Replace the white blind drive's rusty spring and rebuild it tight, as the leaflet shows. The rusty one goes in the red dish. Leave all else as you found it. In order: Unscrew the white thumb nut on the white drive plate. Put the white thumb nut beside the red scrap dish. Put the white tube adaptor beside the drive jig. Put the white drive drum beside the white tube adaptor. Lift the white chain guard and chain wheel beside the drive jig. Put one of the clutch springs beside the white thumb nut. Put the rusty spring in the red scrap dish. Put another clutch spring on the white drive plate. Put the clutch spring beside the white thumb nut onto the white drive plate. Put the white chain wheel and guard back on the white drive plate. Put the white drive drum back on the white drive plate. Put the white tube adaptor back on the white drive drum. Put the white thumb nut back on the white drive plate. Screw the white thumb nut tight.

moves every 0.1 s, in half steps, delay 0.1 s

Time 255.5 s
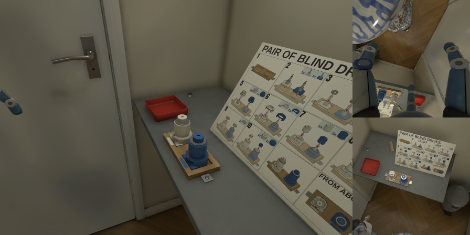C531 R403547329500600500479500598142t500418647i571541647m429541647e404442260

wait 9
R504500498
R518502491500508500500t500506500i495497500m505497500
R534504481500520500500t500512500i490494500m510494500
R550506474500546500500t500511500i490494500m510494500
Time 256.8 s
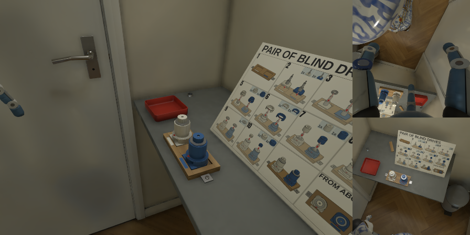C531 R407548327500600500486500599135t500424647i565538647m435538647e404442259

R560508469500572500500t500509499i491495499m509495499
R557508469500586500500t500506500i491495500m509495500
R551506473498592499500t500505500i490495500m510495500
R550506474498592499500t500506500i490494500m510494500
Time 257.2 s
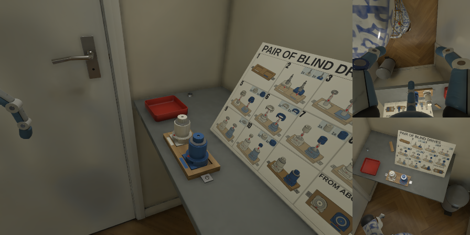C531 R419549321500600500546500589110t500435647i554531647m447531647e404441256

R550508474498592499500t500507500i490494500m510494500
R550506474498592499500t500508500i490494500m510494500
R549506473500590500500t500508500i490494499m510494499
R549506473501590498500t500508500i490494495m510494495
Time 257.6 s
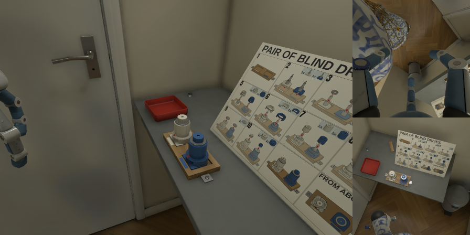C531 R431551316499600500593501537086t500444647i541524647m459524647e404441255

R550506474500592497500t500508500i490494491m510494491
R550506474498592499500t500508500i489494487m511494487
R550508474498592499500t500511496i490494491m510494491
R550508474498592499500t500512492i497498495m503498495
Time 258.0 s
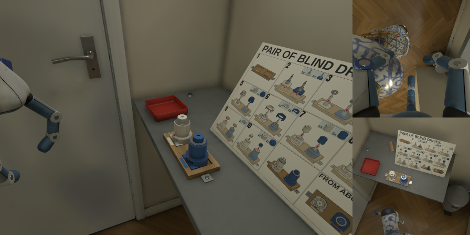C531 R442553310500600500595500468057t500455646i528516634m472516634e406441256

R549506473498592499500t500512488i497498498m503498498
R549506473498592499500t500511490i497499499m503499499
R550506474498592499500t500509495i499500500m501500500
R550506474500590497500t500506501i491495496m509495496
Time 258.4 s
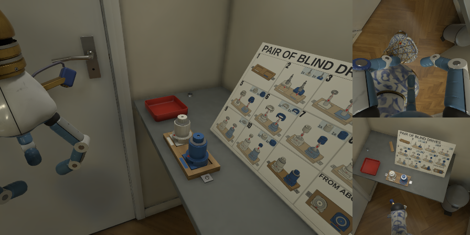C531 R453554305499600500551500414042t500470634i525514633m475514633e410442258

R550506474500590497500t500495503i499499500m501499500
R550506474498592499500t500499498
R550508474500592500500t500501497
R551508473498592499500
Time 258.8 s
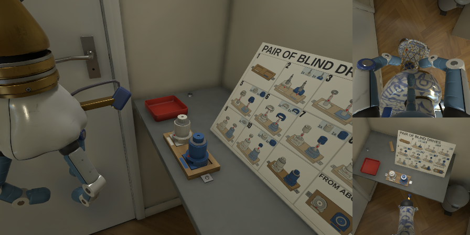C531 R464556299499600500484500401039t500470634i523513632m477513632e415442260

R553508471498588499500t500503499
R556508471500572497500
R556508471500552497500
R539504478498528499500
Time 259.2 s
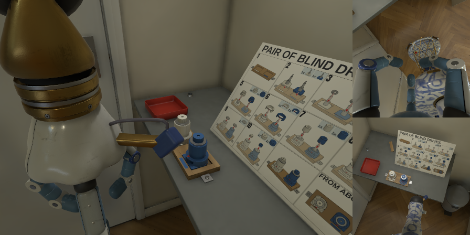C531 R477558293500600500434500424038t500473633i523513632m477513632e422444262

R523502488
R509502495
hold
hold
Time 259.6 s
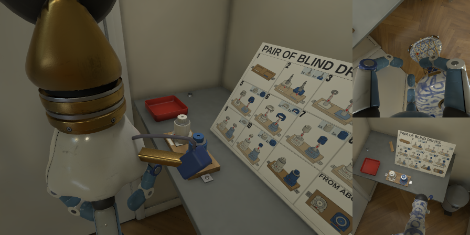C531 R480558292500600500432500427038t500473633i523513632m477513632e424444263

hold
B501502500
B505509500
B510518500
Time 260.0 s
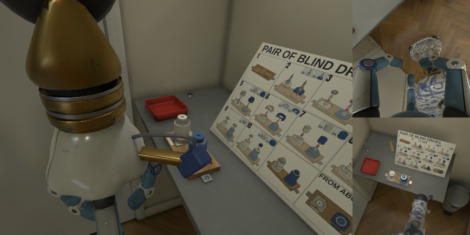C531 R480558293500600500432500427038t500473633i523513632m477513632e425444265

R502500504 B515527500
B519536500
B523544500
B526549501
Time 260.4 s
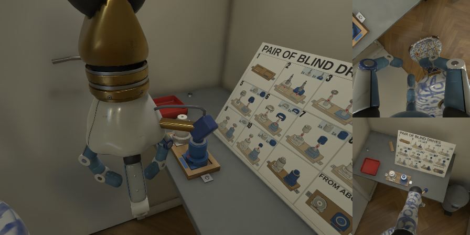C531 R485558310500600500432500427038t500473633i523513632m477513632e429444281

B529553501
B531557500
B531558500
B531557500
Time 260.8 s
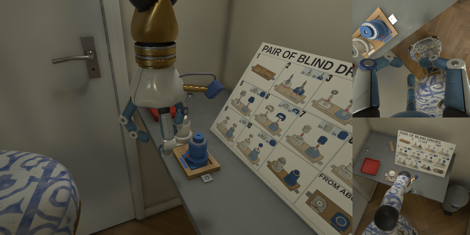C531 R493558337500600500432500427038t500473633i523513632m477513632e437444308

B530555500
B528552500
B524547500
B521540501
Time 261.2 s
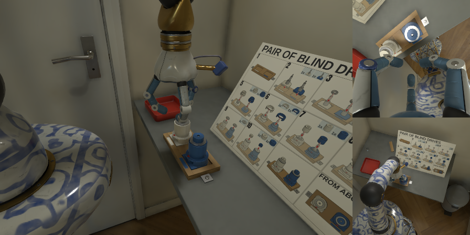C531 R500558362500600499432500427038t500473633i523513632m477513632e444444333

B517532501
B512522500
B507513500
hold
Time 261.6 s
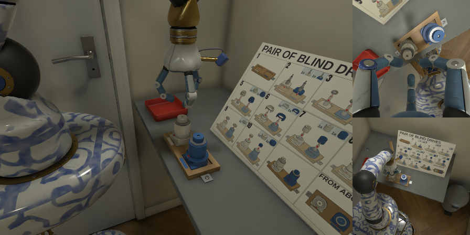C531 R503558374500600499432500427038t500473633i523513632m477513632e447444344

hold
hold
hold
R502518504
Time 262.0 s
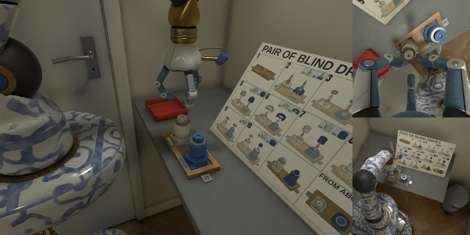C531 R503558374500600500432500427038t500473633i523513632m477513632e447444345

R502534507
R504532508
R502522507
hold
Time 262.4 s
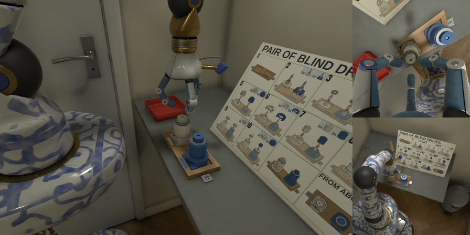C531 R503564375500600499432499427038t500473633i523513632m477513632e452446348

R500502500
hold
hold
hold
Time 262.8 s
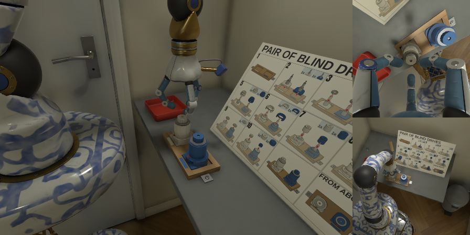C531 R503565375500600500432500427038t500473633i523513632m477513632e452446348

hold
hold
R500512500
R500526503
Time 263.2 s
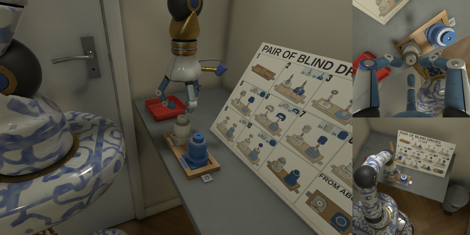C531 R503566375500600500432500427038t500473633i523513632m477513632e452446348

R500532503
R500530500
R500524497
R500514500
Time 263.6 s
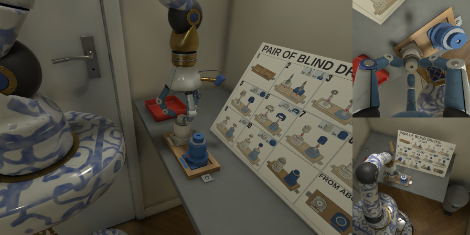C531 R503572375500600499432500427038t500473633i523513632m477513632e457448351

R500506500
hold
hold
hold
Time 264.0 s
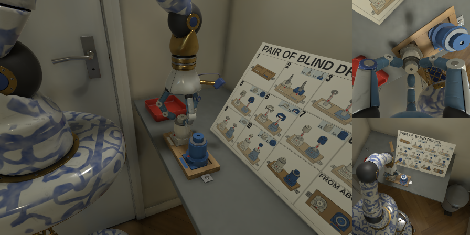C531 R503573375500600500432500427038t500473633i523513632m477513632e457448351

Rt500505500i496498500m504498500
hold
Ri496498500m504498500
Rt500503500i496498500m504498500
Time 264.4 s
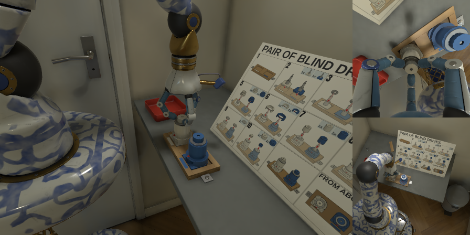C531 R503573375500600500432500427030t500478633i520511632m480511632e457448351

Rt500503500i496498500m504498500
Rt500503500i496498500m504497500
Rt500503500i500499500m500499500
Rt500502498i496498497m504498497
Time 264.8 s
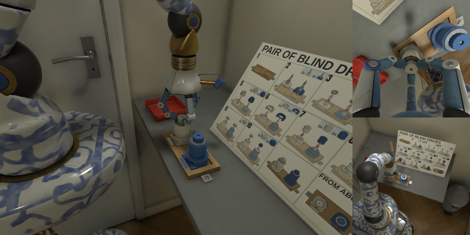C531 R503573375500600500432500427024t500480633i517510633m482510633e457448351

Rt500507495i489493492m512494492
Rt500512491i482490486m518490486
R500500500500496500500t500513491i482490486m518490486
R500500500500490500500t500512492
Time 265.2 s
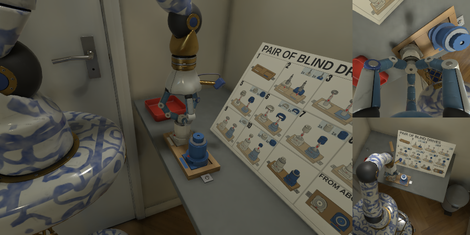C531 R503573375500600500433500426022t500481632i516509632m484509632e457448351

R500500500500482500500i482490487
R500502500500470500500
R500502500500448500500
R500502500502422501500
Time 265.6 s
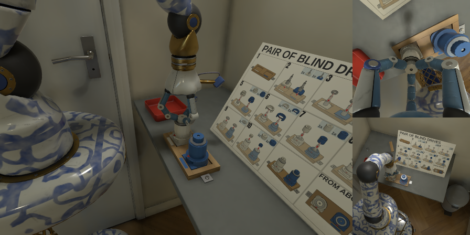C531 R503573375500600499453500412022t500481632i516509632m484510632e458448350

R500502500502404501500
R500502500500396500500
R500502500500396500500
R500502500502396501500
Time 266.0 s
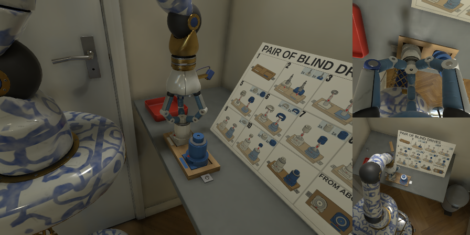C531 R503573375501600500526499403022t500481631i516509632m484510632e459448347

R500502500502396501500
R499502502500396500500
R499502502500398500500
R499502502502396501500
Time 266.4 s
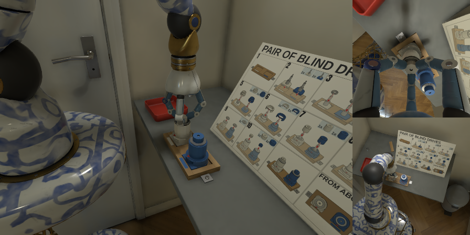C531 R503573375501600500587499450022t500481632i516509632m484510632e461449344

R500502500502396501500e516504477
R499502502500396500500
R499502502500396500500
R499502502500396500500
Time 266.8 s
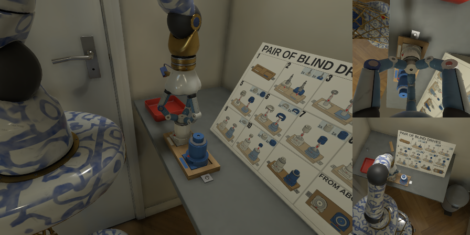C531 R503573375501600500597499526022t500481632i516509632m484510631e463449340

R499502502500396500500
R499502502500396500500
R499502502502398501500
R499502502502396501500e521512468
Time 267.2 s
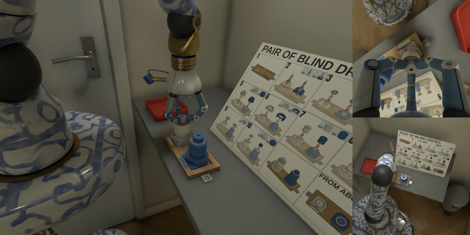C531 R503573375500600501550499587022t500481631i516509632m484510631e466450335

R499502502500396500500
R499502502500396500500
R499502502500398500500
R499502502500398500500
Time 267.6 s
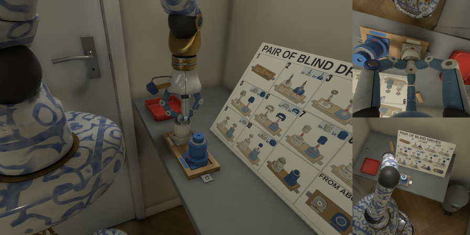C531 R503573375500600500475500597022t500481631i516509632m484509632e470453329

R499502502501396498500
R499502502503396500500i481492487m517489487
R499502502502396501500e528524461
R500502503500396500500
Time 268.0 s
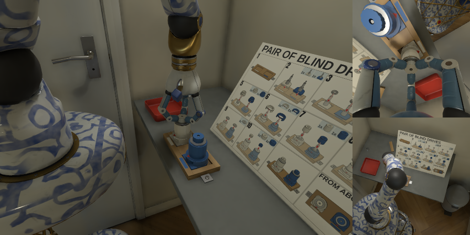C531 R503573375499600500414500551022t500481631i516509631m484509632e475456322

R500502503501396498500
R499502504501396498500
R500502503501418498500
R500502503502462501500
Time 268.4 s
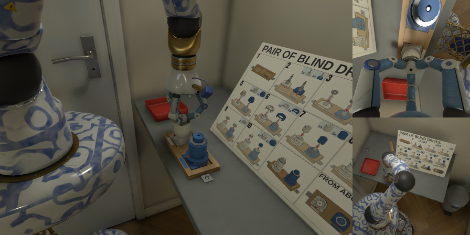C531 R503573375500600499402500481022t500481632i516509631m484509632e479461315

R500502503502490501500
hold
hold
R499502502500502500500t500506496i490495494m509494494
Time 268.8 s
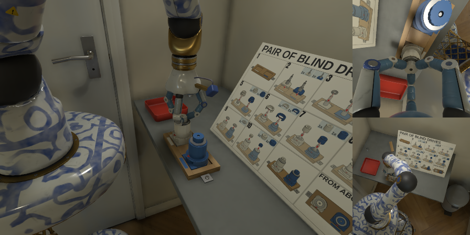C531 R503573375500600500403500477022t500481632i516509631m484509632e480462314

R499500502500506500500t500501500i499500500m501500500
R500498503500516500500t500499500i501500500m499500500
R500498503500528500500t500498500i501501500m499501500
R500498500500560500500t500497500i501501500m498501500e487486515
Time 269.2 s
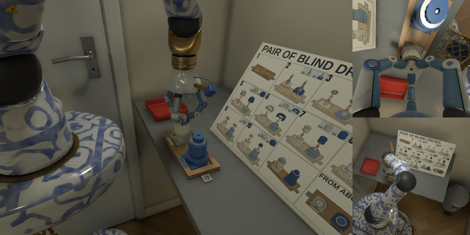C531 R503573375500600499401500489025t500480632i518509632m483510632e479461316

R500498500500590500500
R500500500500604500500
R500500500500606500500i500501499
R500500500499604502500
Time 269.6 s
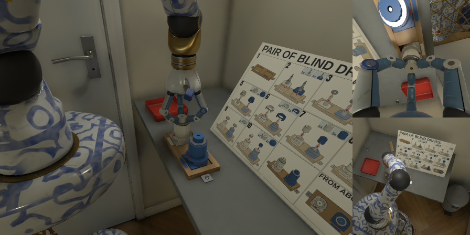C531 R503573375500600500419500559028t500477632i519510632m482511632e473455323

R500498500499604502500
R500498500500604500500m499500500
R500500500500604500500i501500501
R500500500499606502500
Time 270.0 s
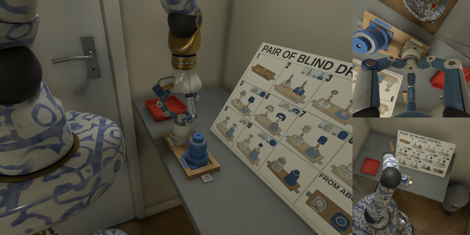C531 R503573375500600500486500599029t500477632i519511632m481511632e469452330

R501500498499606502500i501501501m499501500e486492523
R501500498500606500500
R498500499500606500500
R500500500500604500500
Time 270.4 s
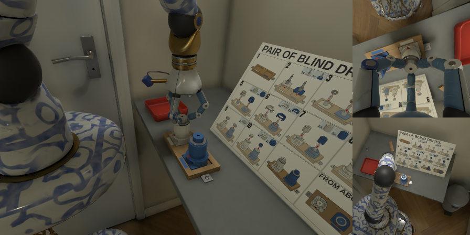C531 R503573375500600501562500579030t500477632i520512632m480512632e465450336

R500500500499604502500
R500500500499606502500
R500500500498606499500t500500501
R500498500498606499500
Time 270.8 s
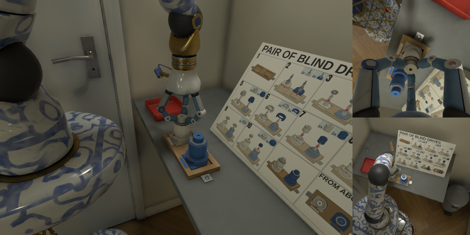C531 R503573375500600500600500510030t500477632i520512632m480512633e462449341

R498500499500606500500e493498512
R500500497500604500500
R501500498500604500500
R500500500500604500500
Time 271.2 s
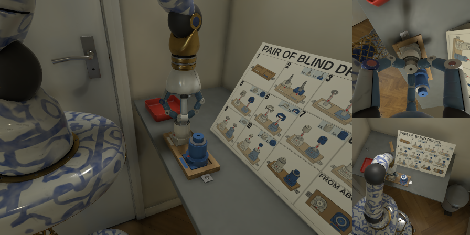C531 R503573375500600500576500435030t500477633i520512632m480512633e461449344

R500500500498606499500
R500498500498606499500
R500498500500604500500
R500500500500604500500
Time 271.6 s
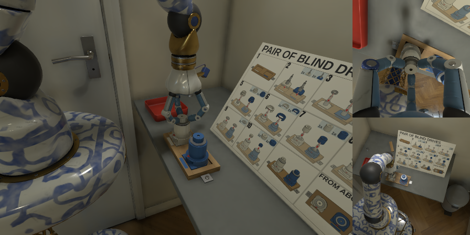C531 R503573375500600500506500400030t500477633i520512632m480512633e458448348

R500500500500606500500
R500500500500606500500e497500510
R498500499497598500500
R500500500497560500500
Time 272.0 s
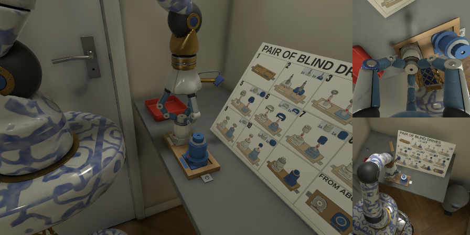C531 R503573375500600500434500425030t500477633i520512632m480512633e457448351

R500500500500520500500
hold
hold
R499500502500496500500t500503500i498499500m502498500
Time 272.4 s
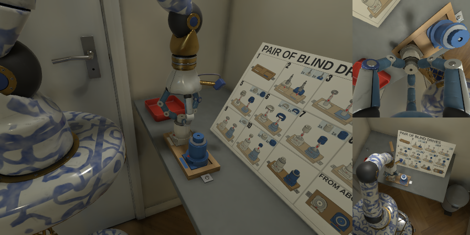C531 R503573375500600500427500432030t500477633i520512632m480512633e457448351

R500500500500492500500t500505500i496498500m504497500
R500498500500486500500
R500498500500476500500t500501500i496497500m501500500
R500500500500444500500t500501498i498498498m503499498
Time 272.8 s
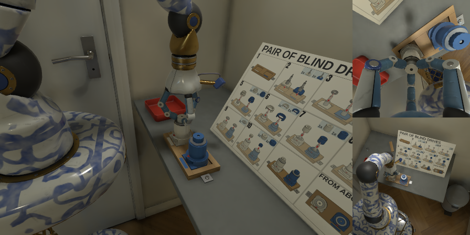C531 R503573375500600500435500424025t500480633i517510633m482510633e457448350

R500500500500412500500t500505496i494496495m508496495
R500500500500398500500t500508495i490494493m512493492
R500500500502394501500t500509494i489493492m513493491
R500500500502394501500t500508495m512494492
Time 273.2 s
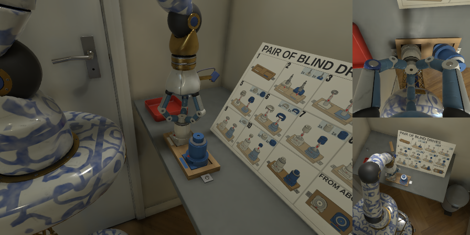C531 R503573375500600500502500400022t500481632i516510631m483509632e459448348

R500500500500394500500
R500498500500394500500
R500498500502394501500
R500500500502396501500
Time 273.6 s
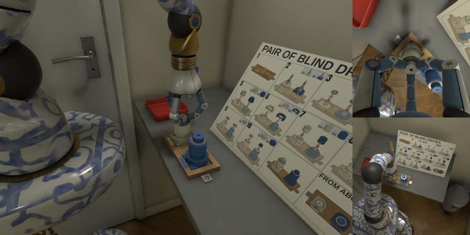C531 R503573375500600500574500433022t500482632i516510631m483509632e461449345

R500500500503394500500e511502475
R500500500503394500500
R500500500500394500500
R499500502500394500500
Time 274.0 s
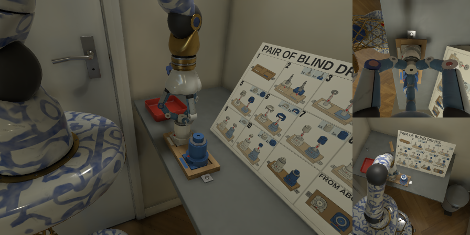C531 R503573375500600500600500507022t500482632i516510631m483509632e463449340

R500500500500396500500
R500500500500394500500
R500498503502394501500
R500498503502394501500e517508470
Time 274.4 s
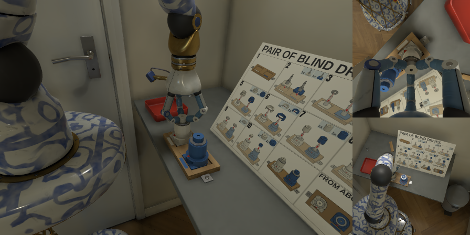C531 R503573375500600500564500577022t500481632i516510631m483508632e465450336

R500500500501394498500
R500500500501394498500
R499500502500396500500
R502500501500396500500
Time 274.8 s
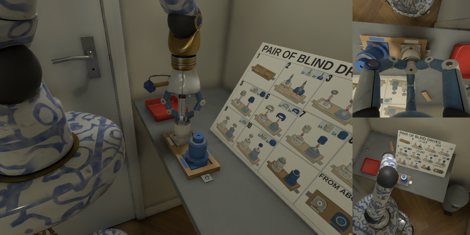C531 R503573375500600500488500599022t500481632i516510631m483509632e469452330

R500500503502394501500
R499500502502394501500t500508496i490492493m513495493
R500500500501396498500e522520461
R499500502501396498500
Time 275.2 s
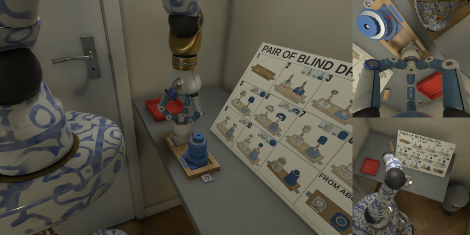C531 R503573375500600500420500560022t500481632i516509631m483509632e474456323

R499500502501394498500
R499500502500394500500
R499500502500402500500
R500500500502438501500
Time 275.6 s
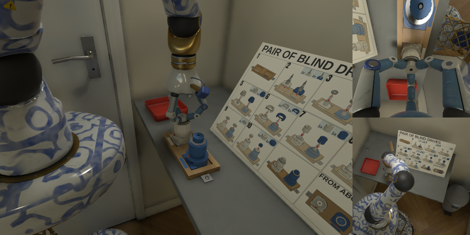C531 R503573375500600499401500486022t500481632i516509631m484509632e479461315

hold
Rt500507496i492494494m510496493
Rt500505497i493495496m508497495
Rt500504498i495496497m506497496
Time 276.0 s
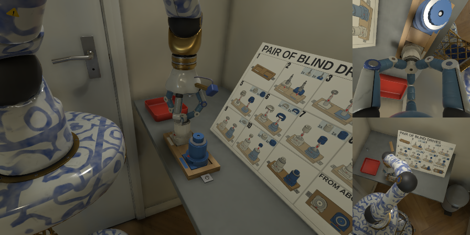C531 R503573375500600500403499477022t500481632i516509631m484509632e480462314

R500500500500502500500t500501499i498499499m502499499
R500498500500506500500t500499500i500501500m500500501
R499498502500514500500t500499500i501501500m499501500
R500498500500528500500t500498500i501501500
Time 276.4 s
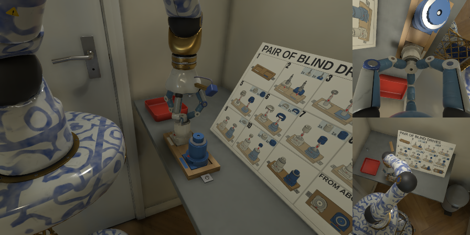C531 R503573375500600500402499482025t500479632i518510632m482510633e479462314

R500498500500560500500t500498500i502501500m498501499
R500498500500590500500
R500498500500604500500i501500499
R500500500499606502500i500500499
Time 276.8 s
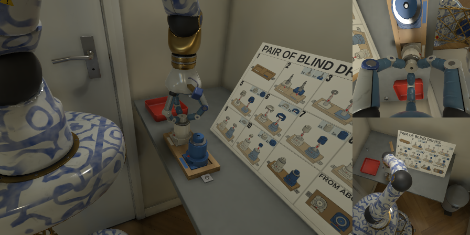C531 R503572375500600500409500541029t500478632i520511632m481511632e474456321

R500500500499606502500e483482533
R501500498499604502500i500500501m500501500
R501500498499604502500
R500500500500606500500i500501501
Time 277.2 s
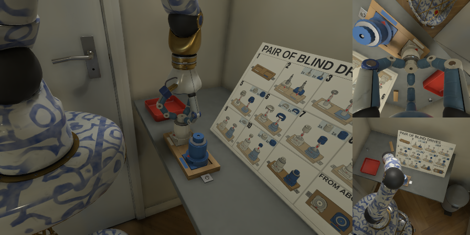C531 R503573375499600500467500594029t500477632i520511632m480511632e470453328

R500498500498606499500t500499500
R500498500499604502500
R500500500499604502500m499500500
R501500498500604500500i501500500
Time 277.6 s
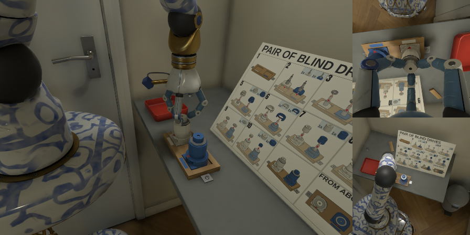C531 R503573375500600500545500589030t500477632i519512632m480512632e466450335

R500500500500604500500e489496517
R498500499499604502500
R498500499499606502500
R500498500498606499500
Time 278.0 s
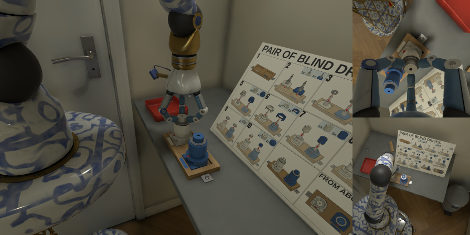C531 R503573375500600500596500530031t500477632i520512632m480511632e463449339

R500500500498606499500
R501500498500604500500
R501500498500604500500
R500500500500604500500
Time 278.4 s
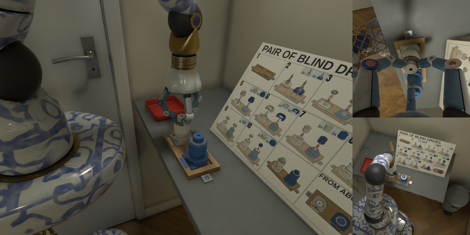C531 R503573375500600500588500452031t500477632i520512632m480511632e461449343

R500500500500606500500
R500498500498606499500
R498498499498606499500e494498510
R498500499500606500500
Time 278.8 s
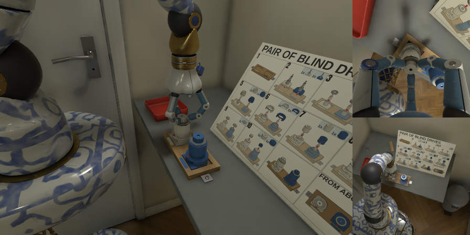C531 R503572375501600500526500403031t500477632i520512632m480511632e459448346

R501500498500606500500
R500500500499604502500
R500500500500604500500
R500500500498598499500
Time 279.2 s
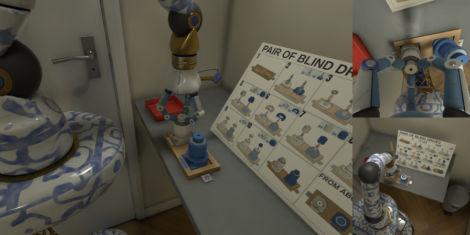C531 R503572375500600500449500414031t500477632i520512632m480511632e458448349

R500500500498562499500
R500500500500520500500
hold
hold
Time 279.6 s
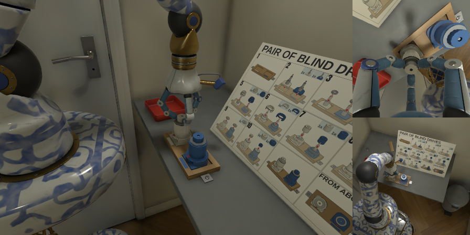C531 R503573375500600500427500432031t500477632i520512632m480511632e457448351

R499500502500496500500t500503500i498499500m502499500
R499500502500492500500t500505500i496498500m504498500
R500498500500486500500
R500498500500476500500t500504500i496498500m504498500
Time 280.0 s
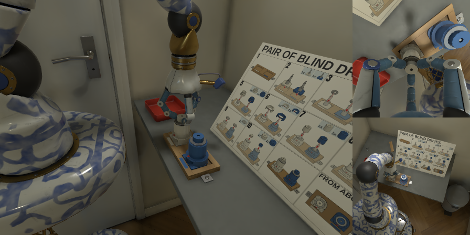C531 R503572376500600500431500427025t500480632i518510633m482510633e457448351

R500500500500444500500t500499500i500499500m501500500
R501500498500412500500t500502498i495497497m505497497
R500500500500398500500t500505496i491494493m510495493
R500500500500394500500t500509494i488492491m513494491
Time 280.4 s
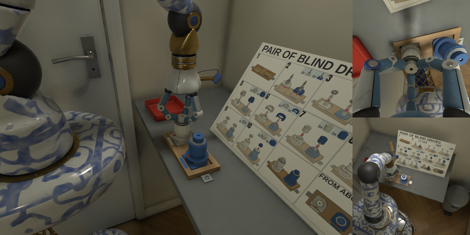C531 R503573375500600500482500402022t500481632i516510632m483509632e458448349

R500500500500394500500t500508495m512494492
R500500500502394501500i490493493m511495493
R500500500502394501500e511502478
R500500500500394500500
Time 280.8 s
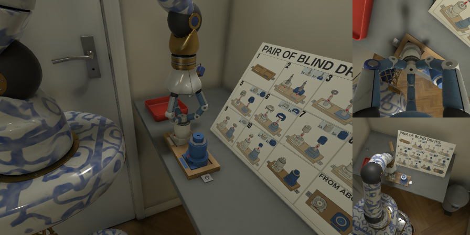C531 R503573375500600500559500419021t500481631i516509631m484509631e460448345

R500500500500394500500
R499500502502394501500
R499500502502396501500
R500500500500396500500
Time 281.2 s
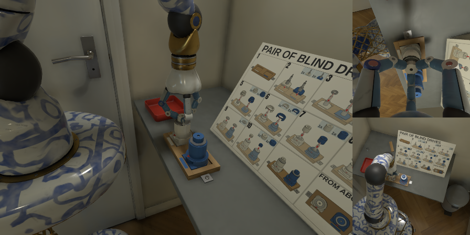C531 R503573375500600500599500487021t500481631i516509631m484509631e462449341

R500500500500394500500
R500500500502394501500
R499500502502394501500e515506473
R499500502500394500500
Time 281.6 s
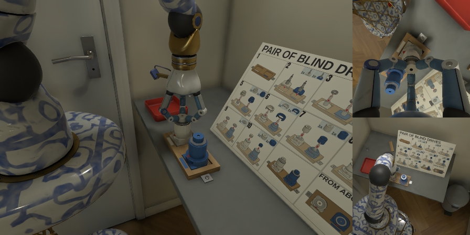C531 R503573375500600500578500563021t500481631i516509631m484509631e465450337

R500500500500394500500
R499500502503394500500
R499500502503396500500
R499500502500394500500
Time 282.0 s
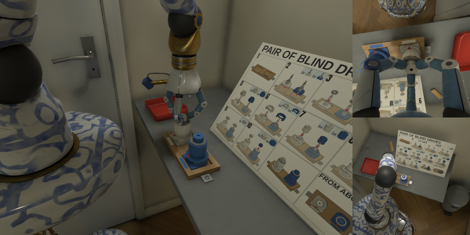C531 R503573375500600501508499600021t500481631i516509631m484509631e468451332

R499500502500394500500e523514467
R500500500501394498500
R500500500501394498500
R499500502500394500500
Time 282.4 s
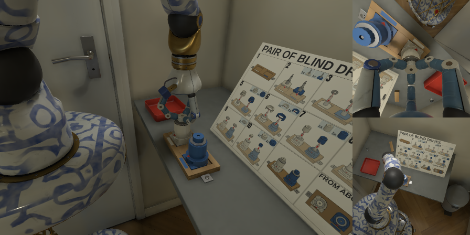C531 R503573375500600500434500575021t500481631i516509631m484509631e472454325

R499500502500394500500
R500500500503396500500i490493493m510494494
R500500500503396500500
R500500500500402500500e526532462
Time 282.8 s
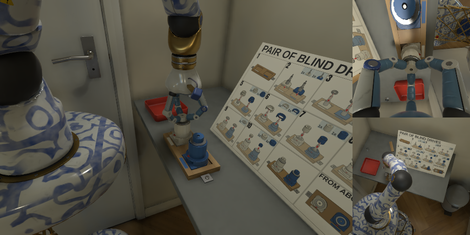C531 R503573375500600500400500504021t500481631i516509631m484509632e477460317

R500500503500438500500
hold
R499500502
hold
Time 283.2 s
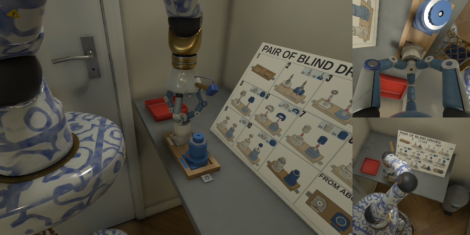C531 R503573375500600500403500477021t500481631i516509631m484509632e480462313

Rt500506497i492494495m507495495
R500498500500502500500t500502499i497498498m503498498
R500498500500506500500t500499500i500501500m499500500
R500498500500514500500t500499500i501501500m499501500
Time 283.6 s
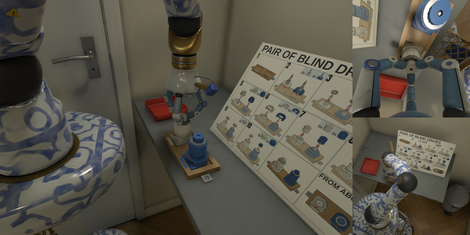C531 R503573375500600500402500479023t500480632i517509632m484509632e479462314

R500498500500528500500t500498500i501501500m499501500
R500498500500560500500t500498500i501501500m498501500
R500498500500590500500i501501499
R500498500500602500500
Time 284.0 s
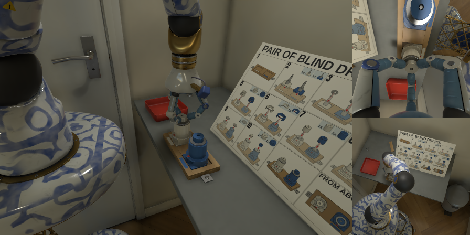C531 R503572375500600500402500522028t500478632i519511632m482510632e476458318

R500500500499606502500
R500500500499606502500
R500500500499604502500i500500501
R500498500500604500500m499501500e484486528
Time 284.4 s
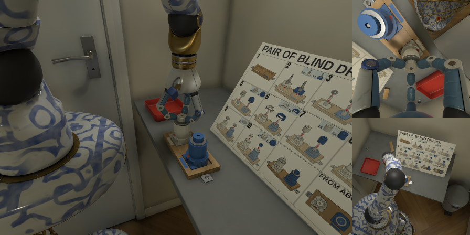C531 R503572375500600500448500586028t500478632i519511631m481511632e470453327

R500498500500606500500t500499500
R500500497499606502500
R500500500499604502500
R500500500500604500500i501501500
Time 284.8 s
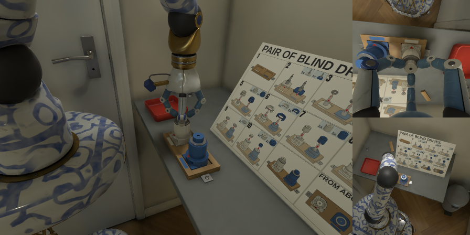C531 R503572375500600500526500596030t500477632i519511632m480511632e467451333

R501500498500604500500
R500500500499604502500
R500500500499604502500
R500500500498606499500t500500501
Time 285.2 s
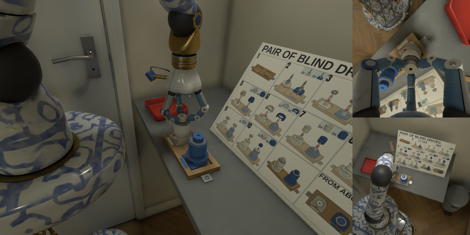C531 R503572375500600500588500548031t500477632i520512632m480511632e464449338

R500498500498606499500e490498515
R500498500500606500500
R500500497500606500500
R498500499500606500500
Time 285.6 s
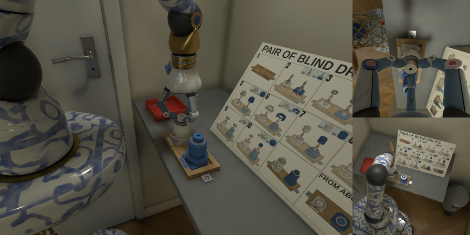C531 R503572375500600500595500470031t500477633i520512632m480511632e461449342

R500500500500604500500
R500500500500604500500
R500500500500604500500
R500500500497604500500
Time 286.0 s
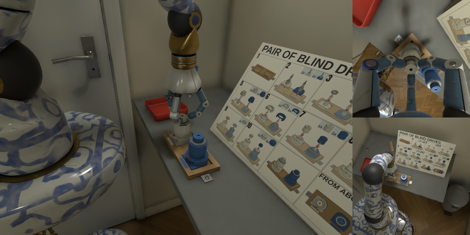C531 R503572375500600500545500410031t500477633i520512632m480511632e459448345

R500500500497606500500
R500500500500606500500
R500498500500604500500
R501498498498604499500e495500509
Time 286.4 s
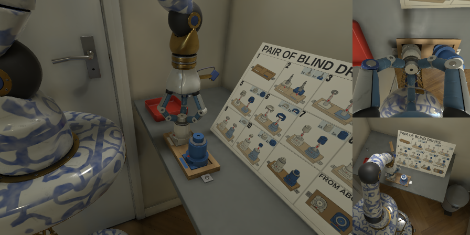C531 R503572375500600500466500406031t500477633i520512632m480511632e458448349

R500500500498598499500
R498500499500562500500
R500500500500522500500
hold
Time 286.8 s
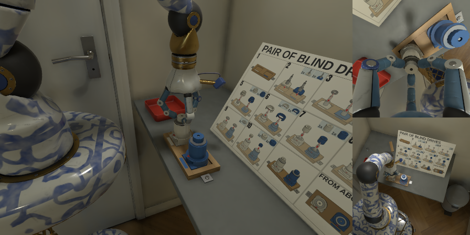C531 R503572375500600500427500432031t500477633i520512632m480511632e457448350

hold
R498500499500494500500t500503500i498499500m502499500
R498500499500490500500t500505500i496498500m504498500
R500500500500488500500t500505500
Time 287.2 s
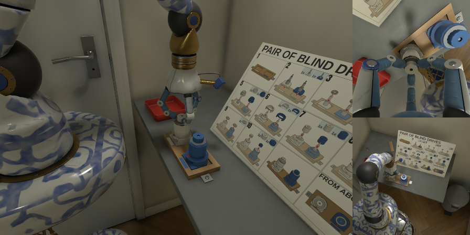C531 R503572375500600500429500429027t500479633i519511632m482511632e457448350

R500500500500478500500t500504500i496498500m504498500
R500500500500444500500t500498500i499499500m499500500
R500500500500410500500t500502498i496497498m505497497
R500500500500396500500t500506495i492494494m510495493
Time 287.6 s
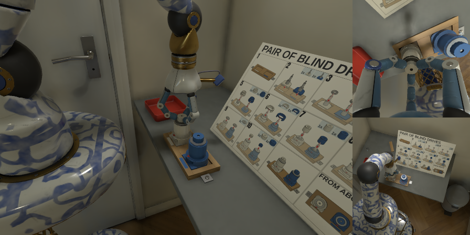C531 R503572375500600500464500407024t500480633i517510633m482510633e458448349

R500500500502396501500t500510494i488492491m514493491
R500500500502394501500t500509495i489493492m512494492
R500498500500394500500m511494493
R500498500500394500500
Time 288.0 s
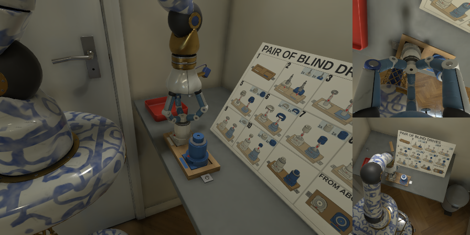C531 R503572375500600500542499409022t500482632i516509632m484509632e459448346

R500500500502396501500t500508495
R500500500502394501500
R500500500501394498500e511502478
R500500500501394498500
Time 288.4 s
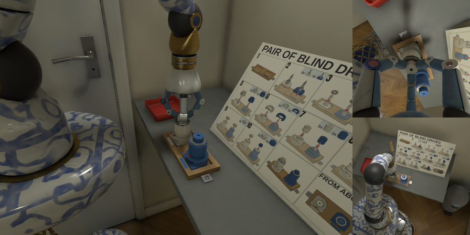C531 R503572375501600500594499467022t500482632i516509632m484509632e461449342

R500500500502394501500
R499500502502394501500
R499500502500394500500
R499500502500394500500
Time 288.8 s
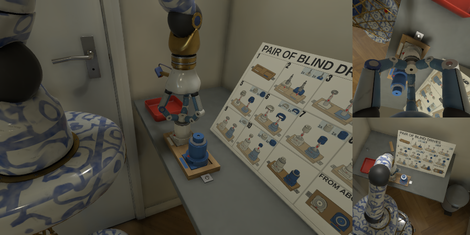C531 R503572375500600500589500546022t500482632i516509632m484509632e464449338

R500500503500394500500
R500500500502396501500
R500500500502394501500
R500500503501394498500e518510469
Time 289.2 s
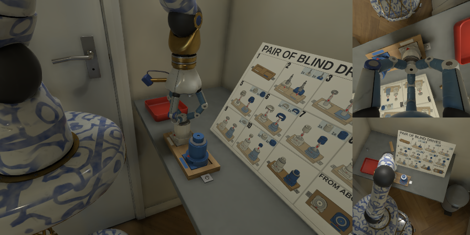C531 R503572375500600500529500596022t500482632i516509632m484509632e467451333

R499500502501394498500
R500500500500394500500
R500500500500394500500
R499500502502394501500
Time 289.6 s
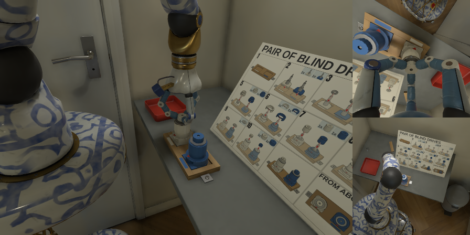C531 R503572375500600500450500587022t500481632i516509632m484509632e471453326

R499500502502394501500
R499500502501394498500
R499500502501394498500
R500500500501396498500
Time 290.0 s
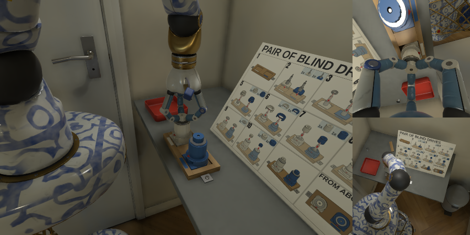C531 R503572375500600500403500524022t500481632i516509631m484509632e476458319

R500500500500402500500e526532459
R499500502500438500500
hold
Rt500506497i490495494m508494495
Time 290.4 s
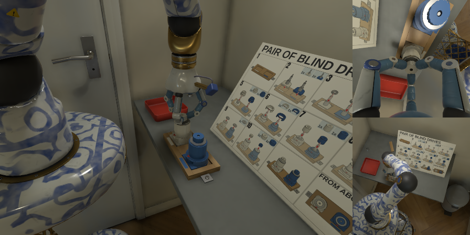C531 R503572375500600499403500477022t500481632i516509631m484509632e479462313

Rt500505497i492496495m507495496
Rt500504498i493497496m506496497
Rt500501499i498499499m502499499
R500498500500504500500t500499500i501500500m500501500
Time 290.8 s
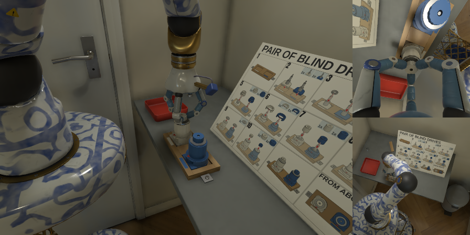C531 R503572375500600500403500477022t500481632i517509632m484509632e479462314

R500498500500514500500t500499500i501500500m499501500
R500498500500530500500t500498500i501501500m498501500
R500498500500560500500t500498500i501501500
R500498500500588500500
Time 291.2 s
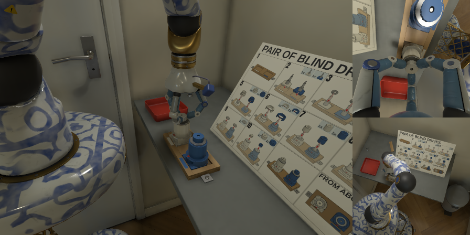C531 R503572375500600500400500503027t500479632i519510632m482511632e477460316

R500500500499600502500
R500500500499602502500i500501499
R501498498500602500500t500499500
R500498500500604500500m499500500
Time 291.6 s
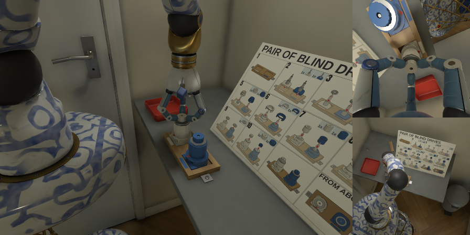C531 R503572375500600500430500572028t500478632i519511632m481511632e472454324

R500500500500604500500i500500501
R503500500499602502500m499501500
R500500500499600502500i500500501e489490522
R500500500500602500500
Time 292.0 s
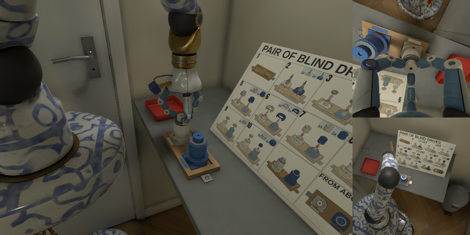C531 R503572375500600500502500600030t500477632i520511632m480511632e468451331

R500500500500602500500
R498498499500602500500
R500500500500602500500
R501500498499602502500
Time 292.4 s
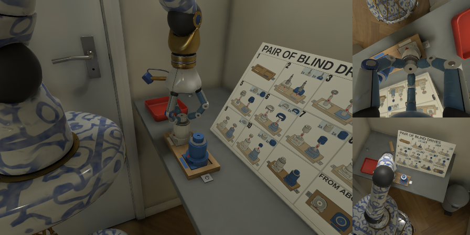C531 R503572375500600501572499570030t500477632i520511632m480512632e464449336

R501500498499602502500
R500498500500602500500
R498498499498602499500
R500500500498602499500
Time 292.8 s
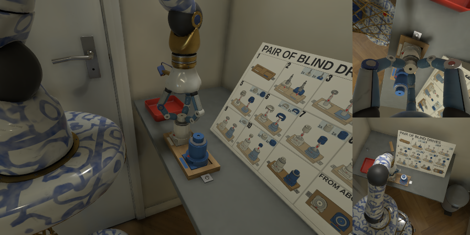C531 R503572375500600500600500498030t500477632i520511632m480512632e462449341

R500500500500602500500e494500510
R500500500500602500500
R501500498500602500500
R500500500500596500500
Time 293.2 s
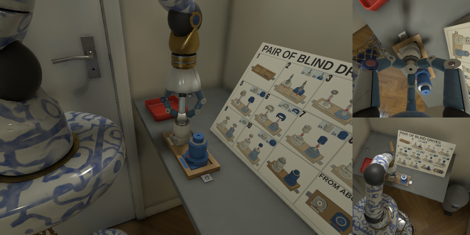C531 R503572375500600500570500428030t500477632i520511632m480512632e460448344

R500500500500558500500
R498500499500520500500
hold
hold
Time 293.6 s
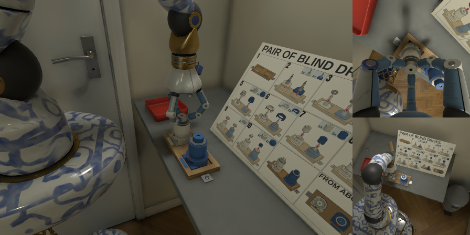C531 R503572375500600500548500412030t500477632i520511632m480512632e459448345

R500500500500494500500t500503500i498499500m502498500
R500500500500490500500t500505500i496498500m504497500
R500498500500488500500i496498500
R500498500500478500500t500499500i496498500m500500501
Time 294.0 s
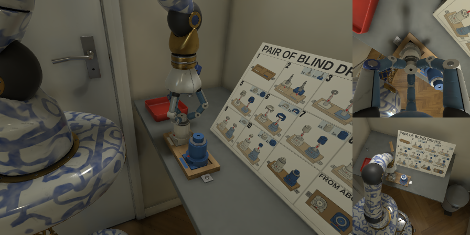C531 R503572375500600500554500416024t500480633i517510633m482510633e459448345

R500500500500446500500t500500499i498499499m502499499
R500500500500414500500t500504497i494496495m508496495
R500500500500398500500t500508496i491493493m512494492
R500498500500398500500t500509495i489492492m513493491
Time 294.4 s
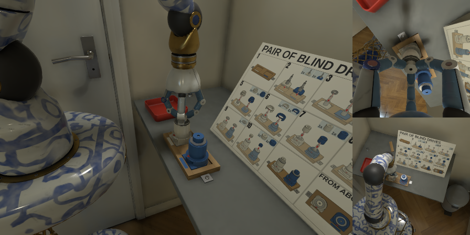C531 R503572375500600500591500458022t500481632i515509632m484509632e461448343

R500498500500398500500m512494492
R500498500500396500500e512504476
R500498500502396501500m511494493
R500498500502398501500
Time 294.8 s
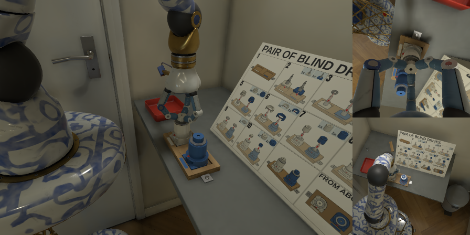C531 R503572375500600500594500535021t500481632i516509632m484509632e463449338

R500498500501398498500
R500498500501396498500
R500498500500396500500
R500498503500398500500
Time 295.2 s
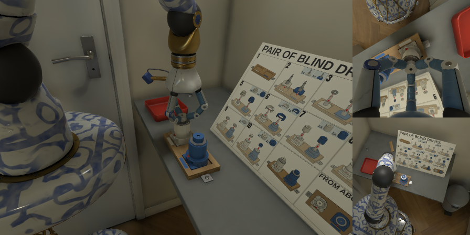C531 R503572375500600500542500591021t500481632i516509632m484509632e465450334

R500498503500398500500
R500498500502396501500
R500500500502396501500e521514465
R499500502501398498500
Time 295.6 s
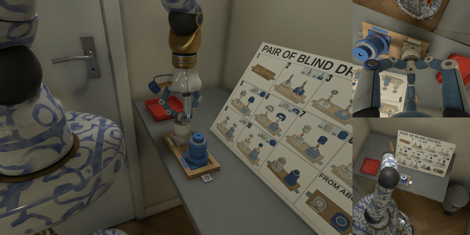C531 R503572375499600500465500594021t500481632i516509632m484509632e469453328

R499498502501398498500
R500498500500396500500
R500500500500396500500
R500500500501398498500e529526459
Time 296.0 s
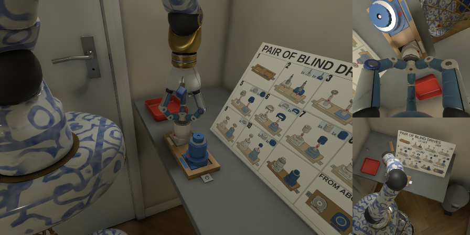C531 R503572375500600500409500541021t500481632i516509632m485509632e474456321

R499500502501398498500i489493492m510493493
R500500500500404500500
R500498500500442500500
R500498500500480500500
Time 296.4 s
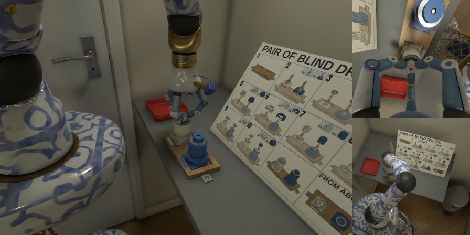C531 R503572375500600500402500478021t500481632i516509632m485509632e479461314

R499498502t500507496i491494493m508493494
R499496502t500505497i493495495m506494495
hold
hold
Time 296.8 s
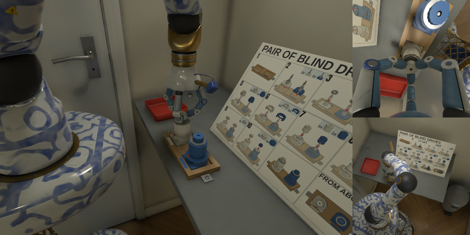C531 R503571375500600499403500477021t500480632i516508632m484508632e479461313

hold
hold
hold
R500486500i494496496m505496496
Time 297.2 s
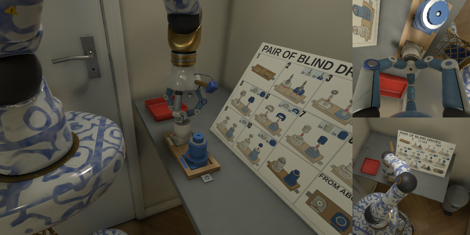C531 R503571375500600499403500477021t500480632i516508632m484508632e479461314

R503474503500502500500t500505498m505496497
R513482522500508500500i495496497
R525498542500516500500m504496497
R535516561500524500500
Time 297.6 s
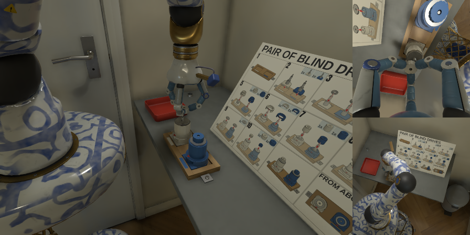C531 R506568380500600499401500483022t500480632i516508632m484508632e480461317

R539530572500532500500
R541538576500536500500m505496496
R544540576501538498500t500506497i494495496m506496496
R542540574501538498500t500507496i493495495m507495495
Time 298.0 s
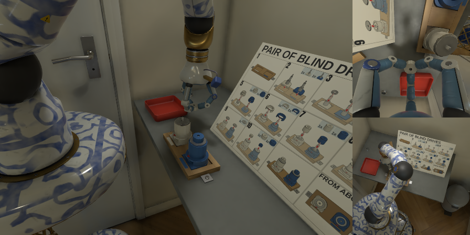C531 R515575397499600499400499509022t500480632i516508632m484508632e491470331

R544540576501538498500m507495496
R545544577500536497500
R541548573500532497500
R524548546501522498500
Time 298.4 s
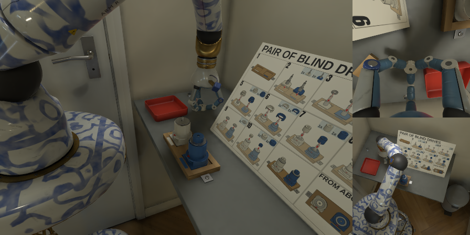C531 R524585413499600499406499535022t500480632i516508632m484508632e499482348

R508542515501512498500e514532517
R502530501
R500520500t500506497i495496497m505496497
R500510500t500505498i496497498m503497498
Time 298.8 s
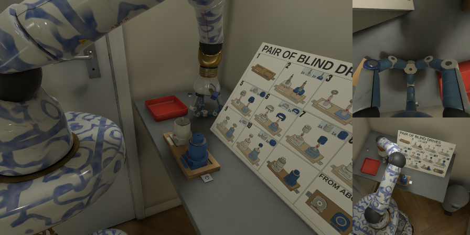C531 R525592415499600500408499540022t500480632i516508632m484508632e501487350

hold
Ri495496497m504496497
Ri496496497
Rt500503498i497497498m503497498
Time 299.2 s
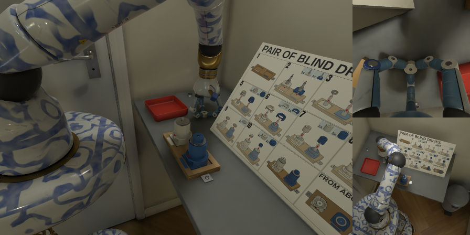C531 R525592415500600500408500540022t500480632i516508632m483508632e501487350

R500500500t500501499i499499499m501499499
R500498500t500499500i501500500m499500500
Rt500499500i501501500m499501500
Rt500498500i502501500m498501500
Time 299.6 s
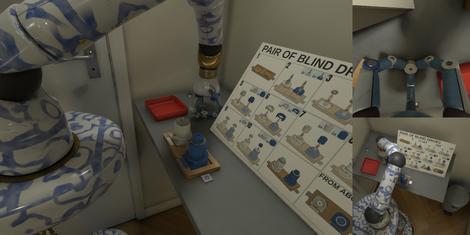C531 R525592415500600500408500540025t500479632i517509632m482509632e501487350

R500496500t500498500i502501500m498501500
R500492500t500494500i505503500m495503500
R500480500t500490502i510506501m491506501
R500466500500502500500t500488506i513508507m487508507
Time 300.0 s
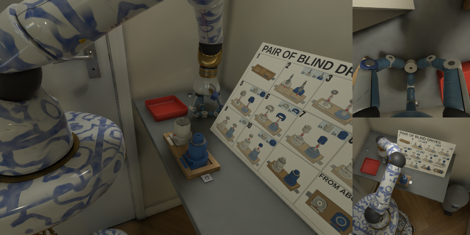C531 R525590415500600500408500540036t500473632i522512632m477512633e500486350

R498450499500512500500t500491506
R498440496500520500500
R497436495500528500500
R496438492500534500500
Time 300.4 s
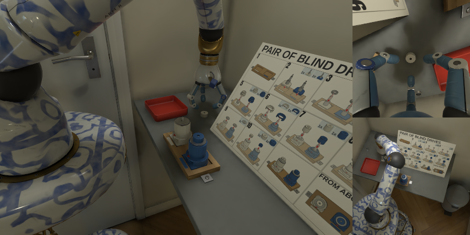C531 R524578415500600500415500553058t500464638i532518639m468518639e496478348

R493440486499538502500
R490442481499538502500
R486450473499536502500t500499501
R478460464499536502500
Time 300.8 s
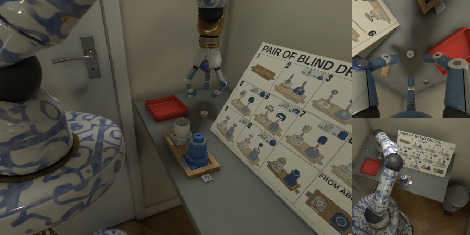C531 R522565410500600500433500574058t500464639i532518639m467518639e489468344

R475476455500538500500
R471490450500538500500
R470500446500536503500e467470470
R471504444500536503500e469472472
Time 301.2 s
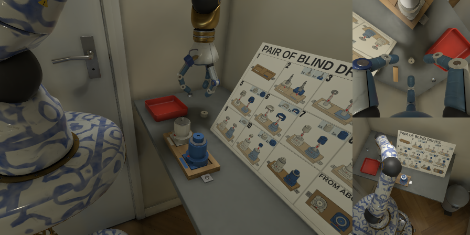C531 R516563400500600501457500590059t500463640i532518639m467518639e480460338

R470504446499536502500e464472478
R470504446499538502500
R470504446499538502500
R468506445499538502500
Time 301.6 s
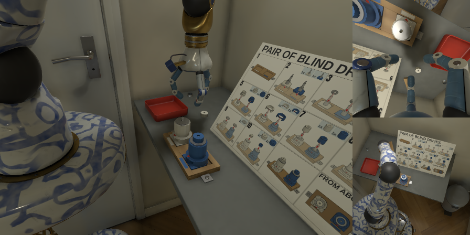C531 R510564387500600500485500599059t500463640i532518639m467518639e471453334

R465510439499536502500
R466516438500534500500
R476530460500528500500
R490544487499520502500
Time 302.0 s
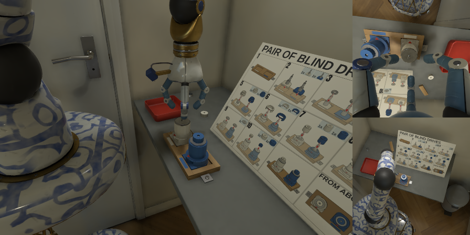C531 R503568376501600501510499599059t500463640i532518639m467518639e463449332

R500550500
R502546501
R500532500500502500500
R498520499
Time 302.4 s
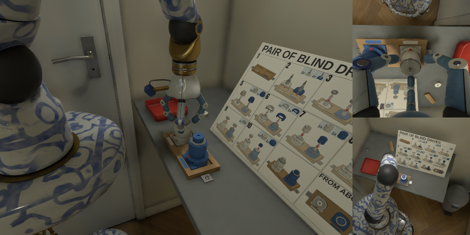C531 R503578376500600500515500599059t500463640i532518639m467518639e471453334

R498510499
hold
hold
R498498499
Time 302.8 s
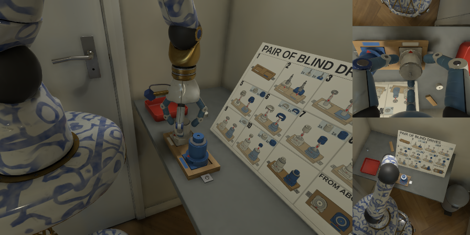C531 R503579375500600500515500599059t500463640i532518639m467518639e472454334

R497498497
R497500497
hold
hold
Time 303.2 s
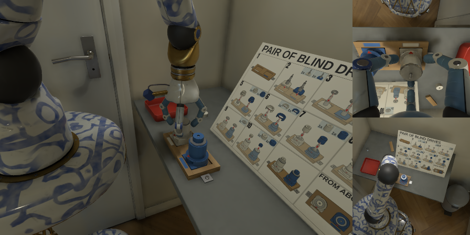C531 R503579375500600500515500599059t500463640i532518639m467518639e471453334

hold
Rt500504495i496498494m504498494
Rt500505493
Ri496498495m504498495
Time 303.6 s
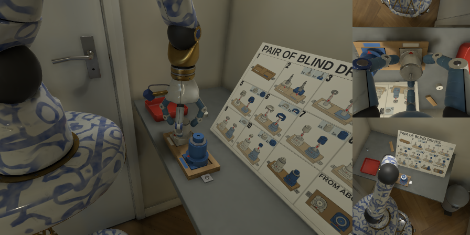C531 R503579375500600500515500599051t500467635i529516635m471516635e471453334

Ri496498498m504498498
Ri496498499m504498499
Rt500501500m504498499
Rt500502500i495497500m501500500
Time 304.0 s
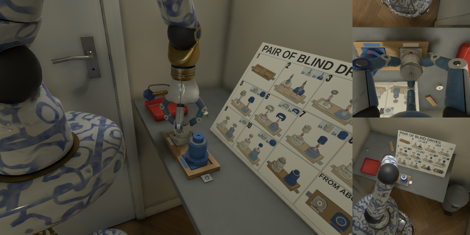C531 R503579375500600500515500599045t500468633i525514633m474515633e472453334

Rt500503500i499500500
Rt500503500
Rt500503500i501501499
Rt500499500i496498498m504498498
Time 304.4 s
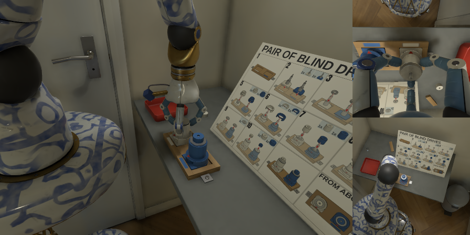C531 R503579375500600500515500599043t500471633i525514633m473515633e471453334

Rt500500499i493496497m507496497
Rt500503498i490494495m509495495
Ri491496496m508496496
R500490500i492497497
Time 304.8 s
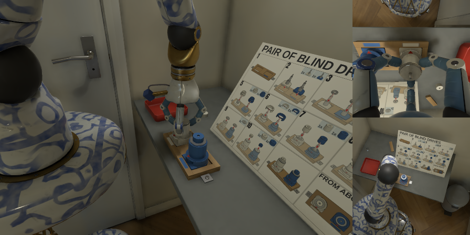C531 R503579375500600500515500599041t500470632i523512632m475514632e472453334

R500474500
R500458500500496500500
R500446500500492500500
R500446500500486500500
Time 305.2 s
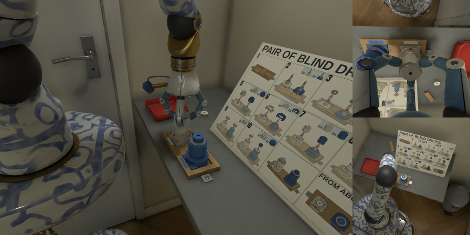C531 R503571375500600500512500599041t500470632i523513632m475514632e465450332

R500458500500480500500
R505480519500472500500
R514504556502466501500
R518522575499462502500
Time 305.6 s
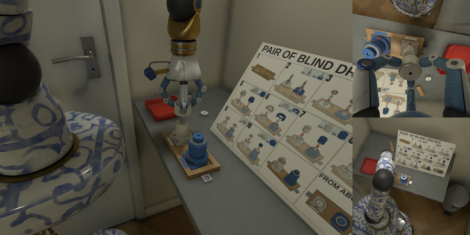C531 R504566381500600501492499600041t500470632i523513632m475514632e465450332

R518528569500462500500
R514534558501462498500
R511542549501462498500
R509550542501462498500
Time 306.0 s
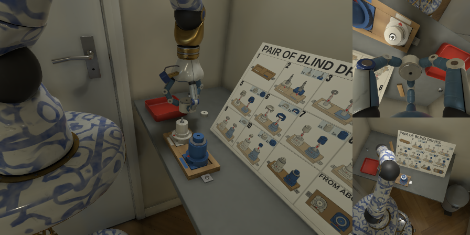C531 R507573394499600500463500593041t500470632i523513632m475514632e479459338

R506556534501462498500e553546518
R503558521501466498500e547544516
R502554510501478498500e533534517
R499544502501488498500e520524514
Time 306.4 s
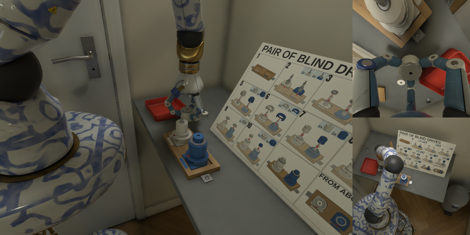C531 R508586399500600500442500582041t500470632i523513632m475514632e489468343

R498530499e511514509
R500516497e506506505
R500504500500500500500e500502503
hold
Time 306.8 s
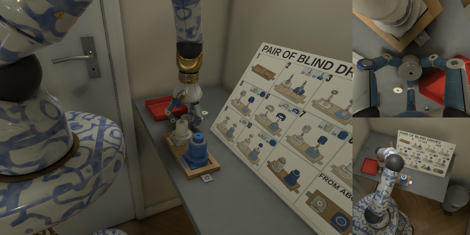C531 R508590399500600500440500580041t500470632i523513632m475514632e491470344

hold
hold
Rt500502499i496498499m504498499
Rt500499500i499500500m501500500
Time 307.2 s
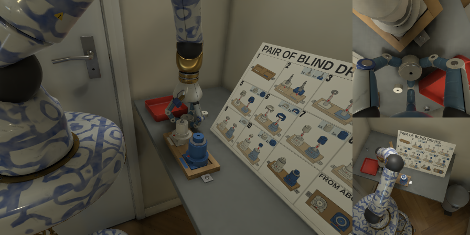C531 R508590399500600500440500580041t500470632i523513632m475514632e490470344

R500498500i501500500m499500500
Rt500498500i501501500m499501500
Ri502501500m498501500
R500496500t500498500i502502499m498502501
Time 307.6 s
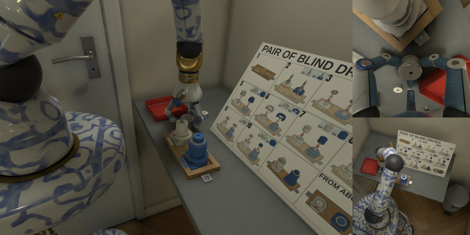C531 R508590399500600500440500580045t500468632i525513633m473515633e490470344

R500484500t500496504i507504504m495503505
R500468500500502500500t500496505i506504505m497503504
R501452498500510500500i504503504
R499444494500520500500
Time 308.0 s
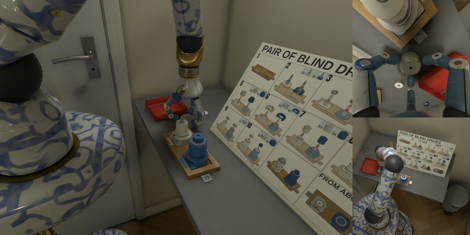C531 R508583399500600500443500582056t500464637i531517637m469518637e487466342

R495442481500530500500
R493446465499536502500
R491450458499536502500
R490456455500536500500
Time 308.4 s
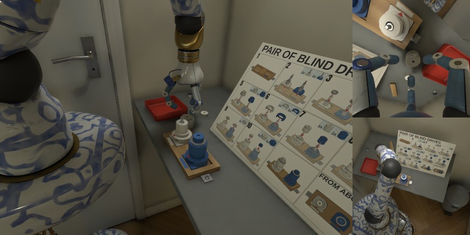C531 R507571393500600500465500594056t500464637i531518637m469518637e477457337

R489462451500538500500
R489470444500538503500
R486486436500536503500
R484502432499536502500
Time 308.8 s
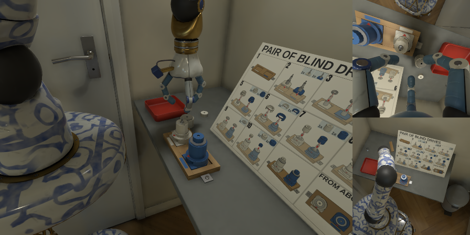C531 R504565380500600501493499600056t500464637i531518637m469518637e465450332

R490526455499534502500
R497546485499528502500
R500552500499516502500
R499546502500506500500
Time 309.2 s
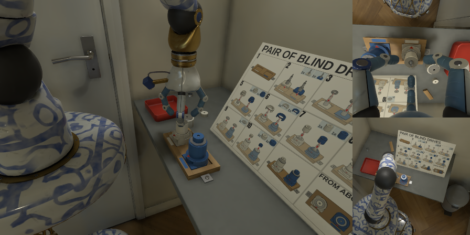C531 R503574375499600500514500599056t500464637i531518637m469518637e467451332

R498534499
R498520499
R500508500498500499500
R500502500
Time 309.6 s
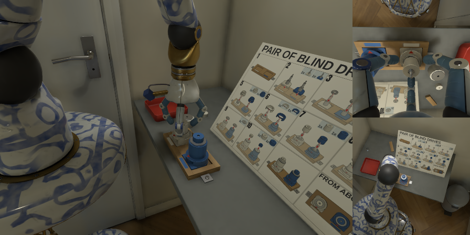C531 R503579375500600500514500599056t500464637i531518637m469518637e471453334

hold
hold
Rt500505496i496498496m504497496
Rt500506495
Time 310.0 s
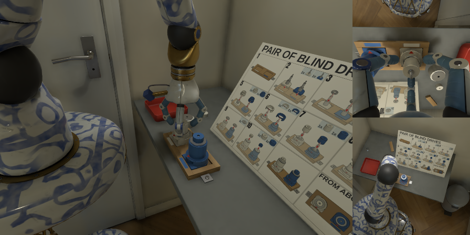C531 R503579375500600500514500599054t500465636i530517636m470517636e471453334

Ri496498496m504498496
Ri496498498m504498498
hold
Rt500501500i496497500m504498500
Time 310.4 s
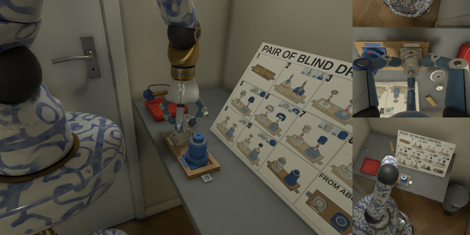C531 R503579375500600500514500599044t500470632i525515632m475515632e471453334

Rt500502500i496497500m504498500
Rt500502500i496497500m504498500
Rt500503500i496498500m504498500
Rt500505500i496498500m500500501
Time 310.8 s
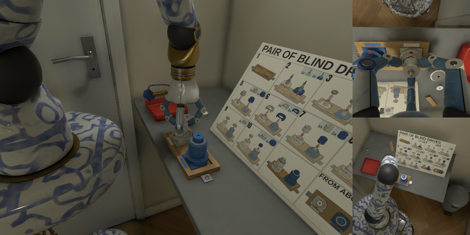C531 R503579375500600500514500599036t500472632i521512633m479513633e471453334

Rt500505500i496498500m499500500
Rt500504500i500501500
Rt500504500
Rt500499500i498499499m503499499
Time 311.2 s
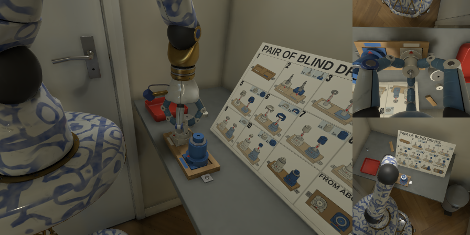C531 R503579375500600500514500599033t500477633i520512633m477513633e471453334

Rt500501498i494496497m506497497
hold
R500492500t500501499i496498498m504498498
R500480500t500502499
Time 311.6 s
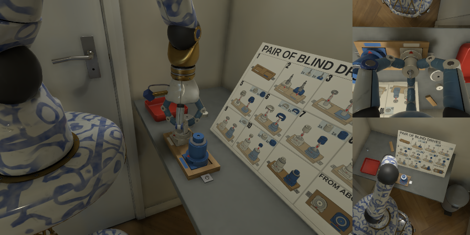C531 R503578375500600500514500599031t500476632i518510632m479512632e471453334

R501464498i495498498m505497498
R500452500t500503499
R500450500e465482486
R500454500i494498497m506497497e469484490
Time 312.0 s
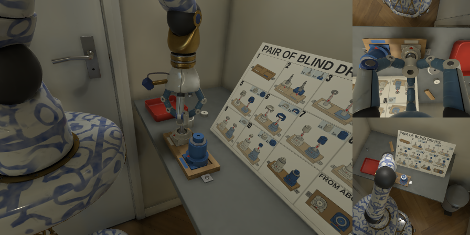C531 R503569375500600500514500599030t500477632i518510632m479512632e463449332

R512472510t500504498i493497496m507496496
R530498533
R543524551i494498497m506497497
R551540561t500503499i495498498m505497498
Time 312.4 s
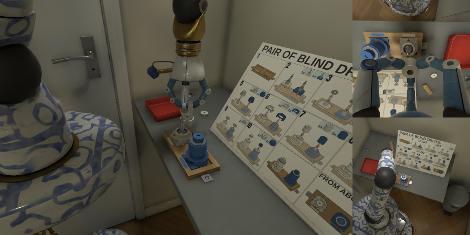C531 R508568381499600500514500599030t500477632i518510632m479511632e469452333

R552548562
R554552563i494497497m507496497
R551554561t500504498m507496496
R548556558
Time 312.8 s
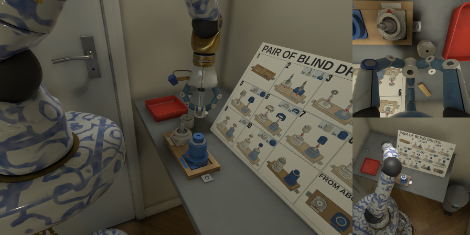C531 R519579395499600500514501599030t500477632i518510632m479511632e486465342

R535552542
R516544518
R505534504
R500522500
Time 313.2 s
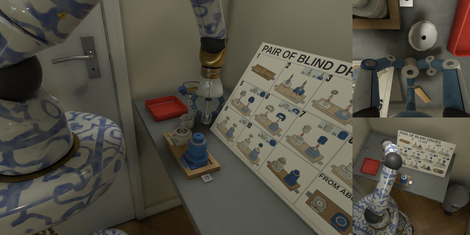C531 R524588401499600500514500599029t500477632i518510632m479511632e492473348

R498514499t500503498i495498497m506497497
Rt500502499i496499498m504497498
Ri496498498m505497498
Rt500503499i495498498
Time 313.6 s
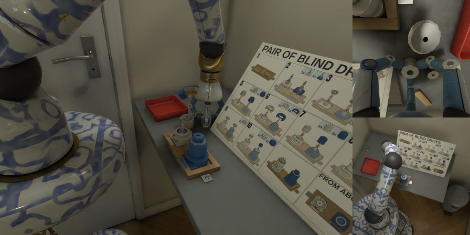C531 R524590401500600500515500599030t500477631i518510632m478511632e493473349

Rt500504499i494497497m507496497
Rt500502500i497499499m503498499
R500500500t500499500i499500500m501500500
Ri501501500m499500500
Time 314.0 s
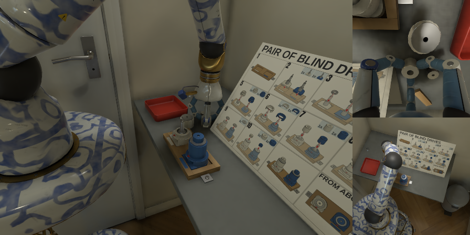C531 R524590401500600500515500599030t500476632i518510632m478511632e493473349

R500500500t500498500i502501500m499501500
R500498500t500498500i502501500m498501500
R500496500t500497500i503501500m497502500
R500486500t500493502i509505502m493505503
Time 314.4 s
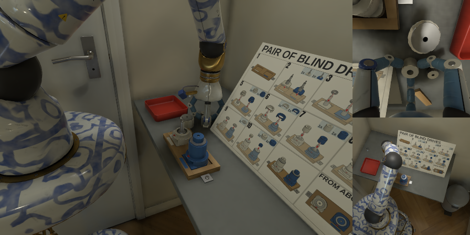C531 R524590401500600500514500599035t500474632i520511632m476513632e492473349

R500472500t500490507i514508509m489507510
R498456499500502500500t500487511i513508511m490507511
R500444500500506500500m494504507
R500436500499510502500
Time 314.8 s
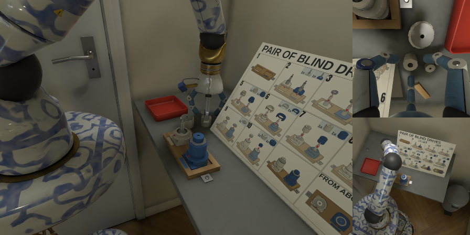C531 R524581401500600500516500599065t500460642i535520643m464520643e489468346

R500432497497514503500t500498502e476474485
R497428495497516503500t500499500e473472485
R495424493497518503500t500500499e468470489
R492422488496520502500e463468488
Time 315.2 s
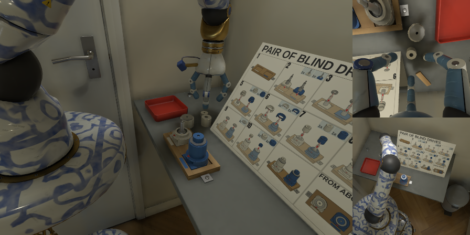C531 R523565400499600499528501596067t500459643i535520643m464520643e482462343

R485422480496520502500
R474440468497518503500
R463472456497518503500
R454506443496520502500
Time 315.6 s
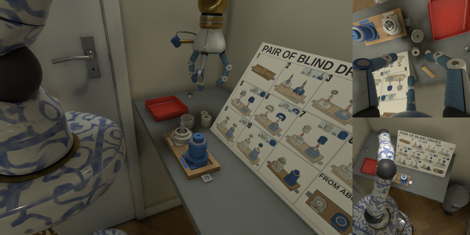C531 R518553393498600497542504591066t500459643i535520643m464520643e472454339

R444530430495524503500
R441544427495524503500
R446550434495522503500
R462556455496518502500
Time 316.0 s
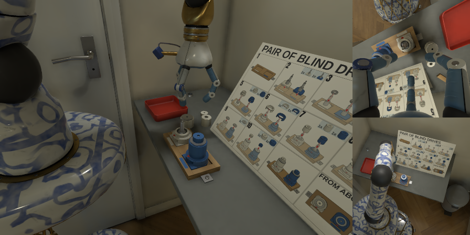C531 R506562378496600494557507582066t500459643i535520643m464520643e463449336

R483562480497512500500
R495562496499506502500
R499556502
R499544502
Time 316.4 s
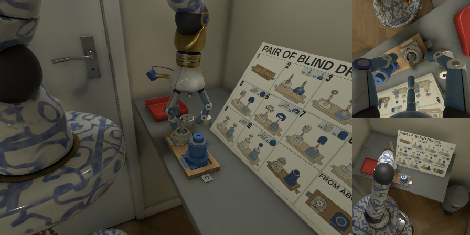C531 R504575375494600494562509578066t500459643i535520643m464520643e470453338

R500530500
R500516500
hold
hold
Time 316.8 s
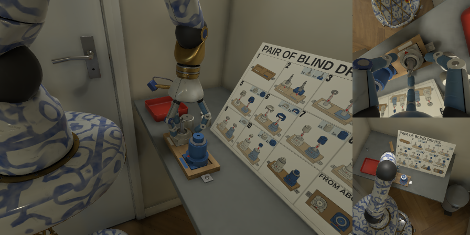C531 R504579375494600494562508578066t500459643i535520643m464520643e473455339

hold
hold
hold
hold
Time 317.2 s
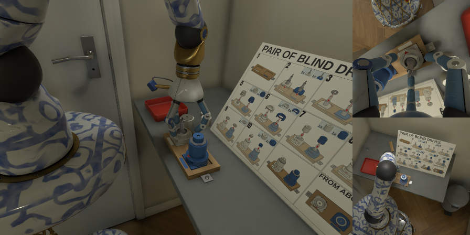C531 R504579375495600494562508578066t500459643i535520643m464520643e473455339

hold
R500510500
R499518502500498500500
R499522502
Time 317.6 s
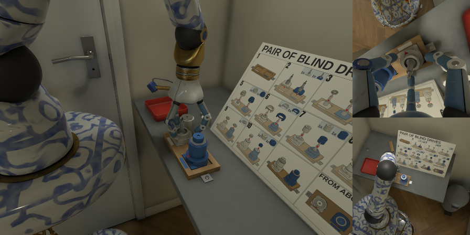C531 R504581375495600494561508579066t500459643i535520643m464520643e475456340

R500520500
R500516500
R500512500
hold
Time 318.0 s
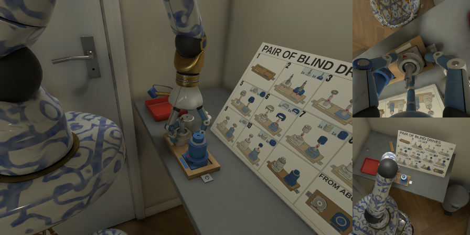C531 R504585375495600494561508579066t500459643i535520643m464520643e477458341

hold
hold
R500500500t500504495i496498494m504498494
Rt500505494
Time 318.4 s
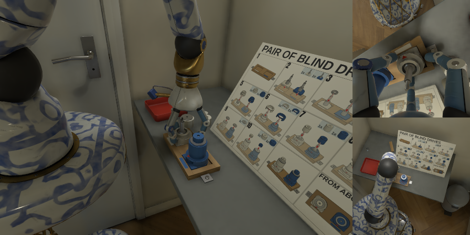C531 R504585375495600494561508579064t500460642i534520642m465520642e477458341

Rt500505494i497498494m504498494
Rt500503497i497498494m504498494
Ri496498495m504498495
Rt500499503i499500500m501500500
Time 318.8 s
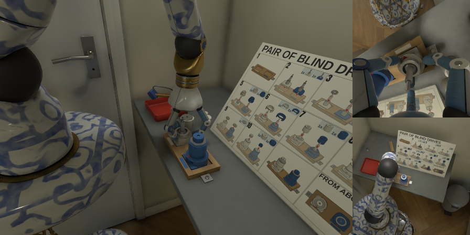C531 R504585375495600494561508579054t500464636i530517634m470517634e477458341

Rt500500504i497498501m503499501
Rt500502503m503498501
Rt500504500i495497497m505497497
R498504499t500505497i496497497
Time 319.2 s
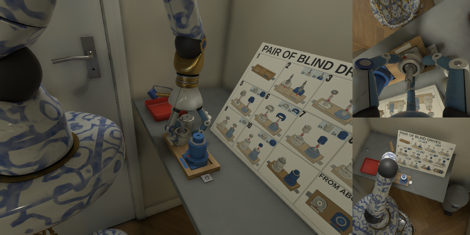C531 R504585375495600494561508579053t500464640i529517636m471517635e477458341

R498506499
R500508500
R500510500
R500510500
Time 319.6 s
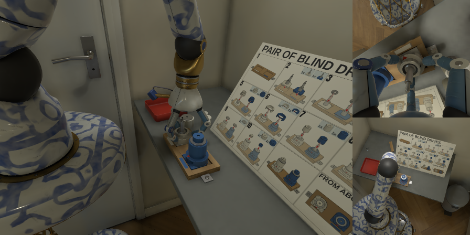C531 R504586375495600493561508579053t500464638i529517634m471517634e478458341

R500510500
R498510499m503498500
R498510499
hold
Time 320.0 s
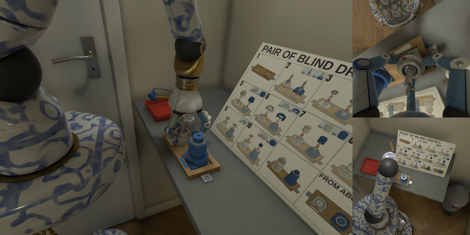C531 R504587375495600494561508579053t500464638i529517633m471516633e478459341

hold
Rt500508498i494495499m506496499
R499504502t500514494i487490495m514492494
Rt500515494i486490495m515491494
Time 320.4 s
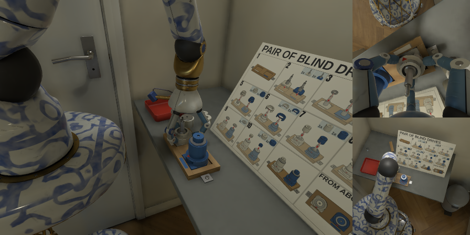C531 R504587375495600494561508579052t500464638i529517633m471516633e478459341

Rt500515493i486490494
Rt500516493i485489494m515491494
Rt500517493m516491494
Rt500517493i484488493m517490493
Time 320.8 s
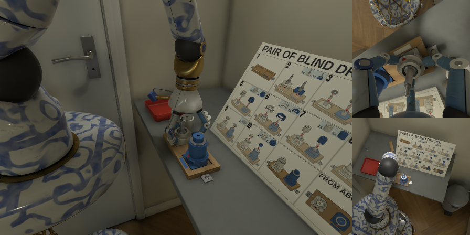C531 R504587375495600494561508579051t500465637i528517633m471516633e478459341

Rt500518492m517490492
Rt500519491i483487492m518490491
R498504499
Rt500520491i482487491m519489491
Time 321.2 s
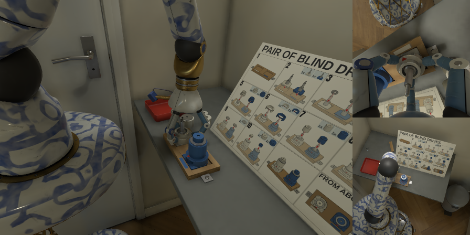C531 R504587375495600494561508579051t500465637i528516633m472516633e478459341

Ri481486491
Rt500521490i480486490m520488490
Rt500522489i480485490m521487490
hold
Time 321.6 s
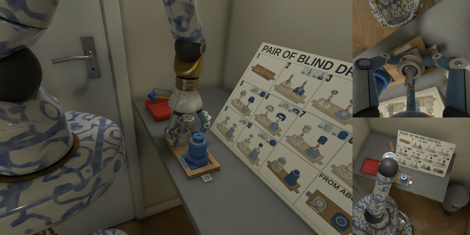C531 R504587375495600494561508579051t500465637i528517633m472516633e478459341

Rt500523488i478484488m522487488
hold
R499504502499498502500t500524487i477483487m523486487
R499504502499490502500
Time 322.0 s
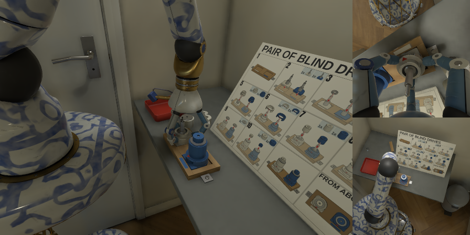C531 R504587375495600494561508579051t500465637i528516633m472516633e479459341

R498504499500484500500t500526486i476483486m524485486
R498504499500496500500
R498504499499512502500t500527485i475481485m526485485
R500504500497520500500
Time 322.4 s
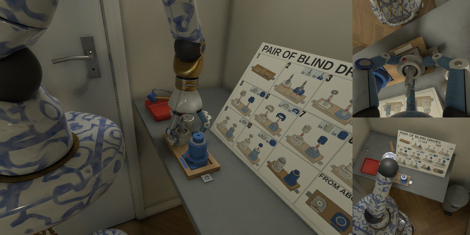C531 R504587375495600494560508580051t500465637i529516633m472516633e478459341

R499504502498520499500t500528484i473481484m526483484
R499504502500504500500
R500504500499488502500t500529482i471483482m526482483
R499504502499488502500
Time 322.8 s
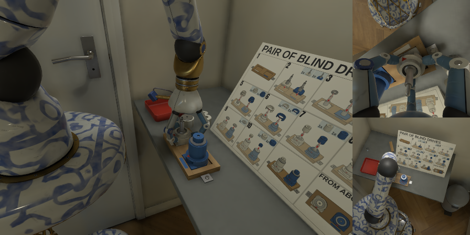C531 R504587375495600494562508578051t500465637i530516633m473516633e478458342

Rt500530481i470481481m527481482
hold
Rt500531480i469480480m529481480
hold
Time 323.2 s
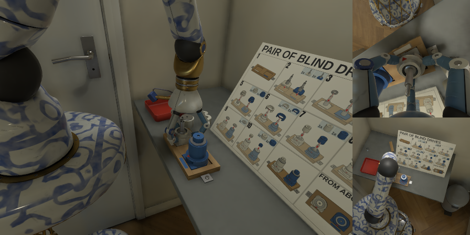C531 R504587375495600494561508579051t500465636i529516633m473516633e478458342

hold
R500506503
R502506504
R503508505499498502500
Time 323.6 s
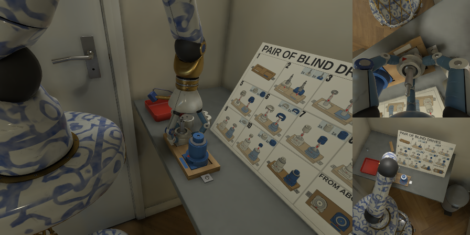C531 R504587375495600494561508579051t500465637i529516633m473516633e478459342

R503508505499490502500
R502508507499484502500
R502508504499496502500t500531479i470480481m529482481e510508498
R502508504500514500500e507506501
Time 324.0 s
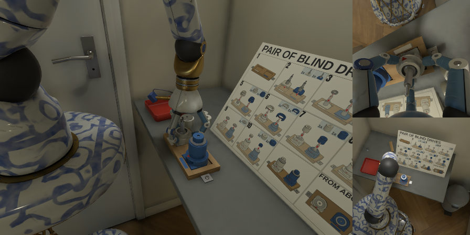C531 R504587376495600493557508582051t500465637i528516633m472514633e479459341

R502508504498520499500e505504507
R502508504497518500500e505504509
R502508504499504502500
R502508504499490502500t500532478i469483481m527481482
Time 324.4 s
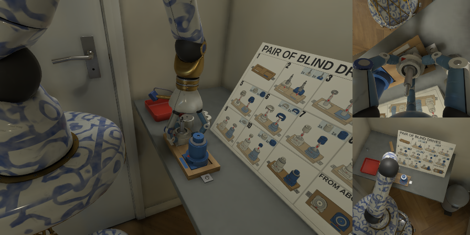C531 R504587376495600494565508576051t500464637i530514633m473515633e479459341

R502508504499490502500
hold
hold
R500508503t500531480i472482484m526483484
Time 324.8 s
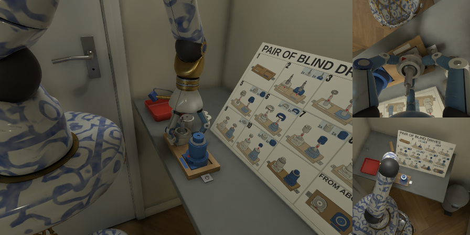C531 R504587376495600494561508579051t500464636i529515633m473515633e479459341

R499508502t500527484i477485489m521486489
R497508500t500522489i482488493m516489493
R497508497t500517493i487491496m510492496
Rt500511497i492494498m507495498
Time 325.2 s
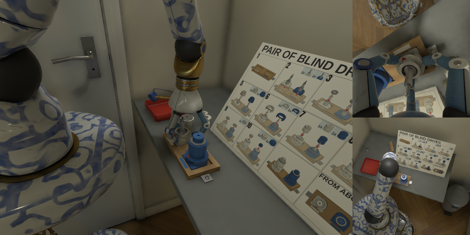C531 R504587376495600494561508579051t500465636i529516634m472515634e479459341

Rt500508498i493495498m505496498
Rt500507499i494496499m505497499
Rt500506499i495497499m504497499
R498508499t500505499i496497499m504498499
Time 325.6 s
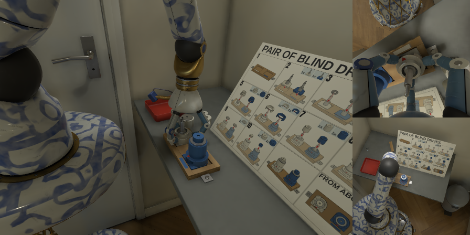C531 R504587376495600494561508579053t500464637i529516634m471516633e479459341

Rm503498499
Rt500504499i497498500m503499500
R498508499t500503499m502499500
Rt500502500i498499500
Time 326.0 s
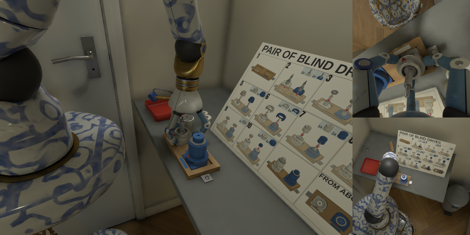C531 R504587375495600494561508579053t500464638i529517634m471516633e479459341

R498508499
R498508499t500501500m502499500
hold
Rm502500500
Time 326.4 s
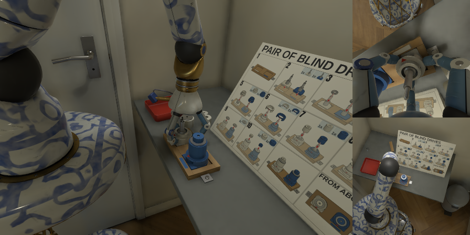C531 R504588375495600493561509579053t500464638i529517634m471516633e480459341

hold
hold
hold
Rt500508498i492495497m508496498
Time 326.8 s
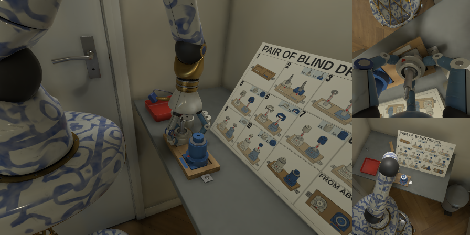C531 R504588375494600493561509579053t500464637i529517634m471517633e480459341

Rt500517493i481489491m519489491
Rt500526487i472483482m528484482
Rt500527486i470482480m530483480
Rt500524487i471483479m529484479
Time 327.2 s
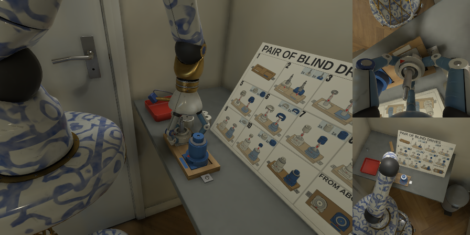C531 R504588375494600493561509579045t500470635i526516632m474514632e480460342

Rt500523484
Rm529484480
hold
Rt500521488i473482482m527485483
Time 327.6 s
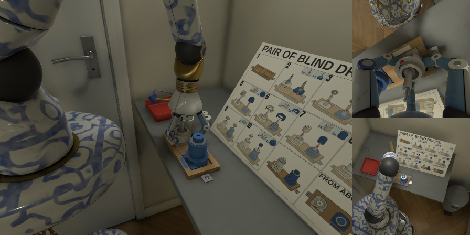C531 R504589375494600493561509579045t500470634i526516632m474514632e480460342

R498492499t500519489i476483484m525487485
R498482499t500516491i478485487m523489488
R500470500t500513493i482487491m519491492
R502462501i481488490
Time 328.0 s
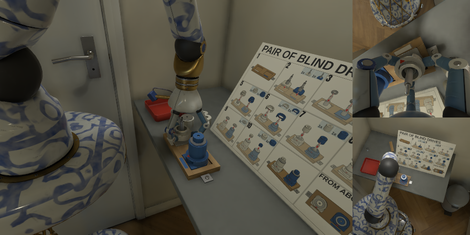C531 R504585375494600493561509579046t500469634i527516633m474514632e477458340

R502454501
R500448500
R500448500
R502454501
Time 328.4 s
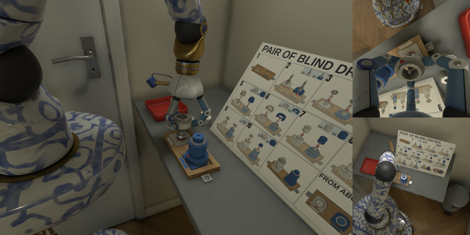C531 R503574375495600493561509579047t500469634i528516634m474514633e470453338

R503466500
R501480498
R500492500
Rt500514492i481487489m519492490
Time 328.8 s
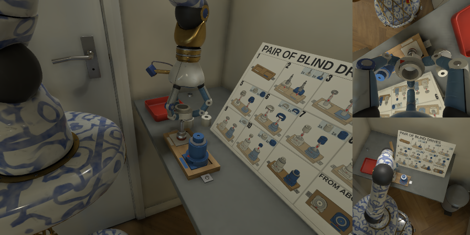C531 R504569375494600493561509579047t500469634i528516634m474514633e466451337

hold
hold
hold
R506488490
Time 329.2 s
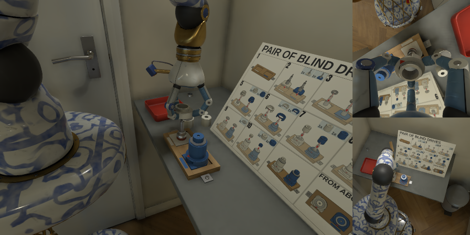C531 R504569375494600493561509579047t500469634i528515634m474515633e466451337

R515478473
R529480449
R543490429
R551498417
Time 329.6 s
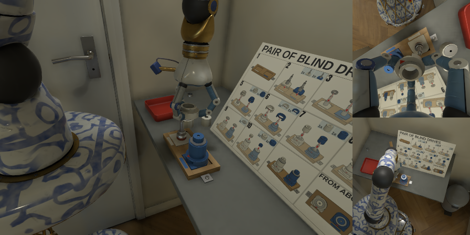C531 R510565365494600494561509579047t500469634i528515634m474515633e464450333

R552506410
R552514410
R553522411
R552528413e534526456
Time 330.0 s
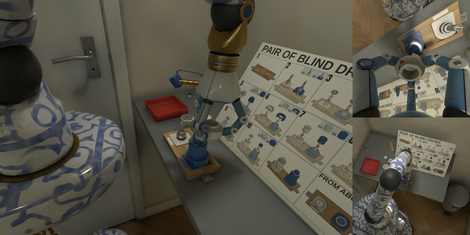C531 R522568346494600494561509579047t500469634i528515634m474515633e470453325

R551536415
R544548425500500497500
R536558441
R524566462i480489489
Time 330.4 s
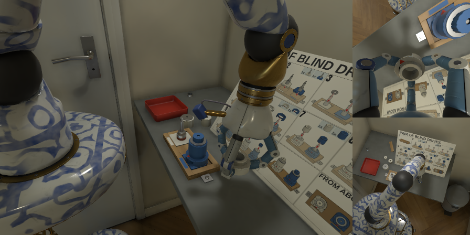C531 R532578330494600494561509579047t500469633i528515634m474515633e479461316

R514570477
R505556491
R501538498
R499524502
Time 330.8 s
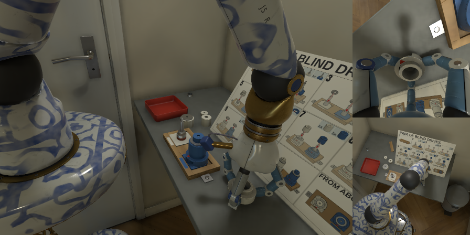C531 R534590327494600494561509579047t500469633i528516634m474515633e486468314

R499518502
hold
hold
Rt500511496i484491493m514493494
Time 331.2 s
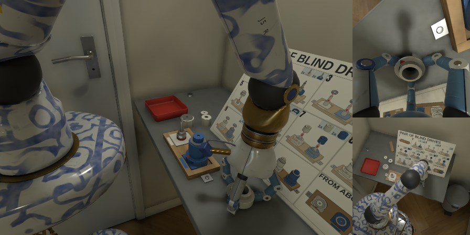C531 R534593327495600494561508579046t500469633i528516633m474515633e487469314

R500500500t500504498i494496498m505497498
R500498500t500500501i500500501m500500501
R499496502t500499501i501500502m499501500
R497494500t500498503i501501503m499501500
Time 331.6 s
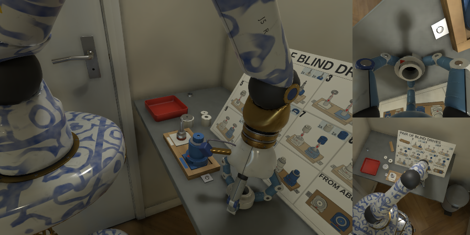C531 R534592327495600494561508579050t500467635i530517635m472516634e487468314

R498492499i501501504m499501500
R500492497t500495506i504502507m495503506
R498492499t500493508i507504509m491506511
R498494499m493504509
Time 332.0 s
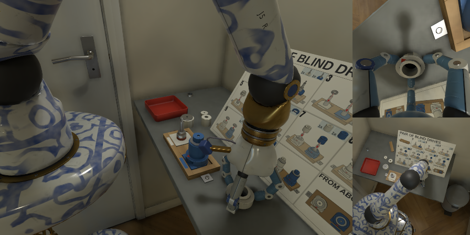C531 R534590326495600494561508579060t500462641i532518641m467519640e485467314

R498496499t500498503i506504506
R500488500i507504504
R500474500t500500499i507504503
R500456500500498500500i502501499
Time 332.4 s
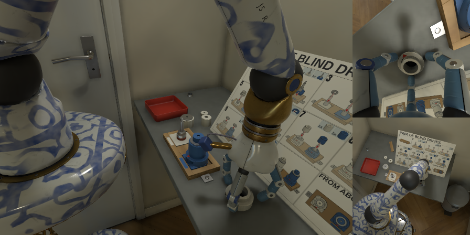C531 R534587326495600494561508579069t500460644i539523647m464521644e483465314

R497446503t500498500i498499497
R490440515500496500500i497498497
R480438533501492498500
R469444552503492500500
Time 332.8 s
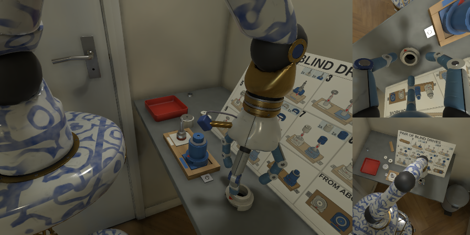C531 R531574330496600494558507581068t500458644i536521644m463521644e475458317

R461452566503490500500
R456458575504488498500
R452462582506488499500
R449472585504490501500e464478525
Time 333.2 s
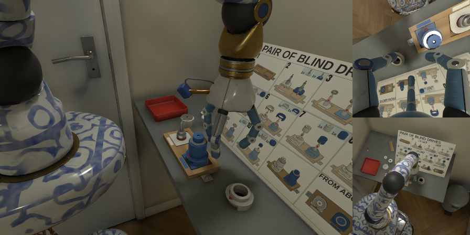C531 R521564346498600496551504586068t500458644i536521644m463521644e465450324

R448480587504490501500
R447488589506488499500
R447496589504488498500
R451506584504490498500
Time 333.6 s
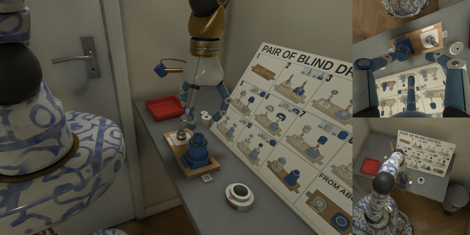C531 R509562365500600498544502590068t500458644i536521644m463521644e458447330

R457516573504492501500
R473532545504494501500
R490544515
R499548502
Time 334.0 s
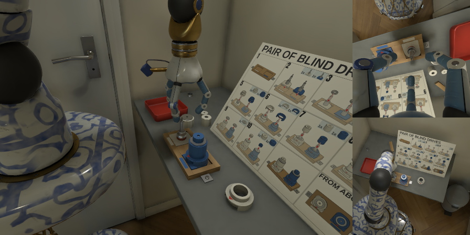C531 R503568375500600500540500592068t500458644i536521644m463521644e462449334

R500542500
R500530500
R500518500
R498508499
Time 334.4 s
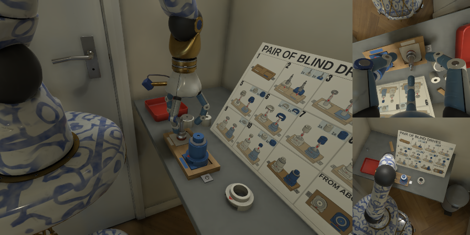C531 R503575375499600500540500592068t500458644i536521644m463521644e468451335

hold
R500500500
hold
hold
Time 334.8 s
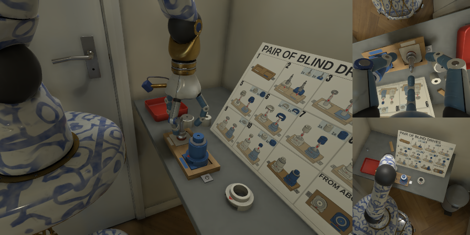C531 R503576375500600500540500592068t500458644i536521644m463521644e468452335

hold
hold
R500510500t500505495i495497493m505497493
R497520500t500509491i490494488m510494488
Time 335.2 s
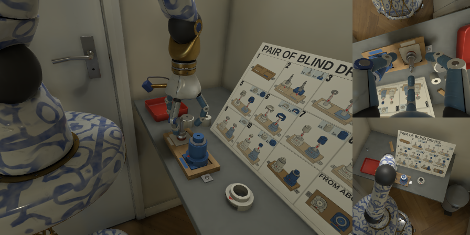C531 R503576375500600501540500592065t500459643i535520643m465520643e469452335

R497524500t500512490i490494490m510494490
R498524499t500509496i500500501m501500501
R500522500t500504500i495497500m505497500
R500522500t500494502i498499498m502499498
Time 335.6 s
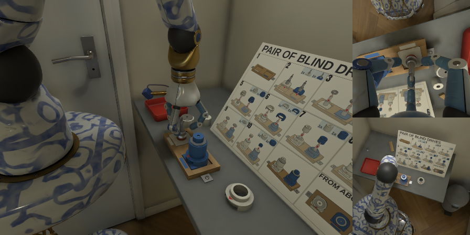C531 R503582375499600500540500592046t500471636i528516637m472516637e473454336

R500520500t500496497i499499496m501499496
R500518500t500501497i500500498m500500498
R500516500t500505497i499500499m501499499
R500512500
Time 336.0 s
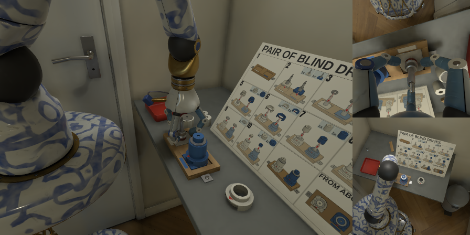C531 R503586375500600500540500592043t500470633i525514633m475514633e476456338

R500506500t500500499
Rt500501500
hold
hold
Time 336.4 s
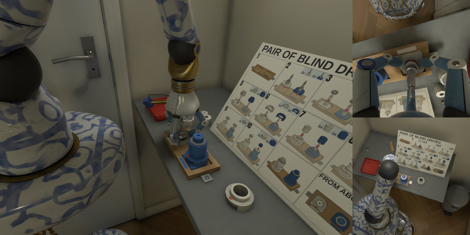C531 R503587375500600500540500592040t500472633i524514632m476514632e476457338

Rt500505500i496497500m504498500
Rt500505500
Rm504498500
Rt500503500i496498500m504498500
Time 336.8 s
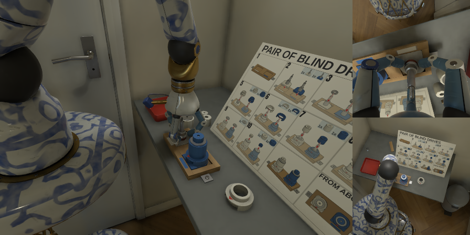C531 R503587375500600500540500592032t500477633i521512632m480512632e476457338

Rt500503500i496498500m504498500
Rt500503500i496498500m504498500
Rt500504500i496498500m500501500
Rt500500499i499499499m501499499
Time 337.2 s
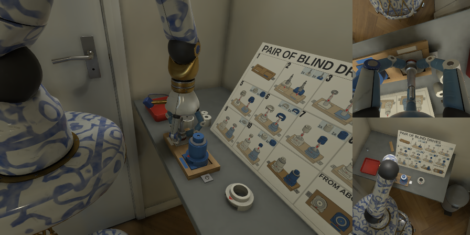C531 R503587375500600500540500592026t500479633i518510633m482511633e476457338

Rt500501498i496498497m504497497
Rm505497497
R498492499i497498498
R498478499m504498498
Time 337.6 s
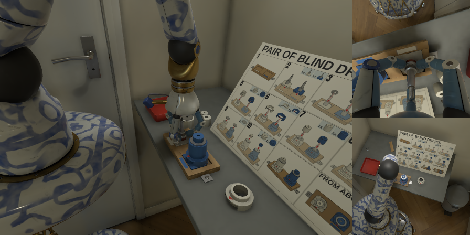C531 R503586375500600500540500592025t500479632i517510632m482510632e476456338

R500464500
R500450500
R500444500
R500442500t500502499i496499498
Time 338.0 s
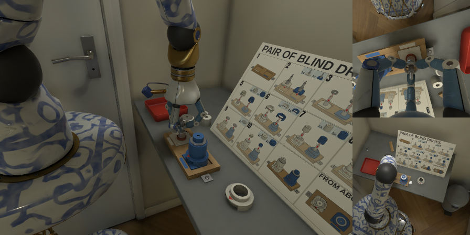C531 R503576375500600500540500592025t500479632i517509632m482510632e468451335

R503448500t500503499i496498498m505498498
R501460498i495498498e473488488
R509478523
R526500566
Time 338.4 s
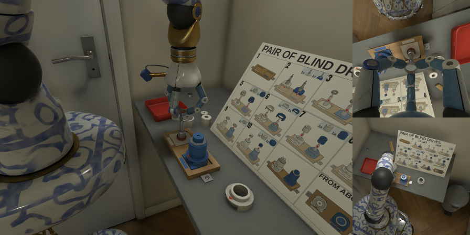C531 R503567377500600501540499592024t500479632i517509632m483510632e463449334

R535518592t500502499i496498498m504498498
R536528595i497499498
R532530592i496498498
R534532591
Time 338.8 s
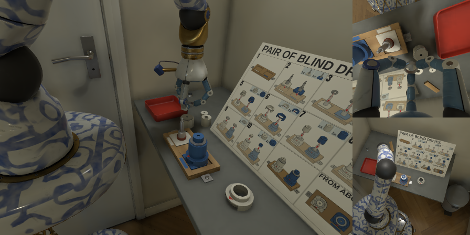C531 R511572397499600500540500592025t500479632i517510632m483510632e477458344

R535534592i495498497m505497497
R535534592
R534532591500500497500
R534532591
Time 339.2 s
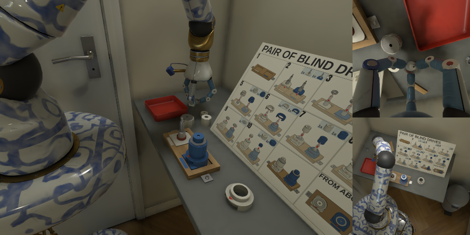C531 R518579417499600500540501592024t500479632i517509632m483509632e487471358

R532536589
R533540585e527574559
R524542565
R511540530
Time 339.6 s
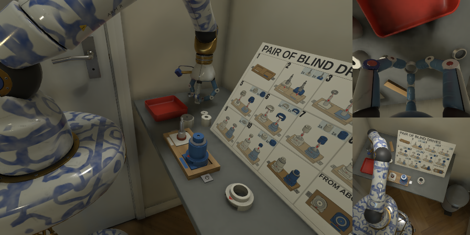C531 R524588435499600499540501592024t500479632i517509632m483509632e493486371

R503532505
R501522498
R500514500
Ri498499499m503499499
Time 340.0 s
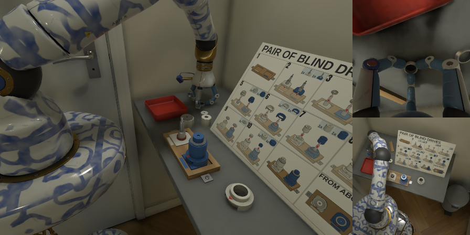C531 R524593436500600500540500592024t500479632i517509632m483509632e494489372

Rt500501499
R500502500t500502499i497498499
Rm504498498
Rt500501499i498499499m502499499
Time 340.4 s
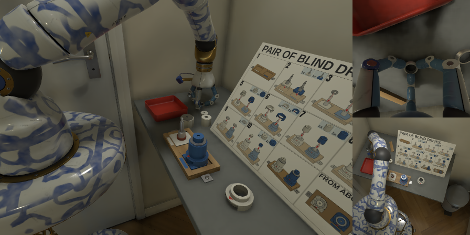C531 R524593436500600500540500592025t500479632i517509632m483509632e494489372

R500500500t500501500i500501500m500500501
Rt500499500i501501500m499501500
Rt500498500i502501500m498501500
R500492500t500497500i502501500m498501500
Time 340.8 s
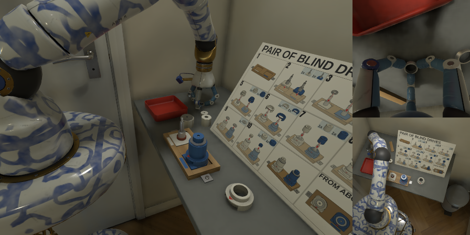C531 R524593436500600500540500592027t500478632i519510632m482510632e494489372

R500478500t500497500i503502500m497502500
R496464489t500496500i504503500m495503500
R489456473
R481454451
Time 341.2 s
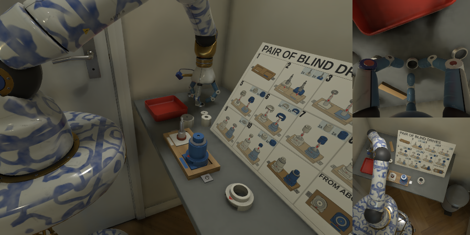C531 R523586433500600500540500592036t500474632i522513632m477512632e492483369

R474460429t500499501
R470464415m500501501
R466466409
R465468408
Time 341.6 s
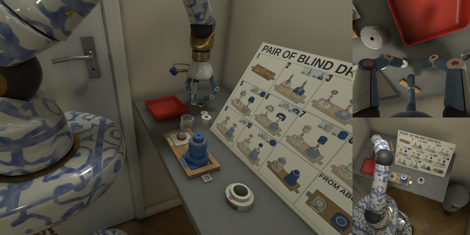C531 R517578416501600501540499592039t500472633i523513632m476514633e486469356

R464468405
R464468405
R466468407
R465468408e445456441
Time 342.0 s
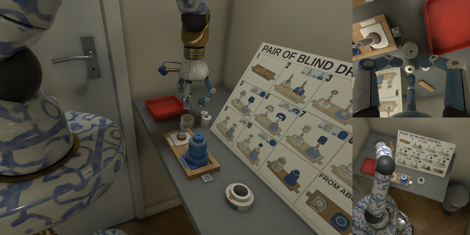C531 R510571395501600501540499592039t500472633i523513632m476514633e475456343

R466470409
R470482418
R476498435
R485520459
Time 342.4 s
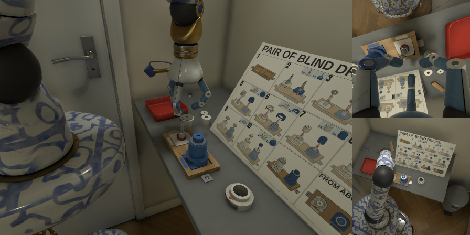C531 R503568377501600500540499592039t500472633i523513632m476514633e463449334

R494542482
R498558496
R500564500
R500560500
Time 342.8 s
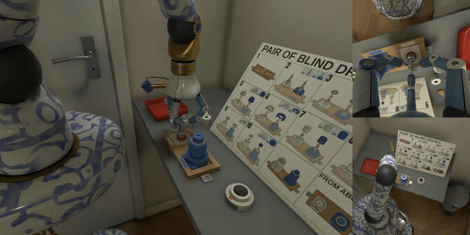C531 R503579375500600500540500592039t500472633i523513632m476514633e471453335

R500550500
R498536499
R500524500
R500514500
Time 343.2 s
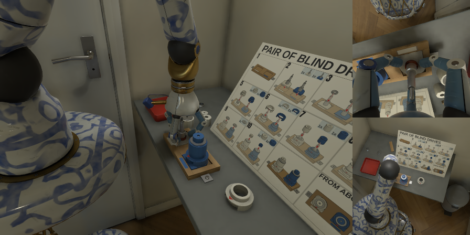C531 R503588375500600500540500592039t500472633i523513632m476514633e478458338

hold
Rm499500500
hold
hold
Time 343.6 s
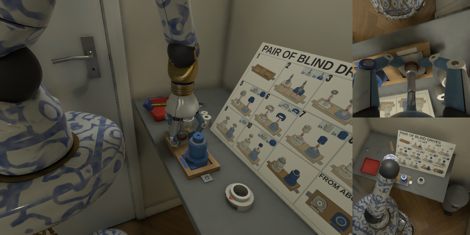C531 R503589375500600500540500592038t500473632i523513632m477514632e478458339

Rt500505500i496498500m503498500
hold
hold
Rt500503501i496498501m504498501
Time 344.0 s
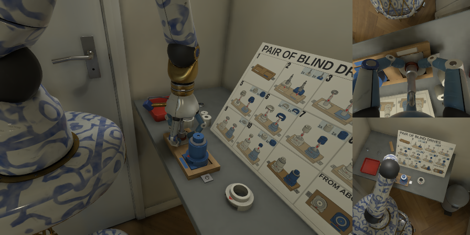C531 R503589375500600500540500592031t500477632i520512632m479512632e478458339

Ri496498501
Rt500503500i496498500m504498500
Rt500503500i500499500m499500500
Rt500499499i499499499m501499499
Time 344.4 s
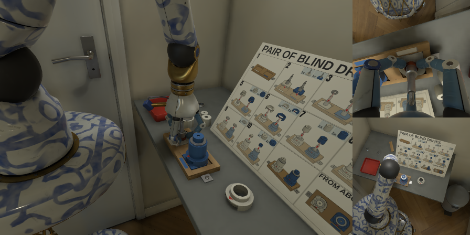C531 R503589375500600500540500592026t500480633i517510633m481511633e478458339

Rt500501499i496498498m504498498
Rt500503498i493496497m507496497
R500492500i494497497m506497497
R500478500
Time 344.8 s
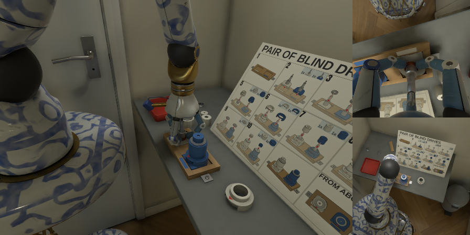C531 R503588375500600500540500592024t500480632i516510632m482510632e477457339

R500462500
R500450500
R500442500
R500440500502498501500
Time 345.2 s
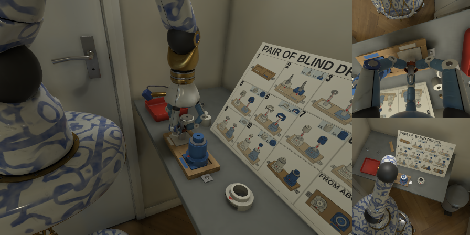C531 R503578375500600500540500592024t500480632i517510632m482510632e470452335

R502444501
R503452500500498500500
R495468522500498500500
R484488560500496500500
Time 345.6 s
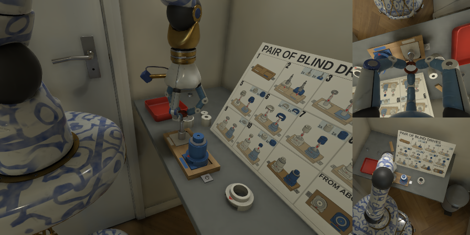C531 R502568377500600500539499592024t500480632i516510632m482510632e462448334

R478506586499496502500
R473520595499496502500
R472526596502496501500
R470526598503494500500e542530553
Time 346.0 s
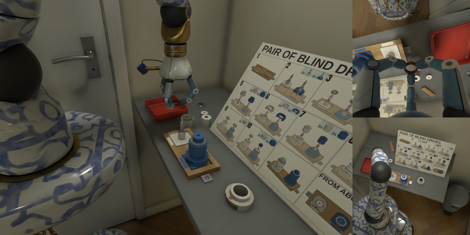C531 R496571396500600499536501593024t500480632i516510632m482510632e469453344

R473526598501494498500e538534558
R474528593501496498500
R475532583503496500500
R482534563
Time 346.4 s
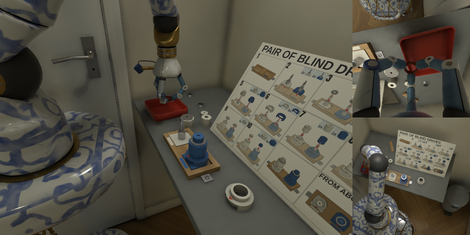C531 R490577417500600500532500595024t500480632i516510632m482510632e476461358

R489530538
R496524515
R497514503
R500504500500500500500
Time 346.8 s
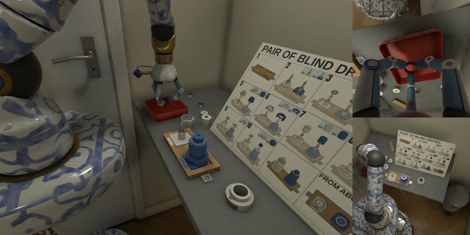C531 R488583422500600500532500595024t500480632i516510632m482510632e478464363

hold
hold
hold
hold
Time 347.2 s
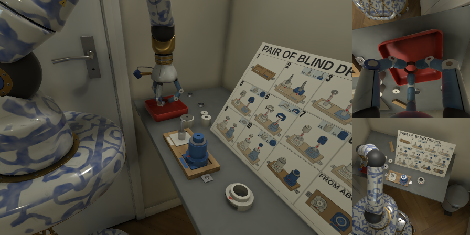C531 R488583422500600500532500595024t500480632i516510632m482510632e478464363

R500514500
R498530499
R498536499
R500532500
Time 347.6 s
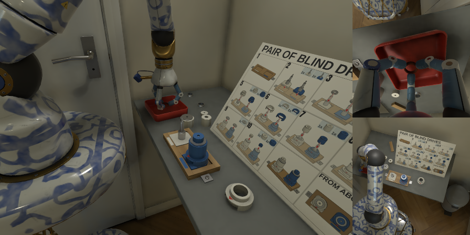C531 R488588422500600500532500595024t500480632i516510632m482510632e480467366

R500526500
R500518500
hold
hold
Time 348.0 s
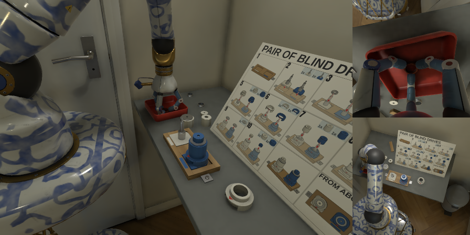C531 R488592422500600500532500595024t500480632i516509632m482510632e481469368

Rt500502499i496498498m504498499
Rt500501500i499499500m501499500
R500498500t500499500i501500500m499500500
R500496500t500499500i501501500m499501500
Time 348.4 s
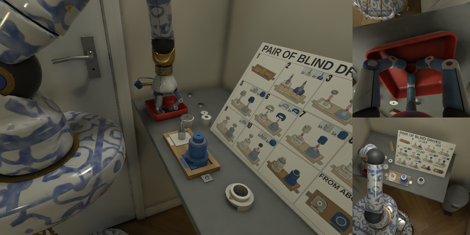C531 R488592422500600500532500595026t500479633i517510633m481510632e481469368

R500484500t500498499i501501499m499501499
R500468500500498500500t500497500i502501500m498501500
R500454500500494500500t500495500i506503500m495503500
R503452505500490500500m496502500
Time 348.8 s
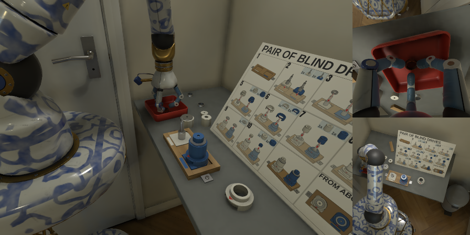C531 R488586422500600500530500595032t500476632i520511632m479512632e479466365

R524464530500480500500t500497500
R544480560500468500500m499501500
R553494573500464500500
R553502573500462500500
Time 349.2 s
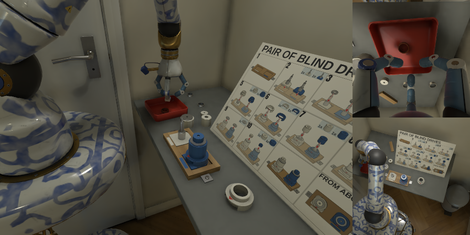C531 R496580433500600500509500600039t500473632i524513633m476513632e483471367

R550504571500462500500
R552504572501462498500
R553506573503460497500
R552510572501462498500
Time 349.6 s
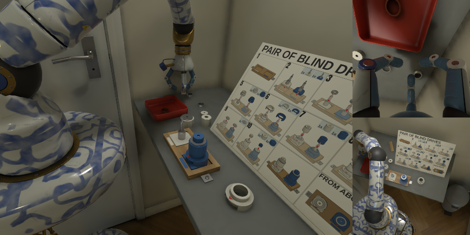C531 R507581449499600499480500598039t500473632i524513633m476514632e489486377

R547518565501470498500
R538524555503478497500
R521524531503488497500
R507520511
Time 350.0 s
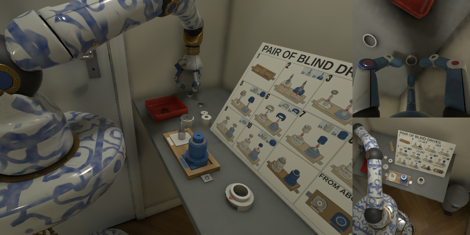C531 R515585460499600499463500593039t500473632i524513633m476514632e489500386

R502512501
R500504500
hold
hold
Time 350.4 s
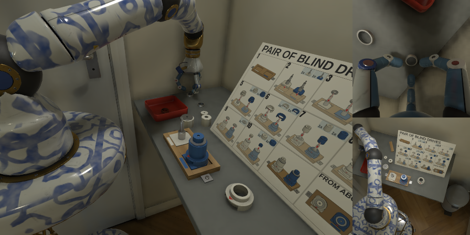C531 R515587460500600500463500593039t500473632i524513633m476514632e489500387

hold
R498516499
R497532497
R497534497
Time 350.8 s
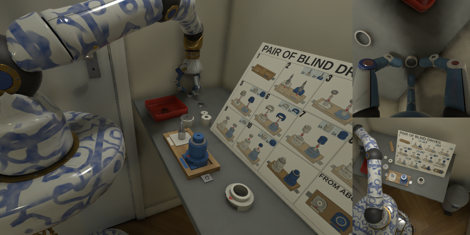C531 R515590460500600500463500593039t500473632i524513633m476514632e489502387

R498524499e507516498
R500512500
Ri500501501m500500501
Rt500499501
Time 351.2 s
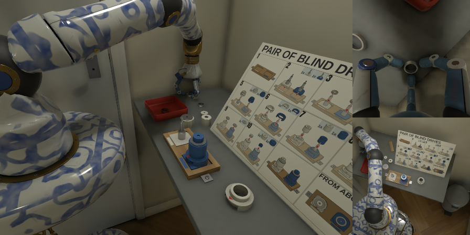C531 R514593460500600500463500593039t500473632i524513632m477514632e490504387

hold
Rt500502501i498500501m501499501
Rt500505501i496498501m503498501
hold
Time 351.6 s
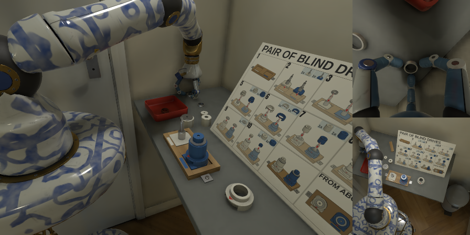C531 R514593460500600500463500593035t500475632i522513632m478513632e490504387

Ri496498501m504498501
Rt500502501i496498501m504498501
Rt500502501i496498501m504498501
Rt500503500i496498500m504498500
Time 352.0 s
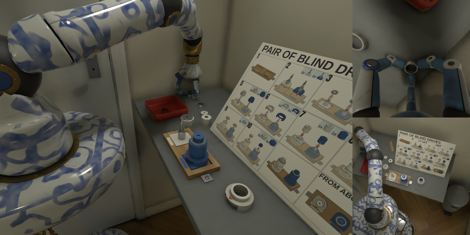C531 R514593460500600500463500593026t500478632i518510632m482510632e490504387

Rt500499500i499499500m501500500
Rt500501499i497498498m503498498
Rt500502498i495497497m505497497
R501504498
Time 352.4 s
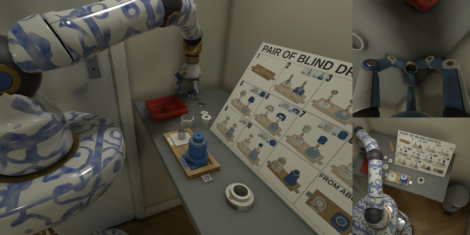C531 R514593460500600500463500593025t500479631i517510632m483510631e490504387

R500490500i496498498m504498498
R499472494
R496458468
R489456436
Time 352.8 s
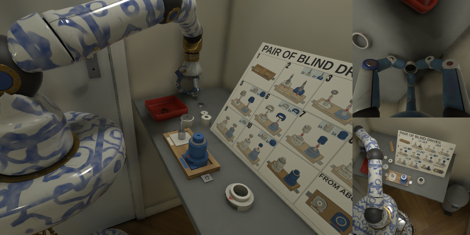C531 R514588457500600500463500593025t500479631i517510632m483510631e491498383

R486458410
R484464398499504502500
R482468394499518502500
R482468394499530502500
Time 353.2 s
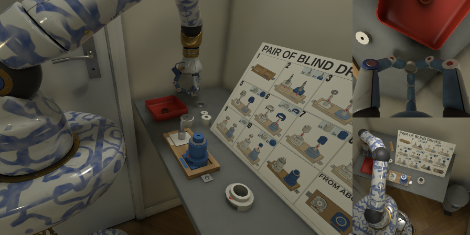C531 R511580436501600501469500595025t500479631i517510632m483510631e491480366

R482470394497536503500e479434422
R483470395497538503500
R485470396497538503500
R483470395499540502500
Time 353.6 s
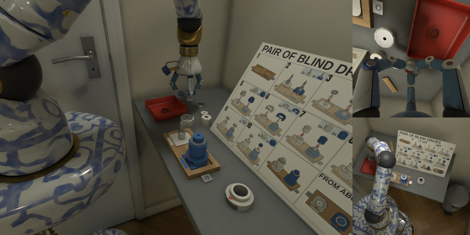C531 R508574413501600500496500600025t500479631i517510632m483510631e484465350

R483472395499540502500
R483472395499540502500
R483472395500540503500
R484474398499536502500
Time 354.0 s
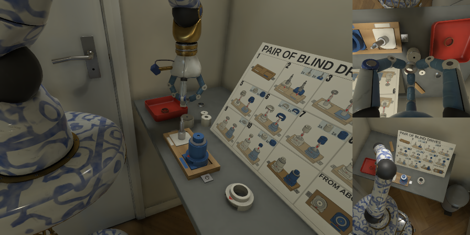C531 R505568390501600501526499597025t500479631i517510632m483510631e470453338

R485486409497528503500
R489502429497518503500
R495512459499508502500
R499514486
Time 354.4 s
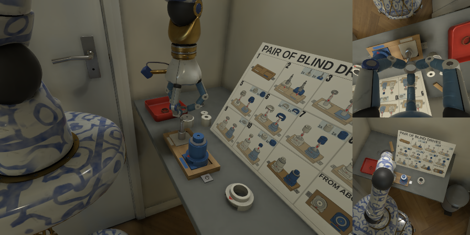C531 R503568375500600501540499592025t500479631i517510632m483510631e462449333

R498510499
hold
hold
hold
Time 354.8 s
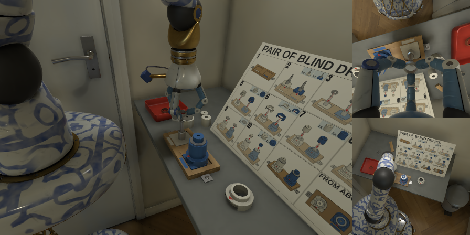C531 R503569375500600500540500592025t500479631i517510632m483510631e463449333

hold
hold
hold
R501510498
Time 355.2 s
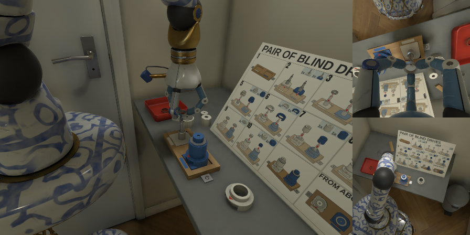C531 R503569375500600500540500592025t500479631i517510632m483510631e463449333

R503524500
R503534500
R500536500
R498538499
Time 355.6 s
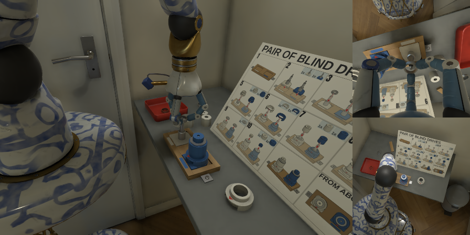C531 R503576375500600500540500592025t500479631i517510632m483510631e469452334

R498538499
R500532500
R500526500
R500526500e523514504
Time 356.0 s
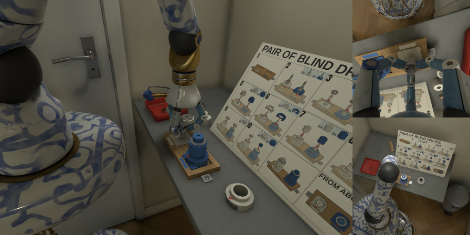C531 R503583375500600500540500592025t500479631i517510632m483510631e474455336

R498530499
R500524500
R499514502i496497498m504497498
R500506500
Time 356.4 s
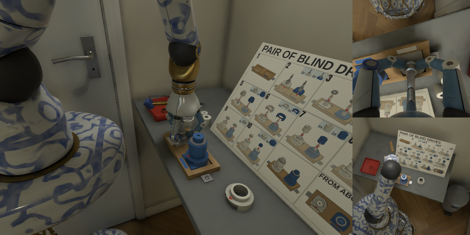C531 R503588375500600500540500592025t500479631i517509632m483509631e478458337

hold
R500500500
hold
Rt500502500i497498499m503499499
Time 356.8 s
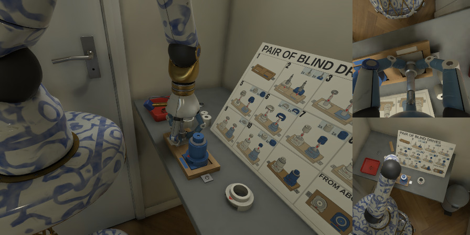C531 R503589375500600500540500592024t500479631i517509632m483509631e479458337

Rt500501500i499499500m501500500
R500498500t500499500i501500500m499500500
Ri501501500m499500500
R500496500t500498499i502501499m498501499
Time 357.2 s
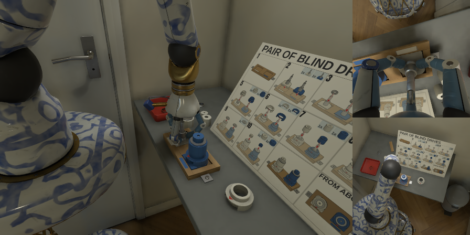C531 R503589375500600500540500592027t500477632i518510632m482510632e478458337

R500486500t500497499i502501499m498501499
R500474500t500495500i505503500m496503500
R500458500t500497501m496503501
R500448500t500498501i503503501
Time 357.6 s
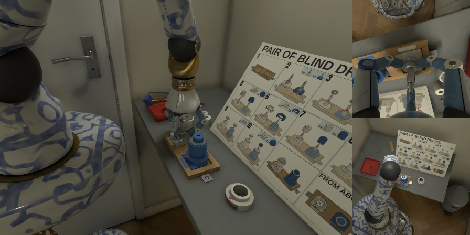C531 R503583375500600500540500592036t500473632i522512632m478512632e474455335

R501444498
R501446498
R501450498
R502456504i501500500m499501500
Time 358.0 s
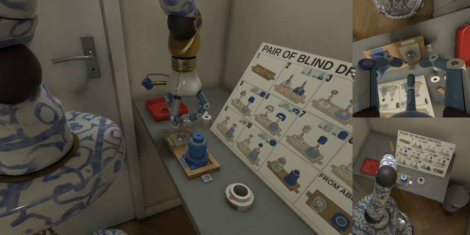C531 R503571375500600500540500592038t500472632i523514632m477513632e465450332

R511474530
R524494559
R531510578
R532518587
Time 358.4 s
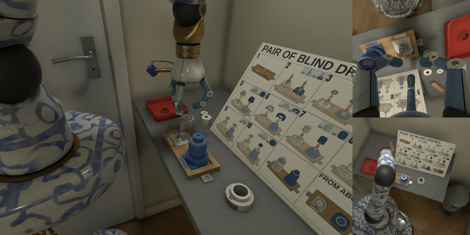C531 R507568386500600500540500592039t500472632i524513632m476514632e471453337

R531524588
R532526589
R532526589
R533524588e546554554
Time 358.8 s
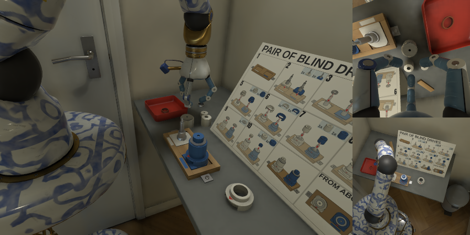C531 R514574406499600500540501592040t500472632i524513632m476514632e483463348

R535524589e542556556
R533526588e534558559
R532528587e527560561
R530528580e522560560
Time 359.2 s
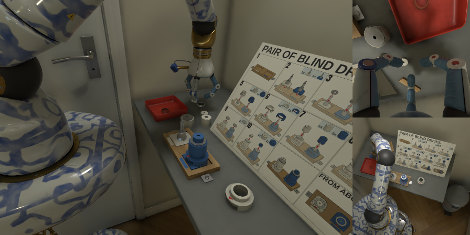C531 R521579425499600500540501592040t500472632i524513632m476514632e491477362

R524532562
R517532543
R508526522
R503516505
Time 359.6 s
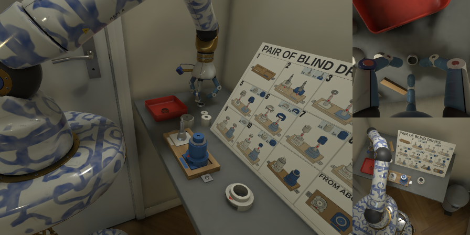C531 R524586436499600500540500592040t500472632i524513632m476514632e493486370

R500508500
hold
R500500500
hold
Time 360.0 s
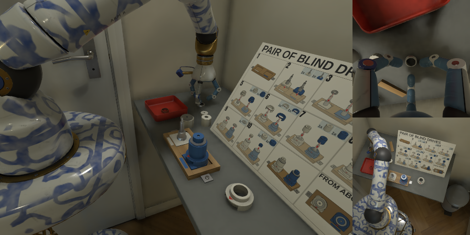C531 R524587436500600501540500592040t500472632i524513632m476514632e493486370

hold
hold
R501518498
R501534498
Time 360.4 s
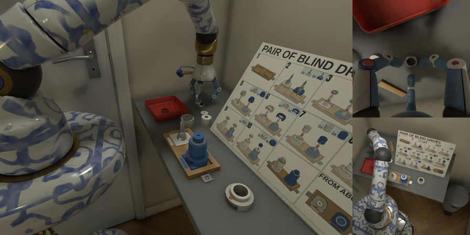C531 R524588435500600501540499592040t500472632i524513632m476514632e494487370

R501532498
R500522500
R500512500
Rm500500501
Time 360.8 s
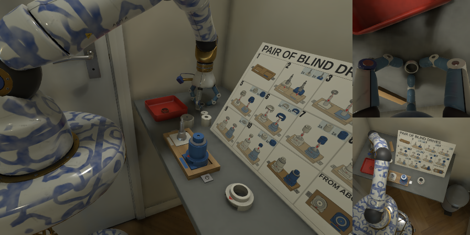C531 R525593435500600501540499592039t500473632i524513632m476514632e495490371

Rt500500501
Ri500501501
Rt500502501i498500501m502500501
Rt500505501i496498501m504498501
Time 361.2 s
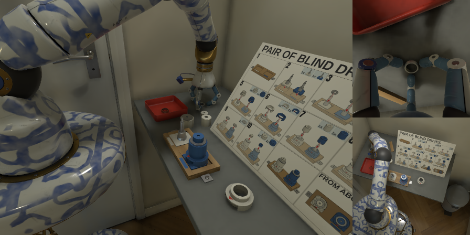C531 R525593435500600501540499592038t500473632i524513632m476513632e494490371

hold
R498506499i496498501m504498501
Rt500502500i496498500m504498500
Rt500502500i496498500
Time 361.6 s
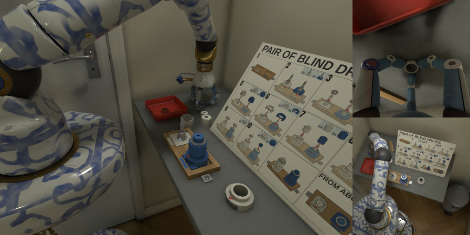C531 R524593435500600501540499592028t500478632i519511632m481511632e494489371

Rt500503501i496498501m504498501
Rt500499500i499500500m501500500
Rt500500499i497498498m503498498
Rt500502498i495497497m505497497
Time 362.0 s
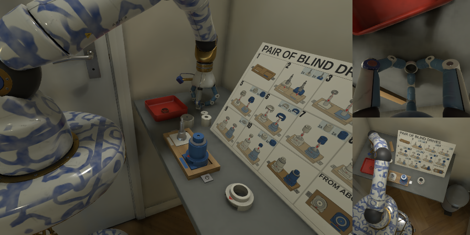C531 R524593436500600501540499592026t500478632i517510632m483510632e494489371

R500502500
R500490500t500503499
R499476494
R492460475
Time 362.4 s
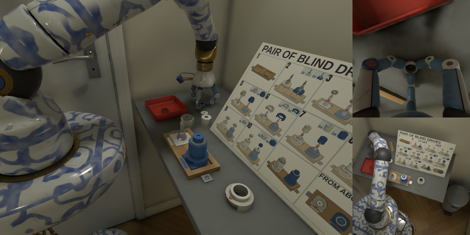C531 R524591435500600501540499592024t500479631i517509632m483509632e494488371

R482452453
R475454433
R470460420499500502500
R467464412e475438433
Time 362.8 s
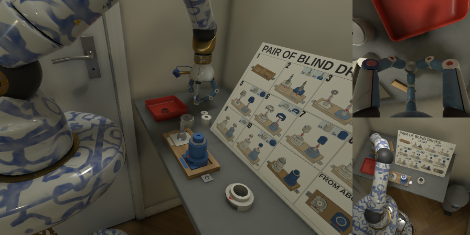C531 R520582422501600501540499592024t500479631i517509632m483509631e490474360

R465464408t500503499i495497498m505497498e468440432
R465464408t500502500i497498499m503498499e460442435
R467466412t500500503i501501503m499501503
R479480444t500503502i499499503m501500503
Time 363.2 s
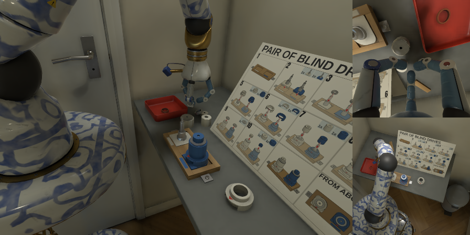C531 R513574402501600501540499592015t500482631i512507630m488507630e481461345

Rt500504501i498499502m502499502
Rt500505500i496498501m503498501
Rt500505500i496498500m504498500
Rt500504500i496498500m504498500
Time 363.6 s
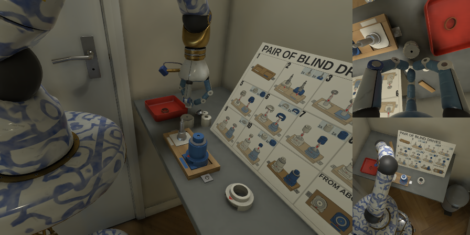C531 R512573399500600500540500592008t500487632i509505633m490506633e480460344

Rt500504500i495497500m504497500
Rt500504500i495497500m504497500
R502500501t500497500i504502500m496502500
R507506514t500491500i510506499m491506499
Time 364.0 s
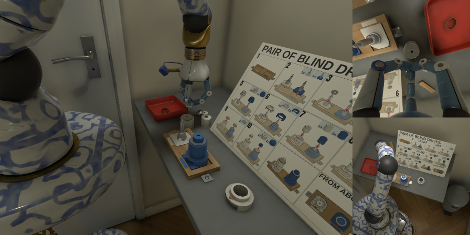C531 R512573400500600500540500592002t500490633i507504634m492504633e480460344

R514516527500498500500t500486500i514509499m487508499
R524526546500496500500t500486500i514508500m487508500
R532532558501494498500
R531532557501494498500t500495500i505503500
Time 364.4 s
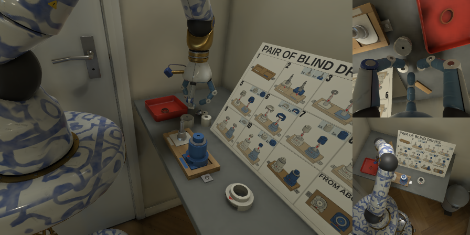C531 R517579409499600500537500593035t500474633i522512633m478512632e487467351

R526526547501494498500
R516516531
R509508518
R505502507
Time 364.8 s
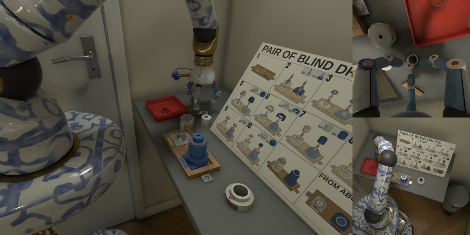C531 R520583416500600500535500594039t500472633i523514633m477513633e491474356

hold
R500500500
hold
hold
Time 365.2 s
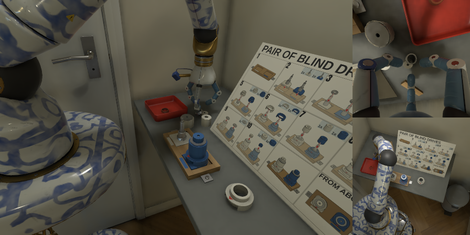C531 R521583417500600501535499594039t500472633i524514633m477513633e491474356

hold
R498512509500488500500t500496500i504502500m495503500
R499524517500478500500t500492505i509505506m491505506
R498530514
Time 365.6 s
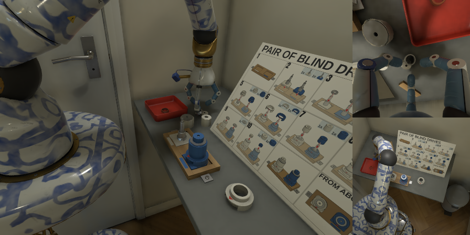C531 R520585419500600500527500596047t500469634i527516634m473516634e492476358

R498528509500496500500
R499524507
R502518510
R503510513
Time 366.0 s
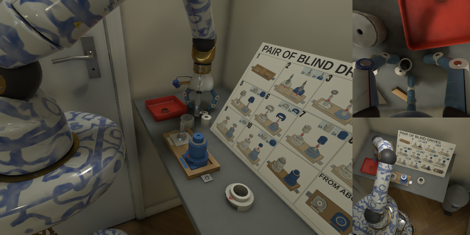C531 R520591421500600500525500597057t500464638i532519639m468518639e494480361

R504502517
R506500518t500499501
R506500518
R505500519
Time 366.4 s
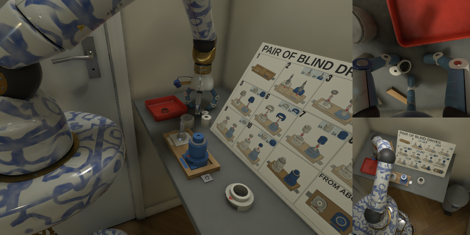C531 R521591424500600500525500597058t500464638i532519639m468518639e494482363

R506500521
R507502519
R509502518
R509502518
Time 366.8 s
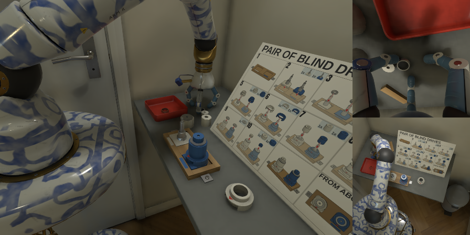C531 R523591429500600500525500597058t500463639i532519639m468518638e495485366

R510500516
R508488512
R503474505t500499500
R502472501
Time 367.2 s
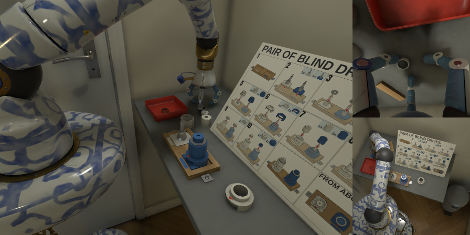C531 R524588432500600500525500597058t500463639i532519639m468518639e494485367

R500480500t500500499
R500488500t500501500
hold
hold
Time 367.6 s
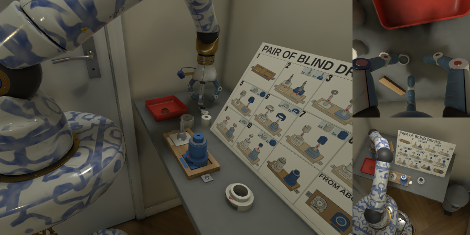C531 R524585431500600500525500597058t500463638i532519639m468518639e494484367

hold
hold
R501504493498510499500t500503496i496497494m504498494
R502510486498520499500t500504494
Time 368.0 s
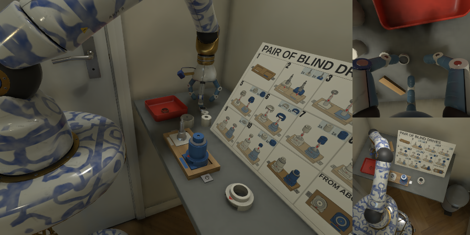C531 R524586431500600500528500596056t500464638i531518637m469518637e493484367

R501512483500526500500i496498495m504498495e503498490
R503512484500530500500t500502497i496498498m504498498
R502514486500532500500i496498500m504498500
R501514490500532500500t500501500
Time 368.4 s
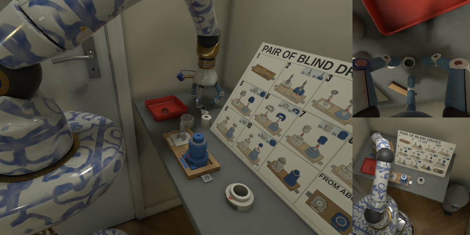C531 R525589428500600500549500587045t500468632i526515632m474515632e494483366

R501516493500528500500t500502500i498499500
R500520497500520500500t500503500
R500518500500512500500t500503500
R500514500t500499500i498499499m502499499
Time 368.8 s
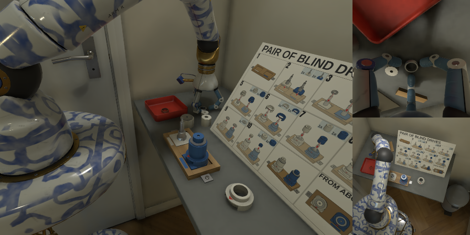C531 R525593427500600500562500578041t500471632i524514633m476514632e494484367

Rt500502500i499500500m501500500
Ri500500501m500500501
Rt500502501
hold
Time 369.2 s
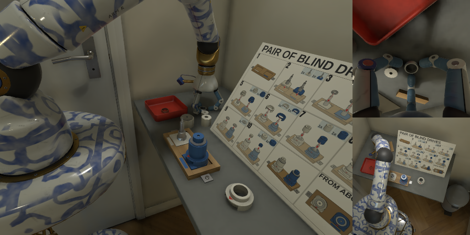C531 R525593427500600500562500578038t500473632i523513632m477514632e494484367

Rt500502501i499499501m501499501
Rt500504501i497498501m503498501
Ri496498501
Rt500504501i496498501m504498501
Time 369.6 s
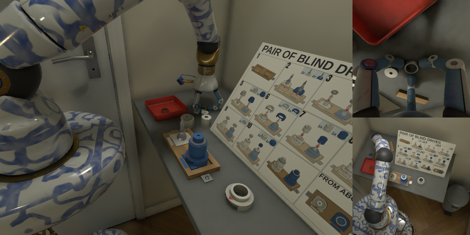C531 R525593427500600500562500578032t500476632i521512632m479512632e494484367

Rt500503500i496498500m504498500
Rt500503500i496498500m504498500
Rt500503500i496498500m504498500
Rt500499500i499499500m501499500
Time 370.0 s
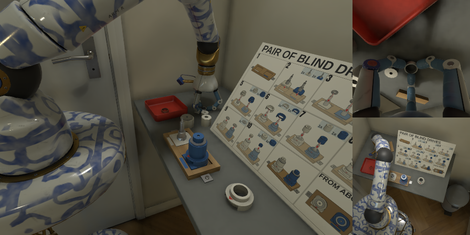C531 R525593427500600500562500578026t500479632i517510632m482510632e494484367

Rt500501499i497498498m503498498
Rt500502498i496497497m504497497
Rt500503499i495497498m505497498
R500490500
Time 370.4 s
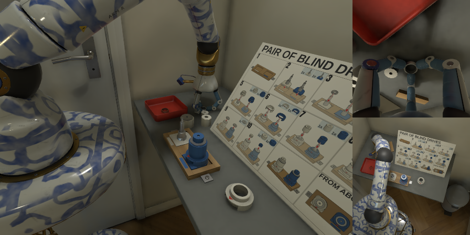C531 R525593427500600500562500578025t500479631i517510631m483510631e494485367

R498474496500498500500
R489458475500496500500
R479450451500492500500
R468450429500490500500
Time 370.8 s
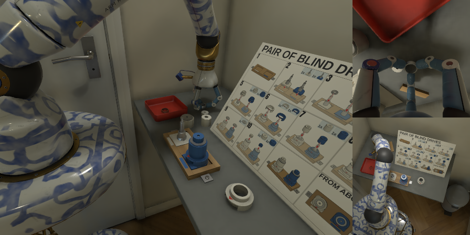C531 R523585421501600500560499580024t500479632i517509632m483509632e491477362

R463454417500488500500
R459456411499486502500
R461458410499484502500
R459458409500484503500
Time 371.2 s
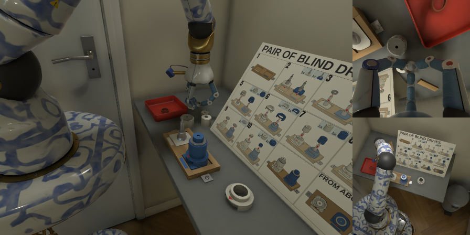C531 R515576402502600501551499586024t500479632i517509632m483509632e482462348

R459460409500486503500
R461462410497486503500
R462464414497486503500e436460449
R466478425499490502500e445470460
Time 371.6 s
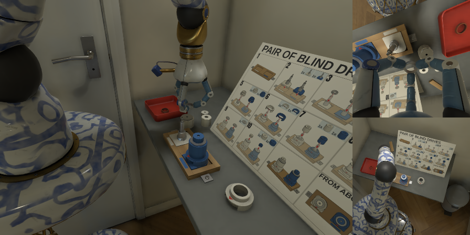C531 R507568383501600501542499591024t500479632i517509632m483509632e468451335

R474498444
R486510470499498502500
R496514489
hold
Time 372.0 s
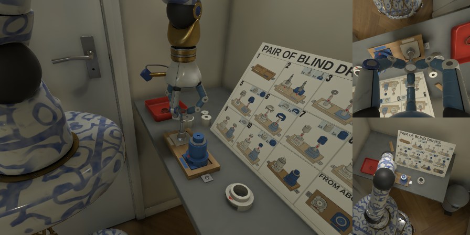C531 R503569375501600500540499592024t500479632i517509632m483509632e464449332

hold
hold
R500500500
hold
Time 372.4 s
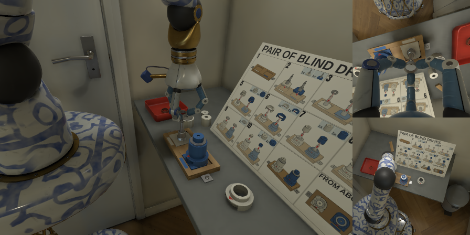C531 R503569375500600500540500592024t500479632i517509632m483509632e464449332

hold
hold
R500514500
R500528503
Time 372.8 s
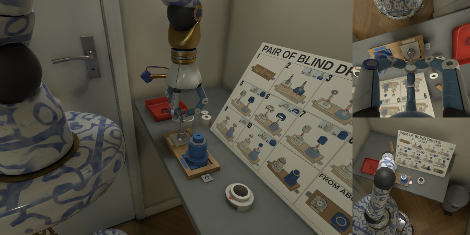C531 R503570375500600500540500592024t500479632i517509632m483509632e465450332

R500536503
R500540500
R498540499
R498536499
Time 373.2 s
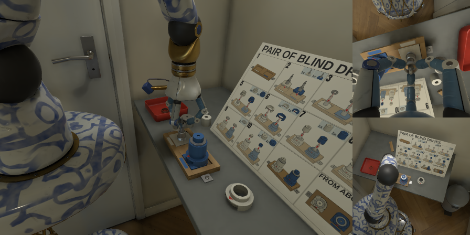C531 R503579375500600500540500592024t500479632i517509632m483509632e472453334

R498532499
R500528500
R500522500
R500516500
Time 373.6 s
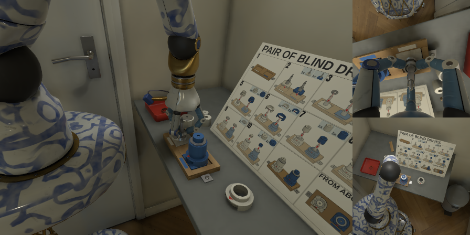C531 R503586375500600500540500592024t500479632i517509632m483509632e476456336

R500508500
R500502500
hold
hold
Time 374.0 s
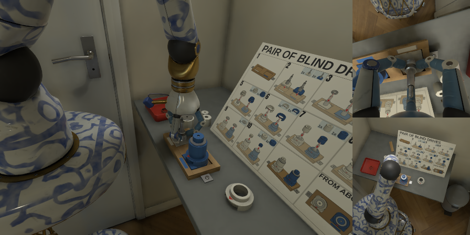C531 R503587375500600500540500592024t500479632i517509632m483509632e477457337

Rt500502499i498498499m502499499
R500498500t500501500i499500500m501500500
Rt500499500i501501500m499500500
R500496500t500498500i501501500m499501500
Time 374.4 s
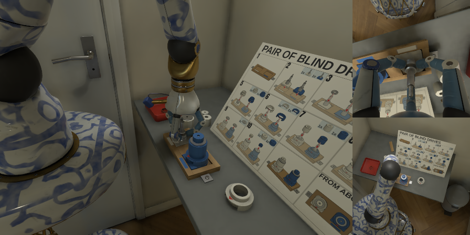C531 R503586375500600500540500592026t500478632i518510633m482510633e477457337

R500482500t500497500i502501500m498501500
R500468500t500497500i503501500m497501500
R500452500t500492500i508505500m492505500
R501442498i508505500
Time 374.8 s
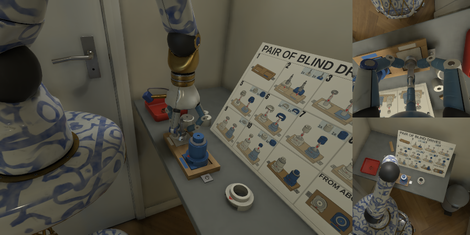C531 R503580375501600500540500592034t500474632i521512633m478512633e472454335

R501440498500498500500
R504442495499496502500m497502500
R515454476500494503500
R528468453502492501500
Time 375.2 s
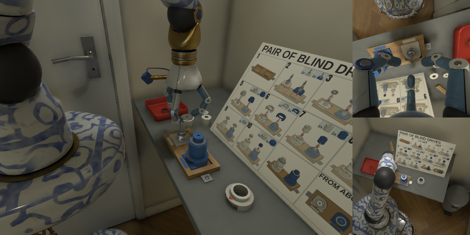C531 R505568373500600500537500593047t500469632i527516633m473515633e463449331

R542482428500490500500
R551496415500488500500
R556506408500486500500e519516449
R555514406498486499500
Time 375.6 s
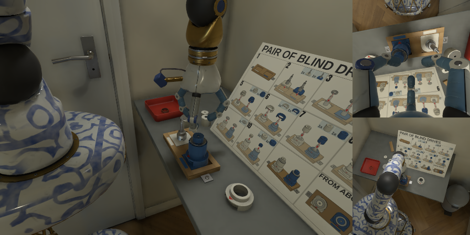C531 R516566355500600501529499596047t500469632i527516633m473516633e464450322

R554522407498488499500
R554530410498488499500
R551538415498488499500
R546546423498488499500
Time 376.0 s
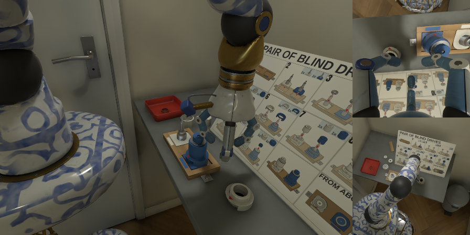C531 R528572336499600501519499598047t500469632i527516633m473516633e471457311

R535552443498492499500
R521554465498494499500
R510540485
R503524497
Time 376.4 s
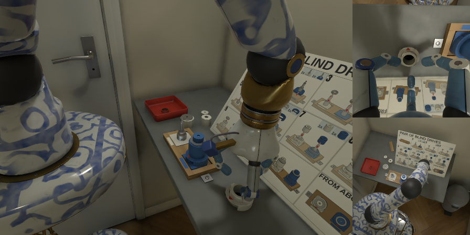C531 R533583327499600501514499599047t500469632i527516633m473516633e478464305

R500512500
R499504502
hold
hold
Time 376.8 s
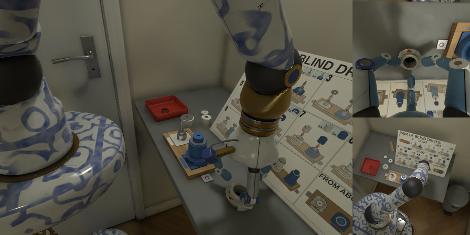C531 R533584327500600500514500599047t500469632i527516633m473516633e479465305

hold
R498512496500492500500
R498522493500486500500
R499522494500490500500
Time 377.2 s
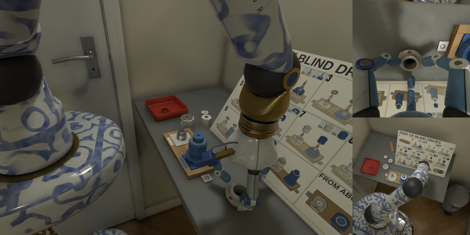C531 R533587326500600500509500600047t500469632i527516633m473516633e480466305

R498516499
R499508502
hold
hold
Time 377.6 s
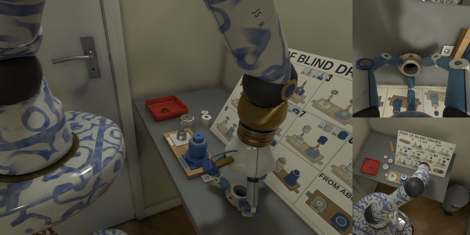C531 R533589326500600500508500600047t500469632i527516633m473516633e481467304

Rt500502500i497498500m503499500
Rt500504500i496497500m504498500
Ri496497500m504498500
Rt500503500i495497500m504497500
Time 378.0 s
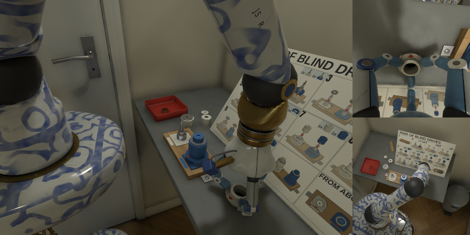C531 R533589326500600500508500600040t500472632i524513633m476514633e481467304

Rt500505500i495498500m504497500
Rt500501500i498499499m501499499
Rt500503498i495498497m505497497
Rt500506497i492495495m509495495
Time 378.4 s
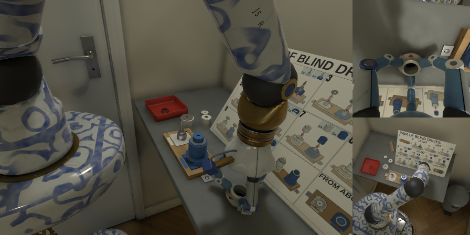C531 R533589326500600500508500600038t500473633i522513633m476513633e481467304

R500498500t500507496i491495494m510495494
R500484500i492495495m509495495
R500468500
R498452506
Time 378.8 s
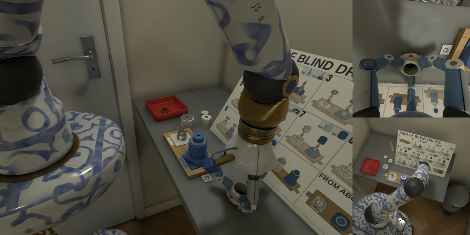C531 R533585326500600500508500600036t500474632i521512632m478513632e479465305

R494440510
R487434525500502500500e459466512
R477432540
R464440559502502501500
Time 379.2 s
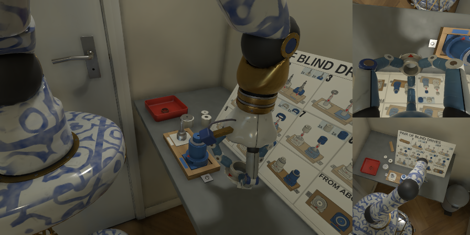C531 R530571332501600500509500600036t500474632i521512632m478513632e470458308

R457450573502504501500
R453460581
R451466587500504503500
R450474588500504503500
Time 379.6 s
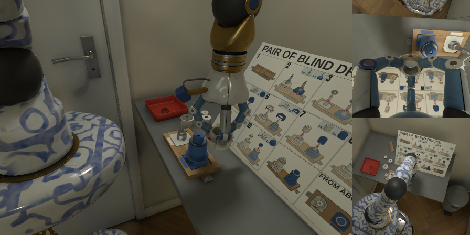C531 R519562349500600500511500599036t500474632i521512632m478513632e462450319

R448482590502504501500
R448492590502504501500
R449502585
R458514572502502501500
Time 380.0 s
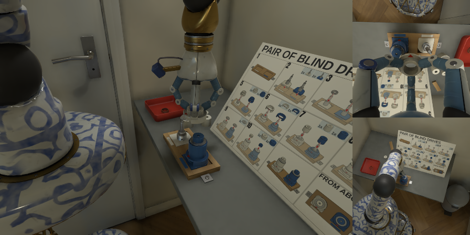C531 R507560367500600499514500599036t500474632i521512632m478513632e458447328

R469522552
R484522528
R495518509
hold
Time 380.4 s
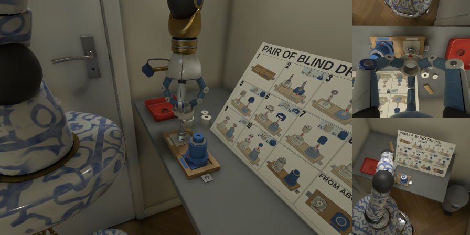C531 R503565375500600500514500599036t500474632i521512632m478513632e461448330

hold
R500500500
hold
hold
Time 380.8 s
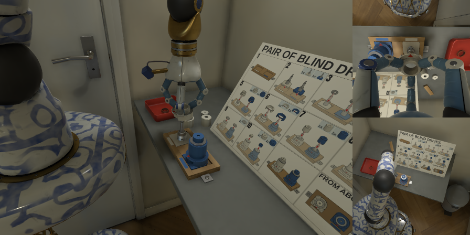C531 R503565375500600500514500599036t500474632i521512632m478513632e461448330

hold
hold
R500514500e517506496
R500530500500502500500e529512496
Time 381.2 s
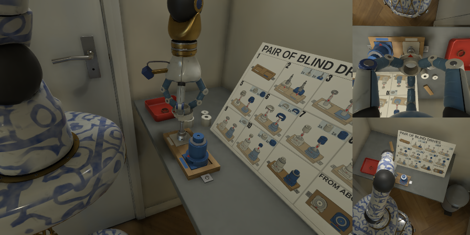C531 R503566375500600500514500599036t500474632i521512632m478513632e463449330

R500538500
R499542502
R497544500
R498544499
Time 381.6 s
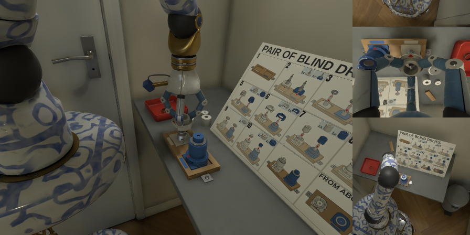C531 R503576375500600500515500599036t500474632i521512632m478513632e470453331

R500536500i493495497
R500528500
R500522500
R500516500
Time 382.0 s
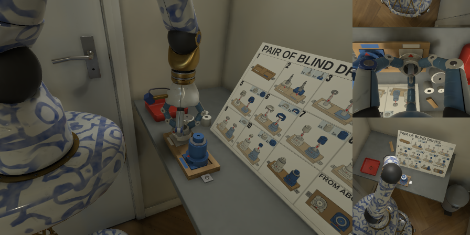C531 R503583375500600500515500599036t500474632i522512632m478513632e475456333

R500508500
hold
R500500500
hold
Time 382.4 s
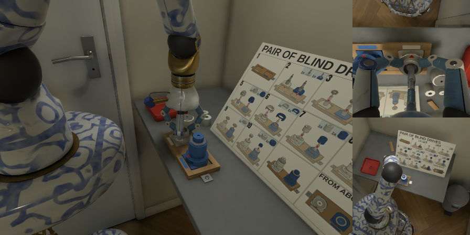C531 R503584375500600500515500599036t500474632i522512632m478513632e476456333

Ri493496496m506495496
R500502500t500504498i495497497m505495497
R500506500i496498498m504496498
R500508500t500503499i497498499m503497499
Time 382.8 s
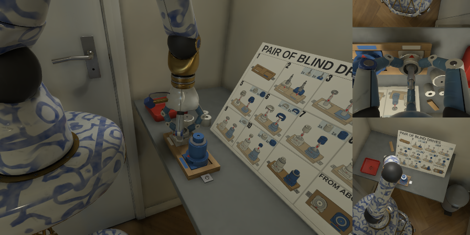C531 R503585375500600500515500599036t500473632i522512632m477513632e477457334

R500508500t500503499
R500510500i498499499m503498499
R500512500m502498500
R500514500t500502500i499499500
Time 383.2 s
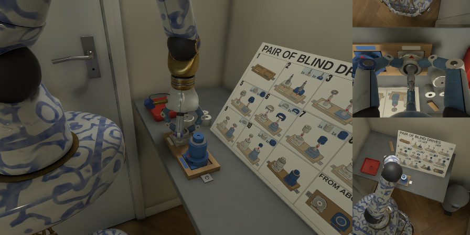C531 R503585375500600500515500599037t500473631i522512631m477513631e477457334

R500516500i498499500m503499500
hold
hold
hold
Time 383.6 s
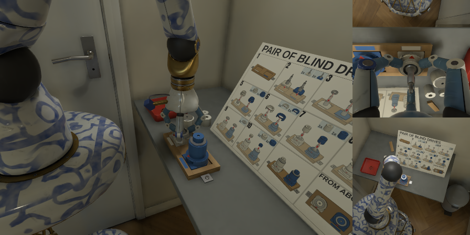C531 R503585375501600500515500599037t500473631i522512631m477513631e477457334

R500506500t500501500i499500500m501499500
R500498500t500500501i499500500m501500500
R498492499t500499500i501500500m499500500
R498486499t500498500i501501500m499501500
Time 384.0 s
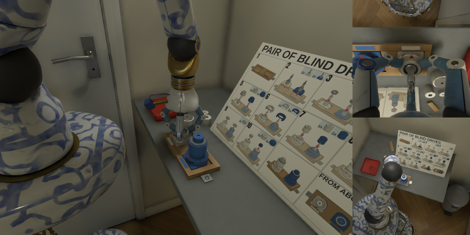C531 R503585375500600500515500599039t500472631i523513631m476514631e476457334

R500476500t500498499i502501499m498501499
R502466501i502501500m499501500
R501454498t500499501i503501501m499501501
R501446498t500499501i502501501m499501501
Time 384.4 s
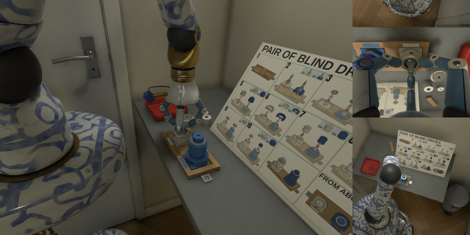C531 R503577375500600500515500599043t500470631i525514631m475514631e471453332

R500446500t500499501i502502501m499501501
R505454504t500499501
R525474526i501501501
R547496553m499500501
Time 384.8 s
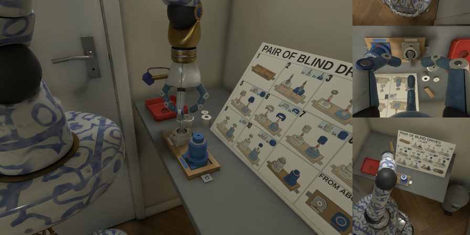C531 R505568377500600500515500599046t500469632i527515632m474515632e466450331

R562514570e576544522
R565524572
R563534571
R557542566
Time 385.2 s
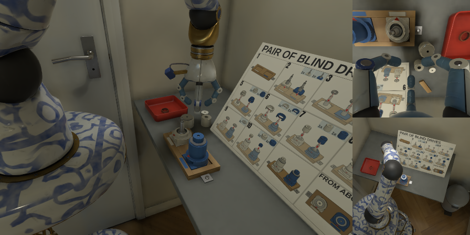C531 R518572393499600500515500599046t500469632i527516633m473515633e483462338

R543548549
R527548530501498498500
R513538513
R503524503
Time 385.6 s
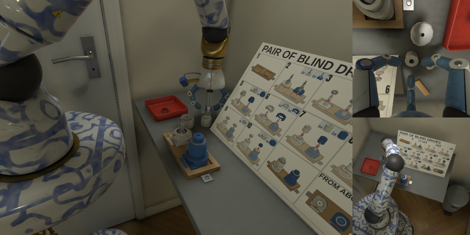C531 R525582400499600500514500599046t500469632i527516633m473515633e491471344

R500510500
hold
hold
hold
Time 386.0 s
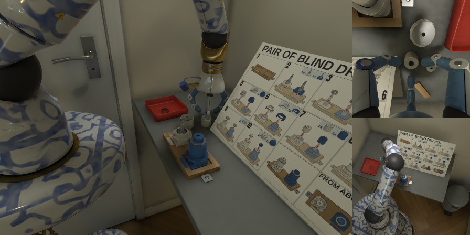C531 R525583401500600500514500599046t500469632i527516633m473515633e492471345

hold
R498516499
R498534499
R498534499
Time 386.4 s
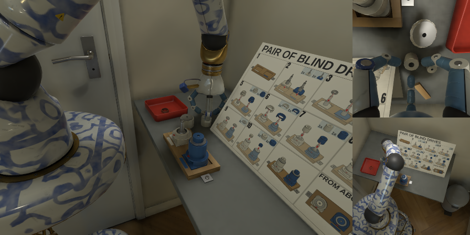C531 R525587400500600500515500599046t500469632i527516633m473515633e493473346

R497524500
R497512500
R500504500
hold
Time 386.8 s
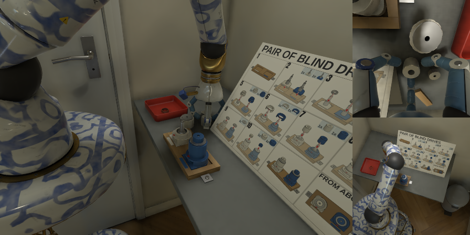C531 R525590400500600500514500599046t500469632i527516633m473515633e494475347

hold
Rt500502500i498499500m503499500
Rt500504500i496498500m505498500
Ri496498500m505498500
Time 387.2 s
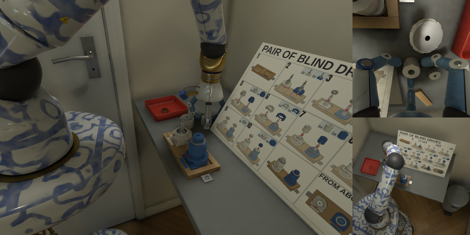C531 R525590400500600500514500599043t500471633i525515633m475514633e494475347

Rt500505500i496497500m504497500
Rt500505500i496497500m504497500
Ri496497500m504497500
Rt500503500i496498500m505497500
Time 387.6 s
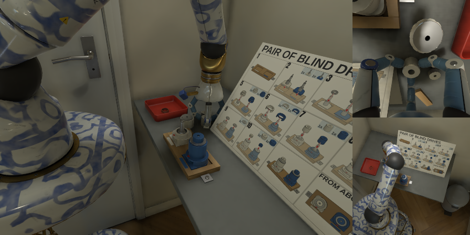C531 R525590400500600500514500599032t500476633i521512633m480512633e494475347

Rt500499500i498499499m502499499
Rt500501498i496498497m504498497
Rt500504497i493496495m507496495
R500498500
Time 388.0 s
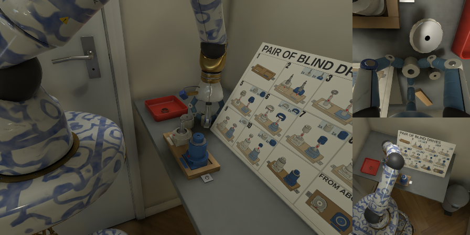C531 R525590400500600500514500599030t500476632i520511632m481511632e494475347

R500484500i494497497
R500470500
R497452495
R491440489
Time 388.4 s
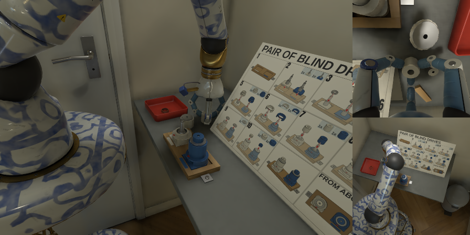C531 R524584400500600500515500599030t500476632i520511632m481510632e491471345

R480434478e464458468
R468436463
R455444447500500500500
R444452435
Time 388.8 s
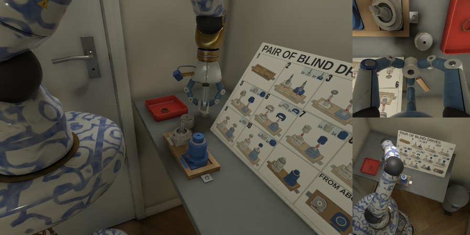C531 R518571392501600501515499599030t500476632i520511632m481510632e481460337

R438460430
R440468432
R451484443
R462500455
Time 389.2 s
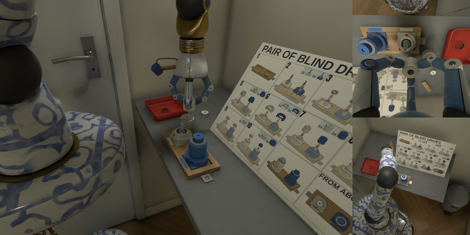C531 R506564378501600501515499599030t500476632i520511632m481510632e464449330

R479510475
R494512492
R500508500
hold
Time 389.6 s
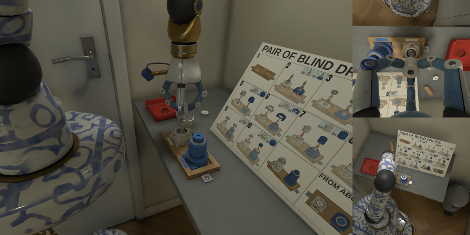C531 R503566374500600500514500599030t500476632i520511632m481510632e462449329

R500500500
Ri495496497
hold
hold
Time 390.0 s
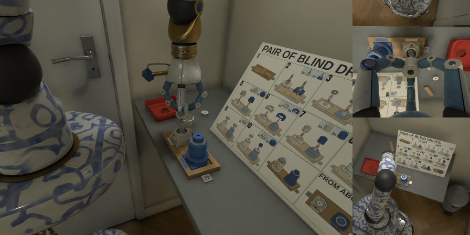C531 R503566374500600500514500599030t500476632i520511632m481510632e463449330

hold
R500514500
R502526501
R500530503
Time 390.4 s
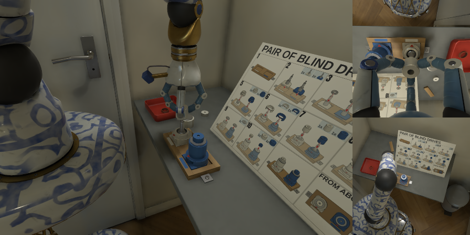C531 R503569375500600500515500599030t500476632i520510632m481510632e465450330

R499528502
R500534500
R500538500
R500530500
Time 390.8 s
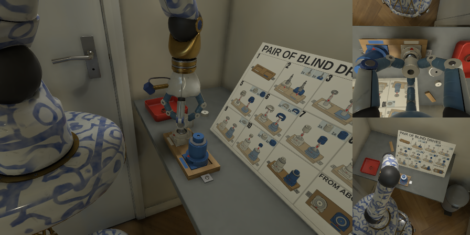C531 R503577375500600500515500599030t500476632i520510632m481510632e471453331

R498518499
R498508499
hold
hold
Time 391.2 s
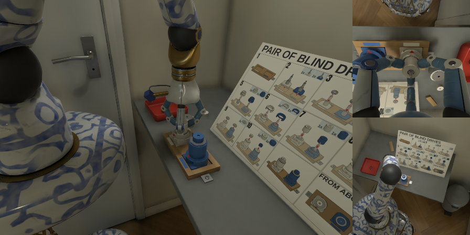C531 R503579375500600500514500599030t500476632i520510632m481510632e473454332

hold
Rt500502499i497498499m503498498
R500498500t500500499i499500500m501500500
Rt500499500i501500500m499500500
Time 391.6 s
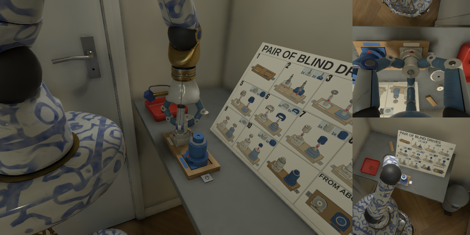C531 R503579375500600500514500599031t500476632i520511632m481510632e473454332

R500498500t500498500i501501500m499501500
R500496500t500498500i502501499m498501499
R500492500t500497500i503501500m498501500
R500480500t500493502i507504502m492505502
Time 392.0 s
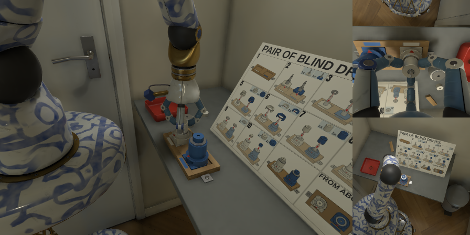C531 R503578375500600500514500599035t500473632i523512632m479512632e472454332

R500466500500498500500t500491505i508505505m491506505
R501452498500490500500i506505504
R503446503500480500500e467484483
R505458522500472500500e491496489
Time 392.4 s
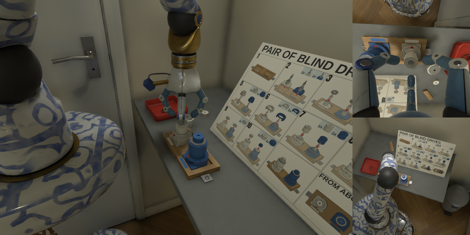C531 R503569375500600500507500600054t500465636i530517636m470517637e465450329

R511474543500466500500
R513492553500462500500
R513508553500460500500
R513520550500462500500
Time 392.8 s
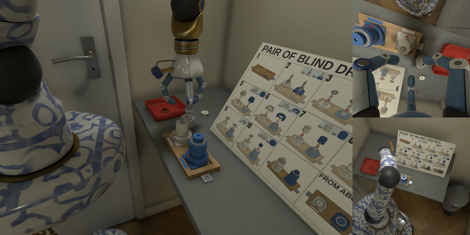C531 R506566385500600500479500598055t500464637i530518636m470517637e472454331

R513528547502462501500
R511532543502462501500
R509538539501464498500
R507542535501466498500
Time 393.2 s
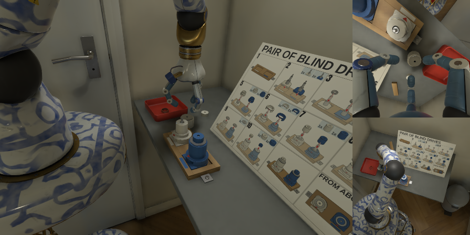C531 R508574395499600500452500588055t500464637i530518636m470517637e483462335

R505544528501472498500
R503534515501484498500
R499522504
R498510499
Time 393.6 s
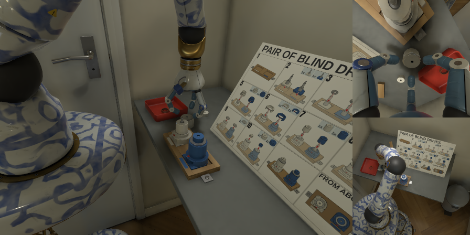C531 R509581399500600500441500580055t500464637i530518636m470517637e488467339

hold
hold
hold
hold
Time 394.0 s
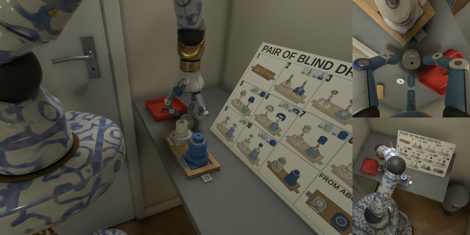C531 R509582399500600500441500581055t500464637i530518636m470517637e488467339

R498512499
R500524497
R500532497
R498532499
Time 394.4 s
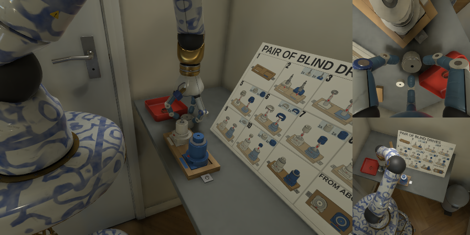C531 R509586398500600500441500581055t500464637i530518636m470517637e490469340

R498524499
R499516502
hold
hold
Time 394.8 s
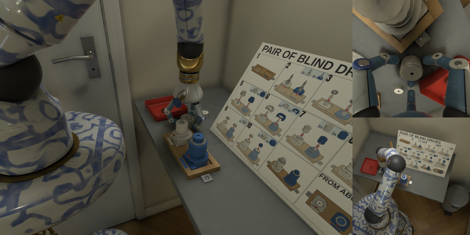C531 R508590399500600500441500581055t500464637i530518636m470517637e492471342

hold
Rt500502498i498499497m502499497
Rt500506496i496498497m504498496
Ri496498497
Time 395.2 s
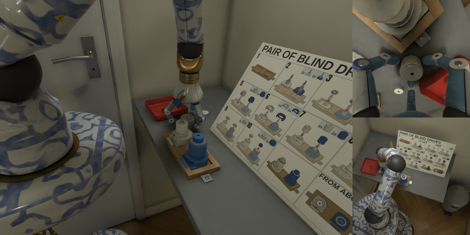C531 R508590399500600500441500581050t500467635i528517634m472516635e492471342

Ri496498499m503498498
Ri497498499m503498499
Ri495497500m505497500
Rt500502500i500499500m501500500
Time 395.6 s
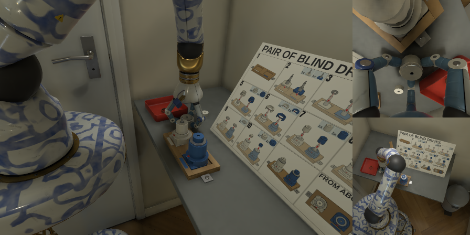C531 R508590399500600500441500581043t500470633i525514633m474514633e492471342

Rt500498501i499499499m501500499
Rt500500499i496498498m504498498
Rt500502498i492496496m507496496
R500498500t500505498i491496496m509495496
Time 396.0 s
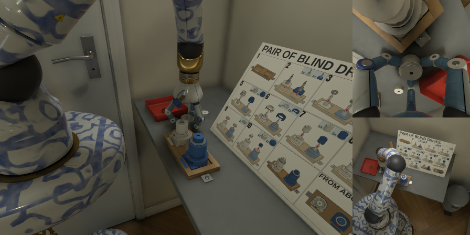C531 R508590399500600500441500581042t500469633i524513633m475514633e492471342

R500486500t500504499
R501470498500504500500
R499454494500516500500m508497497
R498444490500528500500
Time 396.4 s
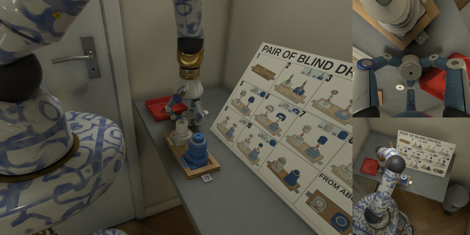C531 R508584398500600500445500584041t500470633i524513632m475513632e489467340

R496446483500534500500e465466479
R495450478499536502500
R494456469499536502500
R491460464499536502500
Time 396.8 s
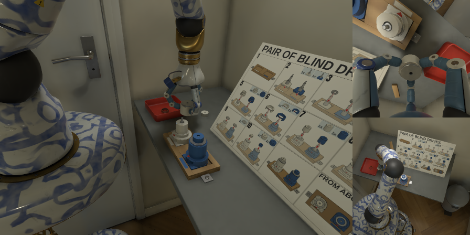C531 R507573393500600500469500595041t500470633i524513632m475513632e480459336

R489464457500536500500
R489470454500536500500
R489474451499536502500
R489478451499536502500
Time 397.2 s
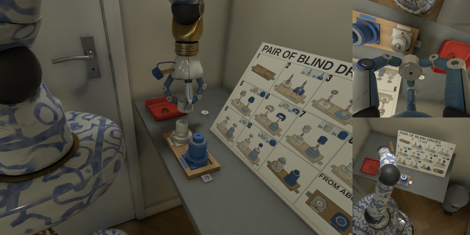C531 R505566383501600500497500600041t500470633i524513632m475513632e469452331

R489486451499530502500
R490496455499522502500
R495506472500512500500
R499512492500504500500
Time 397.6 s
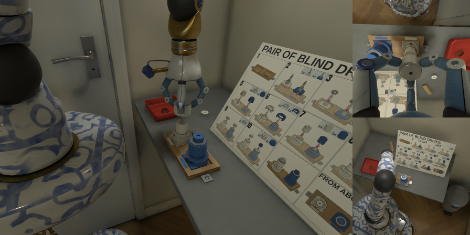C531 R503565374501600500514500599041t500470633i524513632m475513632e461448329

R500508500
hold
hold
R500500500
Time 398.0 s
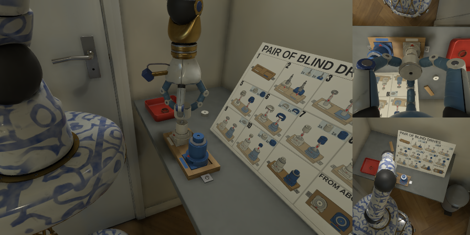C531 R503566374500600500515500599041t500470633i524513632m475513632e462449330

hold
hold
hold
R499510502
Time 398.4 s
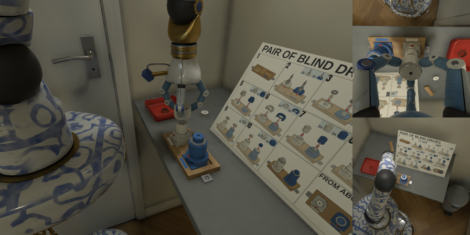C531 R503566374500600500515500599041t500470633i524513632m476513632e463449330

R497520503
R497526503
R499526502
R500526500
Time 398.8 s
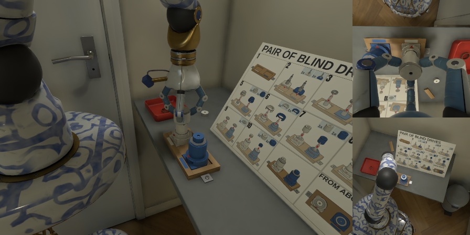C531 R503572375500600500515500599041t500470633i524513632m476513632e467451330

R500528500
R498526499
R498524499
R498518499500500500500
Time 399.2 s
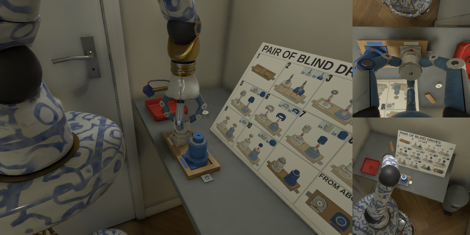C531 R503577375500600500514500599041t500470633i524513632m475513632e471453332

R500514500
hold
R500502500
hold
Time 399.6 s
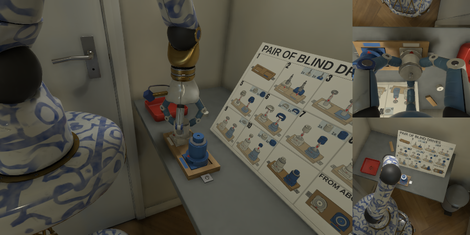C531 R503579375500600500515500599041t500470633i524513632m475513632e473454332

hold
Rt500503499i495497498m506498498
R500498500t500501499i498499499m502499499
Rt500499500i501500500m499500500
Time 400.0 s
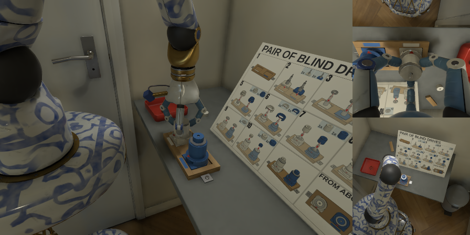C531 R503579375500600500515500599041t500470633i524513633m475513633e473454332

Rt500499500i501501500m499501500
Rt500498500i501501500m499501500
R500496500t500497501i502501500m498501500
R500482500t500495504i505503504m495503504
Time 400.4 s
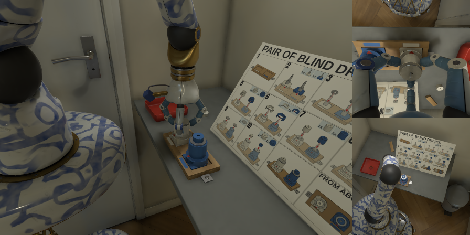C531 R503579375500600500515500599046t500468633i526514633m473514633e472454332

R500466500i505504504m495503504
R500452500500496500500t500498502
R503446503500488500500e467484483
R513456519500478500500t500501500
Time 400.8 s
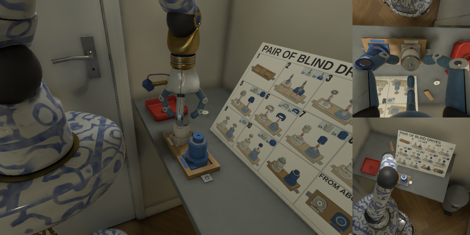C531 R503569375501600500511500599056t500464636i531518637m469517637e466450330

R523470538500468500500
R527486549500464503500t500500501
R529496550502462501500t500499501
R530502551500462500500
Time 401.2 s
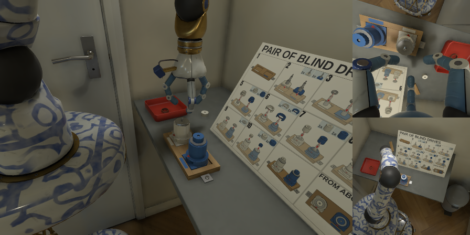C531 R508565385500600500484500599056t500464637i531518637m469517637e472454330

R530502551500462500500
R530502551501460498500
R530502551501460498500
R527502551501462498500
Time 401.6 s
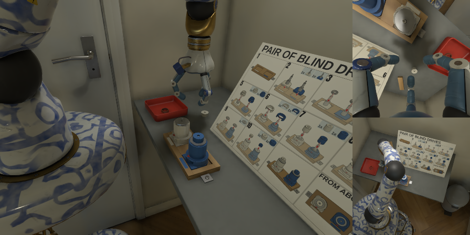C531 R515566396499600500455500590056t500464637i531518637m469517637e483461334

R527504551501462498500
R530506551501462498500
R531510550501462498500
R525522545501462498500
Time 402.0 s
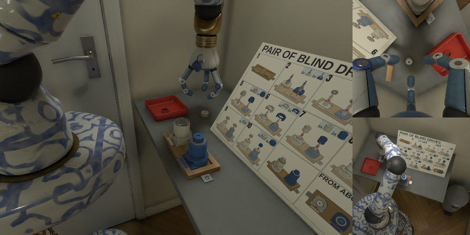C531 R521567408499600500432499573056t500464637i531518637m469517637e491470340

R520534538501462498500
R517546530501462498500
R510552522501462498500
R507558514501468498500
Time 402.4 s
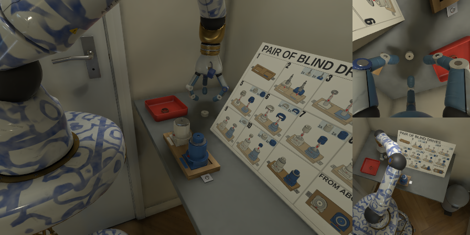C531 R525577415499600500413499550056t500464637i531518637m469517637e498480346

R504558508501478498500e522538508
R502544504501488498500e516528503
R500526500
R498512499
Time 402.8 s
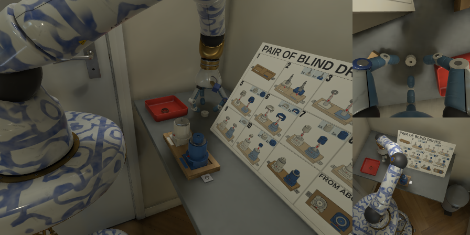C531 R525586416499600500408499540056t500464637i531518637m469517637e501486347

hold
hold
hold
hold
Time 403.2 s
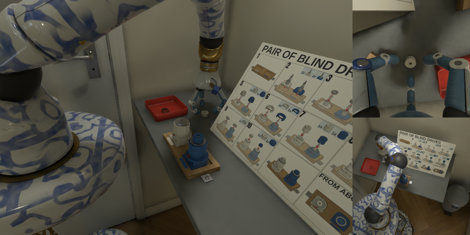C531 R525587416500600500408500540056t500464637i531518637m469517637e501486347

R502514501t500505496i496497496m505498496
R503526503t500505495
R502526501i496498497
R500518500i496498499m503498499
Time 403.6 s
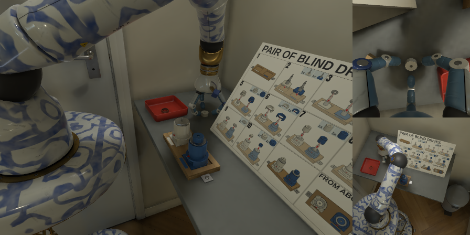C531 R526591416500600500408500540047t500469633i527515633m473515633e502489349

R500510500t500501500m504498500
hold
Rt500502500i498499500m502499500
Rt500503500
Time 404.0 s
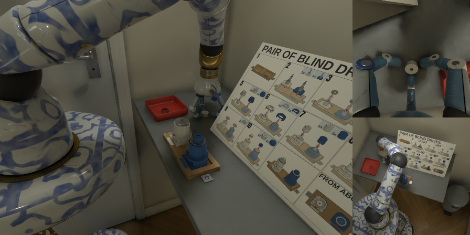C531 R526592416500600500408500540041t500470633i524514633m476514633e503489349

Ri497498500m503499500
Rt500506500i495497500m505497500
hold
Rt500504500i495497500m505497500
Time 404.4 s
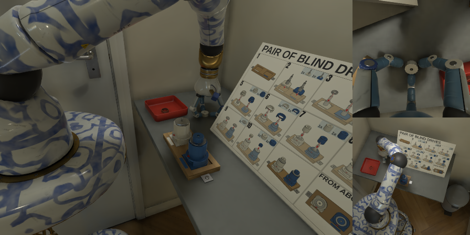C531 R526592416500600500408500540031t500476633i520511633m480511633e503489349

Rt500503500i495497500m505497500
Rt500503500i495497500m505497500
Rt500504500i495497500m505497500
Rt500500499i498499498m503499498
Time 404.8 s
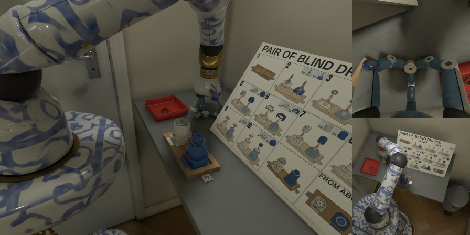C531 R526592416500600500408500540023t500478633i516509634m484509634e503489349

Rt500503497i494497495m506497495
Rt500505496i491495493m509495493
R498498499t500506497
R498486499500498500500
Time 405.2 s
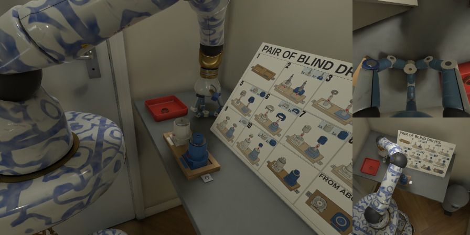C531 R526592416500600500408500540022t500479632i515508632m485508632e503489349

R500470497500496500500
R495454488500492500500
R486444476500484500500
R475444455500476500500
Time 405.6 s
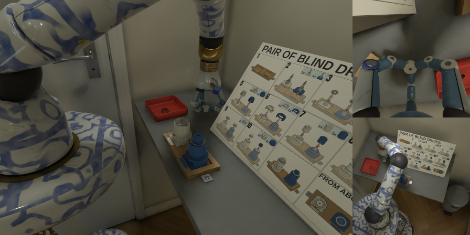C531 R524583413500600500406500534022t500479632i515508632m485508632e500483345

R465450439500468500500
R459458427500466500500e472456427
R458462423499464502500
R456464422499464502500
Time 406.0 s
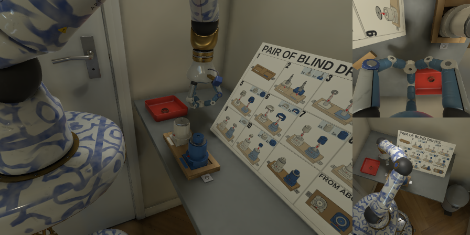C531 R516574398501600500400501509022t500479632i515508632m485508632e493472329

R455464423499466502500
R455466423500466503500
R458472423500466503500
R464486436499476502500
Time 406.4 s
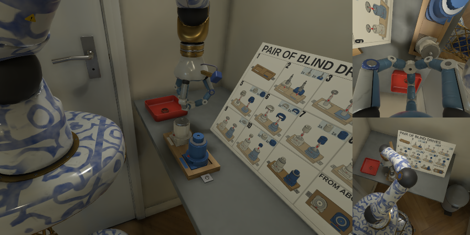C531 R507567381501600501401501483022t500479632i515508632m485508632e482464314

R472500453499486502500
R485510474
R496514492
R500510500
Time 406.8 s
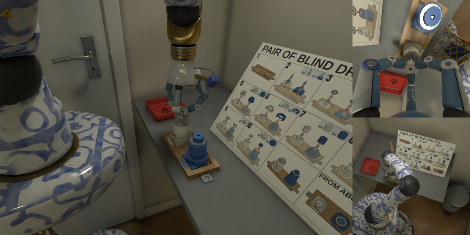C531 R503568374500600500403500477022t500479632i515508632m485508632e478462309

hold
hold
hold
hold
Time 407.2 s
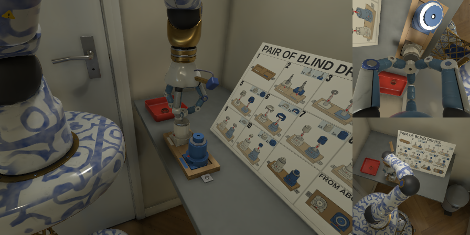C531 R503568374500600500403500477022t500479632i515508632m485508632e479463309

hold
hold
R498506499
R497512497
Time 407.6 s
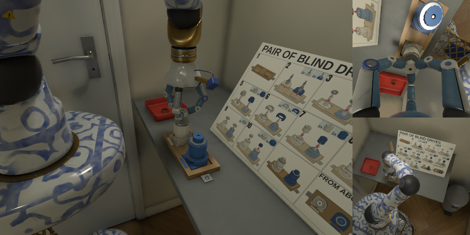C531 R503569374500600500403500477022t500479632i515508632m485508632e479463309

R497512497
R498512499
R500512500
R500510500
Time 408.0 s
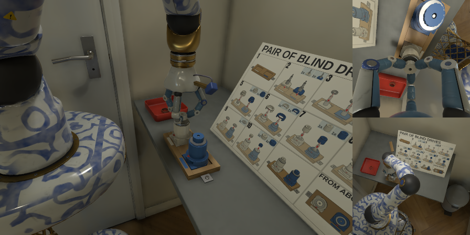C531 R503572374500600500403500477021t500479632i515508632m485508632e480464310

hold
hold
hold
R500500500500512500500t500507496i490495494m509494494
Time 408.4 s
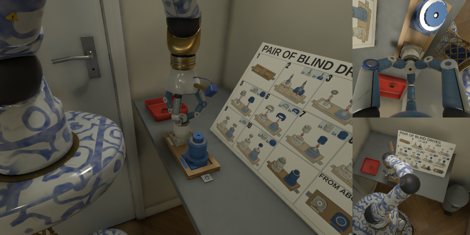C531 R503573374500600500403500477022t500479632i515508632m485508632e480464310

R500500500500526500500t500508495i488494493m511493493
R498498499500542500500
R498498499499560502500e486486517
R500500500499582502500
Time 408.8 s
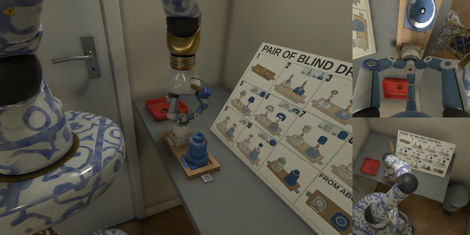C531 R502572374500600500400500508021t500479632i515508632m485508632e478461313

R500500500500600500500
R498500499500606500500
R500500497499608502500
R500502497499608502500
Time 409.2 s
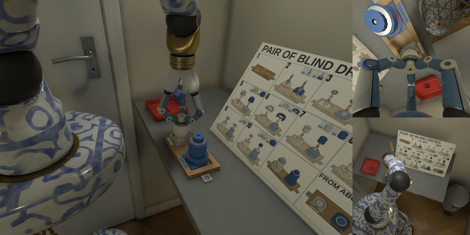C531 R502572374500600500436500576021t500479631i515508632m485509632e472455321

R500502497499610502500e482482534
R500502497499608502500
R500504497499608502500
R498504496499608502500
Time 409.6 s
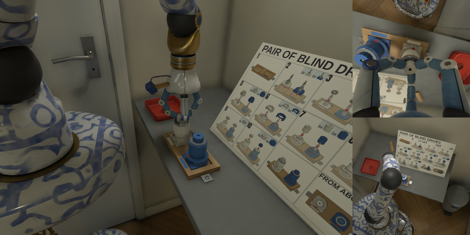C531 R503572375500600501513499599021t500479631i515508632m485509632e468451329

R498502496499610502500
R498504496499608502500
R498504496499610502500e491496521
R497504495499608502500
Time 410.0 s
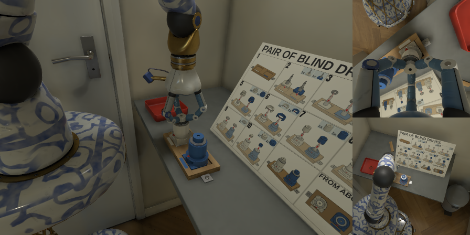C531 R503572375500600501582499557021t500479631i516508632m485509632e464450335

R497504495499608502500i487494492m510491493
R497504497499610502500
R497504497499610502500
R497504497499608502500
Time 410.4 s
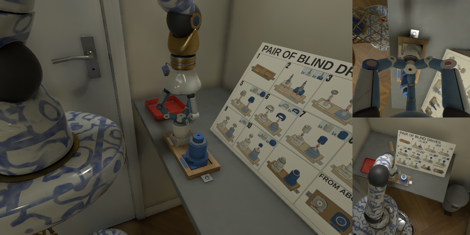C531 R503573374501600501597500478021t500479631i516508632m485508632e462449340

R497502497499608502500
R497502497499608502500
R497502497499608502500e497500513
R497502497499608502500
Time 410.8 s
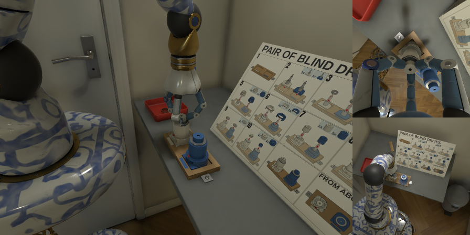C531 R503573374500600500550500413021t500479631i516508632m485508632e460448343

R497502497499602502500
R497502500497562500500
R498502499497520500500
R498502499
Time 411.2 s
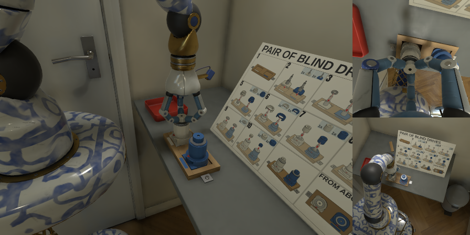C531 R503573374500600500503500400021t500479631i516508632m485508632e459448346

R498502499500500500500
hold
Rt500506497i490497494m508494495
R497500500500496500500t500502499i496499498m503498498
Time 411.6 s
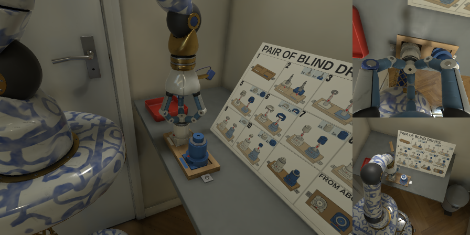C531 R503573374500600500502500400021t500479631i516508632m485508632e459448346

R499498502500492500500t500499500i501500500m499500500
R499498502500484500500t500499500i501500500m499501500
R500496503500472500500t500498500i501501500m499501500
R499496502500440500500t500498500i502501500m498501500
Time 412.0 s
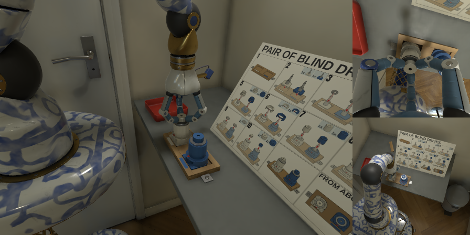C531 R503572374500600500515500401025t500477632i517509632m484509633e459448345

R500498500500410500500
R500500500502398501500i501500499
R500500500502394501500i500499499
R500500500500394500500
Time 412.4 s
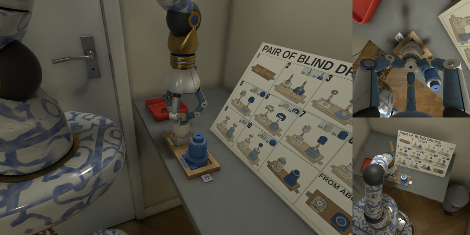C531 R503572374500600500578500437029t500475632i519510632m482510633e460448342

R500500500500394500500t500502499e512502479
R499500502500396500500
R500500500500394500500i500498500
R500500500502394501500t500501500
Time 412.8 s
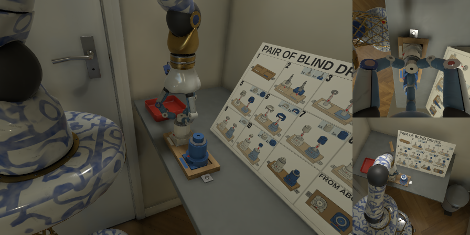C531 R503572374500600500599500512028t500477631i519510632m482510633e462449338

R500500500502394501500
R500498500500396500500i499498499
R497498500501394498500m501500499
R500500500501394498500e516508469
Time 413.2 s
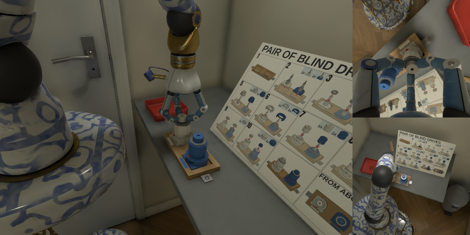C531 R503572374500600500560500580028t500477631i519509632m481509633e465450334

R500500500500394500500
R500500500500396500500i498499500
R499500502500396500500m503501499
R499500502500394500500
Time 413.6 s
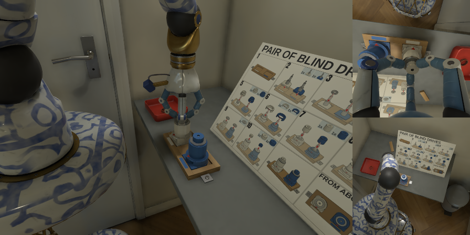C531 R503572374500600500483500599027t500477631i519508632m481509632e469452327

R500500500500396500500
R500500500503396500500i499500500
R498500499501396498500i500501500m502500499e525524458
R498500499501394498500
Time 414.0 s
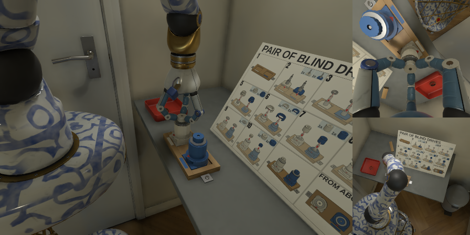C531 R503572374500600500418500557026t500477631i518508632m482510632e474456319

R500500500500394500500i501501500
R500500500500394500500
R500500500501396498500
R500500500501396498500m501499500
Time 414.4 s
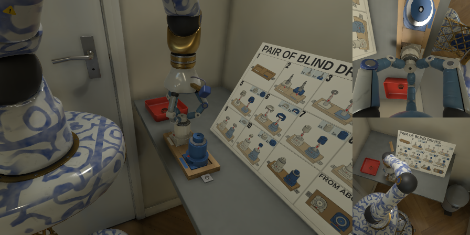C531 R503572374500600500402500480026t500477631i518509632m483510632e480463311

R499500502500394500500m500499501
R500500500500396500500m499500501
R500500500501402498500
R500500500501438498500m499500500
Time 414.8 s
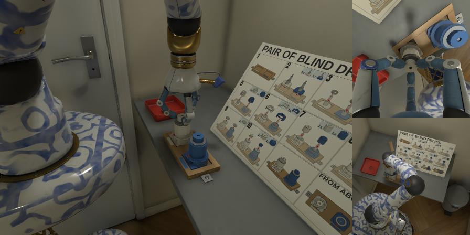C531 R503572374500600500445500417027t500477631i519510632m483510632e485471304

hold
hold
hold
R498500499500504500500t500505501i500501500m504498500
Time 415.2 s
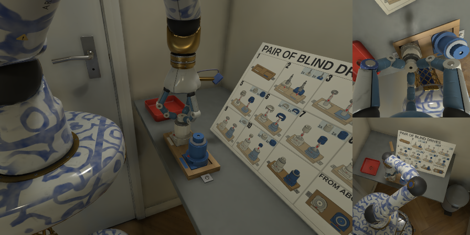C531 R503572374500600500453500412027t500477631i519510632m482509632e486472303

R500500500500508500500
R500500500500514500500t500499501m504498500
R498500499500524500500t500501499i498499499m502499498
R498500499499554502500t500504497i493496496m506496495e490484512
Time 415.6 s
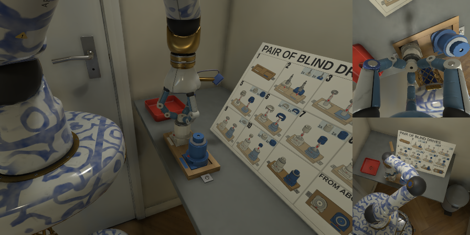C531 R503572374500600500443500418025t500478632i519511632m485508633e485471304

R500500500499588502500t500508496i491495495m508495494
R500500500500604500500i491495495
R500500500500604500500t500508496i491495495m508495495
R500500500499604502500t500508496i490494494m509494494
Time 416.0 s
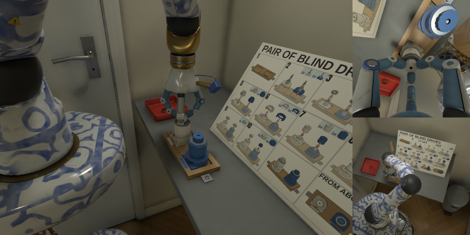C531 R503572375500600500403500477021t500480631i517510631m486508631e480463311

R498500499499606502500t500509496i489494494
R498500499500606500500e477472533
R500502497500606500500
R500502497499606502500
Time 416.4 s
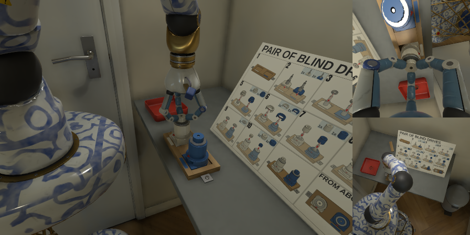C531 R503572375500600500416500554021t500480632i517510631m486508631e474457319

R500502497499606502500
R500502497499604502500
R498502496499606502500
R497504497499606502500
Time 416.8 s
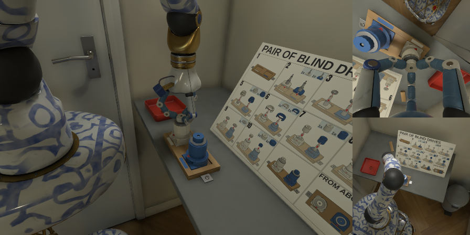C531 R503572375500600500481500598021t500481632i517510632m486509631e469452327

R497504497500606500500t500508495i490493493m509492494
R497504497500606500500
R496504499499606502500e489496522
R497504500499604502500
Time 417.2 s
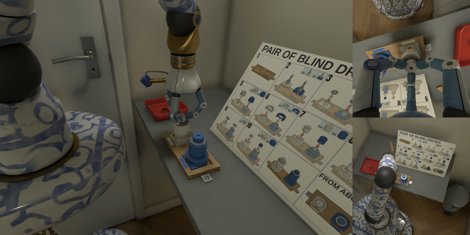C531 R503572374501600500558499581021t500480632i517510631m486508631e465450333

R497504500499604502500
R496504499499606502500
R496504499499606502500
R496504499500604500500
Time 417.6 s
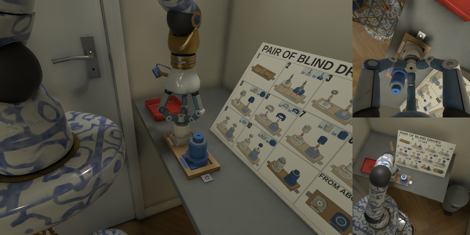C531 R503572374500600500599500515021t500481631i517510631m486508631e462449338

R497504500500606500500
R497504500499606502500
R497502500499606502500
R497502500499606502500e495498512
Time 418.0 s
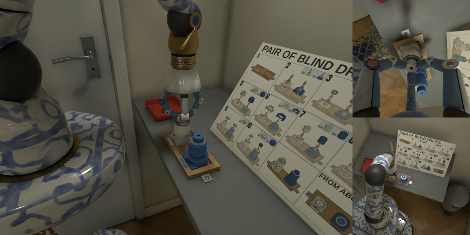C531 R503572374500600500579500438021t500481631i517510631m486508631e460448343

R497502500500604500500
R498502499500604500500
R498502499497600500500
R498502499497562500500m508492494
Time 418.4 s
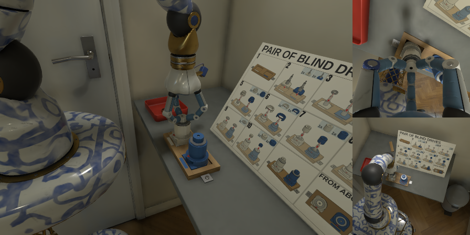C531 R503572375500600500512500401021t500480631i517509631m486508631e459448346

R498502499500520500500
hold
hold
R500502500t500507497i492495496m506494496
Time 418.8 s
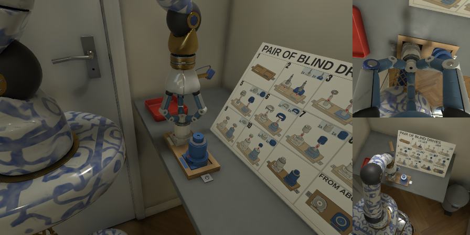C531 R503572375500600500503500400021t500480631i517509631m486507631e458448346

R500502500500494500500t500502499i497498499m502498499
R502500501500484500500t500499500i501500500m499500500
R502500501500470500500t500499500i501500500m499501500
R502502501500438500500t500498500i502501500m499501500
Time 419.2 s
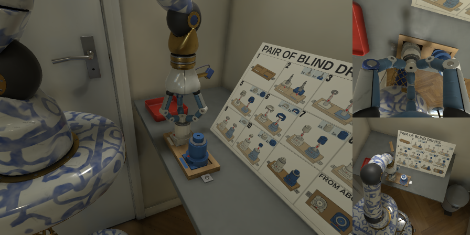C531 R503572375500600500514500401024t500479632i518510632m484508632e459448345

R500502500500408500500m499501500
R500500500500396500500t500498500
R500500500500394500500t500500499i501500499
R500500500500394500500e512502479
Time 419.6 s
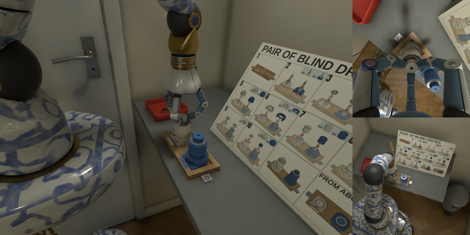C531 R503572375500600500577500437028t500477632i520511632m483509632e460448343

R500500500500394500500t500501500
R500498500502394501500
R499498502502396501500
R500500500500396500500
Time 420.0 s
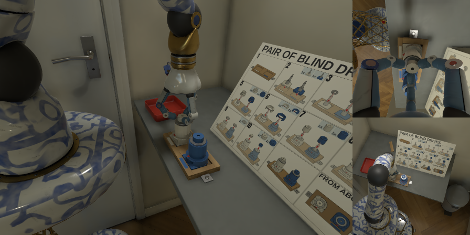C531 R503572375500600500599500512028t500478632i520511631m483509632e463449338

R500500500500394500500
R500500500500394500500m501500499
R500500500500394500500i499499500m501501499e516508472
R499500502502396501500
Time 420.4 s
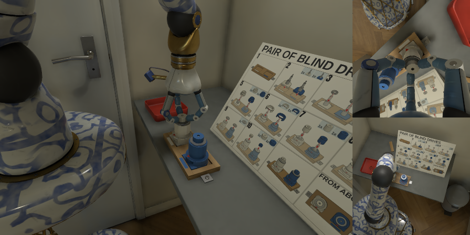C531 R503572375500600500560500580028t500478632i520511631m482509632e466450334

R500500503503396500500
R499500502501396498500i499499500m502501499
R498500499500394500500
R500500500500394500500
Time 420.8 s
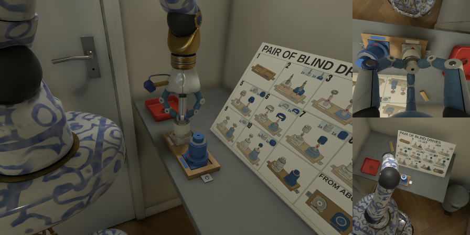C531 R503572375500600500484500599027t500478632i520511631m483510631e469452327

R500500500501396498500
R500498500501396498500e524520462
R498498499500394500500m501499500
R500500500500396500500
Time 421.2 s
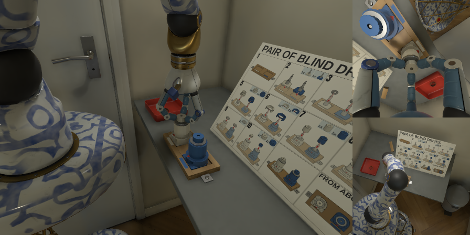C531 R503572375500600500417500556027t500478632i519511631m483510631e474457319

R499500502501396498500
R500500500501394498500
R500500500501394498500
R500500500500396500500
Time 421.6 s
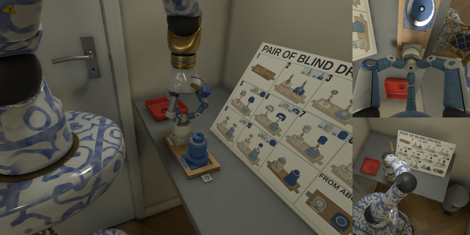C531 R503572375500600500402500479026t500478632i519511631m484509631e480463311

R498500499500396500500e529542462
R500500500501394498500
R500500500501402498500m499500500
R500500500500440500500
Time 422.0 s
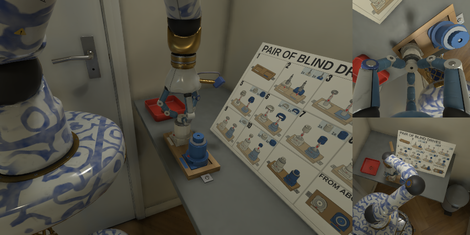C531 R503572375500600500445500416027t500478632i519511631m483509631e486472304

R500500500500480500500
hold
R500500500
Rt500503501i499500501m501500501
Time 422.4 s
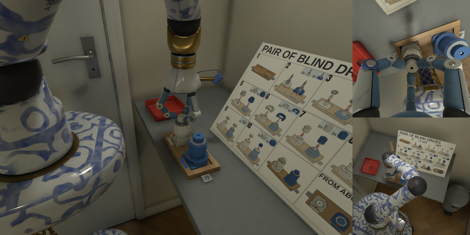C531 R503572375500600500453500412027t500478632i519511631m483509631e486473304

R500500500500504500500t500505501i497499501m503499501
R500500500500508500500
R500500500500514500500t500499500i500500501m500501500
R500500500500524500500t500502498i495498497m504498497
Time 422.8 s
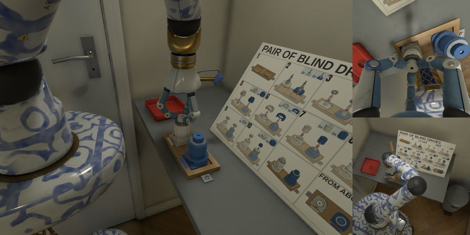C531 R503572375500600500448500415024t500481633i519510633m484509633e486472304

R500502500500554500500t500506496i490495494m509495494
R500502500499588502500t500509494i487494491m512492491
R500500500499604502500i488494493m511493493
R500500500500606500500t500508495e474466531
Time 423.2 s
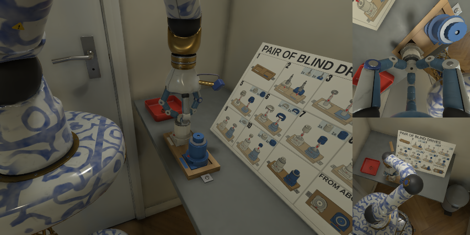C531 R503572375500600500409500457022t500481632i517509631m485509631e482465309

R498500499500606500500
R498500499499606502500
R498500499499606502500i490495493
R498500499500606500500
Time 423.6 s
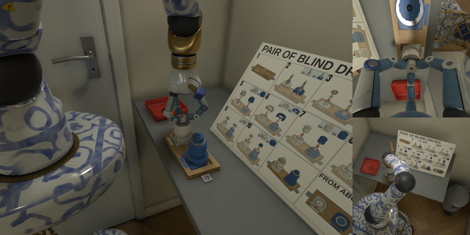C531 R503572375500600500407500536021t500481632i517509632m484508631e476458317

R498500499500606500500
R500502500499606502500
R500502500499606502500e485484534
R498502499499606502500
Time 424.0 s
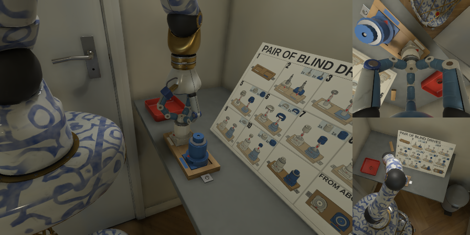C531 R503572375500600500462500592021t500481632i516510631m484508631e471453325

R498502499499606502500
R497502500499606502500
R498502499499606502500
R498502499499606502500
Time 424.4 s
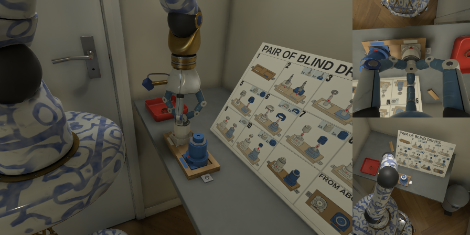C531 R503572375500600500541500591021t500481631i516510631m484508631e467451332

R497502500500604500500
R497502500500604500500e489496519
R497502500499606502500
R498502499499606502500
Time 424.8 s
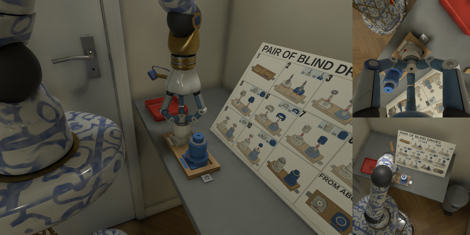C531 R503572375500600500594500534021t500482631i517510631m484508631e464449337

R498502499499606502500
R498502499500606500500
R500502500500604500500
R500502500500606500500
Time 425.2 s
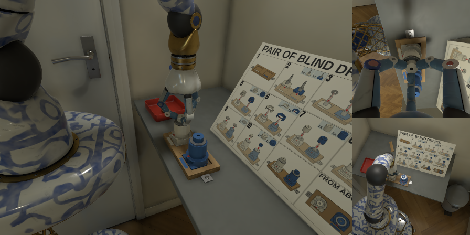C531 R503572375500600500590500456021t500481631i517510631m485508631e461448342

R500502500497606500500
R498502499497606500500e495500512
R498502499500606500500
R500502497500598500500
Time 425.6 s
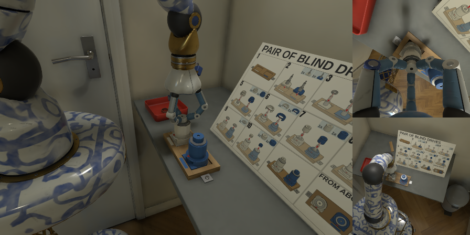C531 R503572375500600500530500404021t500481631i517510631m485508631e460448345

R498502499500560500500
R498502499500520500500
hold
hold
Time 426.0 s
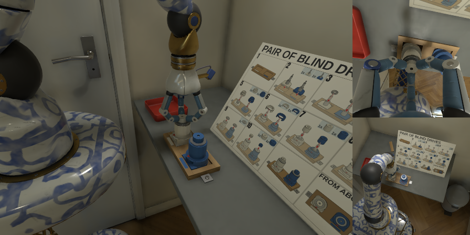C531 R503572375500600500503500400021t500481631i517510631m485508631e459448346

Rt500504498i495497497m506496497
R501500498499494502500t500499500i499500500m501500500
R501500498500484500500i501500500m499500500
R500500500500470500500t500499500i501501500m499501500
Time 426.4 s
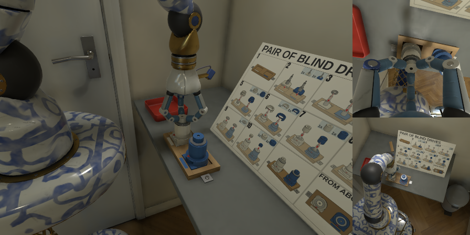C531 R503572375500600500508500400024t500480632i518510632m483508632e459448346

R500500500500438500500t500498500i502501500m499502500
R502500501500410500500
R500500500500398500500
R500500500500394500500
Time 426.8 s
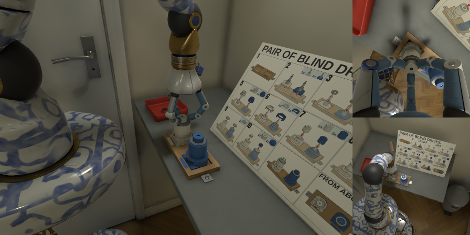C531 R503572375500600500563500423027t500478632i519511632m482510632e460448344

R500500500502394501500m499501500
R502498501503394500500m498501500
R502498501501394498500
R500500500500394500500e514504477
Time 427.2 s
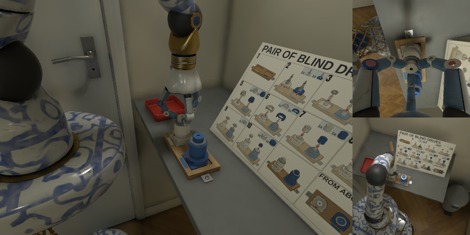C531 R503572375501600500600499492029t500478632i519511632m481511632e462449340

R500500500500394500500t500499501i500500501
R500500500502396501500m499501501
R499500502500396500500i501501501
R500500500500394500500
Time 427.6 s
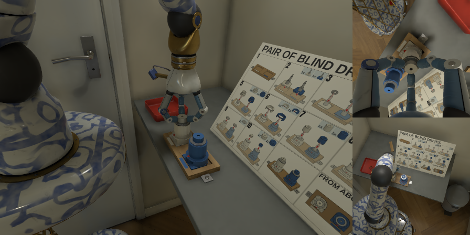C531 R503572375500600500574500567030t500477633i520511632m480511632e465450335

R500500500500396500500
R500500500502396501500e518510469
R500500500502394501500
R501500498501394498500
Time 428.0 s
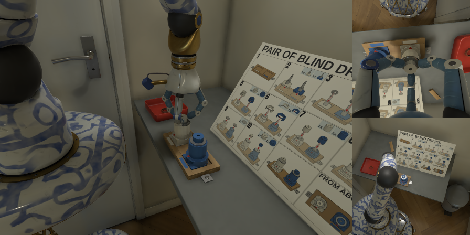C531 R503572375500600500503500600031t500477633i520512633m480512633e469452329

R500500500501396498500
R499498502500394500500e522518464
R500498500500394500500
R500500500501396498500
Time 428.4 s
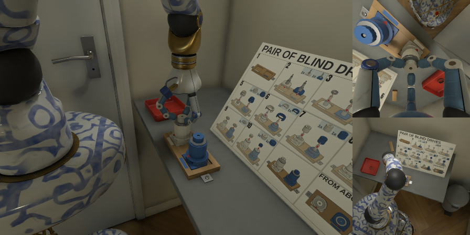C531 R503572375500600500430500572031t500477633i520512633m480512633e473455322

R499500502501396498500
R500500500500396500500
R500500500500394500500
R500500500501394498500e530536458
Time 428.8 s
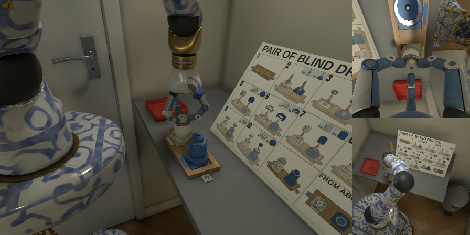C531 R503572375500600500400500499031t500477633i520512633m480512633e479461314

R498500499501396498500
R498500499500396500500
R499500502500394500500
R500500500501402498500
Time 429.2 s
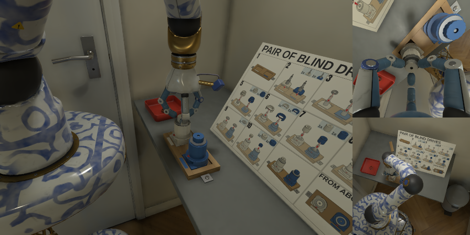C531 R503572375500600500431499428031t500477633i520512633m480512633e485470306

R500500500501440498500
R500500500500480500500
hold
hold
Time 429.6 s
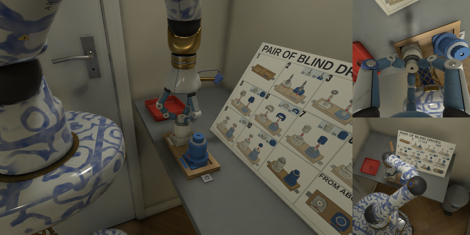C531 R503572375500600500453500412031t500477633i520512633m480512633e486472304

R500500500500504500500t500503500i498498500m503499500
R500500500500510500500t500505500i496497500m504497500
R500500500500514500500t500505500i496497500m504497500
R500500500500522500500t500504500i498499500m504497500
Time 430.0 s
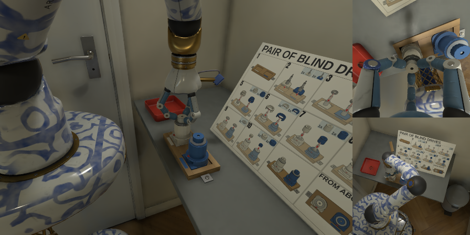C531 R503572375500600500448500415025t500481633i518510633m483510633e486472304

R499500502500554500500t500500499i497499498m502499498
R500500500499588502500t500503497i492497495m507496495
R500500500499604502500t500506495i488494492m510494492e478468529
R500500500500606500500t500508495i486494492m512493492
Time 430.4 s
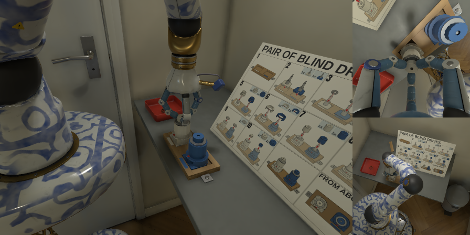C531 R503573375500600500409500457022t500481632i517509632m484509632e482466309

R498500499500606500500i487494492
R498498499499606502500
R500500500499606502500i488494493
R500500500500606500500
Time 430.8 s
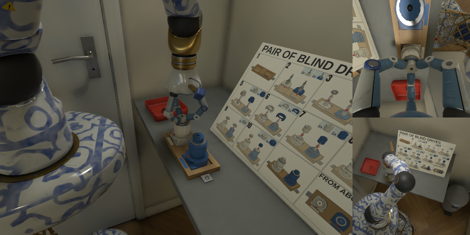C531 R503573375500600500407500536022t500481632i516509632m484509632e476458318

R500500500500604500500
R498500499499606502500
R498500499499606502500e482484531
R498500499499604502500
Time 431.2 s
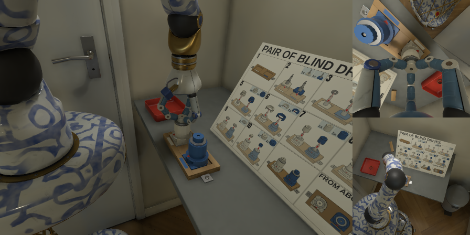C531 R503573375500600500462500592022t500481632i516509632m484509632e471454325

R500500500500606500500
R500500500500606500500
R498500499499606502500
R498502499499606502500
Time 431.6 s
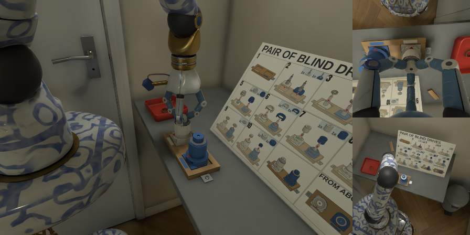C531 R503573375500600500541500591022t500481632i516509632m484509632e467451332

R500502500500604500500
R498502499500604500500i489493493
R498502499499604502500e493496518
R498502499499606502500
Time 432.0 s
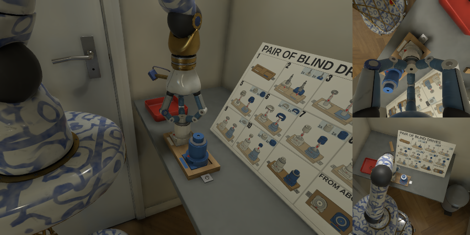C531 R503573375500600500594500534022t500482632i516509632m484509632e464449338

R498502499500606500500
R498502499498606499500
R498502499499604502500
R498502499499606502500
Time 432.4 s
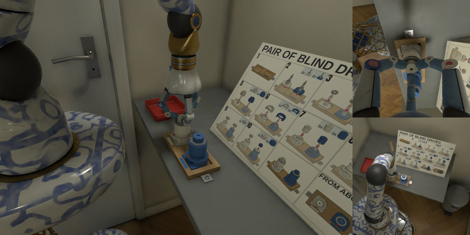C531 R503573375500600500590500456022t500481632i517509632m484509632e462449342

R498502499500606500500
R498502499498604499500e495500512
R500502497497606500500
R500502497499600502500
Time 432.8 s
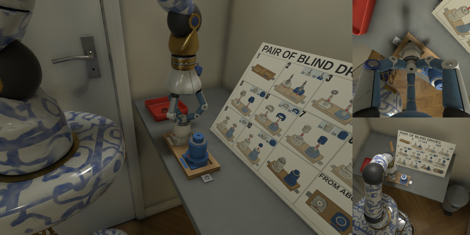C531 R503573375500600500530500405022t500481632i517509632m484509632e460448345

R498502499500560500500
R498502499500520500500
hold
hold
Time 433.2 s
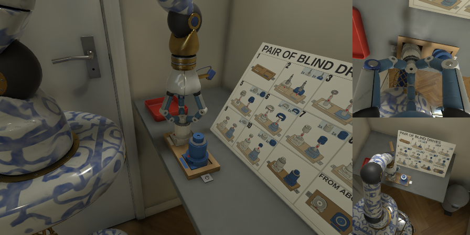C531 R503573375500600500502500400022t500481632i517509632m484509632e459448346

R498500499500496500500t500506496i491495494m508496495
R500500500500492500500t500502499i497498499m503498499
R500500500500484500500t500499500i501500500m500501500
R500500500500472500500t500499500i501501500m499501500
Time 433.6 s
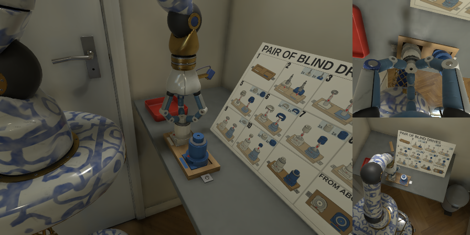C531 R503573375500600500509500400023t500480632i517509632m483508632e459448346

R500500500500440500500t500498500i502501500m499501500
R500500500500408500500t500498500i502501500m498501500
R500500500500396500500t500498500
R500500500500394500500
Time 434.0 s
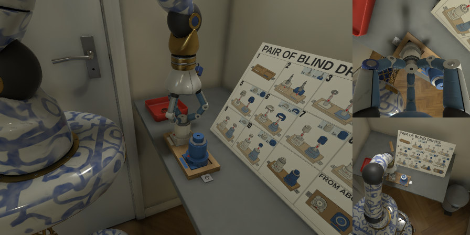C531 R503573375500600500564500423028t500478632i519510632m481510632e460448344

R500498500500396500500m499501500
R500498500502394501500i500501500
R500500500502396501500m499502500
R500500500500396500500e514504477
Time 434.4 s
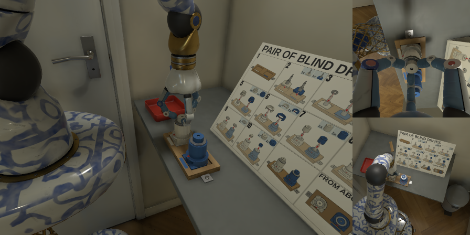C531 R503573375500600500600500492029t500477632i520511632m480511632e462449340

R500500500500394500500
R500500500500394500500
R500500500500394500500
R500500500502394501500t500500501
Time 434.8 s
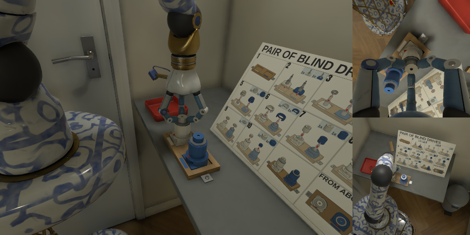C531 R503573375500600500574500567030t500477632i520511632m480512632e465450336

R500500500502396501500
R500498500501396498500
R500500500501396498500e517512467
R500500500500394500500
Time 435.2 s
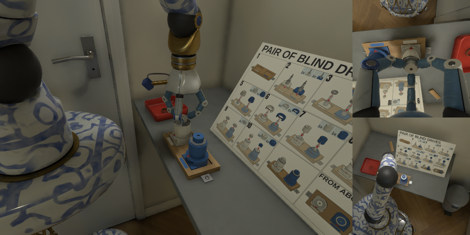C531 R503573375500600500504500600030t500477633i520511632m480512632e468452330

R500500500500394500500
R499500502500394500500
R500500500501394498500
R500500500501396498500
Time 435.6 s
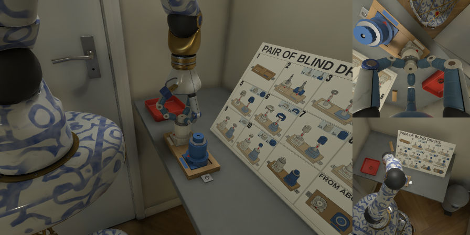C531 R503573375500600500430500572030t500477633i520511632m480512632e473455322

R499498502500396500500
R500500500500396500500e529532456
R500500500500396500500
R500500500501394498500
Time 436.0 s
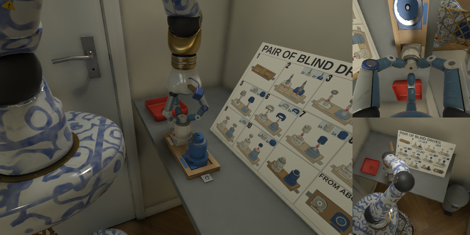C531 R503573375500600500400500500030t500477633i520511632m480512632e479462314

R500500500501394498500
R500500500500396500500
R500500500500396500500
R500500500501404498500
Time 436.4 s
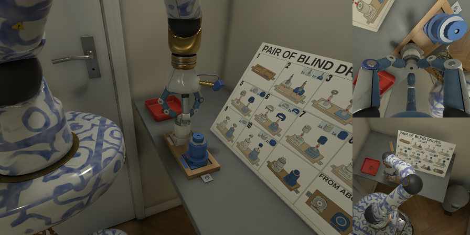C531 R503573375500600500431500427030t500477633i520511632m480512632e484469306

R498500499501440498500
R498500499500478500500
hold
hold
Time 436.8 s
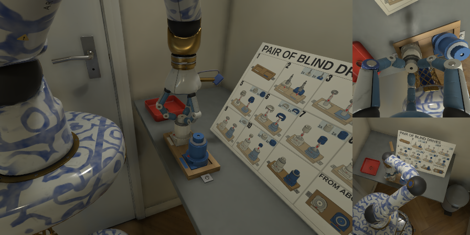C531 R503573375500600500453500412030t500477633i520511632m480512632e486472304

R500500500500506500500t500503500i498499500m502499500
R499500502500510500500t500505500i496498500m504498500
R499500502500512500500t500505500
R500500500500518500500t500499500i501500500m504498500
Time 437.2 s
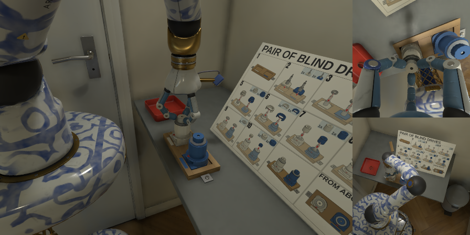C531 R503573375500600500448500415025t500481633i518511633m483510632e486471305

R500500500500526500500i501500499m501499500
R500502500499538502500t500506496i490495494m508495495
R500502500499562502500t500513492i483491488m514491489e493484515
R500500500500586500500t500515491i480489486m517490486
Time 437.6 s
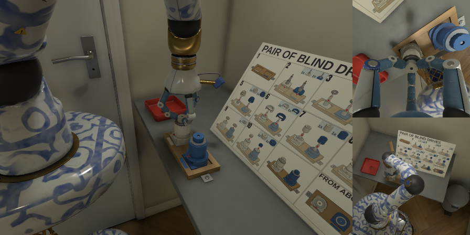C531 R503573375500600500424500435022t500481632i517509632m485509631e484469307

R498500499500598500500t500512492i483490488m515490488
R498500499499598502500t500514491i480490486m516489487
R498500499499598502500t500515490i478489484m518488485
R498500499500598500500t500516489i477489482m519487483
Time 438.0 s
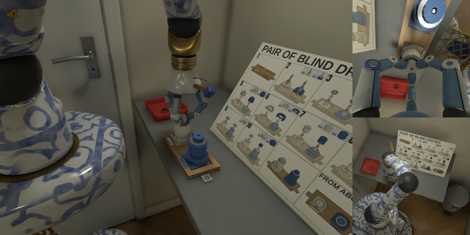C531 R503573375500600500400500505021t500482632i518509632m486510631e479461315

R498500499500598500500
R500502497499600502500
R500502497499598502500
R498502499499598502500e483484527
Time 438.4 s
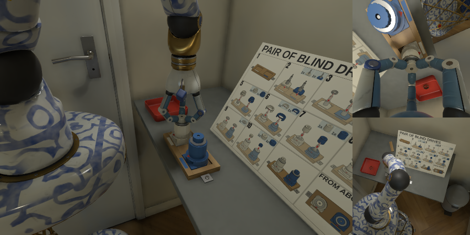C531 R503573375500600500430500572021t500482632i518509632m486510631e473455323

R498502499500598500500
R500502497500598500500
R498502499499598502500
R498502499499598502500
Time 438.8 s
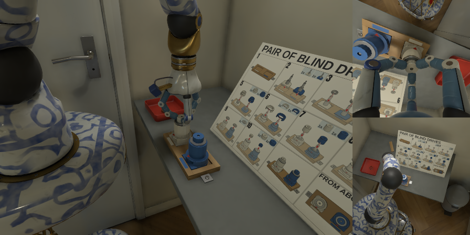C531 R503573375500600500498500600021t500482632i518509632m486510631e469452329

R498502499500598500500m518486484
R498502499500598500500
R498502499499598502500
R498502499499596502500
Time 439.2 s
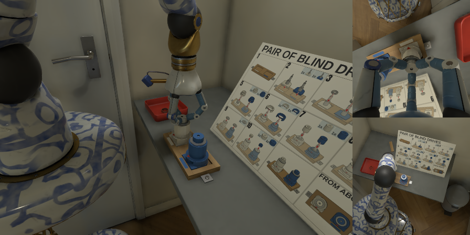C531 R503573375500600500567500574021t500482632i518509632m486510631e466450335

R497502500500582500500
R499502502500568500500e498498509
R500502500500560500500
R500502500500558500500
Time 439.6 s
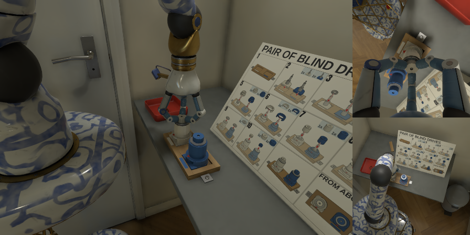C531 R503573375500600500596500527021t500482632i518509632m486510631e464449338

R500502500500558500500
R500502500499558502500
R500502500499558502500i476490482
R500502500500560500500
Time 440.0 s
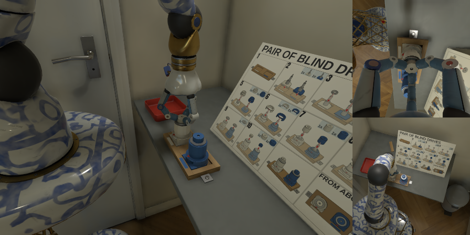C531 R503573375500600500599500483021t500482632i518509632m486510631e463449341

R500502500500560500500
R500502500499558502500
R500502500497558500500
R500502500498558499500
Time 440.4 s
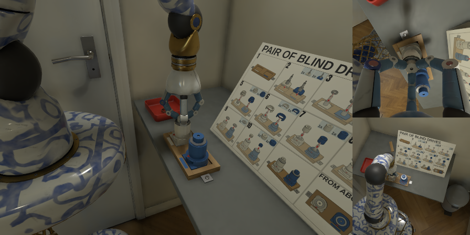C531 R503573375500600500581500441021t500482632i518509632m486510631e461449343

R500502500500558500500
R500502500500560500500
R500502500500560500500
R500502500500558500500m517485484
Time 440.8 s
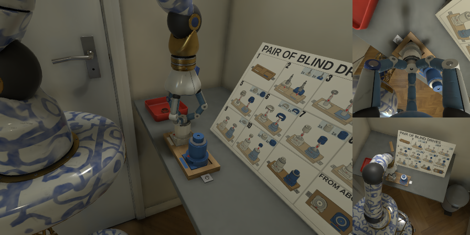C531 R503573375500600500547500412021t500482632i518509632m486510631e460448345

R501502498499560502500
R501502498499556502500
R501502498500534500500
R500500500500482500500i475492481
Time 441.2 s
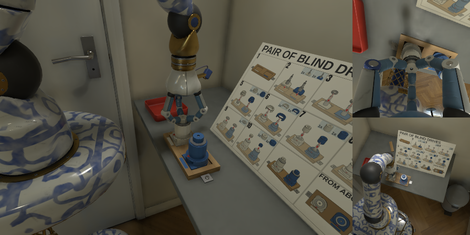C531 R503573375500600500512500401021t500482632i518508632m486510631e459448347

hold
hold
hold
hold
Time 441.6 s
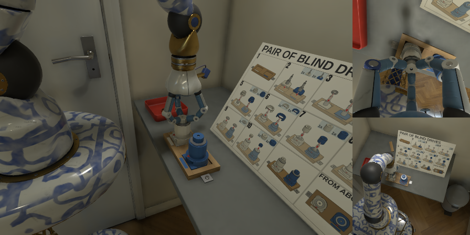C531 R503573375500600500524500403021t500482632i517509632m485509631e459448347

Rt500513491i480493486m514487488
R500502500500502500500t500511493i482494488m512488490
R500502500500514500500
R500502500500526500500t500512492i481494487m513488489
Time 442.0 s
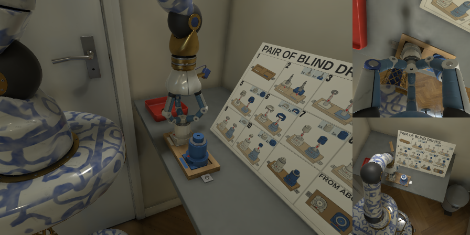C531 R503573375500600500519500402021t500482632i517509632m485509631e459448347

R500504500500530500500t500514491i479493485m515487487
R500504500500530500500t500515490i477492483m516485485
R500500500500498500500t500516489i475492482m517484484
hold
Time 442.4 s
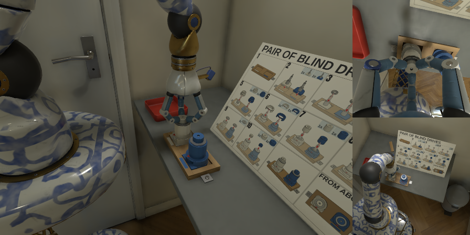C531 R503573375500600500508500400021t500482632i517509632m485510631e459448347

hold
hold
hold
Rt500515490i479491484m517487486
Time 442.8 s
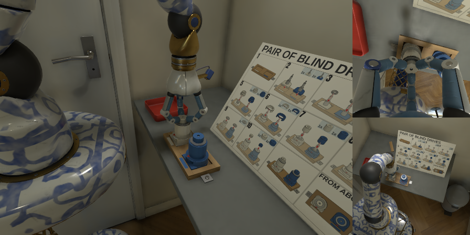C531 R503573375500600500510500401021t500482632i517509632m485509631e459448347

R500498500t500507496i489496494m508493495
Rt500499500i499500500m501500500
Ri501501500m499500500
Rt500498500i501501500m498500500
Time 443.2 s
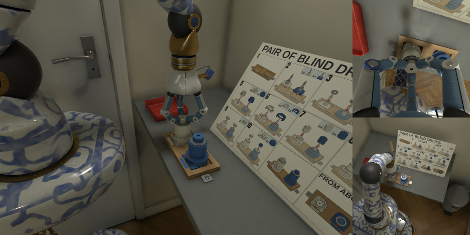C531 R503573375500600500510500400024t500480632i518509632m484510632e459448347

Rt500498500i501501500m498500500
Rt500496500i503502500m497501500
Rt500491500i509506500m490505500
Rt500488503i512508505m486507505
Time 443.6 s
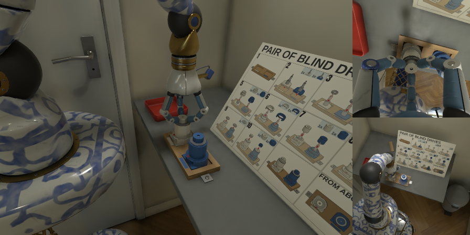C531 R503573375500600500510500400032t500475632i522512632m480512632e459448347

Rt500488506i511507507m487507507
hold
R500494500
R500484500m499501501
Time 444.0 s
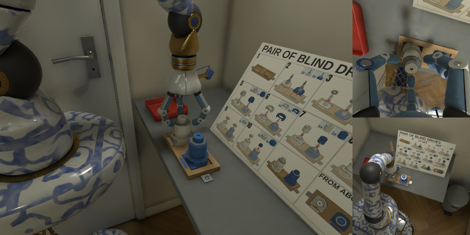C531 R503572375500600500510500400058t500464638i532518639m468519639e459448347

R500470500
R500458500
R488452493
R466448482t500499501
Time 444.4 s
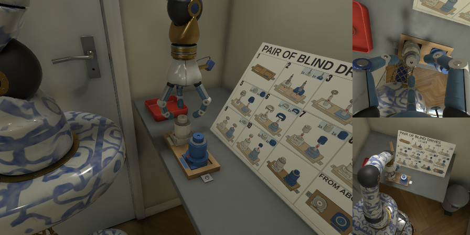C531 R502564375500600500510500400059t500463638i532519639m467519639e452445344

R449450473500498500500
R445452469t500499501
R452460473
R464472481
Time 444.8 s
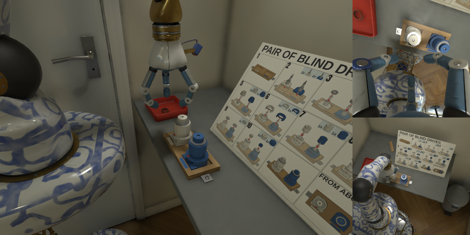C531 R491554368501600501511501401060t500462640i532519639m467519639e434442338

R476480488
R485488493
R491494495499498502500
hold
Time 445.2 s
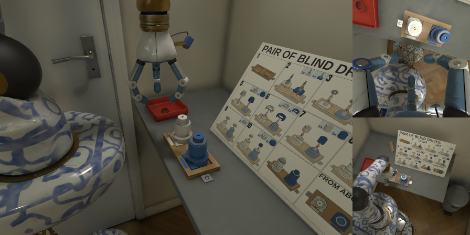C531 R487551366500600500511500401060t500462640i532519639m467519639e429441336

R500500500499500502500
hold
hold
hold
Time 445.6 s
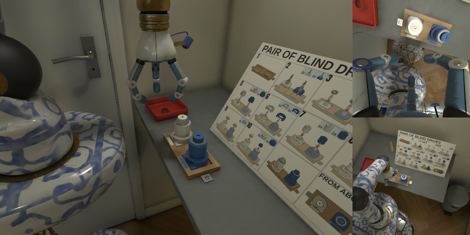C531 R487551366500600500511500401060t500462640i532519639m467519639e429441336

hold
hold
hold
hold
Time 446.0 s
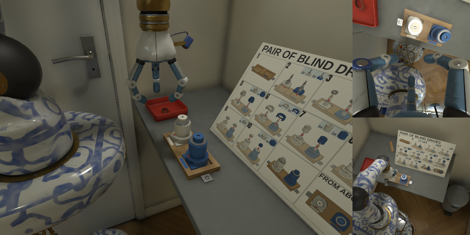C531 R487551366500600500511500401060t500462640i532519639m467519639e429441336

hold
hold
hold
hold
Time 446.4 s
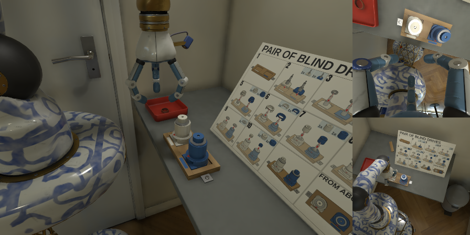C531 R487551366500600500511500401060t500462640i532519639m467519639e429441336

hold
hold
hold
hold
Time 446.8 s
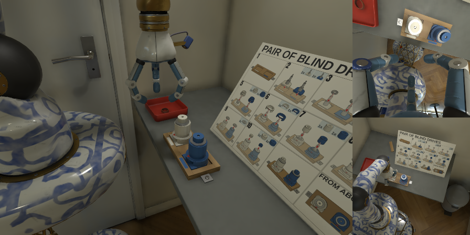C531 R487551366500600500511500401060t500462640i532519639m467519639e429441336

done
